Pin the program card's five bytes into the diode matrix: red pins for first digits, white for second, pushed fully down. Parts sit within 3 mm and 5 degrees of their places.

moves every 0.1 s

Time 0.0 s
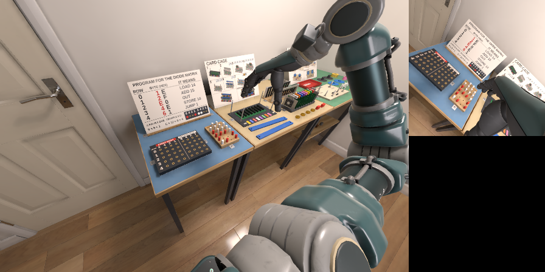C543 R542549346500600500437500578096t515488623i521606624m504606625r487607622l472604602e603562300

R499500499
Rm500498500
Ri498500500m500481499r500489501l500498501
R500499499i496500500m500456485r500458494l502476507
Ri495500500m502445462r502437467l506446496
Rm502459456r503450447l507439468
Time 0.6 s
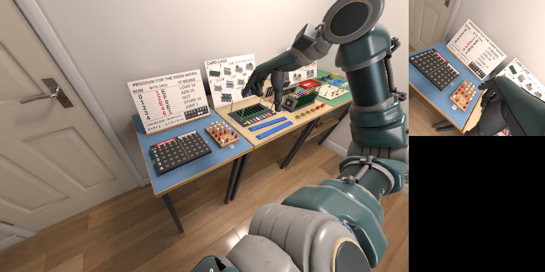C543 R542549346499600500438500578076t515488623i517605624m505552599r488550602l476562605e603562300

Ri498500500m502483469r502477457l505462455
Rl501489465
Rm500499494l500500486
Ri500499500m500500496r500501495l500501494
R498502501500499500500t500506501i500494501m500500497
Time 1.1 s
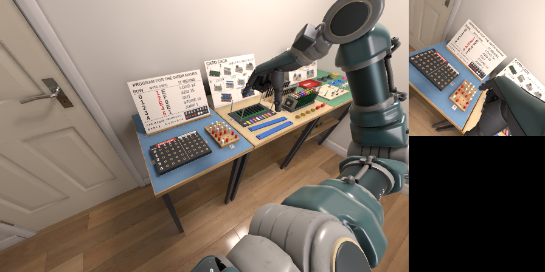C543 R542549346499600500437500578071t515488623i516604624m506544575r490540568l478539561e603562300

R496506504500497500500t500511501i500489501
R493511510501494500500t500512501i500486501e500506499
R490516514501492501500t500513500i500486500e499508500
R488519517501491501500t500513500i500487500e498509501
R488520518501490501500t500513500i500487500e499505500
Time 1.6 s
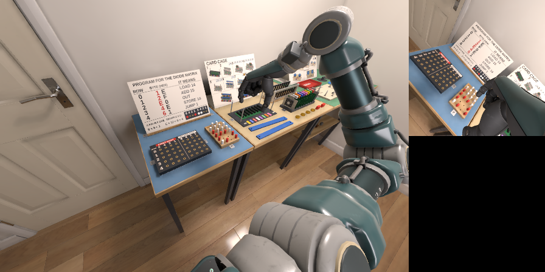C543 R538557352499600500429499570041t515508624i516583625m506544575r490540566l478539560e602565301

R488519518501490501500t500513500i500487500e498505502
R489520517501490501500t500511500i500488500e498505502
R489519517501490501500t500509500i500488500e498503502
R488519517501490501500t500509500i500493500e498500503
R488519518501490501500t500509500i499495500
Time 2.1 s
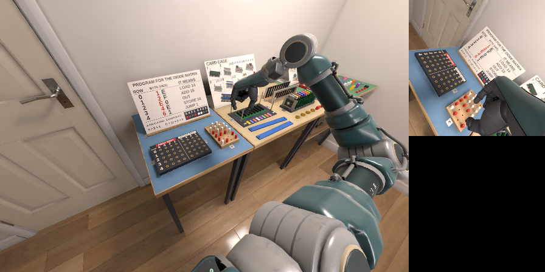C543 R532567362497600501418497556016t515524624i516566625m506544575r490540566l478539560e601566302

R488519518501490501500t500503499i500495499m500500499l501500499
R489519517501490501500t501514496i502482495m500500497r500500498l501500498
R489519517501490501500t500503500i500499500m500499500r500499500l501500500
R489519517501490501500t501509498i501493498m500500499r500500499l500500499
R489519518501490501500t502518494i503485494m500500497r500500497l500500498
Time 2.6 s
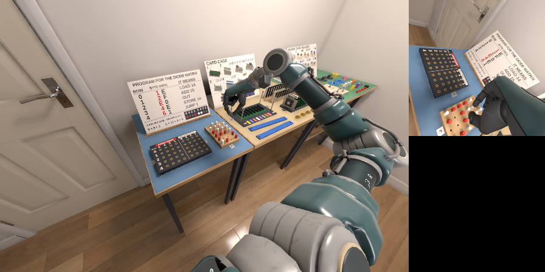C543 R527576371495600501409495541000t516535622i517556623m506543573r490540565l479539559e599563306

R489519517501490501500t500498501i500503501m500500501r500500501l500500501
R489519517501490501500t499491503i498512503m500500502l500500501
R490517515502491501500r500500502
R492513511501493501500
R495507506501496500500i499502501
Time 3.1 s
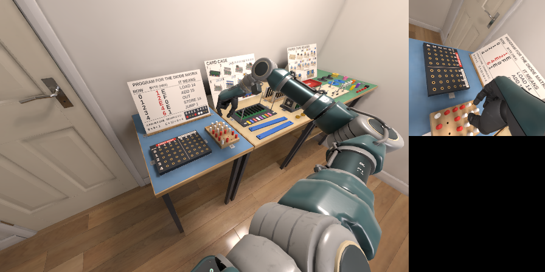C543 R522585379493600501404493527008t515530624i516563625m506544574r490540566l478539559e596558311

hold
hold
hold
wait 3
R499499497
hold
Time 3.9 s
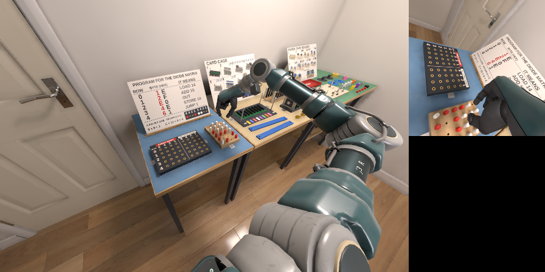C543 R522585379494600502404493527009t515530624i515564626m506544574r490540566l478539559e595557311

hold
R500499498
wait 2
R500504494
R500511489
R501520483e508519487
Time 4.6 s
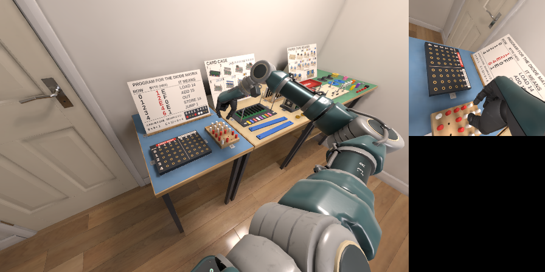C543 R522587377494600502404493527009t515530624i515564626m506544574r490540566l478539559e596559310

R501527480e509522485
R500534479e509521484
R500538480e509517483
R500538485e507514486
R500533491e504513490
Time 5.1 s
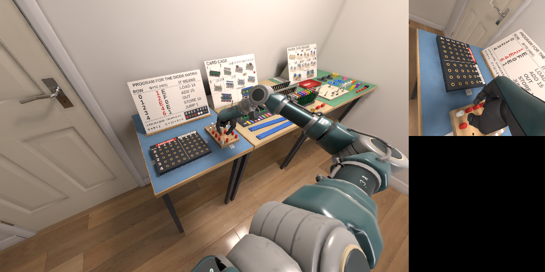C543 R522604369494600502404493527009t515530624i515564626m506544574r490540566l478539559e600568303

R500529496e502510494
R500523498e500508497
R500516499
R500510499
hold
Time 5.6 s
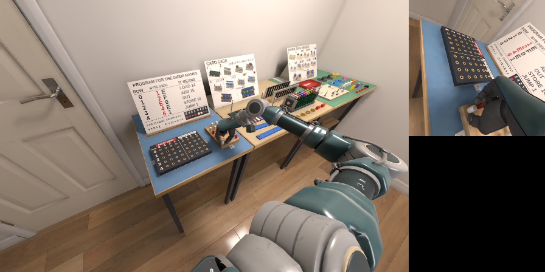C543 R522615368493600502404493527009t515530624i515564626m506544574r490540566l478539559e601571301

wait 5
R500499499
hold
hold
Rt500505500i501494500
hold
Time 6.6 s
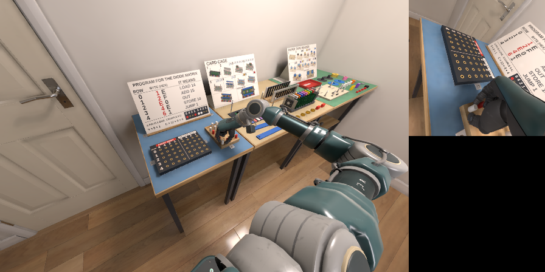C543 R522615368493600502404493527006t515532624i516561626m506544574r490540566l478539559e601571301

Rt500505500i501493500
Rt499504500i500494500
Rt499500500i500498499
Rt500504498i501494497m500500499r500500499
Rt501509497i502490496m500500497r500500497l501500497
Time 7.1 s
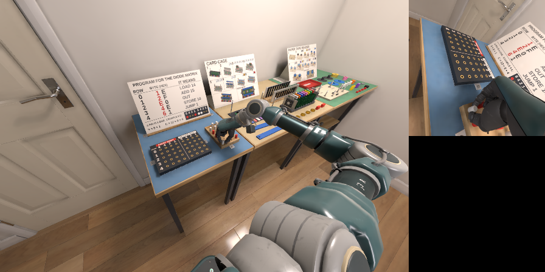C543 R522615368493600502404493527002t515533625i516557626m506544574r490540566l478539559e601571301

Ri501492497
R500496499m500500497r500500497
R500490499t501507498i501494498m500500497r500500497l501500498
R497481499t501504499i501496499m500500497l500500498
R493472499i501497499m500500497r500501498l500501498
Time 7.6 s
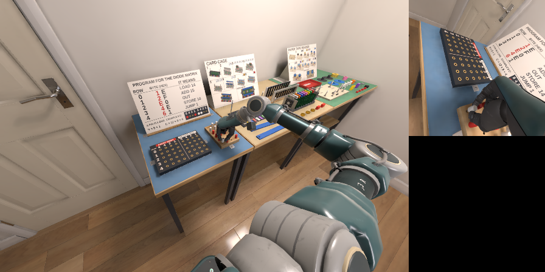C543 R521610368493600502404493527001t515534624i516557625m506544569r490540561l479539555e601571301

R481470500
R464476501i500496499
R449485502
R443493502
R442498502
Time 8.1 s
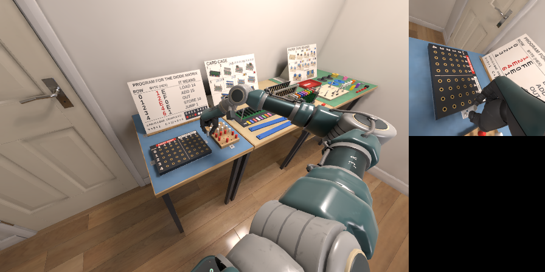C543 R504602369494600502404494526001t515534624i516557626m506544567r490541560l479540554e594556314

R442500502t501505498i501494498r500501500e464459533
R444501503501500501500t501506498r500501499e460463530
R449503502t501507498i501493498m500500499r500501498l500501499
R459506501i501492498m500501498l500501498e463474520
R471512500t500508498i501492497m500500497r500501498e471483514
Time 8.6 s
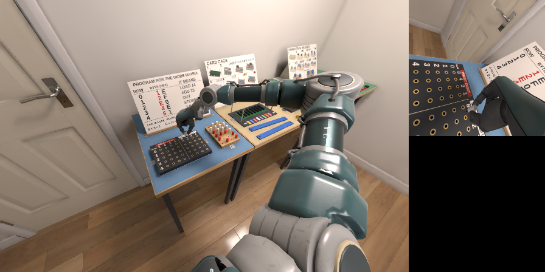C543 R478603371494600502404494526001t516535624i516557626m506544566r490542559l478541553e575538328

R483515500m500500497r499501498l500501498
R493514500t500506499i501495498l500500499
R499510499t501504499i501497499m500500501r500500501l500500501
Rm500500503l501499502
Rr500499502
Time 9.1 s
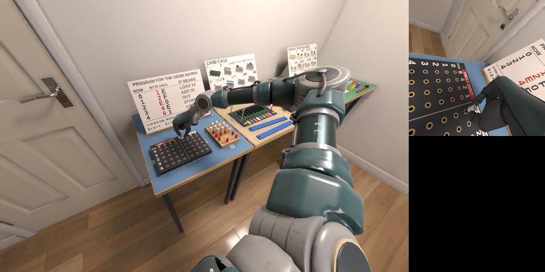C543 R474609371493600502404493526001t516534624i516557625m506544566r490542559l479541553e569536330

Rm500500502r500499502l501499502
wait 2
R500500499
R499502499e497497501
R499505499e496495501
R499506499e495497502
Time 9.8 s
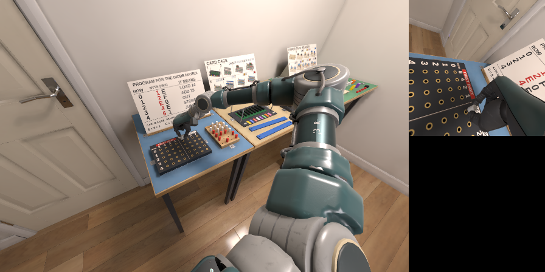C543 R474610371493600502404493526001t516534624i516557625m506544567r490541560l479540555e568534331

R501505499e498500501
Re500500500
hold
hold
R499507498
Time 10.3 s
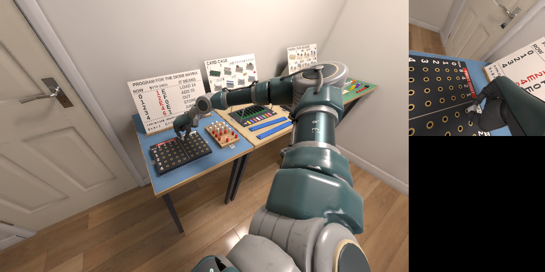C543 R474611372493600502404493526001t516534624i516557625m506544567r490541560l479540555e568534331

R499513498
R500512498
hold
hold
Rt501505499i500495499m500500501
Ri500494498m500499500r500500499l500500499
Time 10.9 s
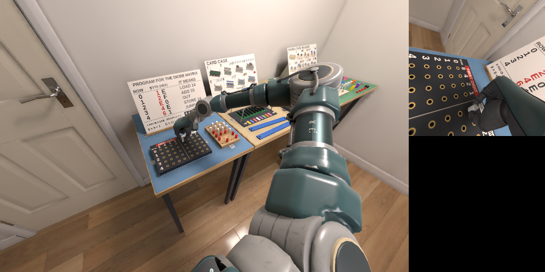C543 R474615372493600502404493527001t516535624i516557626m506544568r490541560l479540555e567535332

Rt500503499i500497499m500500499
R501500498t500499500i501500500m500500499r500500501l500500501
R501499498i500501500r500500501l500500501
R501498498t500498500i500502500
R501493498t500497500i500502500
R500485498t500497500i500503500
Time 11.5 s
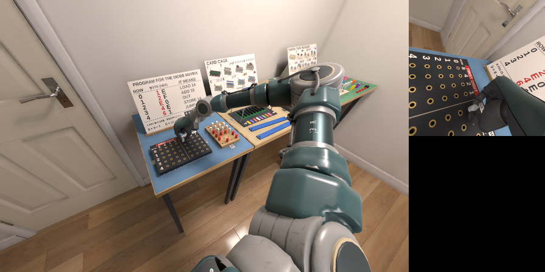C543 R474614371493600502404493527004t515533624i516560626m506544567r490541561l478540555e567534331

R505476498
R515471498i499503500m500500502r500500502l501500501
R530474499t500499500m500498504l500500502
R544484499
R553494499m500499504r500500502l500500502
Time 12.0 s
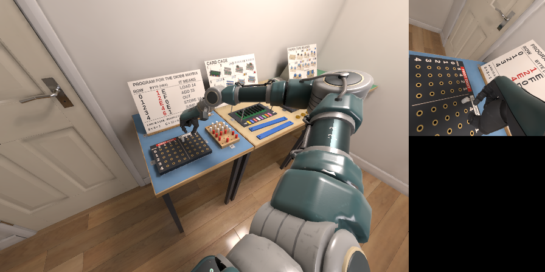C543 R485603371493600502404493526007t515531624i515563626m507542570r490541562l478540557e580538325

R555499498
R555500498r500500502l500500502
R554500498499500499500m500501502r500500502
R553500499e521553471
R550500499r500499501l501499501e514541475
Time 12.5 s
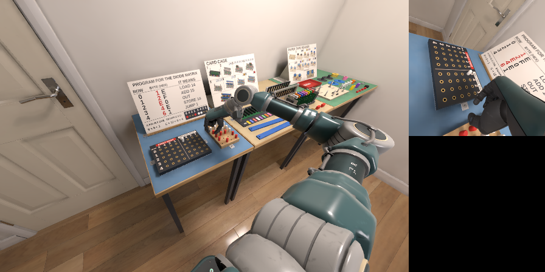C543 R511603371492600502404492526008t515530624i515564626m507543574r490541565l478540559e596564310

R544502498
R536504499
R526507499
R515508499
R507508499
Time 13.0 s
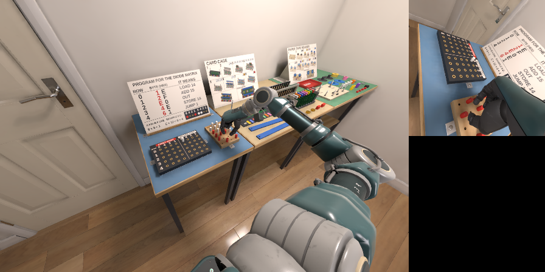C543 R527605371493600502404493526008t515530624i515564626m507543574r490540566l479539560e599576302

hold
hold
hold
hold
R500499499e497507501
Re494516500
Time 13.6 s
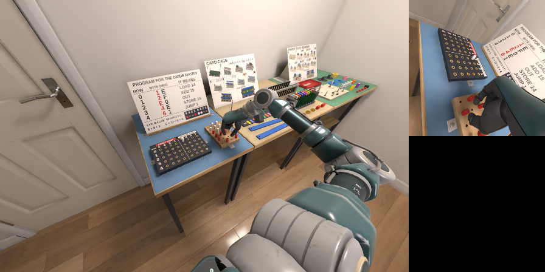C543 R528607371494600502404493526008t515530624i515564626m507543574r490540566l479539560e599577301

Re491523501
R500499498e489525501
Re487526502
R500499499e485526502
R500500499e483527503
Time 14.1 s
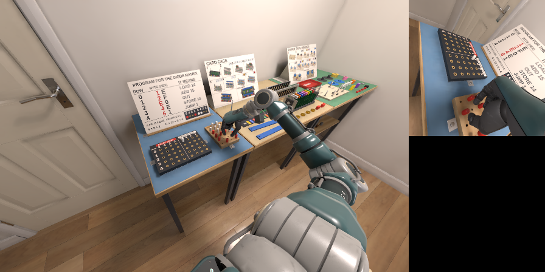C543 R528607371493600502404493526008t515530624i515564626m507543574r490540566l479539560e593590302

Re484523503
hold
hold
hold
R500507499
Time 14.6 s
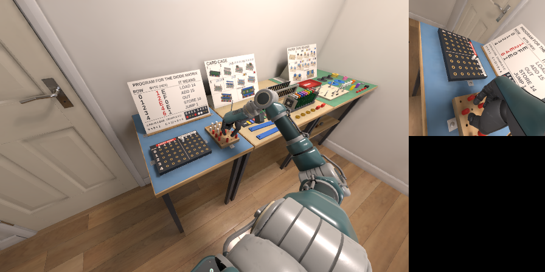C543 R528607371493600502404493526008t515530624i515564626m507543574r490540566l479539560e589595303

R500515499
R500519498
R500515498
R500510499
R500506499
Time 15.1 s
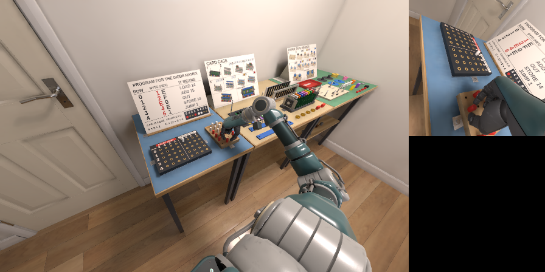C543 R528614371493600502404493526008t515530624i515564626m507543574r490540566l479539560e589598301

hold
hold
hold
R498499498
R497499498
hold
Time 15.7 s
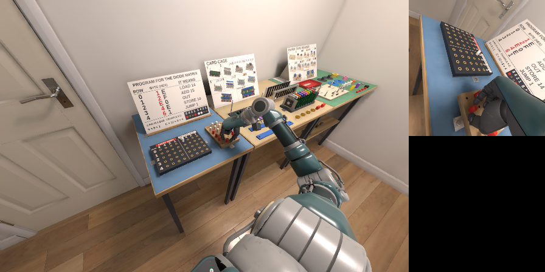C543 R528615371493600502404493526008t515530624i515564626m507543574r490540566l479539560e589599300

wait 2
Rt500504501i501494500
hold
Rt500505500i501494500
Rt500506500i500494500
Rt500503499i500497499
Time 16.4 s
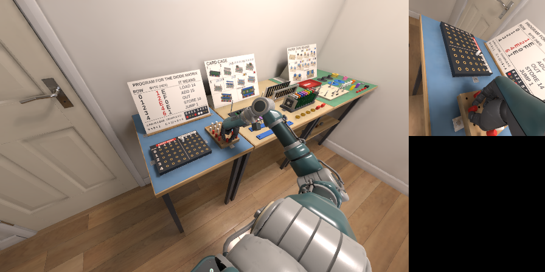C543 R527615371493600502404493526002t515534625i516558626m507543574r490540566l479539560e589599301

Rt501507498i501493497m500500499r500500499l500500499
Rt501510496i502490496m500500497r500500497l500500497
Rl501500497
R499496499t501510497m500500497r500500497
R499490498m500500497r500500497l501501497
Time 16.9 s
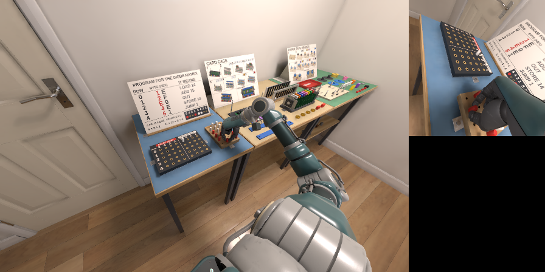C543 R527615371493600502404493526000t515535624i516557626m507543571r490540563l479539557e589599301

R497480498m500500497
R493471498m500500497r500500497l500500498
R480470497m500500497r500500497l500500498
R463477496
R449486495500501500500m500500497r499501498l500501498
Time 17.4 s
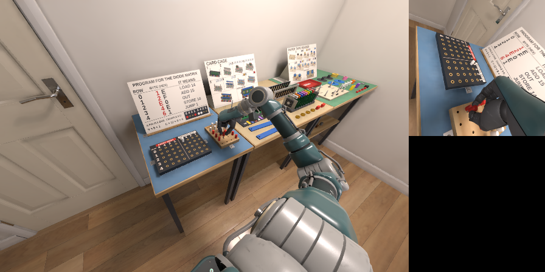C543 R519603370493600502404493526000t515535624i516557626m507543566r491540559l479540553e588592307

R443494495
R441498495
R441500495m500501498r500501499l500501499e474498526
R441500495e463510526
R440500495
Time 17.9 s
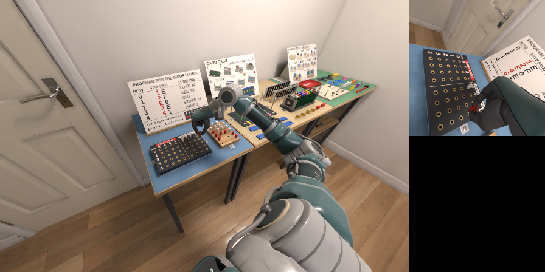C543 R494602368494600501404494526001t515535624i516557626m507544563r490541557l478541552e578587320

R442500495r500501499
R447502495
R457506496
R470512497
R483516497
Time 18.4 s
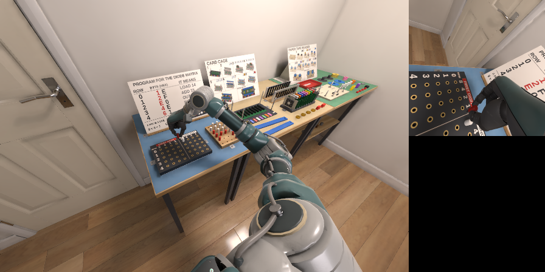C543 R468603367494600501404493526001t515535624i516557626m507545563r490542556l478541551e559594328

R493515498
R498510499
hold
hold
R500499498
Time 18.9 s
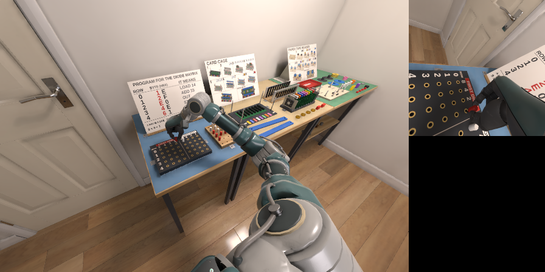C543 R465609366493600501404493526001t515535624i516557626m507545563r490542556l478541551e558596327

hold
hold
R499500499
R498501499
R498504498
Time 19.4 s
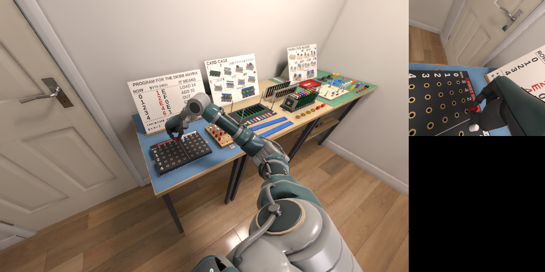C543 R465609366493600502404493526001t515535624i516557626m507545563r490542556l478541551e558596327

R499506498
hold
hold
R500500499
hold
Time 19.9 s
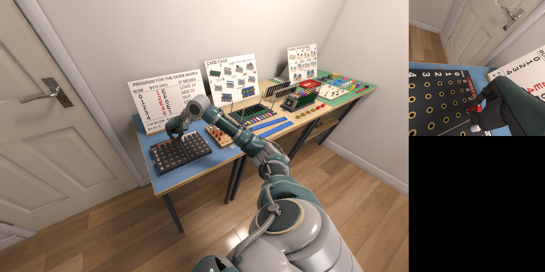C543 R465611366493600502404493526001t515535624i516557626m507545563r490542556l478541551e558597326

hold
hold
R500507498
R500513499
R500511499
R500504499
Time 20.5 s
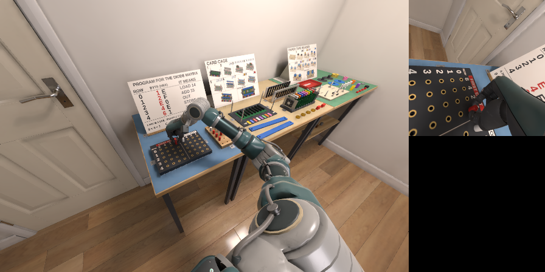C543 R465614366493600501404493526000t515535624i516557626m507545563r490542556l478541551e559598325

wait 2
R501501499t501504499i500495499
R501500498t500499500i500499500
R501499498i500501500
R501497498t500498500i500501499
R501489499t500498500i500502499
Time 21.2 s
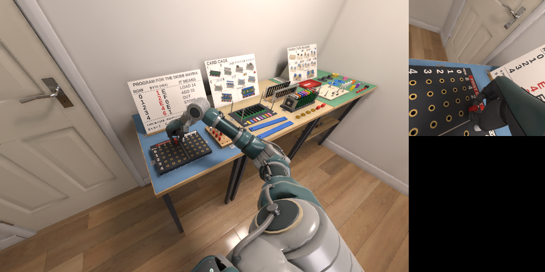C543 R465614366493600501404493526003t515534624i516559626m507545563r490542556l478541551e559598325

R502480499t500497500i500502500
R513473501t500496500i499505500m500500503r500500503l500500502
R528473502i499503500m500499504r500499504l500499503
R544482506m500499508r500497505l501498506
R553492507r500499505
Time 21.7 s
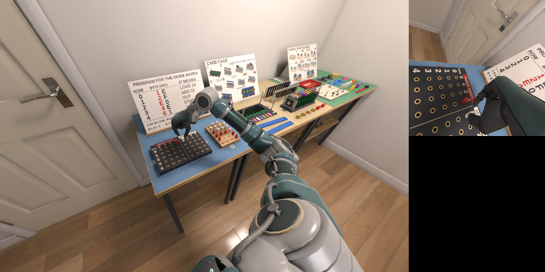C543 R475604368493600502404493526009t515530624i515564626m507543567r490541560l478540555e566592326

R558498508r500500504l500500503
R559499507m499500502r500501503l500500502e544482477
R558499507m499500502r500500502l500500502e538485476
R557499507m500500502r500500502e531492476
R557499508m500500502e522501478
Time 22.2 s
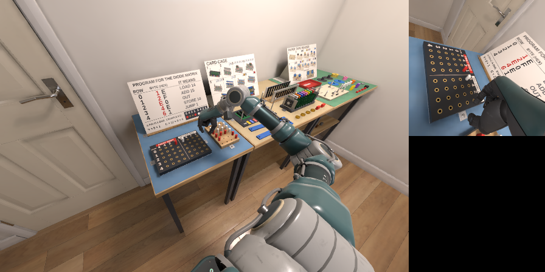C543 R501604372493600502404492527009t515530624i515564626m506543572r490540565l479539559e586584314

R558500508
R558500507
R557501507
R551506506
R543513505499499499500
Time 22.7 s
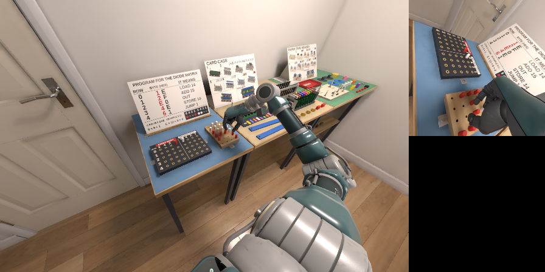C543 R532604377493600503404492527009t515530624i515564626m506543574r490541566l479540559e591590305

R527522503
R512524501
R502521499
R500514499
R500507499
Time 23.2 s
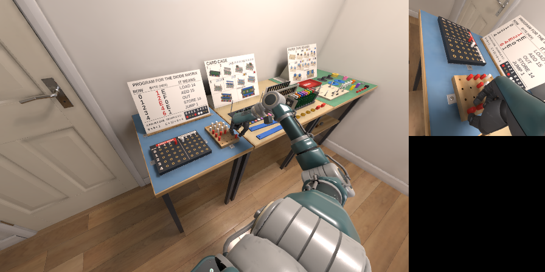C543 R540614378493600502404493526009t515530624i515564626m506543574r490541566l479540559e591594302

hold
hold
hold
Rt500505500i500494500
hold
Rt500505500i501494500
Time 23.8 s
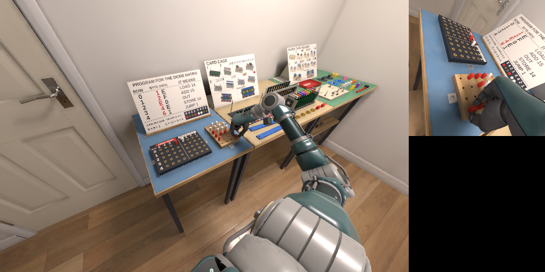C543 R540615378494600502404493526003t515533624i516559626m506543574r490541566l479540559e590595302

Rt500504500i501494500
Rt500501499i500497499
Rt501505498i501493497m500500499r500500499l500500499
Rt501509497i501491496m500500497r500500497l500500497
Ri501493497l501500497
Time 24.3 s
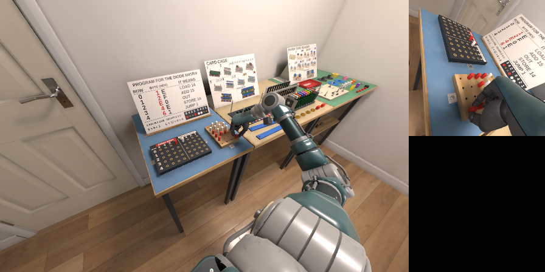C543 R540615378494600502404493526001t515534624i516556625m506543573r490541565l478540558e590595302

R500496498m500500497r500500497
R500491498i501493498m500500497r500500497l501501498
R497482498m500500497l500500498
R493472497m500500497r500500497l500500498
R482470494m500500497l500500498
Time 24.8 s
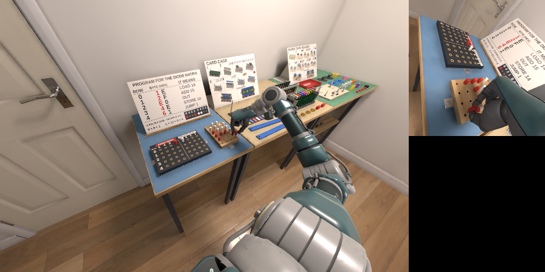C543 R538607377494600502404493526001t515534624i516557625m506544568r490540560l479540554e591592303

R466476490m500500497r500501497l500501498e500487509
R452486486e499489509
R446493484501500500500m500500497r500501498l500501498e498489510
R445498484
R445500485
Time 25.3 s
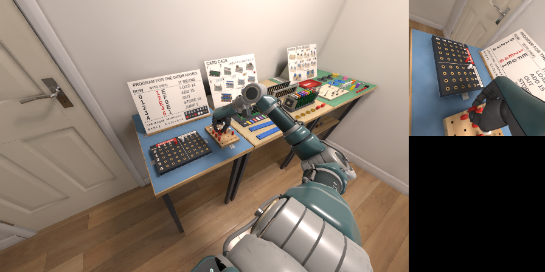C543 R514602371494600502404494526001t515534624i516557625m506544564r491541557l478541551e590585309

R445500485500501501500m500501499r499501499l500501499
R445499485
R445499485e478501521
R445500485e467516522
R443501485
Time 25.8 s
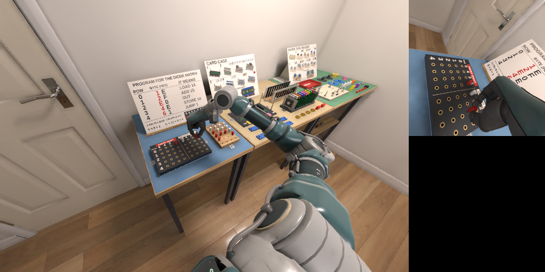C543 R486602364494600501404494526001t515534624i516557625m507545563r490542556l478542551e581583319

R444500485
R447501485
R452503486501501500500
R463510489
R478517493
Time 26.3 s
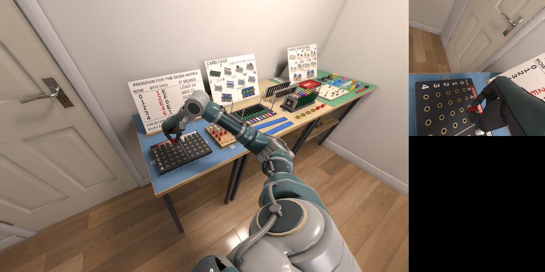C543 R464605358494600502404494527001t515534624i516557625m507545563r490542556l478542551e561592328

R491521496
R498517498
R500510499
R500504499
hold
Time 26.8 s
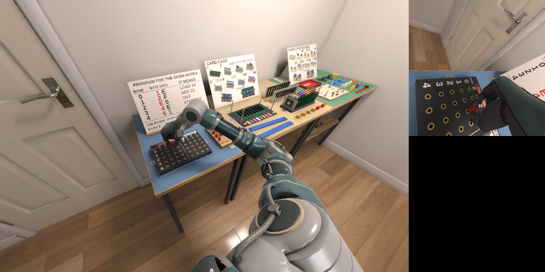C543 R462611357493600502404493527001t515535624i516557625m507545563r490542556l478542551e560595326

hold
hold
R500506499
R500513499
R500512499
hold
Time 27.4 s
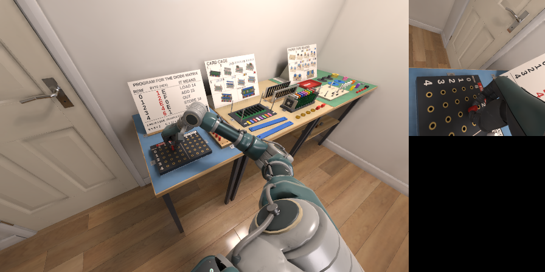C543 R462614357493600502404493527001t515535624i516557625m507545563r490542556l478542551e561597325

hold
R501501499t501504499i501496499
R501500498t500499500i500499500
R501499498i500501500
R501498498t500498500i500501500
R501490499t500498500i500502500
R502481499t500497500i499502500
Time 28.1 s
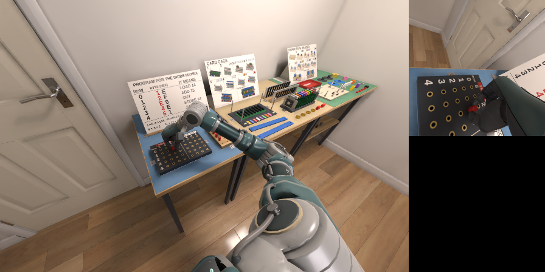C543 R463613357494600502404493527004t515533624i516560626m507545563r490542556l478542551e561596326

R511474502t500498500i499503499
R523474505i499503499m500500502r500499502l500499501
R538482510t500499500m500498504r500500504l500498504
R548492512m500499507r500499503l501498506
R553498514m500500504r500499506l500499504
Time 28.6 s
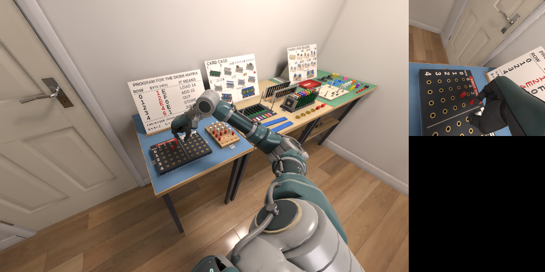C543 R476604361493600502404493527007t515531624i515563625m507543567r490542559l478540554e572588324

R553499514500499500500m500500503l500500502e543476480
R552499514m500500502r500499505l500500502e539476479
R551499514r500500502e533479479
R551499514m500500502r500500502e525491479
R550501513m500500502l501500501
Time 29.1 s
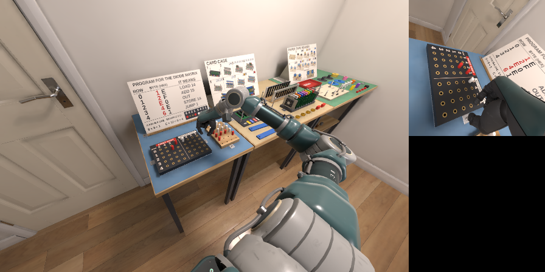C543 R500603368493600502404493526008t515530624i515564625m507543571r490540565l478540558e590578314

R545508511499500500500m500500502
R537515509m499500502
R522521505m499500502l500499501
R509523502
R502520499m500501501
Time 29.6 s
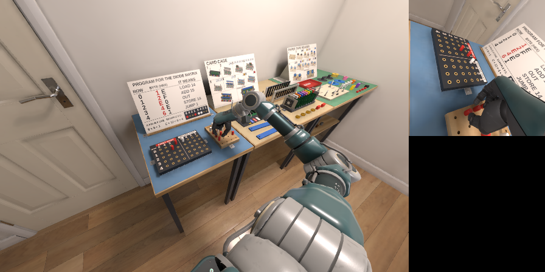C543 R518611374493600502404492527008t515530624i515564625m506543574r490540566l478539559e591586307

R500514498
hold
R499501499
hold
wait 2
Rt500504500i500496500
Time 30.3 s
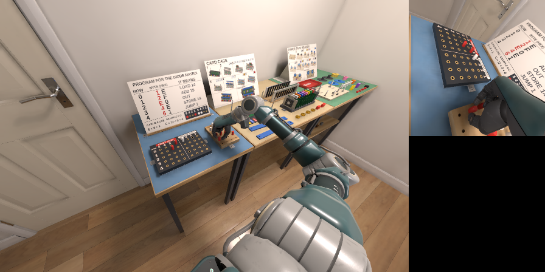C543 R518614373493600502404493527008t515530624i515564625m506544574r490540566l478539559e591588306

hold
hold
Rt500503500i500496500
Rt500503500i500496500
Rt500499500i500498500
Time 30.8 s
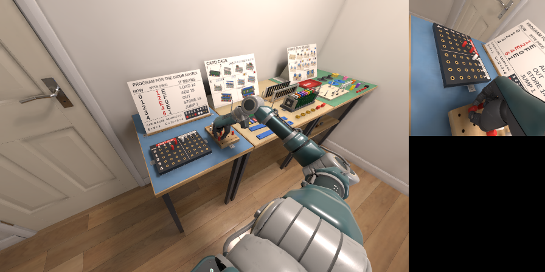C543 R518614374493600502404493527002t515534624i516559626m506544574r490540566l478539559e591588306

Rt501503499i501497499
Rt501508497i501493497m500500497r500500497l501501498
R500497499
R500491498t501509498i501493498m500500497r500500497l501501497
R498481497m500500497r500500497
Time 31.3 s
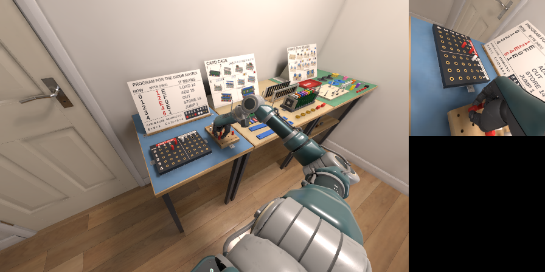C543 R518613373493600502404493527001t515535624i516558625m506544571r490540563l479540557e591588306

R494472496m500500497r500500497l500500498
R482470491m500500497r500500497l500500498
R466476484e499477513
R454486479t500507498m500500497r500501497l500501498e498472515
R449493477501500500500e495472517
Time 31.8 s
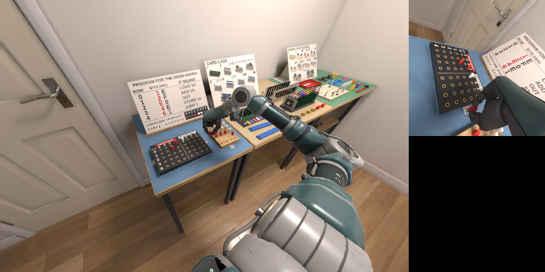C543 R506602368494600502404493526001t515536624i516558625m506544567r490540559l478540554e591578312

R449499476e486492518
R449500476t501507498m500500497r500501498l500501498e475516519
R448500477500501501500
R447500476
R446500475m500501499r500501499
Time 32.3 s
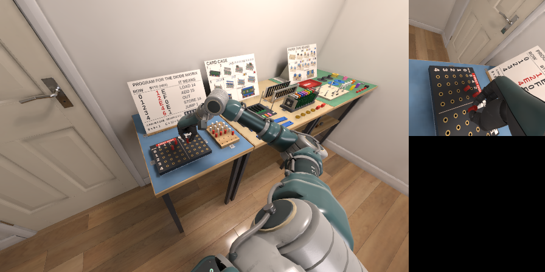C543 R478602356494600502404493527001t515536624i516558625m506544564r490542556l478542551e578583322

R446500475
R448501477
R453503478
R463509482
R478517488
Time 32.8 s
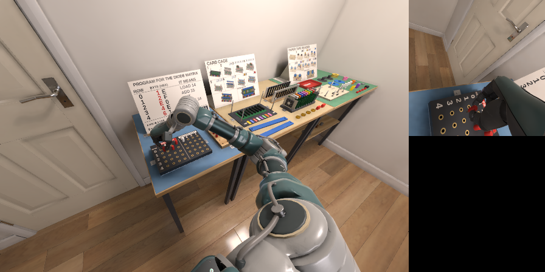C543 R456604346494600502404493526001t515536624i516558625m506545563r490542556l478542551e556593329

R490520494
R497518498
R499511499
R500505499
hold
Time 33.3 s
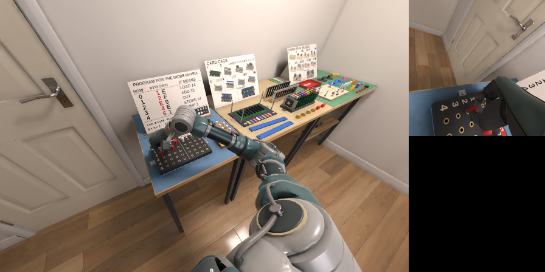C543 R454611345493600502404493527001t515536624i516558625m506545563r490542556l478542551e555597328

hold
R500507499
R500513499
R500512499
hold
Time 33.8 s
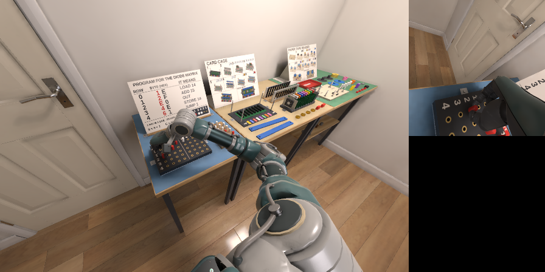C543 R454614345493600502404493527001t515536624i516558625m506545563r490542556l478542551e556598327

hold
R500501499t501506498i501495498
R501500498t500502499i500498499
Rt500499500i500501500
R501498498i500501500
R501490499t500498500i500502500
R502481500t500497500i499502500
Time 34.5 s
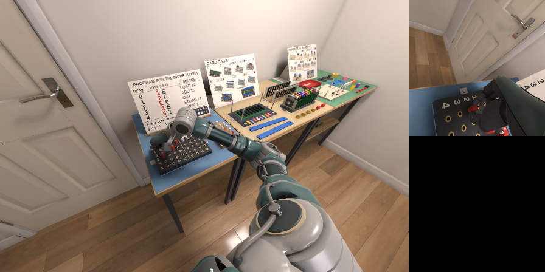C543 R455611345493600502404493527004t515534624i516560625m506545563r490542556l478542551e556597327

R510474504t500496500i499503500
R522475508m500500502r500498502l500499501
R536482515i500502500m500498506r500498506l501498505
R545492519m500499504l500499504
R550498522m500499507l501498504
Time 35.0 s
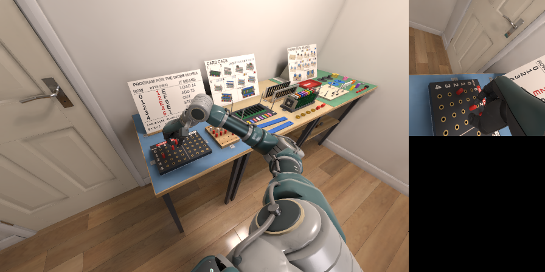C543 R467603351493600502404493527008t515530624i515564625m507544567r490540561l478540555e567590326

R550499522r500500502l501498503
R549499522m500500505r500500502l501499503
R549499522r500500502e538470481
R548499522m500500502r500500502
R546498521500499500500r500500502l500500501e526479482
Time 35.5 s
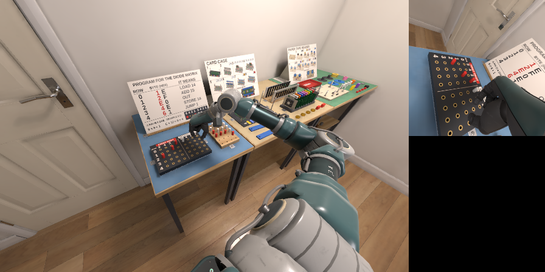C543 R494603364493600502404493527008t515530624i515564625m507543574r490540565l479539559e587575317

R546498521l500500501e515504483
R548500521e507522484
R550501522
R550500522
R550500521
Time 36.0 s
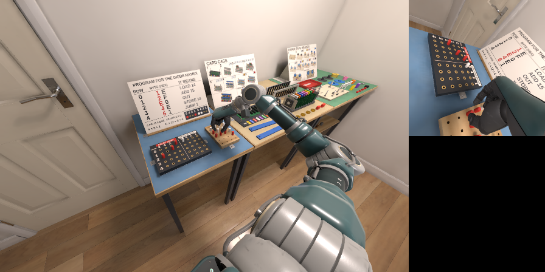C543 R516603375492600502404492527008t515530624i515564625m507543574r490540566l479539559e592581309

R549500521499500499500
R543507519
R535515515
R522522509
R510523503
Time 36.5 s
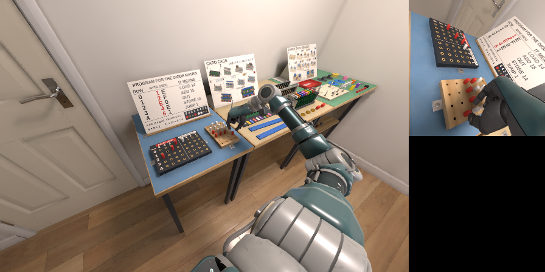C543 R536610384493600502404493527008t515530624i515564625m507543574r490540566l479539559e592584307

R502520500
R500514498
R500506499
hold
hold
R499499498
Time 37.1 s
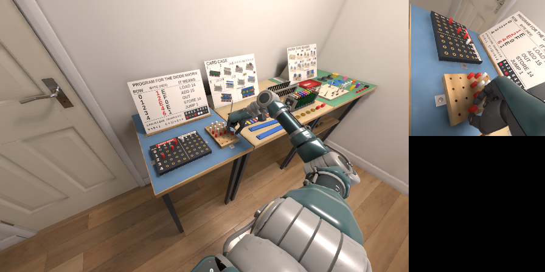C543 R536615384493600502404493527008t515530624i515564625m507543574r490540566l479539559e591587306

hold
Rt500504500i500495500
R500499499
Rt500504500i500495500
Rt500504500i500495500
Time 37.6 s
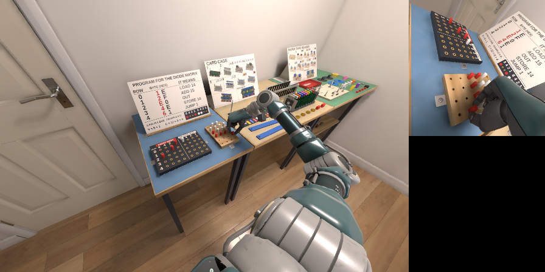C543 R536615384493600502404493527003t515533624i516560625m507543574r490540566l479539559e591587306

Rt500504500i500495500
Rt501502499i501497499
Rt501506498i501493497m500500498r500500498l500501498
Rt501508497i501492496m500500497r500500497l501500497
R500497498t500509497i501492497m500500497l501500497
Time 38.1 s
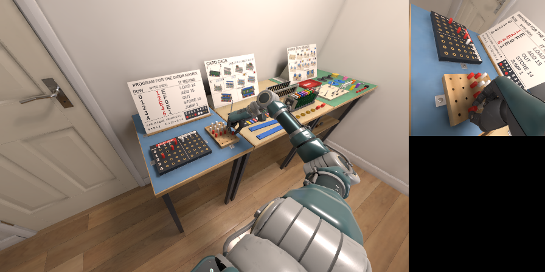C543 R536615384493600502404493527001t515534624i516557625m507544572r490540564l479539558e592587306

R500490498m500500497r500500497l501500497
R498481498t501508498m500500497r500500497e502490504
R493472496m500500497l500500498e502486506
R483470491m500500497r500500497l500500498e502486506
R467475483e500490505
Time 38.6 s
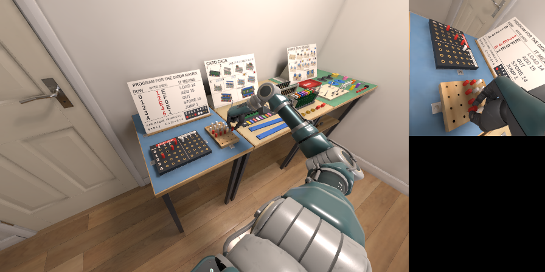C543 R533606383493600502404493527001t515535624i516557625m507544568r491540560l479539554e592582308

R454485477m500500497r499501497l500501498e499491506
R447494474e499490506
R446498475m500500497
R446499475501500500500r500501499l500501499
R447499475
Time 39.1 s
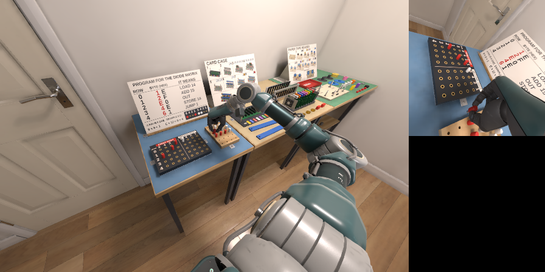C543 R508602371494600502404494526001t515535624i516557625m507544564r490541557l479541552e592575312

R450500475m500501498r500501499l500501499e489490515
R451500476500501501500e479514517
R447501476e468535519
R445500476
R444500474
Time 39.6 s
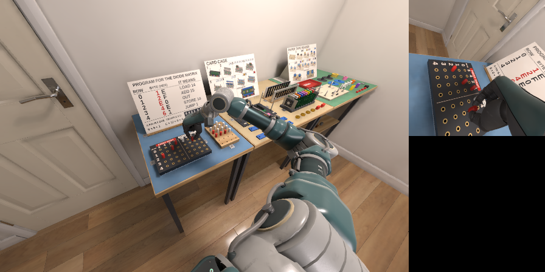C543 R483602359494600501404494527001t515535624i516557625m507545562r490542556l478542551e580581322

R447500475501500501500
R451503476
R460507480
R474515487
R487520493
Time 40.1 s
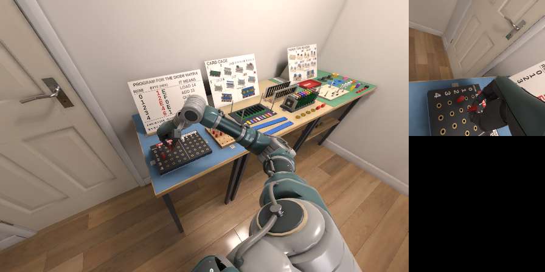C543 R462604349493600502404493526001t515535624i516557625m507545562r490542556l478542551e561592328

R496519497
R499514498500500500500
hold
hold
hold
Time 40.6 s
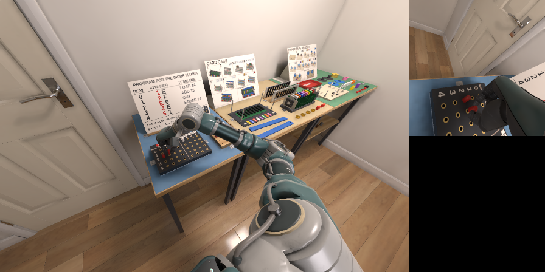C543 R460611348493600502404493526001t515535624i516557625m507545562r490542556l478542551e561594326

R500507499
R500513499
R500512499
hold
hold
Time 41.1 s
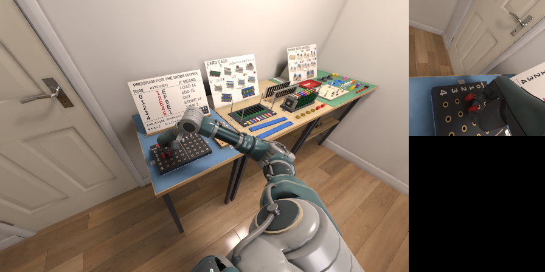C543 R460614349493600502404493526001t515535624i516557625m507545562r490542556l478542551e562595326

R501501499t501506498i501494498r500501500
R501500499t500502500i500498500
R501499499t500499500i500501500r500499500
R501498499t500498500i500501500r500499500
R501490498t500498500i500501500
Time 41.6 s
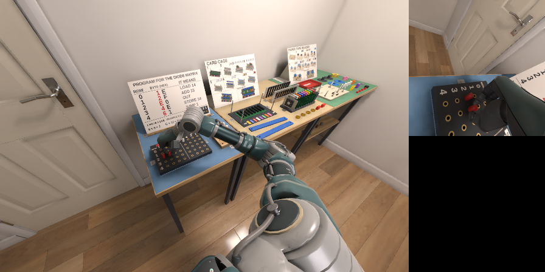C543 R460614349493600502404493526003t515534624i516560626m507545562r490541556l478542551e562595326

R502480499t500497500i500502500
R512473505i500503499
R524474512t500498500m500500502r500500501l500499501
R538483521i499502500m500497504r500498503l501498503
R546492525t500499500m500500505r500499506l501498505
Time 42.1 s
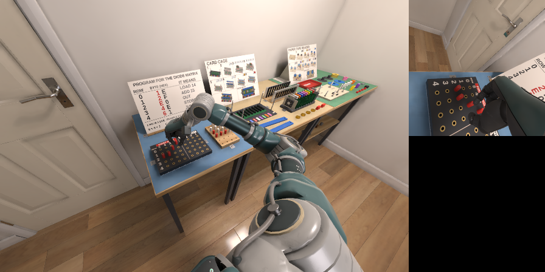C543 R469604353493600502404493526007t515531624i516563625m507544564r490541557l478540552e568588326

R551498527t500499500i500501500m500498505r500499504l500499503
R551498527m499500507r500500503l500500502
R551499528r500500502l500500502
R550499528m499501504r500500502e530470484
R550499527r500500502e525471485
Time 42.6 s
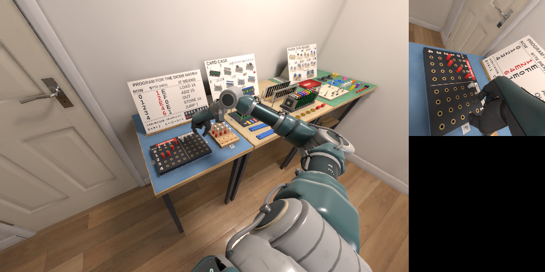C543 R496603369493600502404493527008t515530624i516564625m506543573r490540563l478539557e587573318

R548500526500499500500m500501502r500500502l500500502e518481487
R543505524r500500502
R536514519
R523522511r500500501l501500501
R510524504
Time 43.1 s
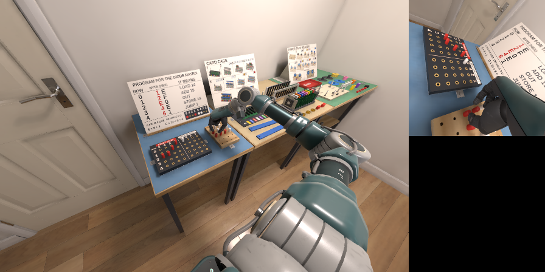C543 R514610379493600502404492526008t515530624i516564625m506544574r490540566l479539559e592573312

R502520500
R500513499
R500507498
hold
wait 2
Rt500504500i500497500
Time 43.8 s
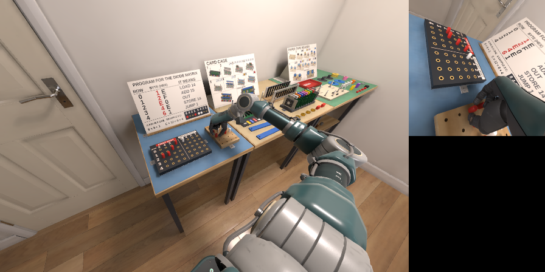C543 R514615379493600502404493527008t515530624i516564625m506544574r490540566l479539559e592576312

hold
Rt500504500
Rt500504500i500497500
Ri500497500
Rt500504500i500497500
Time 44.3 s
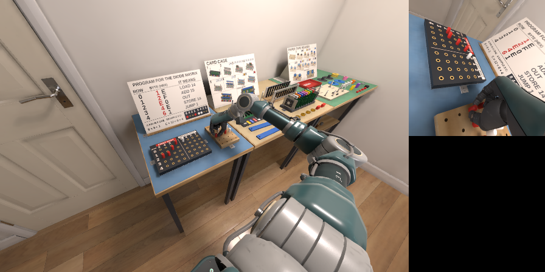C543 R514615379493600502404493527002t515535624i516560625m506544574r490540566l479539559e592576312

Rt500501499i500499499
Rt501506498i501495498m500500498r500501498l500500499
Rt501508497i501493497m500500497r500500497l500500497
Ri501494498
R500496499m500500497r500500497l501500497
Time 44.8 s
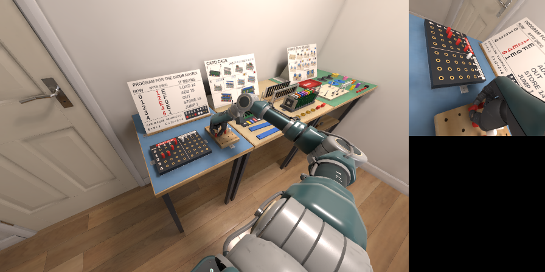C543 R514615379493600502404493527000t515537624i516559624m506544572r490540563l479539557e592576311

R500490499m500500497r500500497
R498481498m500500497l501501498
R494473495t500506498m500500497r500500497l500500498
R484470489e500480506
R470475482m500500497r500501497l500500498e498474509
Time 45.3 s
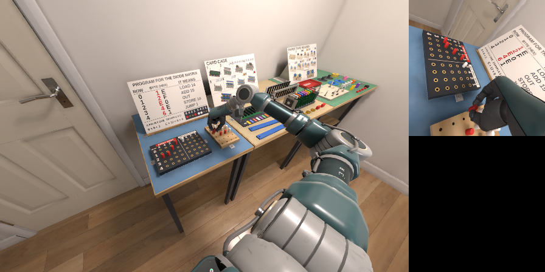C543 R510604377493600502404493526000t515537624i516559624m506544567r491540559l479539554e592571313

R459485475e492489511
R453494472m500500497r499501498l500501498e484513513
R451499472
R450500472500501500500m500501497r499501499l500501499
R450499472
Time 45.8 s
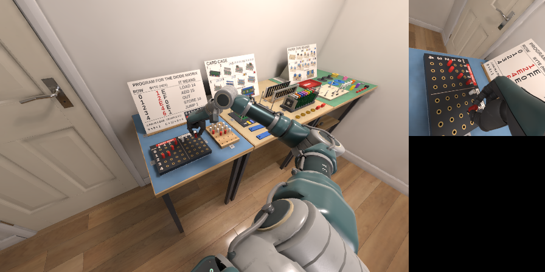C543 R487602364494600502404494527001t515537624i516559624m506545563r490541557l478541551e584576320

R450500471
R453502473t501506498r500502499l500501500
R457504475
R467510480
R481518488
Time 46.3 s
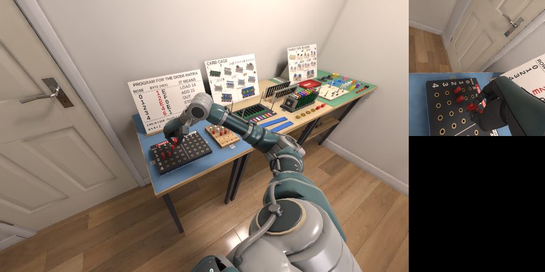C543 R467605352494600502404494526001t515537624i516559624m506545562r490543556l478542551e567588327

R492520494
R498517498
R500511499
hold
hold
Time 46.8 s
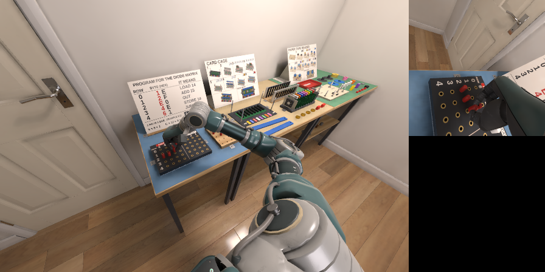C543 R465611352494600502404493527001t515537624i516559624m506545562r490543556l478542551e567591325

hold
R500506499
R500512499
R500511498
hold
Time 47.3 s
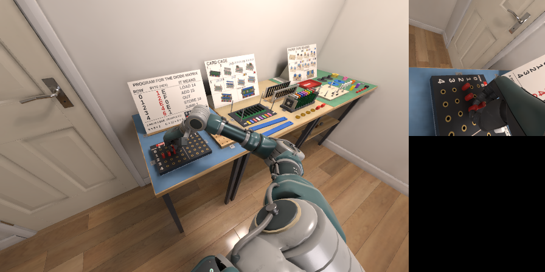C543 R465614352493600502404493527001t515536624i516559624m506545562r490543556l478542551e567592325

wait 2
Rt500503499i500497499
R500500499t500501500i500500501
R501499499t500499500i500501500
R501497499t500498500i500502500
R500489499
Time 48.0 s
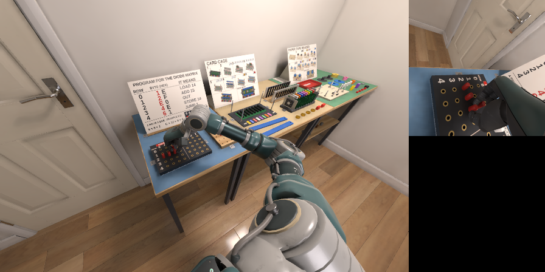C543 R466614352493600502404493527003t515535624i516561625m506545562r490543556l478542551e568592325

R502480500
R512474505t500498500m500500502r500499502l500499501
R525474512t500497500i500501500m500497504r500496503l500500503
R538482520t500497501m500498507r500499505l500499504
R546492525t500497501i499501501m500498506r500499503
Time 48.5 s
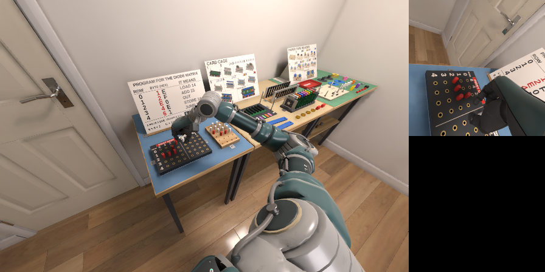C543 R477604358493600502404493527006t515531624i516563625m506543568r490541560l478541554e574585325

R551498527i499501501m500501507r500501505l501498505
R551499527m500501505l501498503
R551499527r500501503l501499503
R550499528500499500500r500500502e526464484
R549498528l500500501e516486487
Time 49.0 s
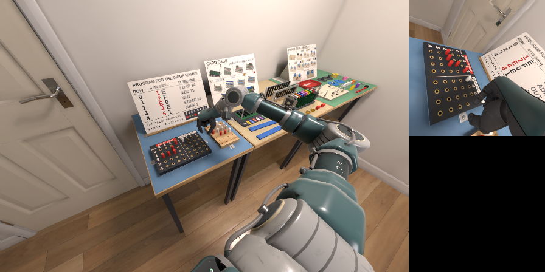C543 R500604371493600502404493527009t515530625i515564626m507544574r490541564l479539559e590567316

R548500527e508510489
R545507523r500499501e503521492
R538514519
R523521511
R510524504
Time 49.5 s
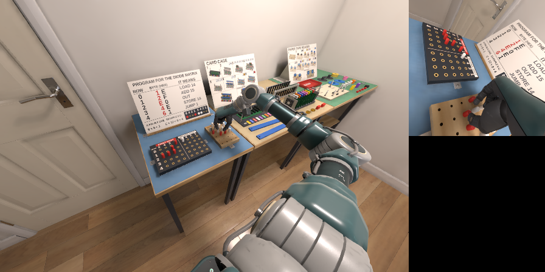C543 R520609383493600502404493527009t515530625i515564626m507544574r490540566l478539559e592573312

R502521500
R500515499m500500501
hold
R500502498
hold
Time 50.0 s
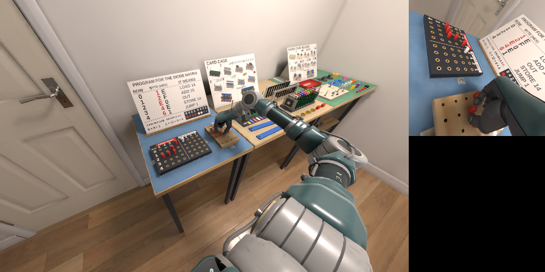C543 R520615383493600502404493527009t515530625i515564626m507544574r490540566l478539559e592577311

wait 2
Rt500506500i501494500
hold
Rt500506500i501493500
Rt500506500i501493500
Rt500504498i500495498m500500499
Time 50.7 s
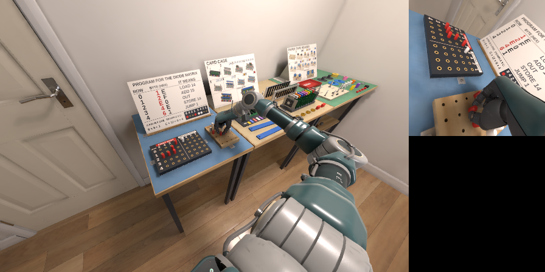C543 R520615383493600502404493527002t515534625i516559626m507544575r490540566l478539559e592577311

Rt501508497i501491496m500500497r500500497l501501498
R500497499t501509496i501491495
R500490499t501511497i502490497m500500497r500500497l501501497
R498480497m500500497r500500497
R494472494m500500497l500500498
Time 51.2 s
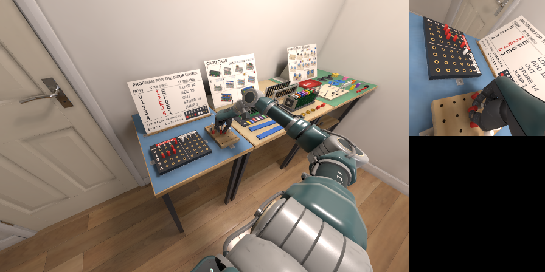C543 R520611383493600502404493527000t515535624i516557626m507544570r490540562l479540556e592575311

R484470487m500500497r500500497l500500498
R470476477e501483504
R459485470m500500497r500501497l500501498
R456494468
R456498469m500500497r500501498l500501498e495489508
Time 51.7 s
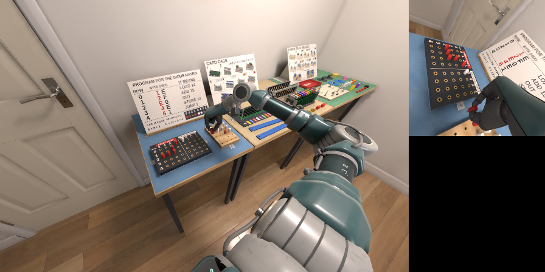C543 R506602372494600502404494526000t515535624i516557626m507544566r490541558l478541553e592566314

R456501468e487511511
R453500467t502510497m500501497r500501498l500501498
R451500466
R451500466
R451500466501501500500r499501499
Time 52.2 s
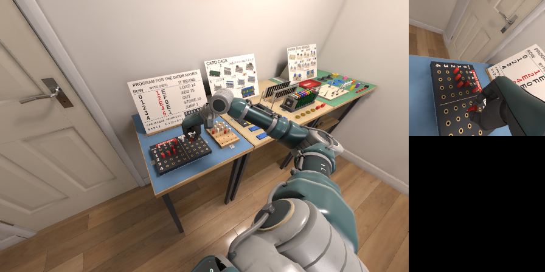C543 R485602358494600502404493526001t515535625i516557626m507545563r490542556l478542551e582578321

R453501467
R457503470
R465508475500500501500
R478516483
R490520491
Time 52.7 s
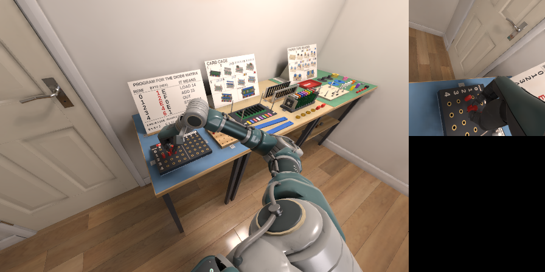C543 R464605343493600502404493526001t515535625i516557626m507545563r490543556l478542551e566590327

R498519497
R500513499500500500500
R500506499
hold
hold
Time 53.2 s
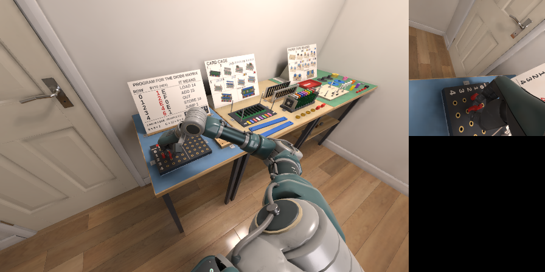C543 R463611343493600502404493527001t515535625i516557626m507545563r490543556l478542551e566592325

hold
R500506499
R500512499
R500512499
hold
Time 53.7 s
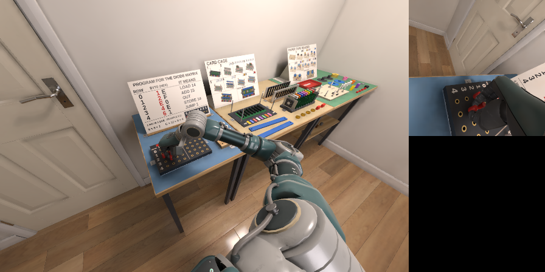C543 R463614343493600502404493527001t515536624i516557626m507545563r490543556l478542551e567593325

hold
R500501499t501507498i500492497
R501500499t500502499i500497499
Rt500499500i500501500
R501498498t500499500
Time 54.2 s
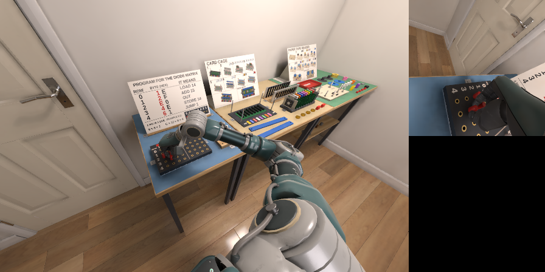C543 R463614343493600502404493527002t515535624i516558626m507545563r490543556l478542551e567593325

R501489498t500498500i500502500
R502479500t500497500i500502500
R512474507t500495500i499506500m500500502r500499502l500499501
R524475515t500496500i499505499r501497503l500500503
R538483524t500498500i499503499m500499507r500498506l500499504
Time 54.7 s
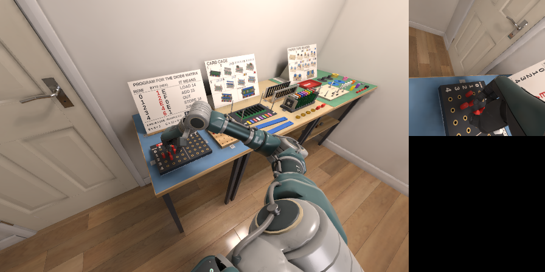C543 R466606345493600502404493527008t515530624i516563626m507545564r490542557l478542551e570588325

R545492530m500497506r500499504l501498506
R549498532i500499500m500499506r500500503
R550499533i500499500m499500505r500501504l500499502
R548499531500499500500l500500502
R546499530r500501503
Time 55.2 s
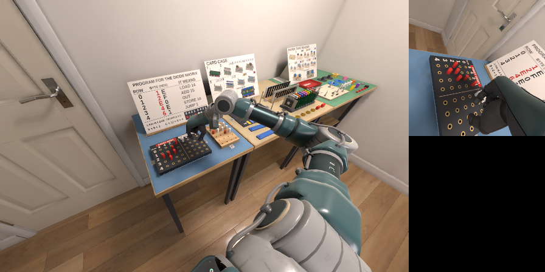C543 R489604360493600502404493527009t515529624i515564625m506543572r490540563l478540558e589569317

R543498528r500500502e516423488
R542497529e508431490
R545497531m500500501l501499501e504459491
R548499531e503485494
R547503529e503499496
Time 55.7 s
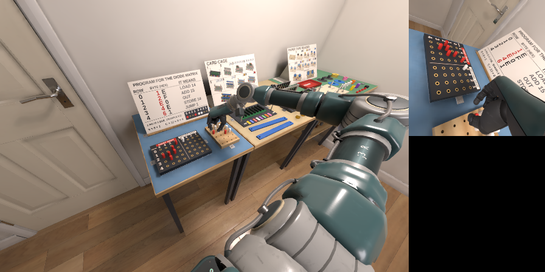C543 R514604378493600502404493527009t515529624i515564625m506543574r490541566l479539560e594543312

R541509526e501507500
R529517518
R516524509
R505523502
R501518499
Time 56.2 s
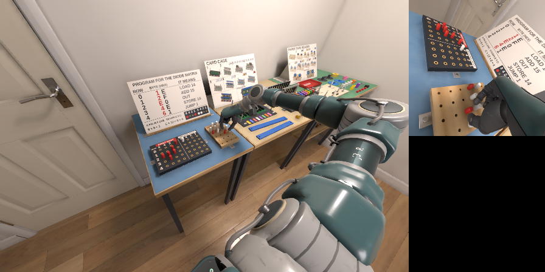C543 R526612386493600502404493527009t515529624i515564625m506543574r490541566l479539560e594547312

R499510499
hold
hold
hold
R500499498t500503500i500497500
Rt500505500i500495500
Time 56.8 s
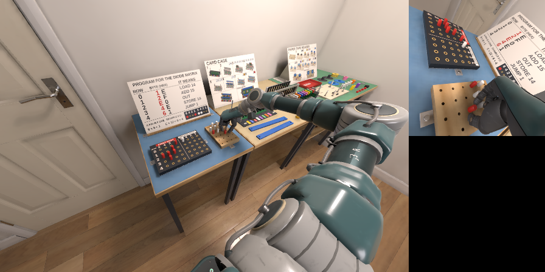C543 R526615386493600502404493527008t515530624i515564625m506543574r490541566l479539560e594549313

Rt500505500
Rt500505500i501495500
Rt500505500i501495500
Rt500501500i500499500
Rt500504498i500495498m500500499r500500499l500500499
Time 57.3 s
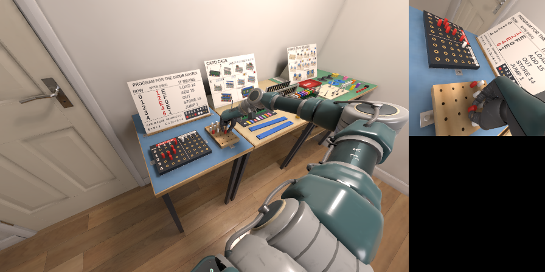C543 R526615386493600502404493527001t515535625i516559626m506543574r490541566l479539560e594548313

Rt501508497i501491497m500500497r500500497l500500497
R500498499t501509497l501500497
R500493498m500500497r500500497
R499486498m500500497r500500497l501501497
R497477496m500500497
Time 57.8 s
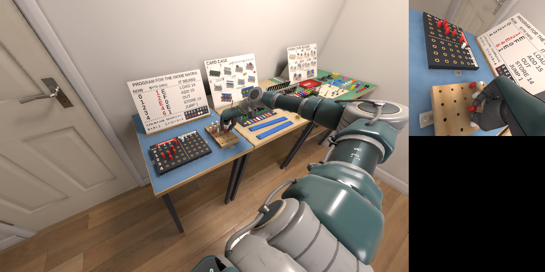C543 R526613386493600502404493527000t515536624i516558626m506543571r490540563l479539557e594547312

R492470492m500500497r500500497l500500498
R480472483m500500497r500500497l500500498
R468479473t501507498i501493498m500500497l500500498
R459490466t501505499i501496499m500500497r500501498l500501499
R457496465m500500499r499502500e497491501
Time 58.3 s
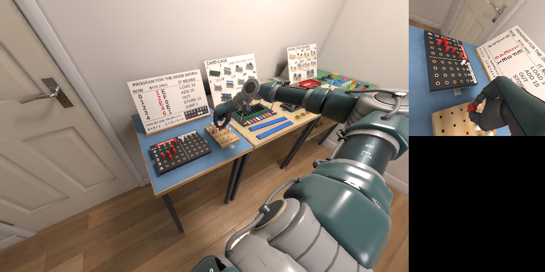C543 R517602379493600502404493526000t515535624i516558626m506544566r490540559l479540553e594540311

R456500464t500504499m500500501l500501501
R456500465r500500502
R455500464e491498510
R455500465e484485513
R455499465501500500500t500506498i500495498
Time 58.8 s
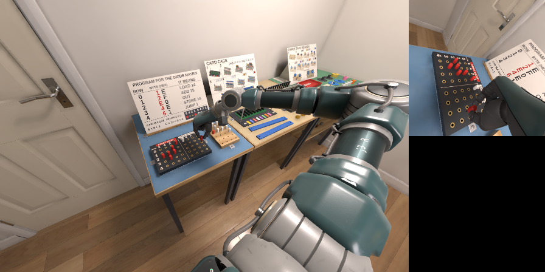C543 R494602360494600502404493527001t515535624i516558626m506544567r490541560l478541554e589536315

R455499464i501494498r500500499
R455499464t501507498i501493498m500500499r500501499
R456500465t501508498i501492497r500501498l500500499e448448509
R460503467i501491497m500501498l500500498e444452506
R465507470500500501500m500501498r499501498l500501498e457477509
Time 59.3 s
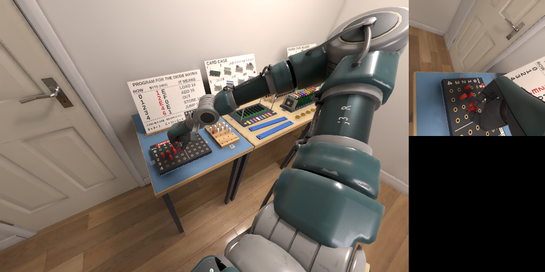C543 R473602343494600502404494526000t515535624i516558625m506544566r490542558l478541553e566510320

R477513479i501493498m500501498e480507515
R488519490t501505499i501496499m500500499e496524518
R497519497i501495498m500499501r500499501l501499501e502524514
R499514499t501504499i501496499m500499502r500499502l501499502e503518509
R499506499m500499503e503510505
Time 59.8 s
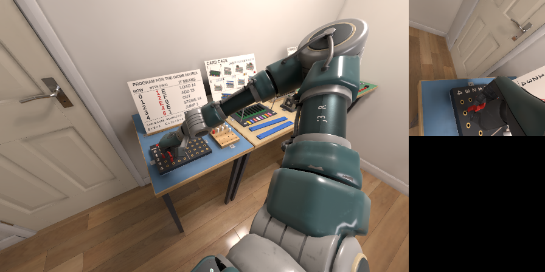C543 R466609337494600501404494526001t516535625i516558625m506544565r490542558l478541552e561517327

Ri500496499r500500502e502504502
Ri500495498l500500501e501502501
R501501499t500504499e500500500
hold
Rt500506498i501494498
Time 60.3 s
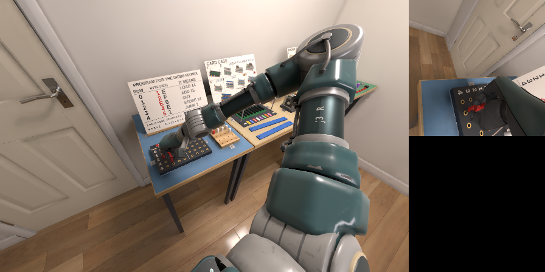C543 R466610338493600502404493526001t515535624i516558625m506544567r490542560l478541554e561518328

Rm500500499r500500499l501500499
R500499498t501508498i501492498m500501498r500500498
R500496498t501509498m500500497r500501497l500501498
R500495498t501507498i501493498m500501497
R502496498t501504499i501495499m500500499r500500499l500500499
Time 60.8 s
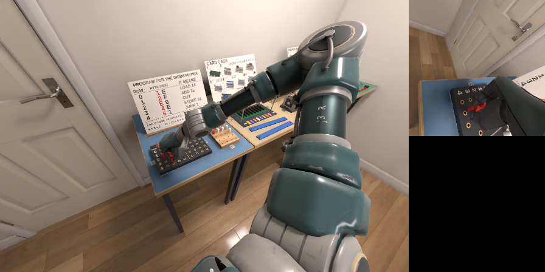C543 R467609337494600502404493526000t515536625i516558626m506544565r490543558l478542552e561517327

Ri501496499m500500501r500499501l501499501
R502501498t500504499m500499503r500499502l501499502
R500503498
R500505498
R500504499
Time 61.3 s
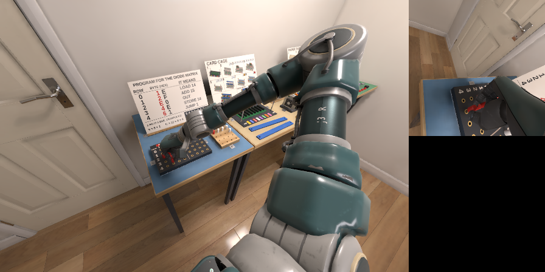C543 R467610337494600501404493526001t516535625i516558626m506544567r490542559l479541554e562518327

hold
hold
hold
R499497498
R499494498
R499495499
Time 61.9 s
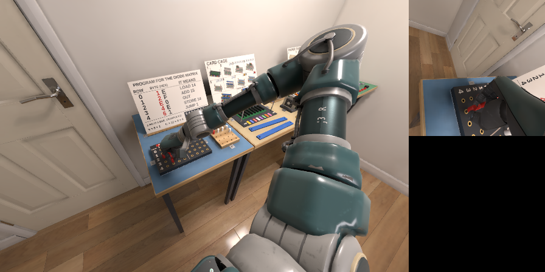C543 R467610337493600502404493526001t516535625i516558626m506544567r490542559l479541554e562517327

R499498499
R499501499
R499502499
R499504499
R499504499
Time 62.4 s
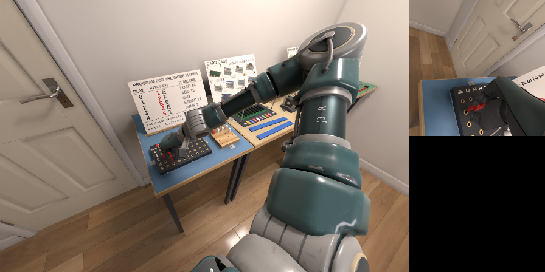C543 R467610337494600502404493526001t516535625i516558626m506544567r490542559l479541554e562518327

R500503498
hold
hold
hold
hold
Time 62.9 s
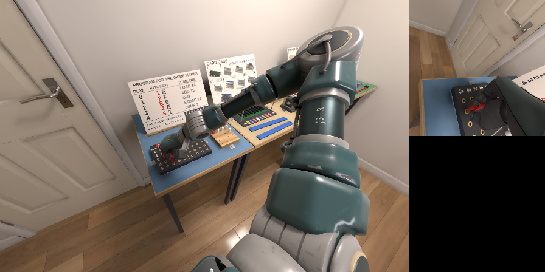C543 R467611337494600502404493526001t516535625i516558626m506544567r490542559l479541554e562519328

hold
R499501498
hold
hold
R500499499
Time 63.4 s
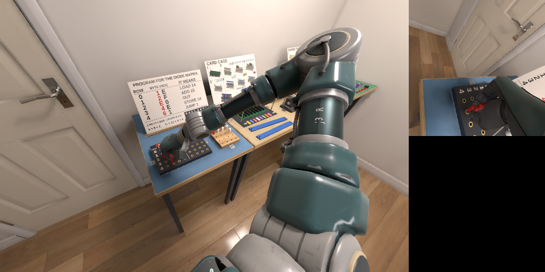C543 R467611337494600502404493526001t515535625i516558626m506544567r490542559l479541554e562519328

hold
hold
R500508499
R499514499
R500513499
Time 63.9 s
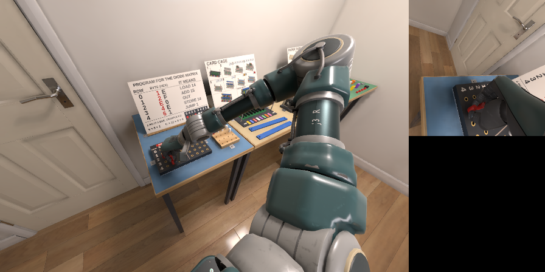C543 R467615337494600502404493526001t515535625i516558626m506544567r490542559l479541554e562522329

hold
hold
Rt501504499i500497499m500500501r500500501
R500499498t501501500i500499500r500500501
Rt500499500i500501500m500500499r500500499
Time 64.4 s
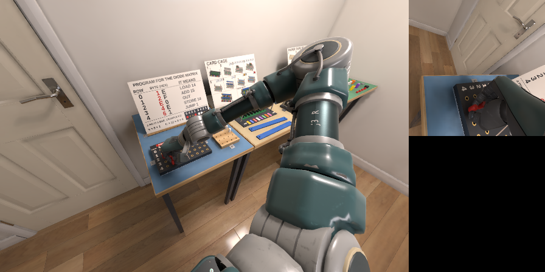C543 R467615337494600502404493527001t515535625i516558626m506544568r490542560l479540554e562523330

R500496498t500498500i500501500m500500499r500500499
R500489498t500498500i500502500
R502481499t500498500i500503500
R508477503t500496500i499504500m500500501r500500501l500500501e499467482
R515477510m500499503r500499503l500500502e498460476
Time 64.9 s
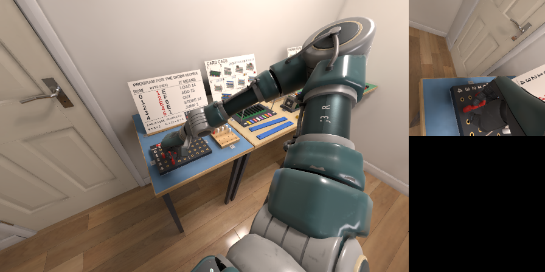C543 R469608338493600502404493526007t515531625i516562626m507544567r490542560l478540555e563515326

R523480518i499502500m500500505r500498503l500500503e513478479
R531488525m500500505r500498503l500500502e539515487
R538497528m500501503r500499503l500500502e556547493
R544500531m500500502
R545499533500500499500m500500502
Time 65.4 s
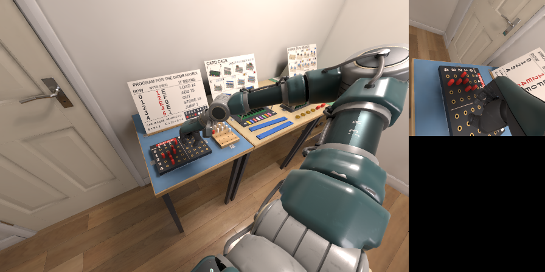C543 R486604352492600502404492527009t515529625i515564626m507543573r490539565l478540558e581523318

R545499533500500499500r500501501l500499501e538550485
R545500534r500501501e526534486
R546500534e517517487
R546499535500500499500l501500501e511507490
R546498535e507505493
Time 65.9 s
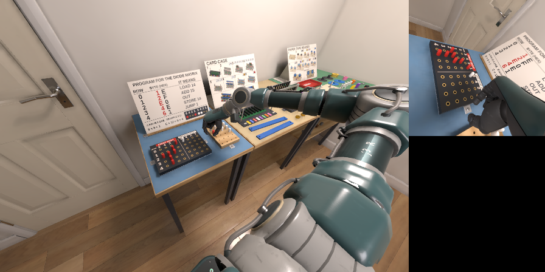C543 R506604368493600502404492527009t515529625i515564626m507543574r490540566l478539559e594538311

R546498535l501500501e504506497
R546499534
R544500533
R539507529
R531515523
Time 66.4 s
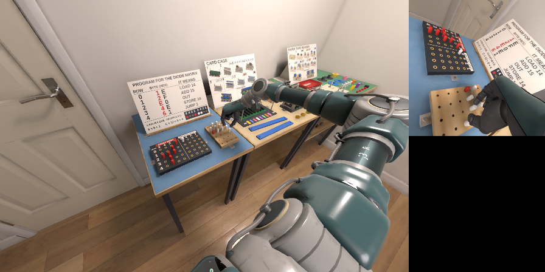C543 R529606387493600502404493527009t515529625i515564626m507543574r490540566l479539560e595543311

R518522513
R507523505
R501520500
R500513499
hold
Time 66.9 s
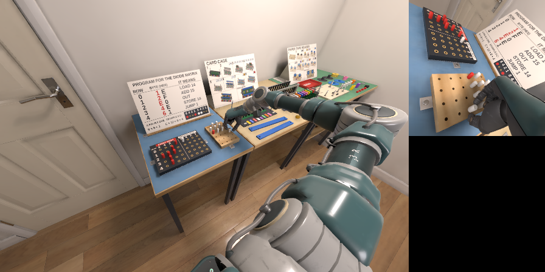C543 R533615390493600502404493527009t515529625i515564626m507543574r490540566l479539560e594550313

hold
hold
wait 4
R499499499
R498499499
hold
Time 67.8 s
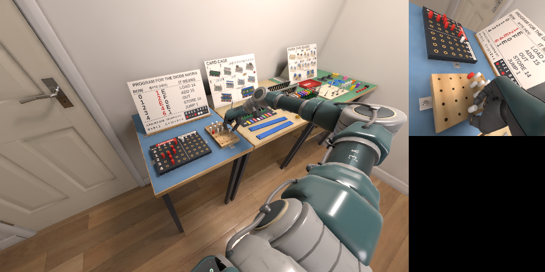C543 R532615390494600502404493527009t515529625i515564626m507543574r490540566l479539560e594550313

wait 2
Rt501506500i501494500
hold
Rt500506500i500493500
Rt500506500i501494500
Rt500504499i501496499
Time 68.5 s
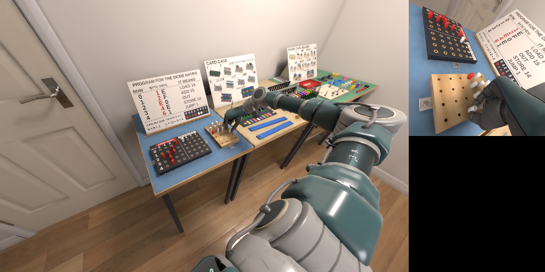C543 R532615390493600502404493527002t515534625i516558626m507543574r490540566l479539560e594550313

Rt501508497i502492497m500500498r500500498l500500498
Rt501509496i501490496m500500497r500500497
Rt501511496i501489496m500500497l501500497
R500496498t501511497m500500497r500500497
R500490498m500500497r500500497l501500498
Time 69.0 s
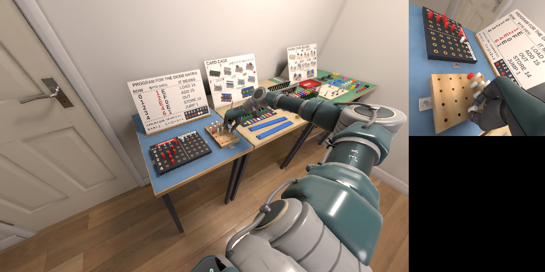C543 R532615390493600502404493527000t515535624i516557626m507544571r490540563l479539557e594550313

R498481498m500500497l500500498
R494472497m500500497r500500497l500500498
R483470494
R467475489m500500497r500501497l500501498
R453485485
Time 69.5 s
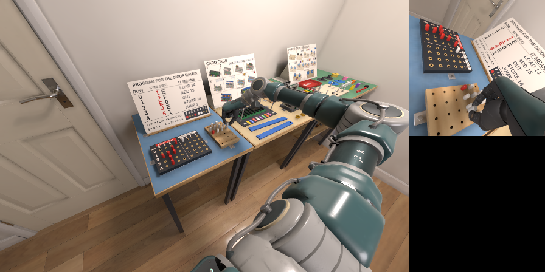C543 R526603388494600502404493527000t515535625i516557626m507544567r490540559l479540554e594549313

R447494483m500500497l500501498
R445499483r499501498l500501498
R445500483
R445499484m500501498r500501499l500501499
R445500483
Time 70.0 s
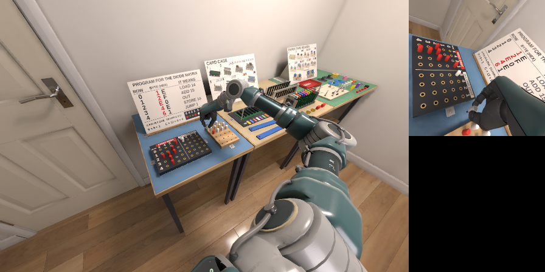C543 R499602380493600502404493526000t515535625i516557626m507544564r490542556l478542551e585571321

R447502484r500502499
R452505485
R464511488
R479518492
R492521496
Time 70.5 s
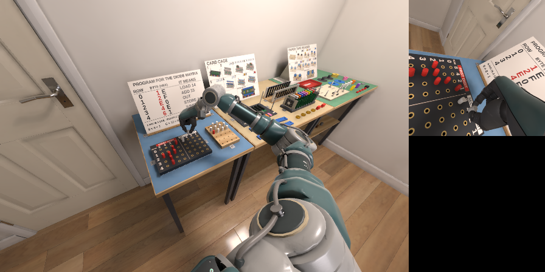C543 R479605374494600502404493526001t515535625i516557626m507545562r490543556l478542551e572582327

R499518498
R500510499
R500504499
hold
hold
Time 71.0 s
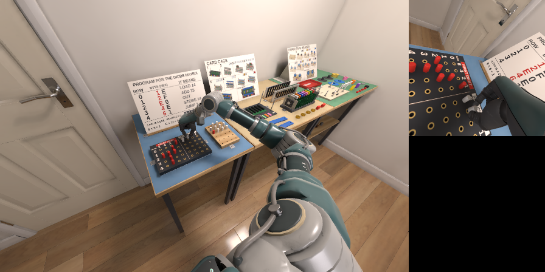C543 R478611374493600502404493526001t515535625i516557626m507545562r490543556l478542551e572583326

hold
R500506499
R500512499
R500511499
hold
hold
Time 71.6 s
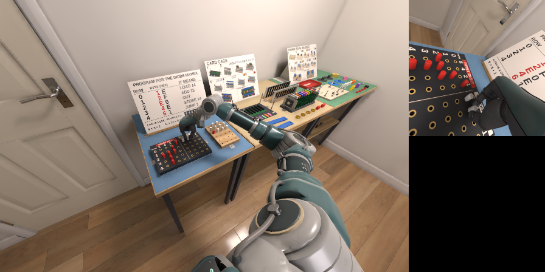C543 R478614374493600502404493526001t515535625i516557626m507545562r490543556l478542551e572584326

R501501499t501508498i501492498
R501500498t500503499i500497499
Rt500499500i500501500
R501498499t500498500
R501491499t500498500i500501500
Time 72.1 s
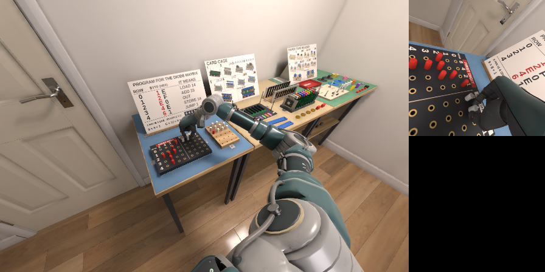C543 R478614374493600502404493526003t515534625i516559626m507545562r490543556l478542551e573584325

R502481499t500497500i500502500
R510474501t500495500i499505499m500500502r500499501l500499501
R521473506t500496500r500499502l500500503
R535481512t500498500m500499507r500498506l500499504
R545491515i500501500m499499504r500499504l501497504
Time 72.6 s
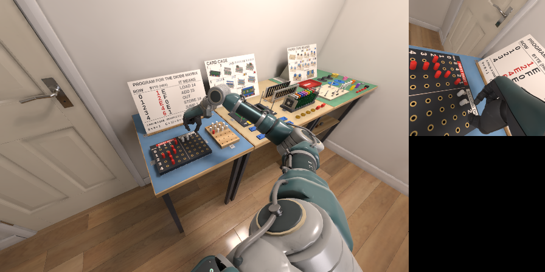C543 R486604377493600502404493526010t515529625i515564625m507544565r490542558l478541554e577578325

R550498516m499499507r500498506l501498505
R549500516i500499500m499500505r500499505
R542506514m500500505e520478488
R534514511r500500502l500500502e515482490
R520521506e508492494
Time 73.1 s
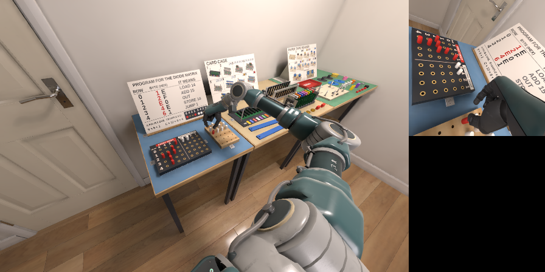C543 R506605384493600502404493526009t515529625i515564625m506543573r490540565l479539559e588567318

R508523502m500500501r500500501e503501497
R501520499
R500513499
hold
hold
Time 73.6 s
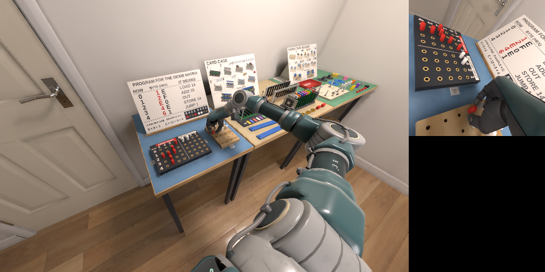C543 R510615385493600502404493526009t515529625i515564625m506543574r490540566l478539560e589568317

hold
Rt500504500i500497500
Rt500506500i500495500
hold
Rt500505500i501495500
Rt500505500i501495500
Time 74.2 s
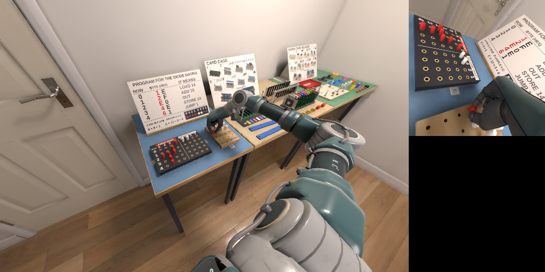C543 R510614385493600502404493526001t515535625i516559626m506543574r490540566l478539560e589568317

Rt500503499i500498499
R500500498t501507497i501494497m500500498r500500498l501500498
Rt501509496i501492496m500500497r500500497
R500499499i501492497m500500497l501500497
R499493499i501492498m500500497r500500497
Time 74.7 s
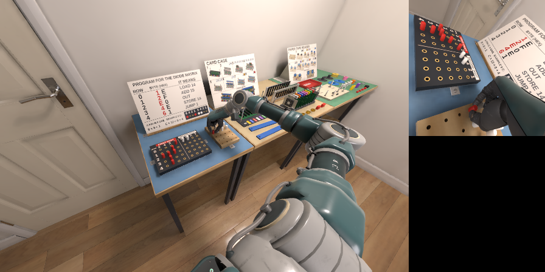C543 R510615385493600502404493526000t515536624i516558625m506544572r490540564l479539558e589567317

R499486498m500500497r500500497l501500497
R497476495t501508498m500500497r500500497
R492470489
R481472477m500500497r500500497l500500498
R471480465
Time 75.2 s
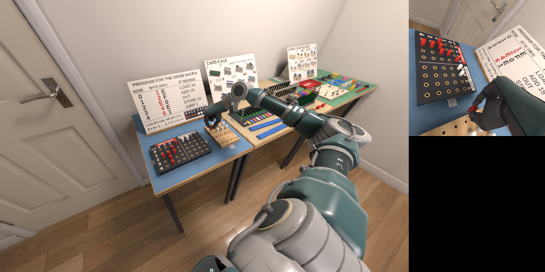C543 R505603380493600502404493526000t515536624i516558625m506544567r491540559l479539554e590564317

R464491457
R462497455m500500497r499501498l500501498
R461500455
R461500455
R461500455m500501498r500502499l500501499
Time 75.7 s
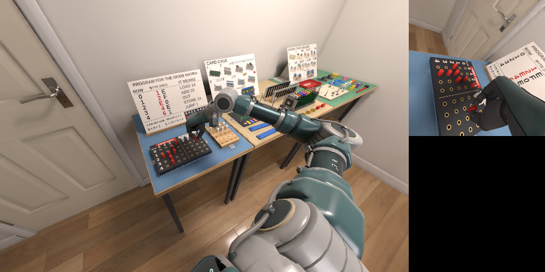C543 R489602360494600502404493526000t515536624i516558625m507544564r490541557l479540552e588567319

R461501455
R464503459
R469507464
R480514475
R489520485
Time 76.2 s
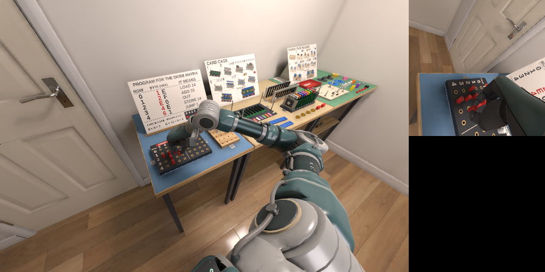C543 R473605341493600502404493526001t515536624i516558625m507545563r490542556l478541551e578580324

R497520494
R499514497
R500507499
hold
hold
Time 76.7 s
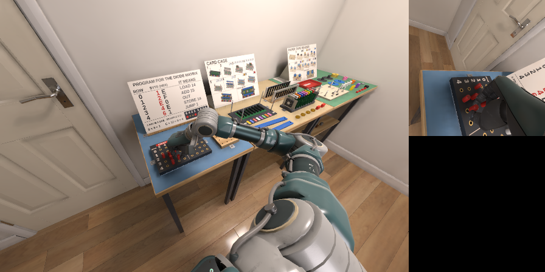C543 R472610340493600502404493526001t515536624i516558625m507545563r490542556l478541551e578582323

hold
R500508499
R500514499
R500512499
R500504499
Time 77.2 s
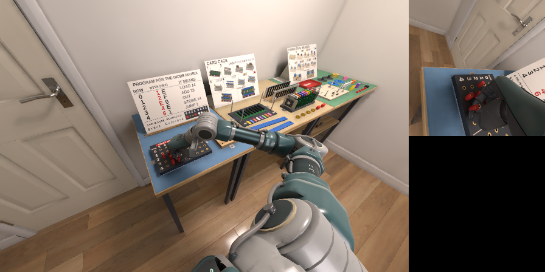C543 R472614340493600501404493526001t515536624i516558625m507545563r490542556l478541551e579583322

R500500499
hold
hold
hold
R500499499t501506498i501494498
R501498499t500502499i500498499
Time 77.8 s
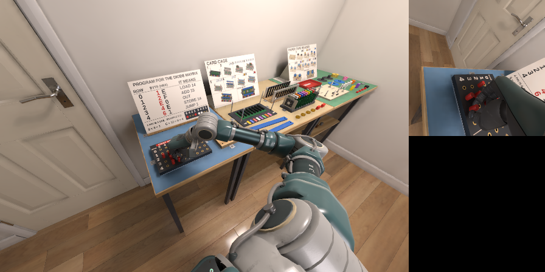C543 R472614340493600502404493526001t515536624i516558625m507545563r490542556l478541551e579583322

R501497499t500499500i500501500
R501496498i500501500
R500489498t500498500i500501500
R501482500t500497500i500502500
R507475507t500496500i500503500
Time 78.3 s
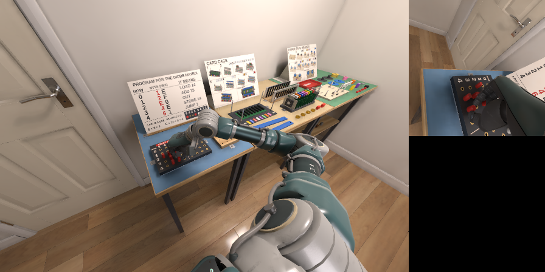C543 R472611340493600502404493526004t515534624i516561625m507545563r490542556l478541551e579582322

R515474515m500500502r500499502l500499502
R525481526t500498500m500499507r500498506l500498505
R532491533m500499505
R536497537t500499500m500497505
R536498538m500498504r500500502l501500502
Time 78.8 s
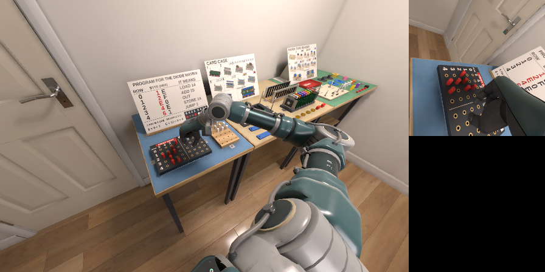C543 R485603354493600502404493526008t515531624i516564626m507543568r490540562l478539556e587569319

R535499538r500500502
R535499538r500500502l501500502
R535499538m500501502r500500502l500500502
R535498538r500500502
R536499537r500500502l500500502
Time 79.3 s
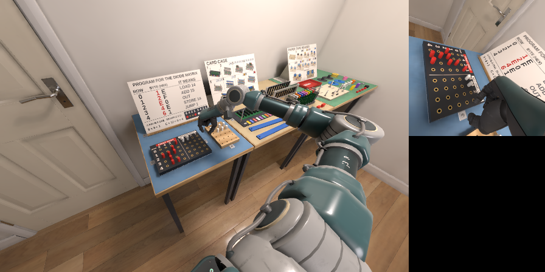C543 R501603372493600502404493526008t515530624i516564626m507542572r490540565l479539558e592559316

R535501536m499501501
R530508531m499501501
R523516525
R514522514
R506523505
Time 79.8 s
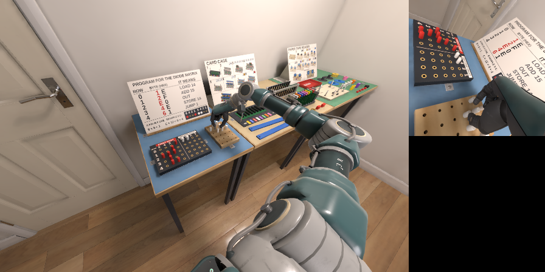C543 R516609389493600502404493526008t515530624i516564626m506543574r490540566l479539560e590565317

R501518499
R500512499
R500506499
hold
hold
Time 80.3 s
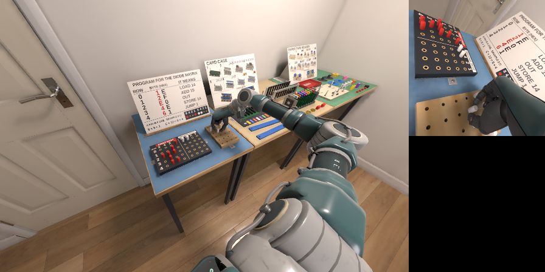C543 R516615389493600502404493527008t515530624i516564626m506543574r490540566l479539560e590567317

hold
Rt500504500i500495500
hold
Rt500504500i500494500
Rt500504500i501494500
Ri501494500
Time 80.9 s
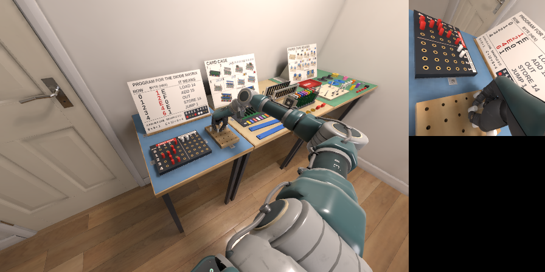C543 R516615389493600502404493527002t515534625i516558626m506543574r490540566l479539560e590567317

Rt500503499i501496498r500500499l500500499
Rt500507497i501492496m500500497r500500497l501500497
Rt501509497
R500496498t501510497i501492497m501500497r500500497l501501497
R500490498i501492498m501500497r500500497l501500497
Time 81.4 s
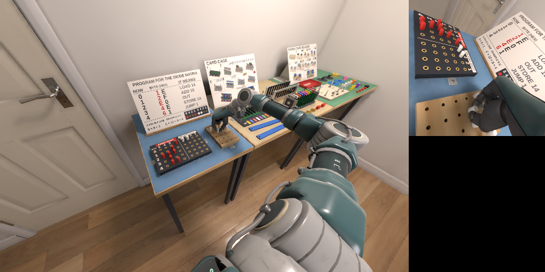C543 R516614389493600502404493527001t515534624i516557625m506544571r490540563l479540556e590566317

R498481497m500500497r500500497
R494472496m500500497r500500497l500500498e498495503
R482470492e494504505
R465475487t501508498m500500497r500501497l500500498e487513510
R452486482
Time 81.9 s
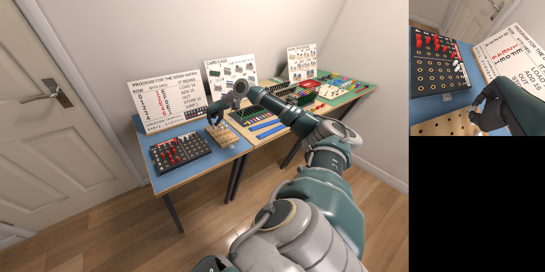C543 R510603386493600502404493526001t515535624i516557626m507544567r490540559l479540554e587567319

R446494480m500500497l500501498
R448501480m500500497r499501498
R452505482
R464511486
R478518491m500501499r500502499l500501499
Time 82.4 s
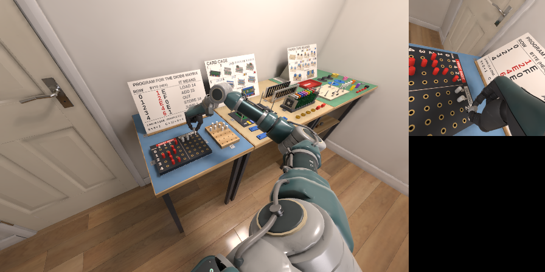C543 R485605377494600502404493526001t515534624i516557626m507544563r490542556l478541552e576578325

R491520496
R498518498
R500511499
hold
hold
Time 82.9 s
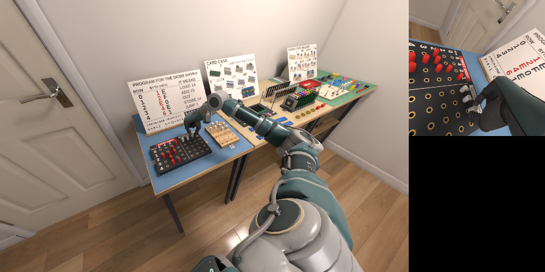C543 R484611377493600502404493526001t515534624i516557626m507545563r490543556l478541551e575581325

hold
R500506499
R500512499
R500511499
hold
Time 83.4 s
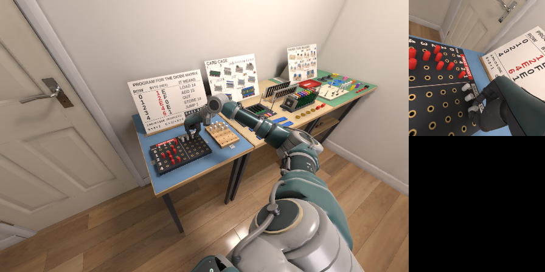C543 R483614377493600502404493526001t515535624i516557626m507545563r490543556l478541551e576582324

hold
R501501499t501506498i501493498
R501500498t500502499i500498499
Rt500499500i500501500
R501498498t500498500i500501500
R501491499t500498500i500501500
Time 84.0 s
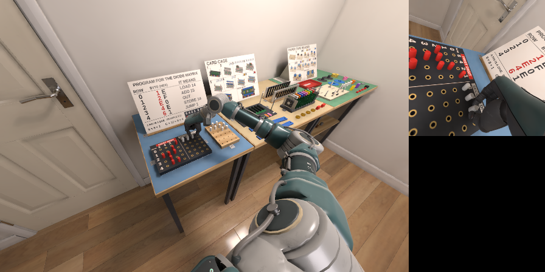C543 R484614377493600502404493526003t515534624i516559626m507545563r490543556l478541551e576581324

R502482499t500497500i500502500
R509474502t500496500i499505499m500500502r500499501l500499501
R518473505t500498500r500499502l501497503
R531480511m500499507r500498506l500499504
R541490515i500501500m500497506r500499504l500499503
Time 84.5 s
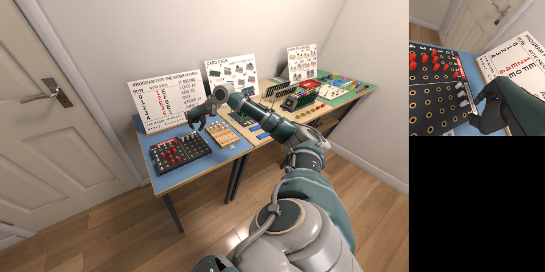C543 R491604380493600502404493526009t515530624i515564625m507545566r490542558l478539553e579576324

R547496517m500499507r500499506l500500505
R548498517m499500505r500499505
R547499517l501500504
R546501516
R539508514m500500501r500500501
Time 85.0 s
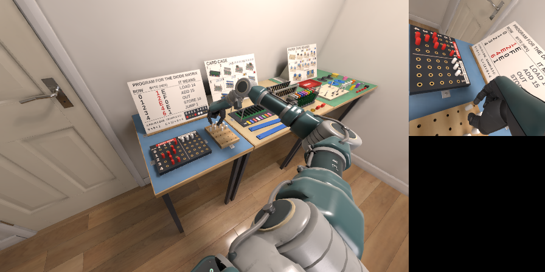C543 R512604388493600502404493526009t515530624i515564625m506543573r490540565l479539559e588566318

R531516511
R517522506
R507522501
R501518498
R500512498
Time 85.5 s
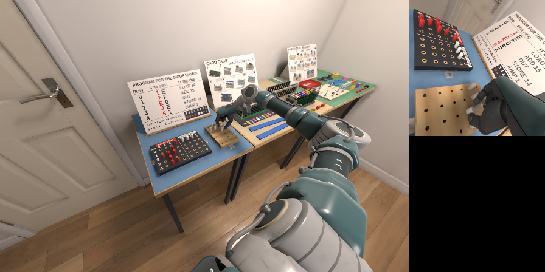C543 R523613392493600502404493527008t515530624i515564625m506543574r490540566l479539560e590566316

R499506499
hold
hold
R500498498500500500500
hold
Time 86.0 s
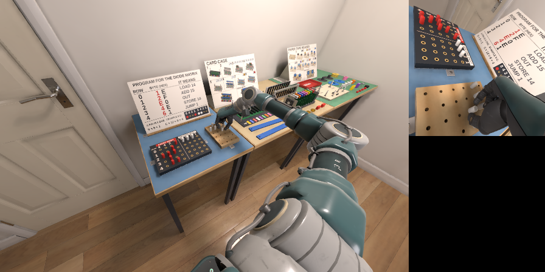C543 R522615392493600502404493527008t515530624i515564625m506543574r490540566l479539560e590567317

Rt500504500i500496500
hold
Ri500495500
Rt500503500i501495500
Rt500503500i501495500
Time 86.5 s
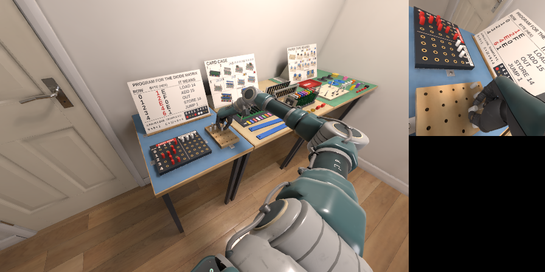C543 R522615392493600502404493527003t515534624i516560625m506543574r490540566l479539560e590566317

Rt499499500i500498500
Rt500503499i500496498r500500499l500500499
Rt501508498i501492497m500500497r500500497l500500497
R500497499t501509497l501500497
R500491498m500500497r500500497
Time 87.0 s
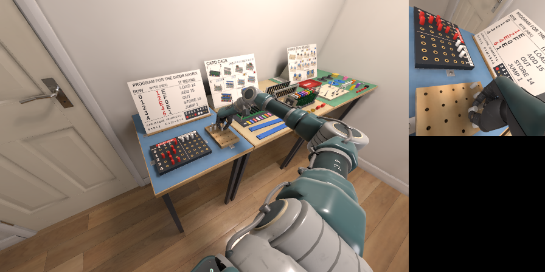C543 R522615392493600502404493527001t515535624i516557625m506543572r490540564l479539557e590566317

R499482497m500500497r500500497l501501498
R496472495m500500497l500500498
R485470490m500500497r500500497l500500498
R471475482m500500497r500500497l500500498
R459485475e495503505
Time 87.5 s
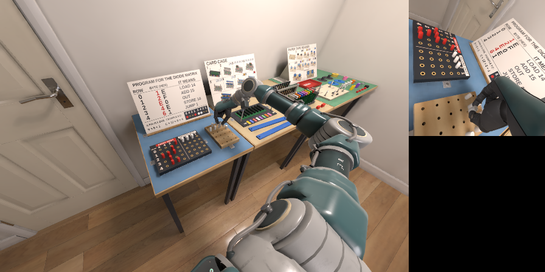C543 R517604389493600502404493526001t515535624i516557625m506544568r490540559l479540554e590564317

R454493472m500500497r500501498l500501498e492510506
R452498472e488517508
R452500472m500500497r499501498l500501498e486519509
R452501472e482521511
R452500471
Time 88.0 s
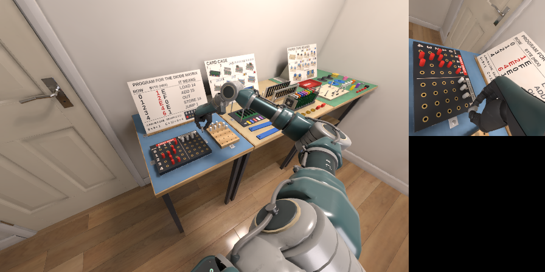C543 R496602377494600502404493526001t515535624i516557625m506544564r490541557l478541552e584571321

R454502472m500501499r500502499l500501499
R458505475
R468511481
R482518488
R493520495
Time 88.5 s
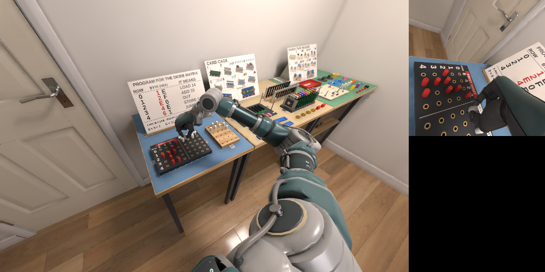C543 R476606365493600502404493526001t515535624i516557625m506545563r490543556l478542550e574581326

R499517498
R500510499
hold
R500501499
hold
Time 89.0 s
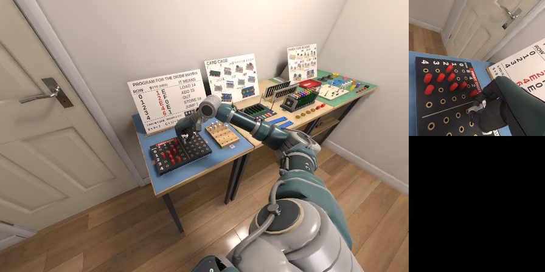C543 R475611365493600502404493526001t515535624i516557625m506545563r490543556l478542550e575582325

hold
hold
R500506498
R500512499
R500511499
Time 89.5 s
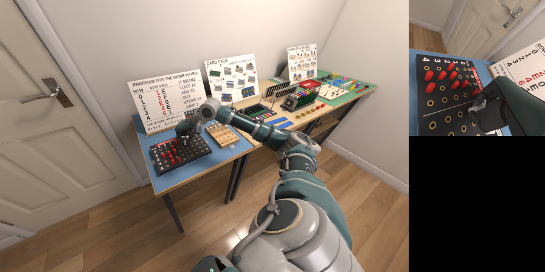C543 R475614365493600502404493526001t515535623i516557625m506545563r490543556l478542550e575583324

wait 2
R500501499t501503499i501496499
R501500499t500499500i500499500
Ri500501500
R501498498t500499500i500502500
R500489498t500498500i500502500
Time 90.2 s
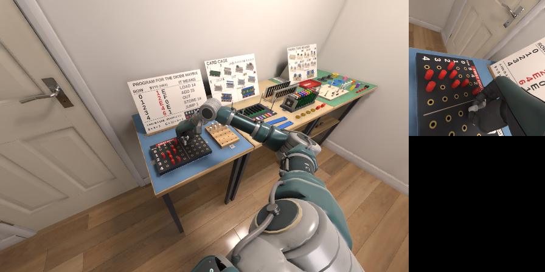C543 R476614365493600502404493526003t516534624i516559625m506545563r490543556l478542550e575583324

R502479499i500502500
R511473505i499502500m500500501
R523474512i499503500m500500502r500497503l500499501
R537482520t499498501m500499507r500498506l501498505
R546492524m500499505r500499505l501497505
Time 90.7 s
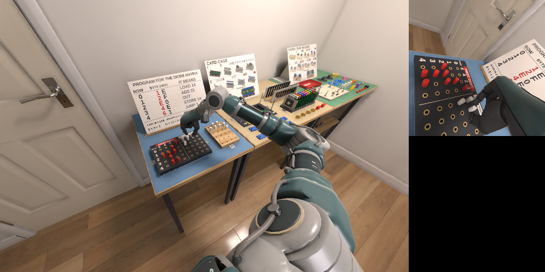C543 R482604368493600502404493526006t516532624i515563626m506545564r490541557l478541551e579576324

R550497527m500498505r500500503l501499506
R550498528t500499500m500499504r500500502
R549499528r500500502l500500503
R550499528r500500502
R550499527m500501502r500500502l500500502
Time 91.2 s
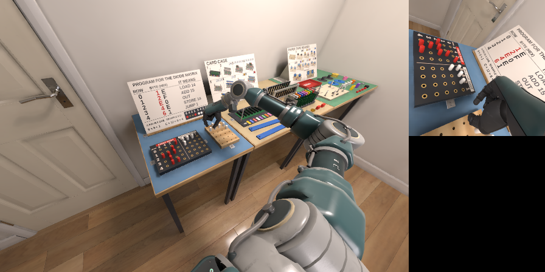C543 R509604384493600502404493526008t515530624i515564626m507542572r490541563l479539559e589566318

R549500527r500500502
R543506523r500500502
R535514519m500500501
R522522510
R510524504
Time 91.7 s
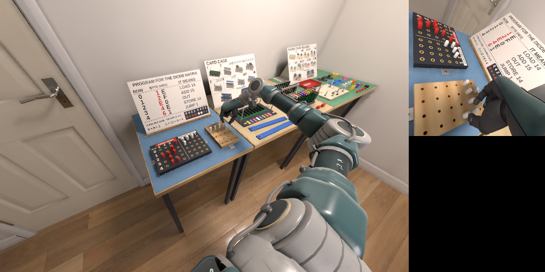C543 R528609395493600502404493526009t515530624i515564626m507543574r490540566l478539560e590565317

R502520500
R499513499
R499506498
R500502498
hold
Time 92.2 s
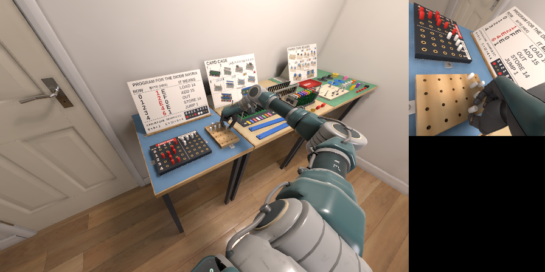C543 R529615396493600502404493527009t515530624i515564626m507543574r490540566l478539560e589567317

hold
Rt500505500i500494500
hold
Ri501494500
Rt500504500i501494500
Rt500502499i500497499
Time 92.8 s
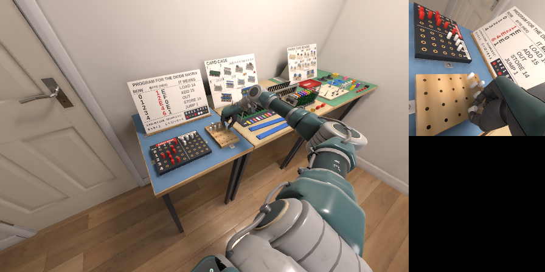C543 R529615396493600502404493527002t515534625i516558626m507543574r490540566l478539560e589567317

Rt501506498i501493497m500500499r500500499l500500498
Rt501509497i501491496m500500497r500500497l501500497
hold
R500496498m500500497r500500497l501501497
R500490498m500500497r500500497
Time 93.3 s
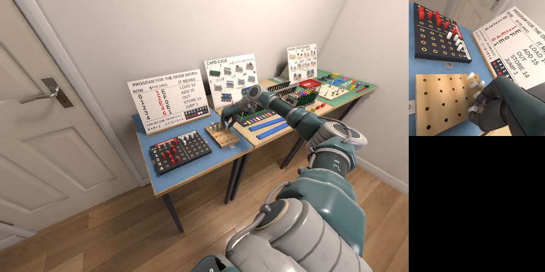C543 R529615396493600502404493527001t515534624i516557625m507543571r490540563l479540557e589567317

R498481497m500500497l500500498
R495472495m500500497r500500497l500500498
R485470490e501491500
R471475482m500500497r500501497l500501498
R459485475
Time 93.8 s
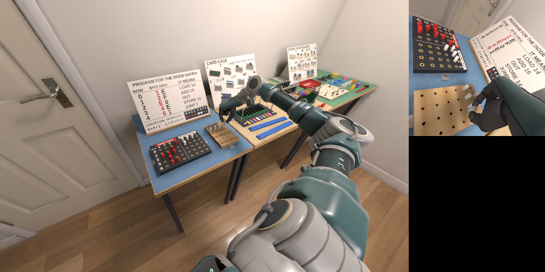C543 R525604394493600502404493526001t515534624i516557625m507543567r490540559l479540554e590563317

R453493472m500500497r500501498l500501498
R452498471
R451500471
R451500471m500501499r499501499l500501499
R451500471
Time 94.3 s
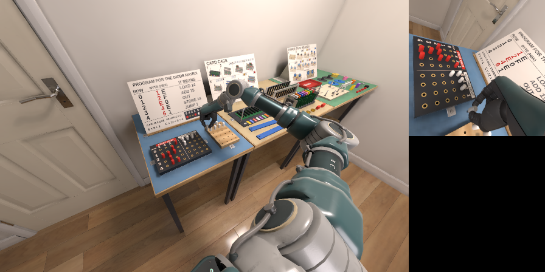C543 R499602379494600502404493526001t515534624i516557625m507544564r490542557l478542551e586569320

R454501473
R458505475
R468511480
R481518488
R493520494
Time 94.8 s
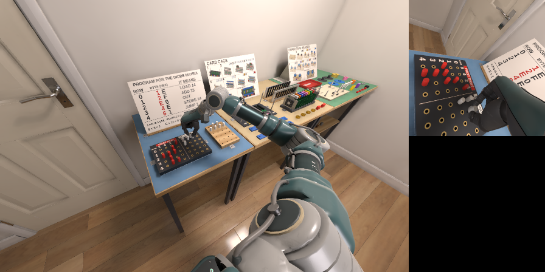C543 R482606368493600502404493526001t515534624i516557625m507544563r490542556l478542551e578578324

R499517498
R500511499
hold
hold
hold
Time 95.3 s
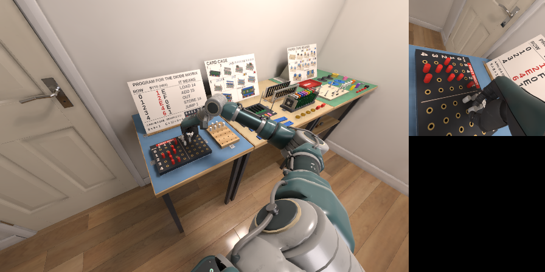C543 R481611368493600502404493526001t515534624i516557625m507544563r490542556l478542551e578580323

R500506499
R500512499
R500511498
R500504498
hold
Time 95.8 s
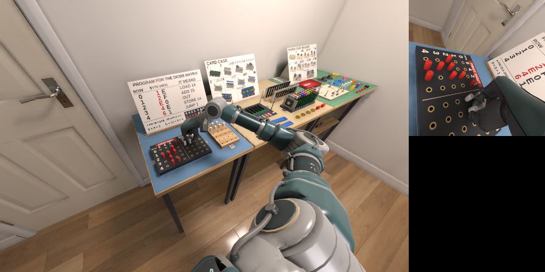C543 R481614368493600502404493526001t515535624i516557625m507544563r490542556l478542551e578581323

hold
R501501499t501504499i501496499
R501500498t500499500i500499500
R501499498i500501500
R501497498t500498500i500501500
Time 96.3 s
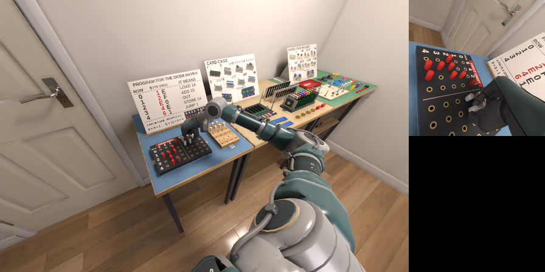C543 R481614368493600502404493526003t515534624i516558626m507544563r490542556l478542551e579580323

R501490499t500498500i500502500
R501481500t500497500i500502500
R508474506t500498500i499503499
R517473514m500500502r500499502l500499501
R529481524t500499500i499503500r500500504l500498503
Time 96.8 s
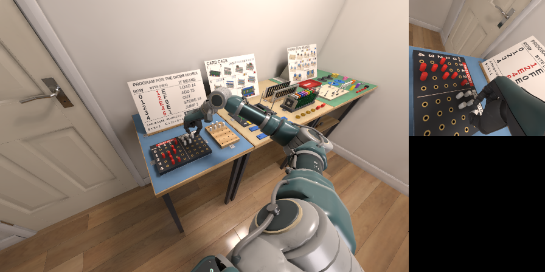C543 R486604372493600502404493526007t515531624i515562625m507544564r490541557l478542552e579577323

R536491531m499499507r500499503l501498506
R540498535m499499504r500499506l501499503e508489497
R539501534l501498503
R534507530m500500502r500499505l501499503
R527515523r500500502
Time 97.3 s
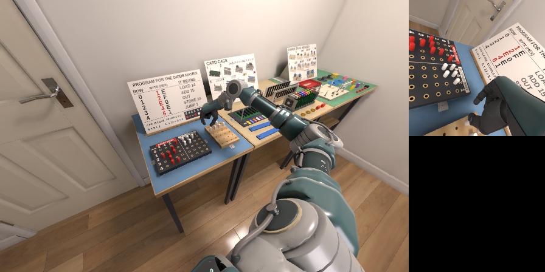C543 R504606389493600502404493526008t515530624i515564626m506543570r490540565l479539558e582573322

R516521514m500500502r500500502
R507523505m500500502l500500501
R501519500m500500502l500500501
R499513499m500500502
Rm500500502
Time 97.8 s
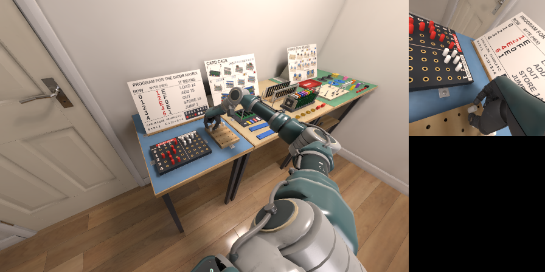C543 R507615392493600502404493526008t515530624i515564626m506543572r490540566l479539559e582576321

hold
R500499498m500501502
hold
hold
Rt501504500i501494500
hold
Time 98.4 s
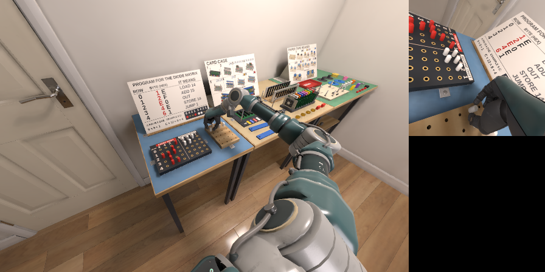C543 R507615391493600502404493526007t515531624i515563626m506544575r490540566l479539559e582576321

Ri501494500
Rt500503501i501494500
Rt500499500i500498499
Rt500504499i500495498m500500499r500500499l500500499
Rt501508497i501492497m500500497r500500497l501500497
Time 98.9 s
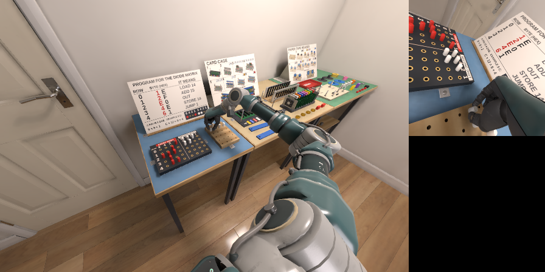C543 R507615391493600502404493526003t515533624i516557625m506544574r490540566l479539559e582576321

hold
R500496499t501509498i501492498m500500497r500500497l501501497
R500491499m500500497r500500497l501501497
R499483498m500500497
R497475495m500500497r500500497l500500498
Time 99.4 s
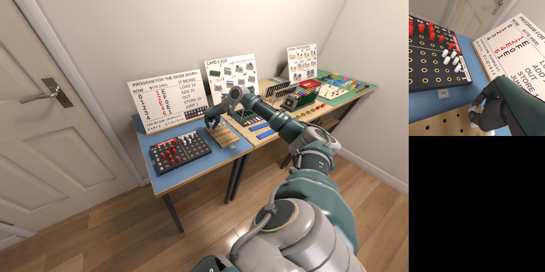C543 R507612391493600502404493526001t515534624i516557626m507544570r490540561l479540555e582575321

R490471488
R479474478m500500497r500501497l500500498
R470482470
R465492465m500500497r500501498l500501498
R466500466
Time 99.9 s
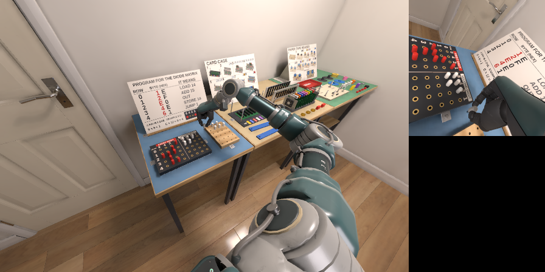C543 R496602381493600502404493526001t515534624i516557626m507544566r490541558l479540552e582573322

R469506468m500500497r500501499l500501499
R477512476
R487519486
R496520495m500501499r499501499l500501500
R499516498
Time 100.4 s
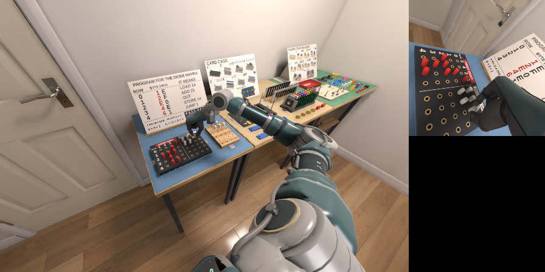C543 R487609371493600502404493526001t515534624i516557626m507545563r490542557l478541551e581576322

R500509499
hold
hold
hold
R500506499
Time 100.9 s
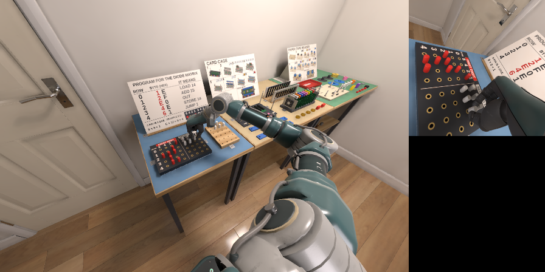C543 R487611371493600502404493526002t515534624i516557626m507545562r490542556l478542551e581577322

R500513499
R499512499
hold
hold
R501501499t500506498i501494498
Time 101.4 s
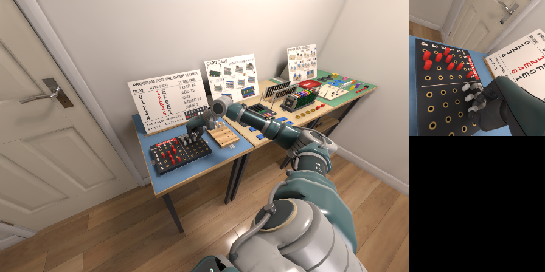C543 R487614372493600502404493526001t515535624i516557626m507545562r490542556l478542551e581578322

R501500499t500502499i500498499
R501499499t500499500i500501500
R501497498t500498500i500501500
R501490498t500498500i500501500
R502481499t500497500i500502500
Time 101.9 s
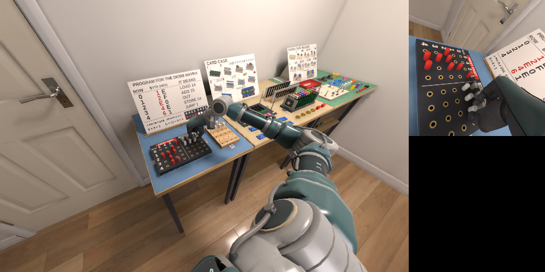C543 R487613371493600502404493526004t515533624i516560626m507545562r490542556l478542551e582577321

R508474506t500495500i499506499m500500502r500499501l500499501
R517473514t500497500i499505499r501497503l500500503
R528481525m500498507r500498506l500499504e506486499
R536491531i500501500m500498508l501498506e506489498
R541497535i500499500r500500503
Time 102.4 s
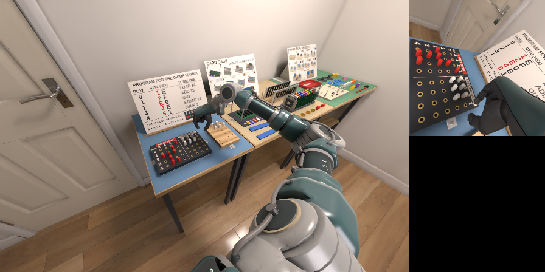C543 R495604379493600502404493526010t515529624i515565625m507544567r490540561l478541554e584572321

R540501534m499501504r500500502l500500502
R535507530m499500502r500500502l500500502
R527515524m500500502r500500502
R516521514m500500502r500500502
R507523505r500500502
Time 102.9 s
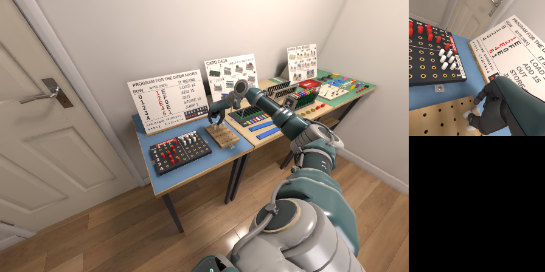C543 R513609395493600502404493526009t515529624i515564625m506543573r490540565l478540559e582574321

R501519500
R500513498
hold
R500501498
hold
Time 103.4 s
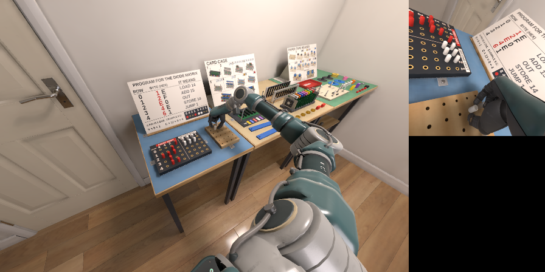C543 R513615395493600502404493526009t515529624i515564625m506543574r490540566l478540559e583575321

hold
Rt500504500i501496500
hold
Rt500504500i500496500
Rt500504500i500496500
Rt500504500i500496500
Ri500496500
Rt500503499i500497499
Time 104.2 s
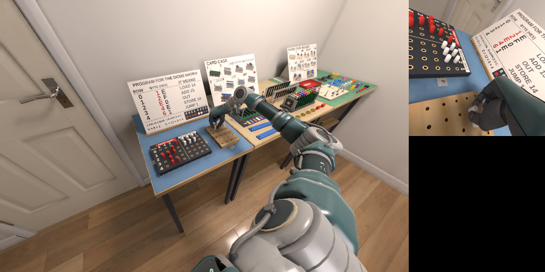C543 R513615395493600502404493526002t515534625i516559626m506544574r490540566l478540559e583575321

Rt500507497i501493497m500500497r500501498l501500498
R500497499t500508497i501492497r500500497
R500492499t501509497i502492497m500500497r500500497l501501497
R499483498i501492498m500500497r500500497
R497474495m500500497r500500497l500500498
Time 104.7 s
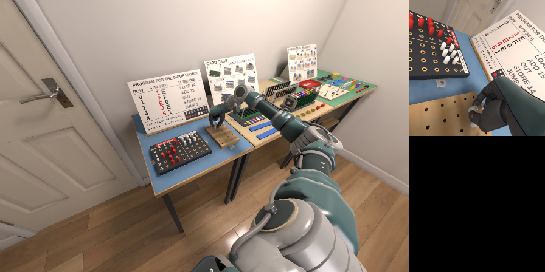C543 R513613395493600502404493526000t515535624i516558625m506544571r490540563l479540557e583574321

R489471488t501508498m500500497r500500497l500500498
R479474478
R470482469m500500497r500501497l500501498
R465491465
R465500465
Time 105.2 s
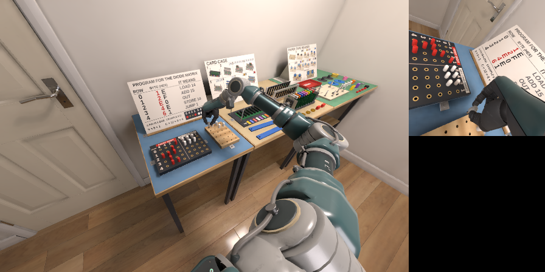C543 R504602386493600502404493526001t515535624i516557626m506544567r490541559l478541554e584571321

R468506468m500500497r500501498l500501498
R476513476e500501500
R487519486e501502499
R495520495m500501498r500501499
R499516498
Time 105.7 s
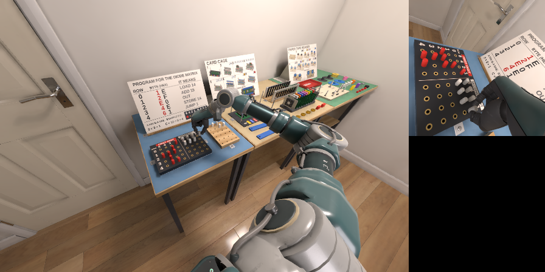C543 R492608375493600502404493526001t515535624i516557626m506544563r490542556l478542551e584572321

R500509499
R500503499
hold
hold
R500507498
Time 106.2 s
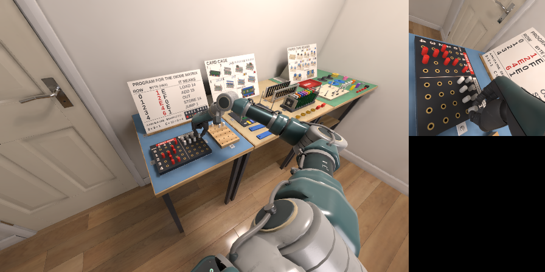C543 R492611375493600502404493526001t515535624i516557626m506545562r490542556l478542551e584573320

R500514498
R500512499
hold
R500502499
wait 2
R501501499t501504499i501496499
R501500499t500499500i500499500
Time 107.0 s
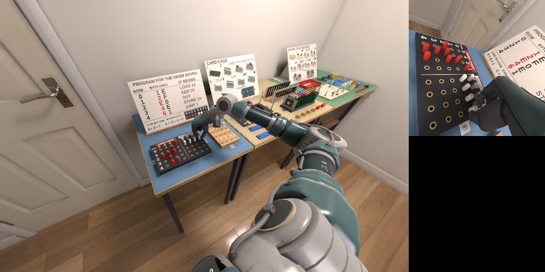C543 R492614375493600502404493526001t515535624i516558626m506545562r490542556l478542551e584574320

Ri500501500
R501498498t500498500i500501500
R501490498t500498500i500502500
R502480499t500497500i500503500
R508473506i499503499
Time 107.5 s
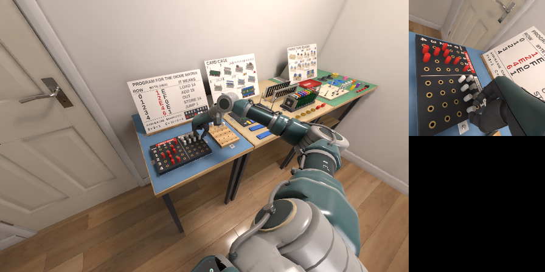C543 R493612374493600502404493526005t515533624i516560626m506545562r490542556l478542551e585572320

R517472515i499503499m500500502r500499502l500499501
R529480525t500499500m500499505r500499504l500498503
R537491532t500499500i500501500m500497506l501498505
R541498535m500500505r500499506l500499503
R540500535m500500503l500500502
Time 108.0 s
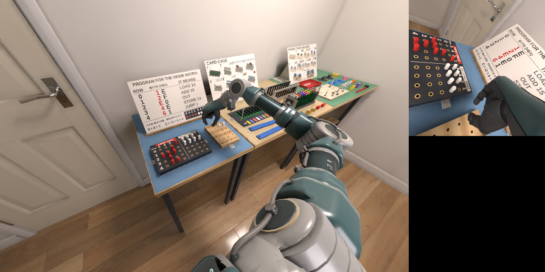C543 R505603386493600502404493526008t515531624i515564625m507543567r490541560l478540555e585570320

R535507530m500500502r500499505l500500502
R528515524m500500502r500500502
R517522514m500500502r500500502
R507523505m500500502l500500502
R501519500m500500502
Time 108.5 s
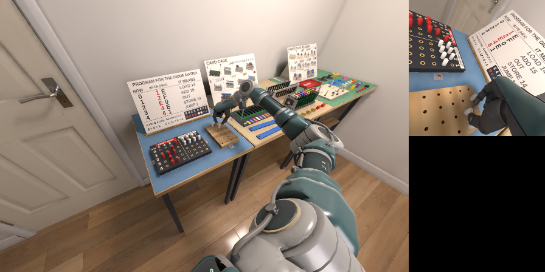C543 R519610398493600502404493526008t515530624i515564625m507543571r490540566l478540557e582574321

R500512498m500500502l501499502
R499506498m499500502
hold
hold
hold
Rt500504500i500496500m500501501
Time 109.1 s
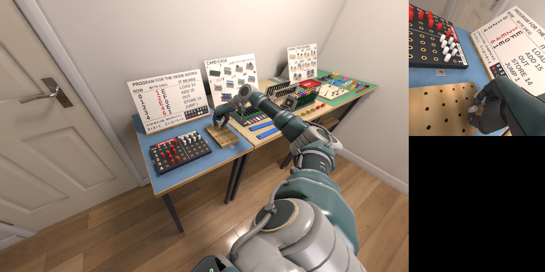C543 R519615398493600502404493526008t515530624i515564625m506543574r490540566l479539560e583575321

hold
Rt500504500i500496500
Rt500504500i501496500
Ri501496500
Rt499500500i500499500
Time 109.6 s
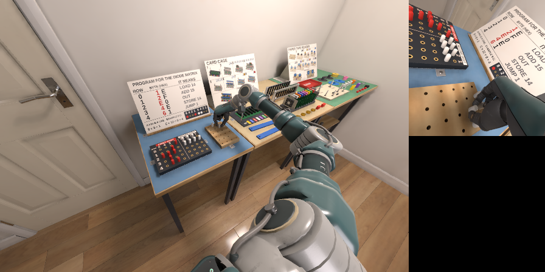C543 R519615398493600502404493526002t515535624i516559626m506544574r490540566l479539560e583575321

Rt500504498i500496498m500500499r500500499l500500499
Rt501508497i501492497m500500497r500500497l500500497
R500496499l501500497
R500490499m500500497r500500497
R499481497m500500497r500500497l501501497
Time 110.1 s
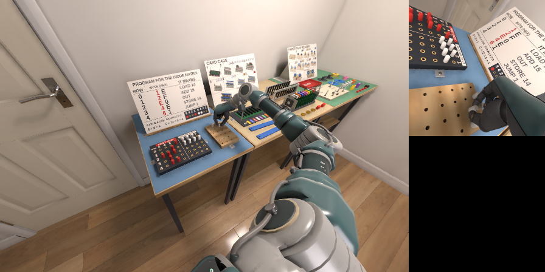C543 R519613399493600502404493526001t515535624i516558625m506544571r491540563l480539557e582574321

R496472493m500500497
R488470483m500500497r499500497l500500498
R477475471m500500497r499500497l500500498e511482495
R468485460e514483491
R463493456m500500497r500501498l500501498e512485492
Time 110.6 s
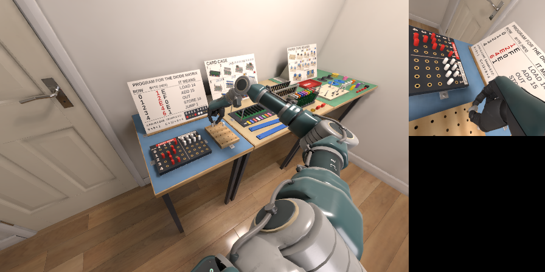C543 R509602387494600502404493526001t515535624i516558625m506544567r490540559l479540553e587568319

R462499454
R462500455m500500497r500501498
R462500455m500500497r500501499l500501499
R462500455
R464502456
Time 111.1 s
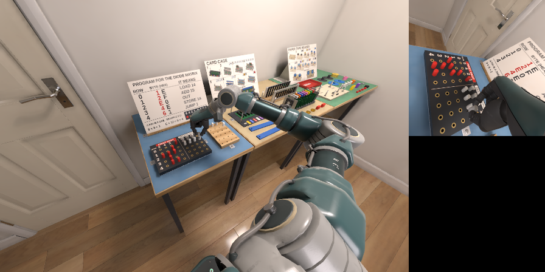C543 R491602364494600502404493526001t515535624i516558625m506545563r490541557l478541551e588566319

R467504460r500501499
R475511469
R485519481
R494521492r499501499
R498518497
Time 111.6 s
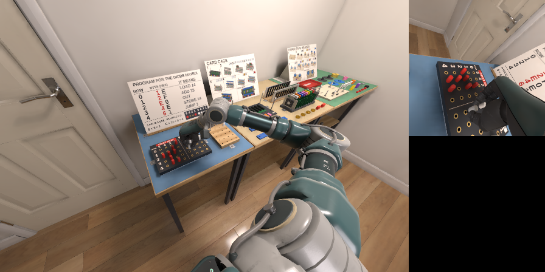C543 R482609353493600501404493526001t515535624i516558625m506545563r490542556l478541551e585572320

R499510499
hold
R500500499
hold
hold
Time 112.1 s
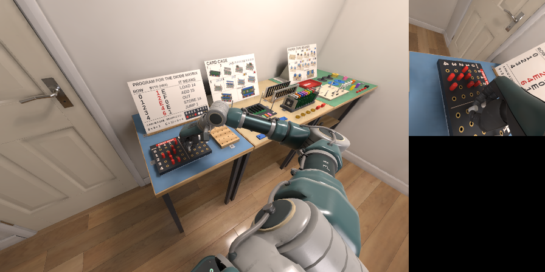C543 R482611353493600501404493526001t515535624i516558625m506545563r490543556l478542551e585573320

R500507499
R500513499
R500511499
hold
R500502499
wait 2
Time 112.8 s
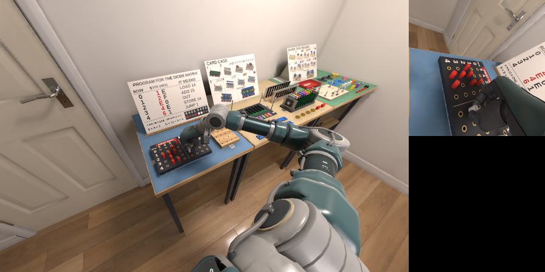C543 R482614354493600502404493526001t516536624i516558625m506545563r490543556l478542551e585573320

R500501499t501503499i500497499
R501500498t500499500i500499500
R501499498i500501500
R501497498t500498500i500502500
R500490499t500498500i500502500
R501482500t500498500i500502500
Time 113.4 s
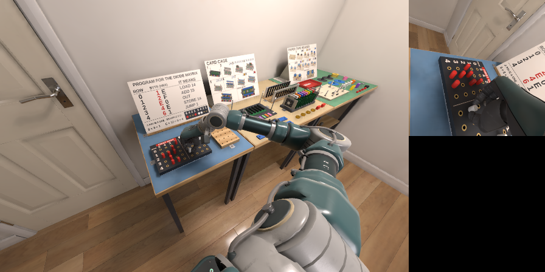C543 R482614353493600501404493526004t516534624i516560625m506545563r490543556l478542551e586572319

R506475506m500500501r500500501l500500501
R514473514t500498500i500502500m500499505r500500503
R524480526i499502500m500499504r500499504l501498505
R531490534t500498501m500499507r500498507l500499503
R535497538r500500504l501497504
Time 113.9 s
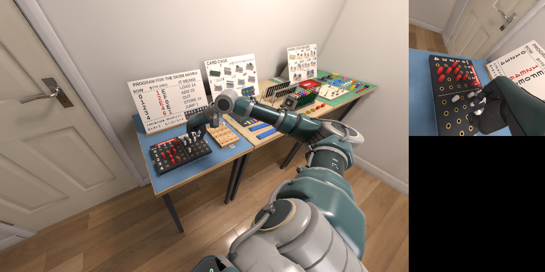C543 R491604363493600502404493526008t515531624i515564625m506543567r490541561l478540555e589566318

R535498538m500501504r500501503l501498503
R535499537m500501503r500500502l501499503
R535499537m500500502r500500502
R535499538m500500502
R534499538m500500502r500499501l500501501
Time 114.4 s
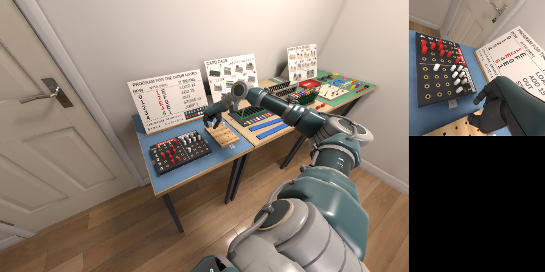C543 R508603383493600502404493526009t515530625i515564625m506543573r490541565l479539558e589564317

R535500537r500499501
R534501536
R530508531
R523516524
R514522513
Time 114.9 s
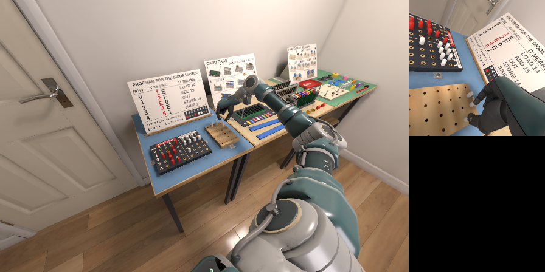C543 R524607400493600502404493526009t515530625i515564625m506543574r490540566l478539559e583572322

R505522505
R501518500
R499513499
hold
R500501498
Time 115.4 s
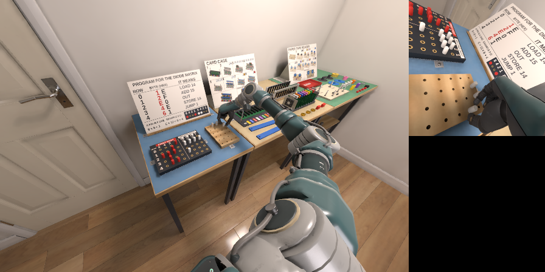C543 R525615402493600502404493526009t515530625i515564625m506543574r490540566l478539559e582575322

hold
R500499498
hold
hold
Rt500504500i500497500
Rt500506500i501495500
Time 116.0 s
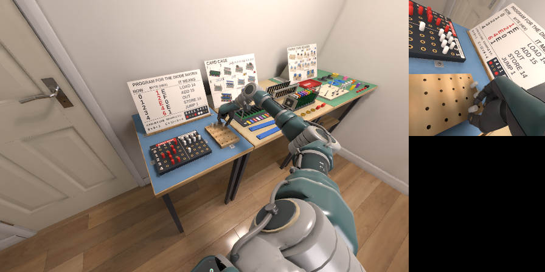C543 R525615402493600502404493526006t515532625i515562625m506543574r490540566l478539559e582575322

Rt500506500
Rt500506500i501495500
Rt500501500i500499500
Rt500505498i500495498m500500499
Rt501509497i501491497m500500497r500500497l501500497
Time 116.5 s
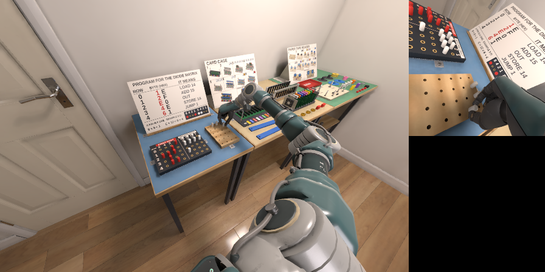C543 R525615402493600502404493526001t515535625i516559626m506544574r490540566l478539559e582575322

Rt501509497i501492497
R500498498t500509497i501492497m500500497r500500497
R500493498m500500497r500500497l501500498
R499486498i501492498m500500497l501500498
R497475495m500500497r500500497l500500498
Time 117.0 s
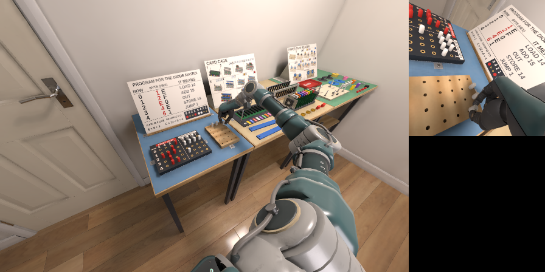C543 R525612402493600502404493526000t515536624i516559625m507544569r490540561l479539555e582574322

R493469490t501509498m500500497r500501497l500500498e504488500
R482471477e511484495
R471480465m500500497r500501497l500501498e516482490
R464490457e518481487
R463496455m500500497r500501498e515479489
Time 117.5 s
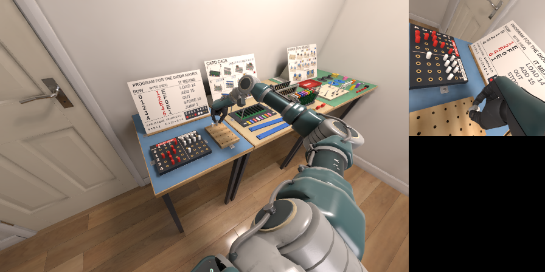C543 R515602390494600502404493526000t515537625i516559626m507544565r490541557l478540552e588566318

R462499454m500501498l500501499
R462500454
R462500454
R462501455
R465503459
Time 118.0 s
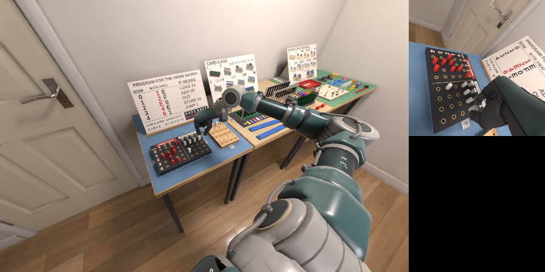C543 R495602365493600502404493526000t515537625i516559626m507545563r490542556l478541551e591561316

R469507464
R479514475
R489520486
R497520495
R499515498
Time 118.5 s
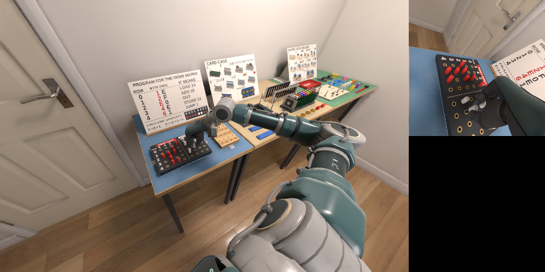C543 R488610357493600501404493526000t515537625i516559626m507545563r490542556l478541551e589567317

hold
R500502499
hold
hold
hold
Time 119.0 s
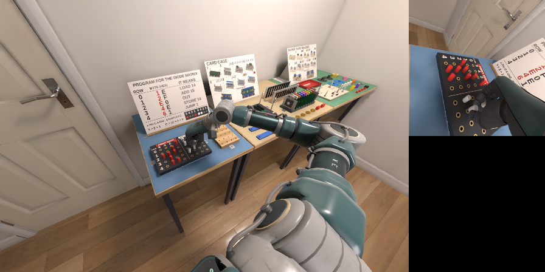C543 R488611357493600501404493526000t515537625i516559626m507545563r490542556l478541551e589567317

R499506499t502508497m500500499r499501499
R499513499
R499512499
hold
hold
R500500499t501507498i501494498
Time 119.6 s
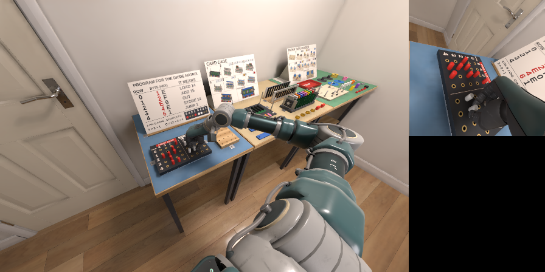C543 R487615357493600502404493526001t516536624i516558625m507545562r489543556l478541551e589568318

R501499499t500502499i500498499
R501499498t500499500i500501500
R500497498i500501500
R500489498t500498500i500501500
R501480500t500497500i500502500
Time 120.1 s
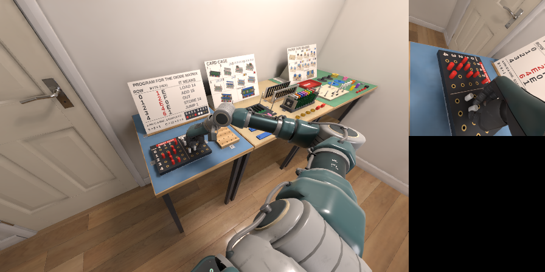C543 R488613357493600501404493526003t516534624i516560626m507545562r489543556l478541551e589567317

R505474510t500496500i499504500
R511474523i499503500m500500502r500499502l500500502
R518482537m500499505r500499504
R523491545t500499500m500499508l501498505
R525498549m500499504r500499506l501499503
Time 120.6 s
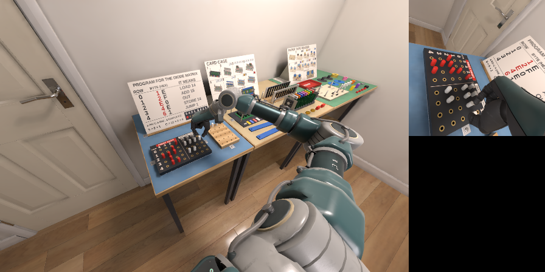C543 R494604370493600502404493526008t515531624i515564626m507544567r490542559l478541554e588568319

R525499550m500500502r500500504l501498504
R525499550m499500502r500501503
R525500549r500500502l501499503
R522507543r500500502
R518514534m500500502
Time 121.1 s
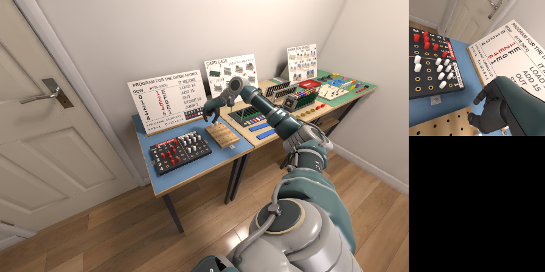C543 R506604393493600502404493526008t515530624i515564626m506543571r490541564l479539558e578576324

R511521520m500500502r500499501
R505523509m500500502
R501520501m500500502r500499501e499505500
R500513499m500500502e501502499
R500506498
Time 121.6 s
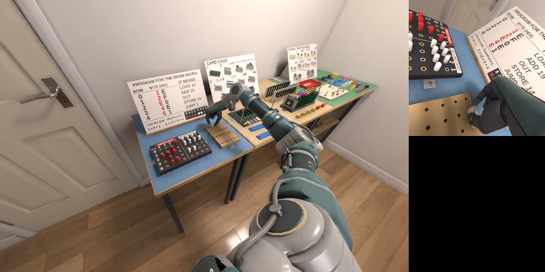C543 R509614401493600502404493526008t515530624i515564626m506543573r490540566l479539559e575579325

hold
hold
hold
R500499499t500505500i501494500
hold
Rt500505500i501494500
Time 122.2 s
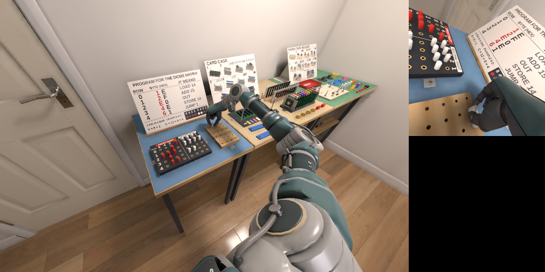C543 R510615401493600502404493526002t515534624i516559626m506543574r490540566l479539559e575579325

Rt500504500i501494500
Rt500502499i500496499
Rt500507498i501492497m500500498r500500498l500501499
Rt500509497i501492496m500500497r500500497l501500497
Rt501511497i502491497m500500497
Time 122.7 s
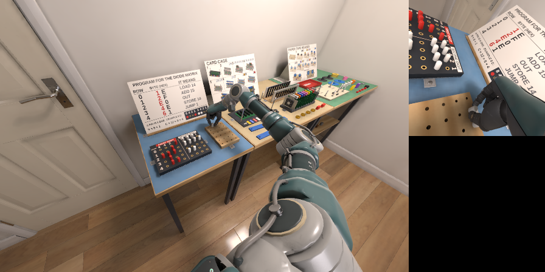C543 R510615401493600502404493526001t515535624i516557625m506543572r490540564l479539557e575579325

R500496498m500500497r500500497l501500497
R500490498m500500497r500500497
R499481497t501509497i501491497m500500497l500500498
R498472493m500500497r500500497l500500498
R493470483
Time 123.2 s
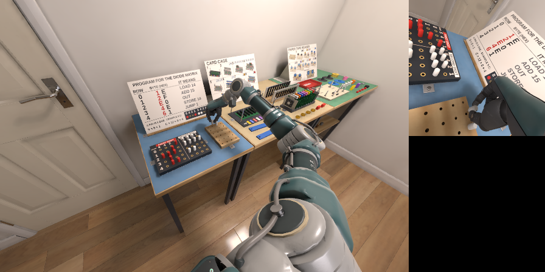C543 R509607400493600502404493526000t515535624i516557626m506544568r490540560l479539554e575577326

R487475467m500500497r500501497l500501498
R482484454
R479492448m500500497r500501498
R478498447r500501499l500501499
R478500448
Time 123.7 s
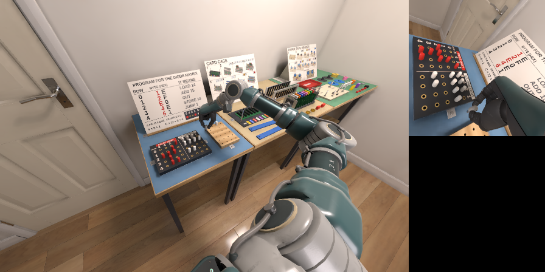C543 R501602380494600502404493526000t515535624i516557626m506544564r490541557l479540552e586569319

R480502450t502509497m500501498r500501499l500501499
R482505454
R486512465
R491519480500500500500r499501499l500501500
R496521492
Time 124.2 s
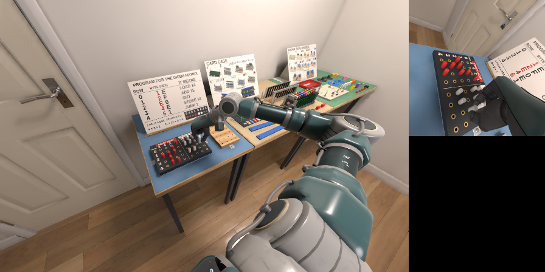C543 R493607360494600502404493526001t516535624i516557626m506545562r490542556l478542551e592559316

R499517497
R500510499
hold
R499501499
hold
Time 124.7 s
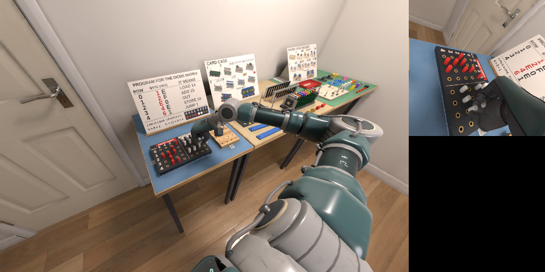C543 R493611360493600502404493526001t516535624i516557626m506545562r489543556l478542551e592560316

hold
R500507499
R500513498
R500512498
hold
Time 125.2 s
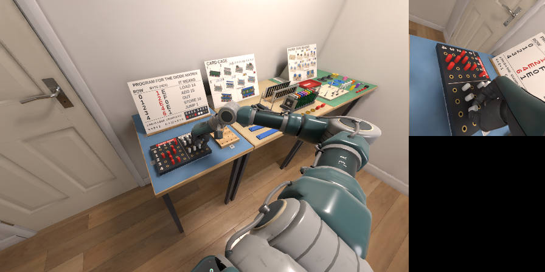C543 R493615360493600502404493526001t516535624i516557626m506545562r489543556l478542551e592561316

hold
R500501499t501507498i501493498
R500500499t500502499i500498499
R501499499t500499500i500501500
R501497498t500499500i500501500
R500490498t500498500i500501500
R500481500t500497500i500502500
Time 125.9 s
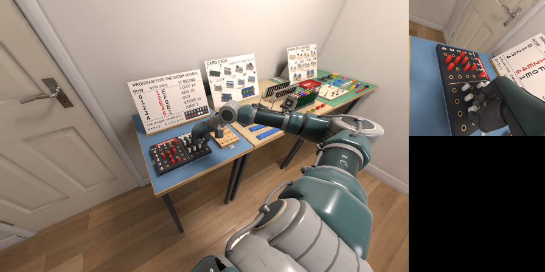C543 R493612360493600502404493526004t516533624i516560626m506545562r489543556l478542551e592560315

R505473510t500496500i499503500
R512472522i499504500m500500502r500499502l500499501
R518480536t500499500m500499505r500499504l501498503
R523491545m500499508l501498506
R525498551m500500505r500499506l500499504e486527510
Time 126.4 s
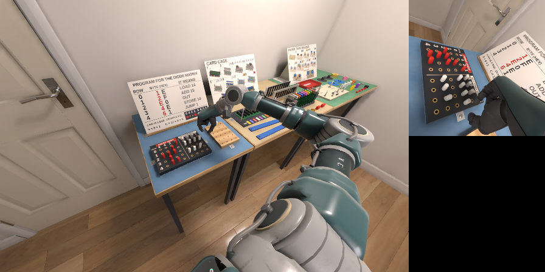C543 R500604373493600502404493526008t515530624i515564626m507544567r490542559l478540554e590563317

R526499551m500500503l500500502
R526499550500500500500m500500502r500499505l500500502
R526501549t500499501r500500502
R523507544m500500502r500500502
R518514535m500500502l501500501
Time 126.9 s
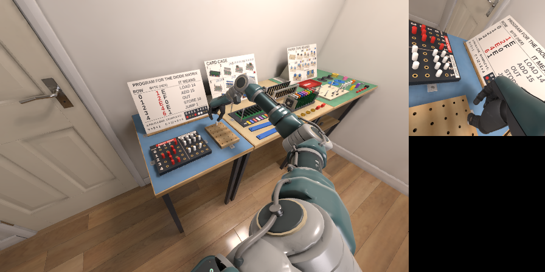C543 R513606400493600502404492526009t515529625i515564626m507543571r490541565l478540558e578575324

R511521521m500500502l501500501
R505523509m500500502
R502520501
R501513499l500499501
R500506498
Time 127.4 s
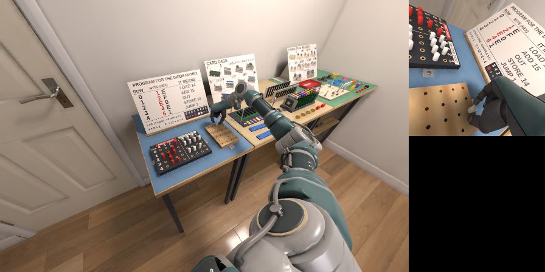C543 R516615405493600502404493526009t515529625i515564626m507543574r490541566l478539559e574579326

R499502498500500500500
hold
hold
hold
Rt500507500i501494500
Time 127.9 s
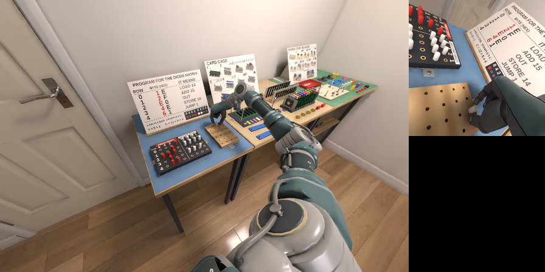C543 R516615405493600502404493526009t515530625i515564626m507543574r490540566l478539559e574579326

hold
Rt500507500i501493500
Rt500507499i501493499
Rt500505498i500495498
Rt500509496i501491496m500500497r500500497l501501498
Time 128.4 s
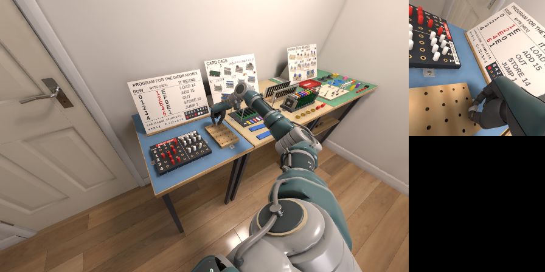C543 R516615405493600502404493526001t515535625i516558626m507543574r490540566l478539559e574579326

R500496499t501510496l501501497
R500491499i502491497m500500497r500500497
R500483497m500500497r500500497l501500498
R499474494m500500497l501500498
R496471484m500500497r500500497l500500498
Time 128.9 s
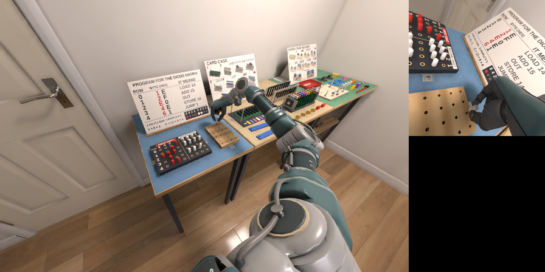C543 R515610404493600502404493526000t515536624i517558625m507544569r490540562l479540556e575577326

R492473471
R488482458m500500497r500501497l500500498
R486490453e534473479
R485497451500500500500m500500497r500501497l500501498
R485500450
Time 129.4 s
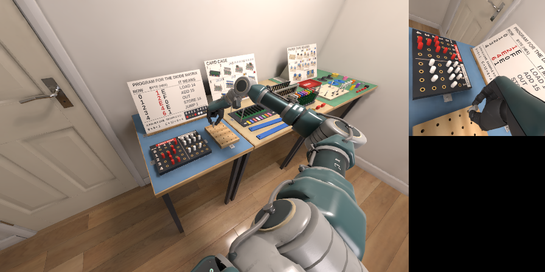C543 R509602383494600502404493526000t515536624i517558625m507544565r490541557l478540552e588565318

R484500450
R485500450m500501498r500501499l500501499
R486502453
R488507458
R491513469500500501500
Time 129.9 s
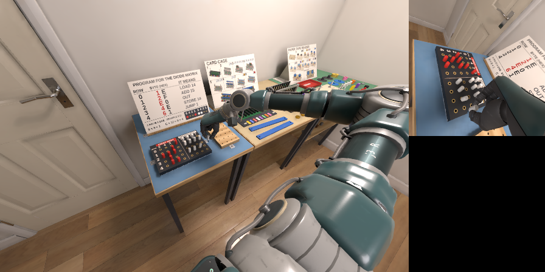C543 R503604360494600502404493527000t515536624i517558625m507545562r490542556l478542551e595538310

R495519482
R498520493
R499517498500500500500
R500510500
hold
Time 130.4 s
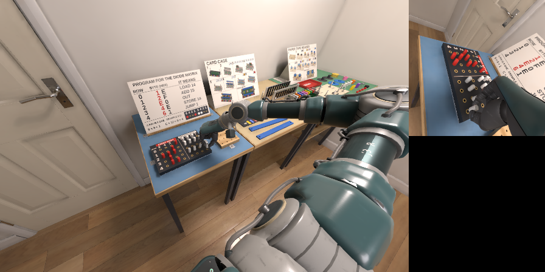C543 R502611357493600502404493527000t515536624i517558625m507545562r490542556l478542551e595538310

Rt502509498r500501499
hold
hold
R499507499
R499513499
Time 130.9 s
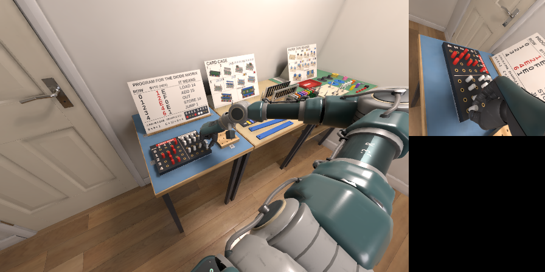C543 R502613357493600502404493526000t516536625i517558625m507545562r490543556l478542551e595539310

R499512498
hold
hold
R500501499
hold
Rt501505499i500495499
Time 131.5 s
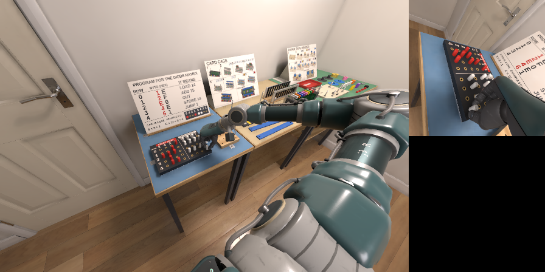C543 R502615358493600502404493527000t516536625i517558625m507545562r490543556l478542551e594541311

R500500498t499500500i500499500
R501499498t500499500i500501500
Rt500498500i500501500
R500494499t500498500i500502500
R499487498t500497500i500502500
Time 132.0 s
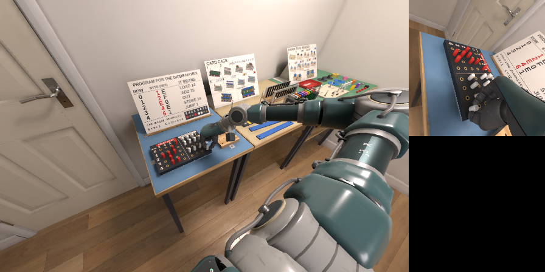C543 R502614357493600502404493526004t515534625i516561626m507545562r490543556l478542551e595540310

R499479499t500492499i499508499m500499504r500498504l501498502
R499474499t500491499i499508499l501498503
R498471501t500493500m499499508r500498507l501498505e500490496
R497469506m499499507
R494468512m500500506r500500504
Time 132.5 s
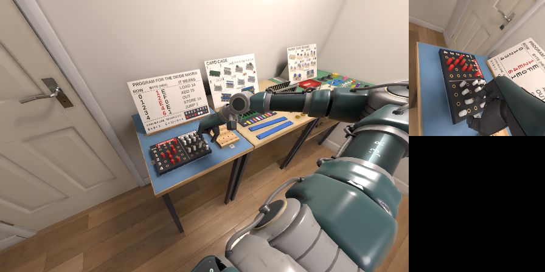C543 R502602359493600502404493526017t515524625i515569625m506543570r490540562l479539556e595535309

R490467519m500500502r500500502l500500502
R491471521m500500502r500500502e493526516
R493479519m500501502r500500502l500500502e491504512
R493484514
R492485512l500500502
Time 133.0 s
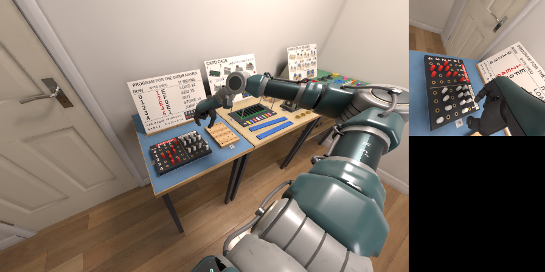C543 R499590368494600502404493527017t515524625i515569625m506544574r490541566l478539559e591538314

R493486512
R494487512
R495492508
hold
R500499499
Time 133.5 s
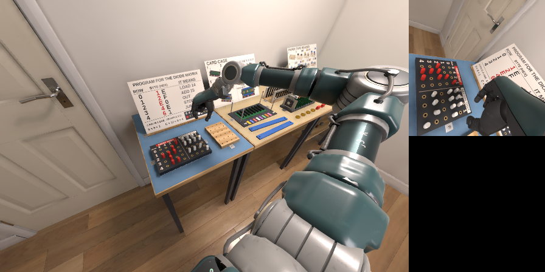C543 R496585373494600502404493527017t515524625i515569625m506544574r490541566l478539560e586532317

hold
hold
hold
R499503497500503500500t500503500
R499507495500508500500t500505500i500497501
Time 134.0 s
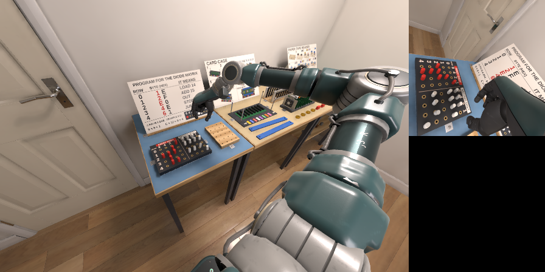C543 R496586373493600502404493528017t515525625i515569625m506544574r490541566l478539560e587532316

R499511491501513500500
R499514489501517500500i500496500e506498493
R498516488501519500500t500505499i500495499m500500499l501500499
R497517489501519500500t499500500i500498500m500499500l501500500
R497516489501519500500t500499500
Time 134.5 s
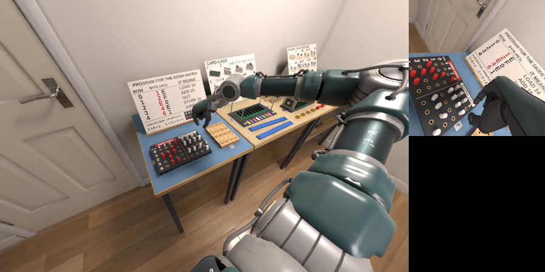C543 R495592369494600504414493550008t515531624i516564625m506544574r490541566l479539560e587526313

R497516489501519500500t500498500m500500501
R498516488500519501500
R497517488500519501500e492496505
R497517488500519501500e498512509
R496516489501519501500e500519512
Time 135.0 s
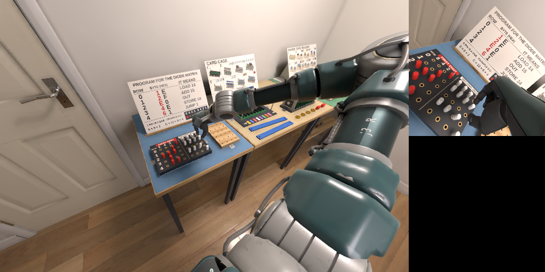C543 R494602363496600505436494577010t515529624i516565626m507544575r490541566l479539560e582519314

R497512491501516501500e500519511
R498508493501512500500
R499504496500507500500
hold
hold
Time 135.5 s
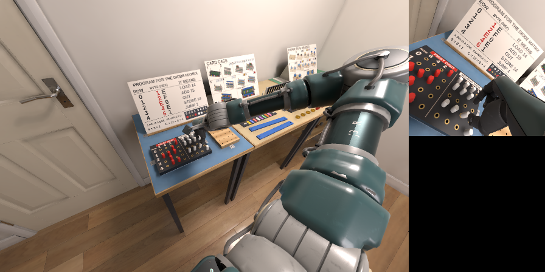C543 R494606361497600506451493587010t515529624i516565626m507544575r490541566l479539560e581524318

hold
R501508498
R502517498
R502520498
R501516499
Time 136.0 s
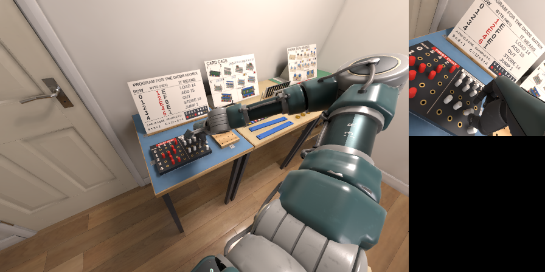C543 R494610360497600506451493587010t515529624i516565626m507544575r490541566l479539560e582528319

R500511499
R500507499
R499503499
hold
hold
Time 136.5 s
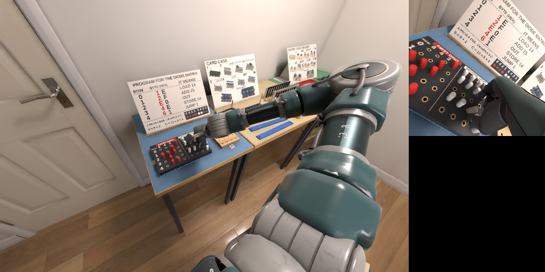C543 R495614360497600506451493587010t515529624i516565626m507544575r490541566l479539560e581530321

hold
Rt500505500i500493500
hold
Ri501493499
Rt500504500i501493499
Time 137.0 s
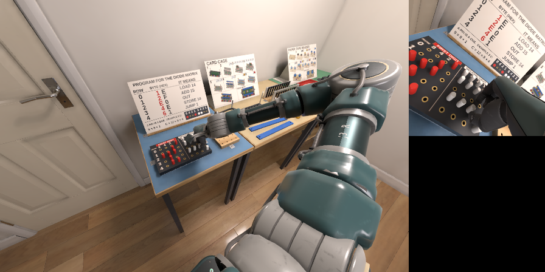C543 R495614360497600506451493587002t515533624i516557626m507544575r490541566l479539560e581530321

Rt500504500i501494500
Rt500500499i500499500
Rt501504498i501496498m500500498r500500499l500500499
Rt501507498i501494497m500500497r500500497l500500497
Rm500500497
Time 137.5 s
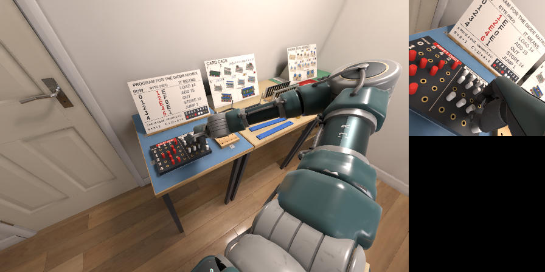C543 R495614360497600506451493587000t515535624i516555625m507544572r490541564l479539558e581530321

R499498497t501507498i501494498m500500497r500500497l501500497
R498497496t500504499i500497499m500500497r500500497l501500497
R497497496t500503499m500500497
R497498496m500500497r499501498l500501499
R498500496t502504499i501495498
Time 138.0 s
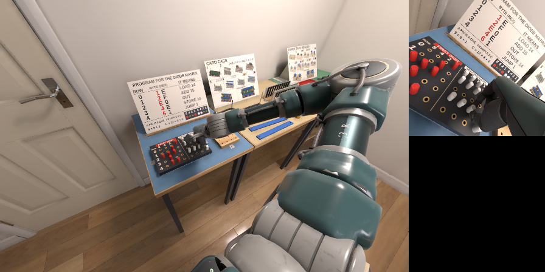C543 R494614360497600506451493587000t514535624i516556625m507544568r490541560l479539555e581530320

R498501497t502505499i501494498m500500498r499501499l500501499
R498503497t503506499i501492498m500500498r500501498
R498503498t503507498i501492497m500500497l500501498
Rr500501498
R498502498500499500500m500501498r500501498l500501498
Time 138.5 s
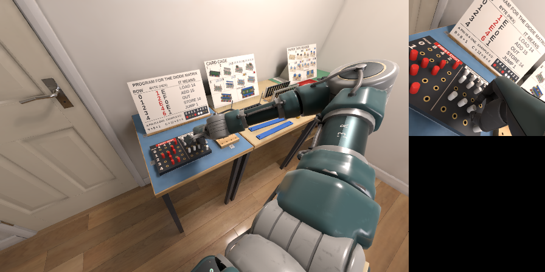C543 R494615360497600506451493587000t514536624i516555625m507544565r490542558l478541553e581530321

Rm500501498r500501498
R498502497
Rt503505499i501494498
Rt501502500i500498500m500500501
Rt500499500i500501500r500500501
Rt500499500i500501500
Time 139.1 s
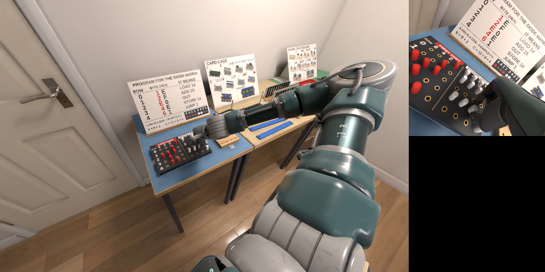C543 R494615360497600506451493587002t512534624i516557626m507545564r490543557l478542551e581530321

R499501498t501498500i500501500
Rt501498500i500502500
Rt501496500i499504500
hold
Rt501499500i500504500m500499503r500500502l500499502
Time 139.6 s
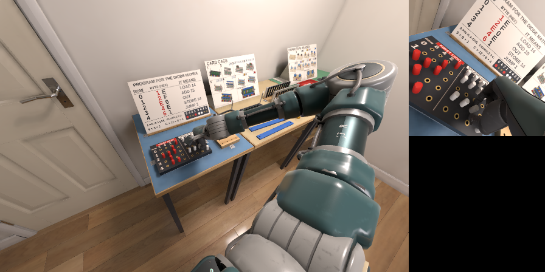C543 R494615359497600506450493587008t513530624i515561625m507545564r490543557l478542552e581531321

Rt501500500m500499505r500500503l500499503
Ri500502500m500501504r500498506
Rt501499500m499499505r500499504l501497503
Ri499501500l501498503
Rm500499504r500500502l501499503
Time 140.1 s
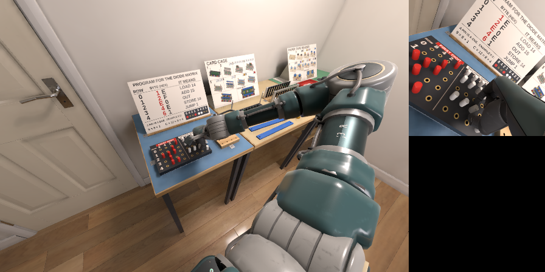C543 R494615359497600506450493587009t515529624i515564626m506543572r490541563l479538557e581531321

hold
Rm500500502r500500502l500500502
R500496499t500495501i500505500r500499501
R500491499r500499501
R500483498t500496500l500501501
R500477498
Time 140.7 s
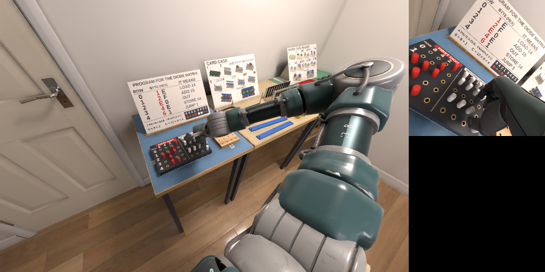C543 R494611359497600506450493587016t514525625i515569626m506543574r490540566l479539559e582529320

R501470501
R503464505e504478485
R507460511500501500500e504474482
R511459518
R512461523
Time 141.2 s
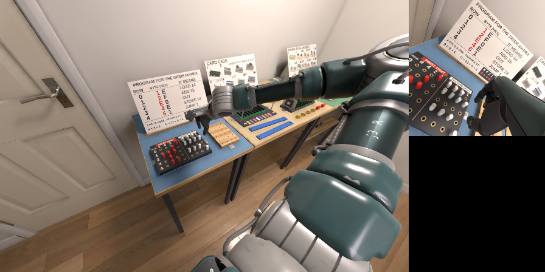C543 R497593365497600506451493587017t514524624i515569626m506543574r490540566l479539560e584519313

R512465525
R508475520
R504487510
hold
hold
hold
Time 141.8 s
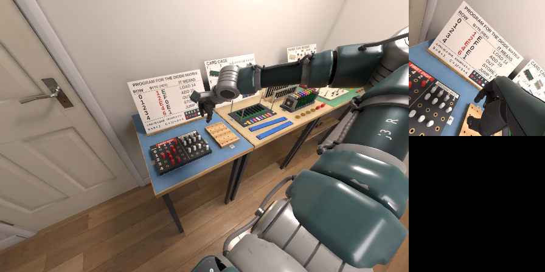C543 R500585372497600506451493587017t514524624i515569626m506543574r490540566l479539560e584514309

hold
hold
hold
R500501499
hold
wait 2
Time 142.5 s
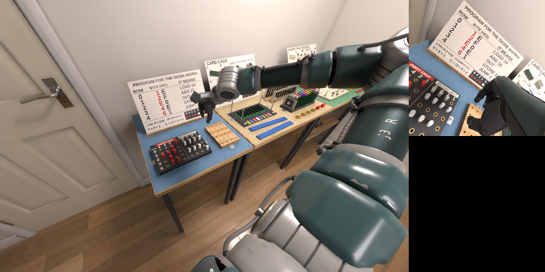C543 R500585372497600506451493587017t514524624i515569626m506543574r490540566l479539560e584514309

R499499498
hold
hold
hold
hold
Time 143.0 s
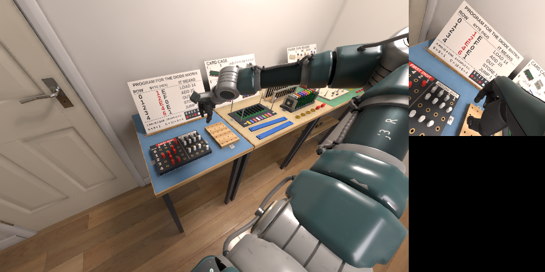C543 R500585372497600506451493587017t514524624i515569626m506543574r490540566l479539560e584514309

done
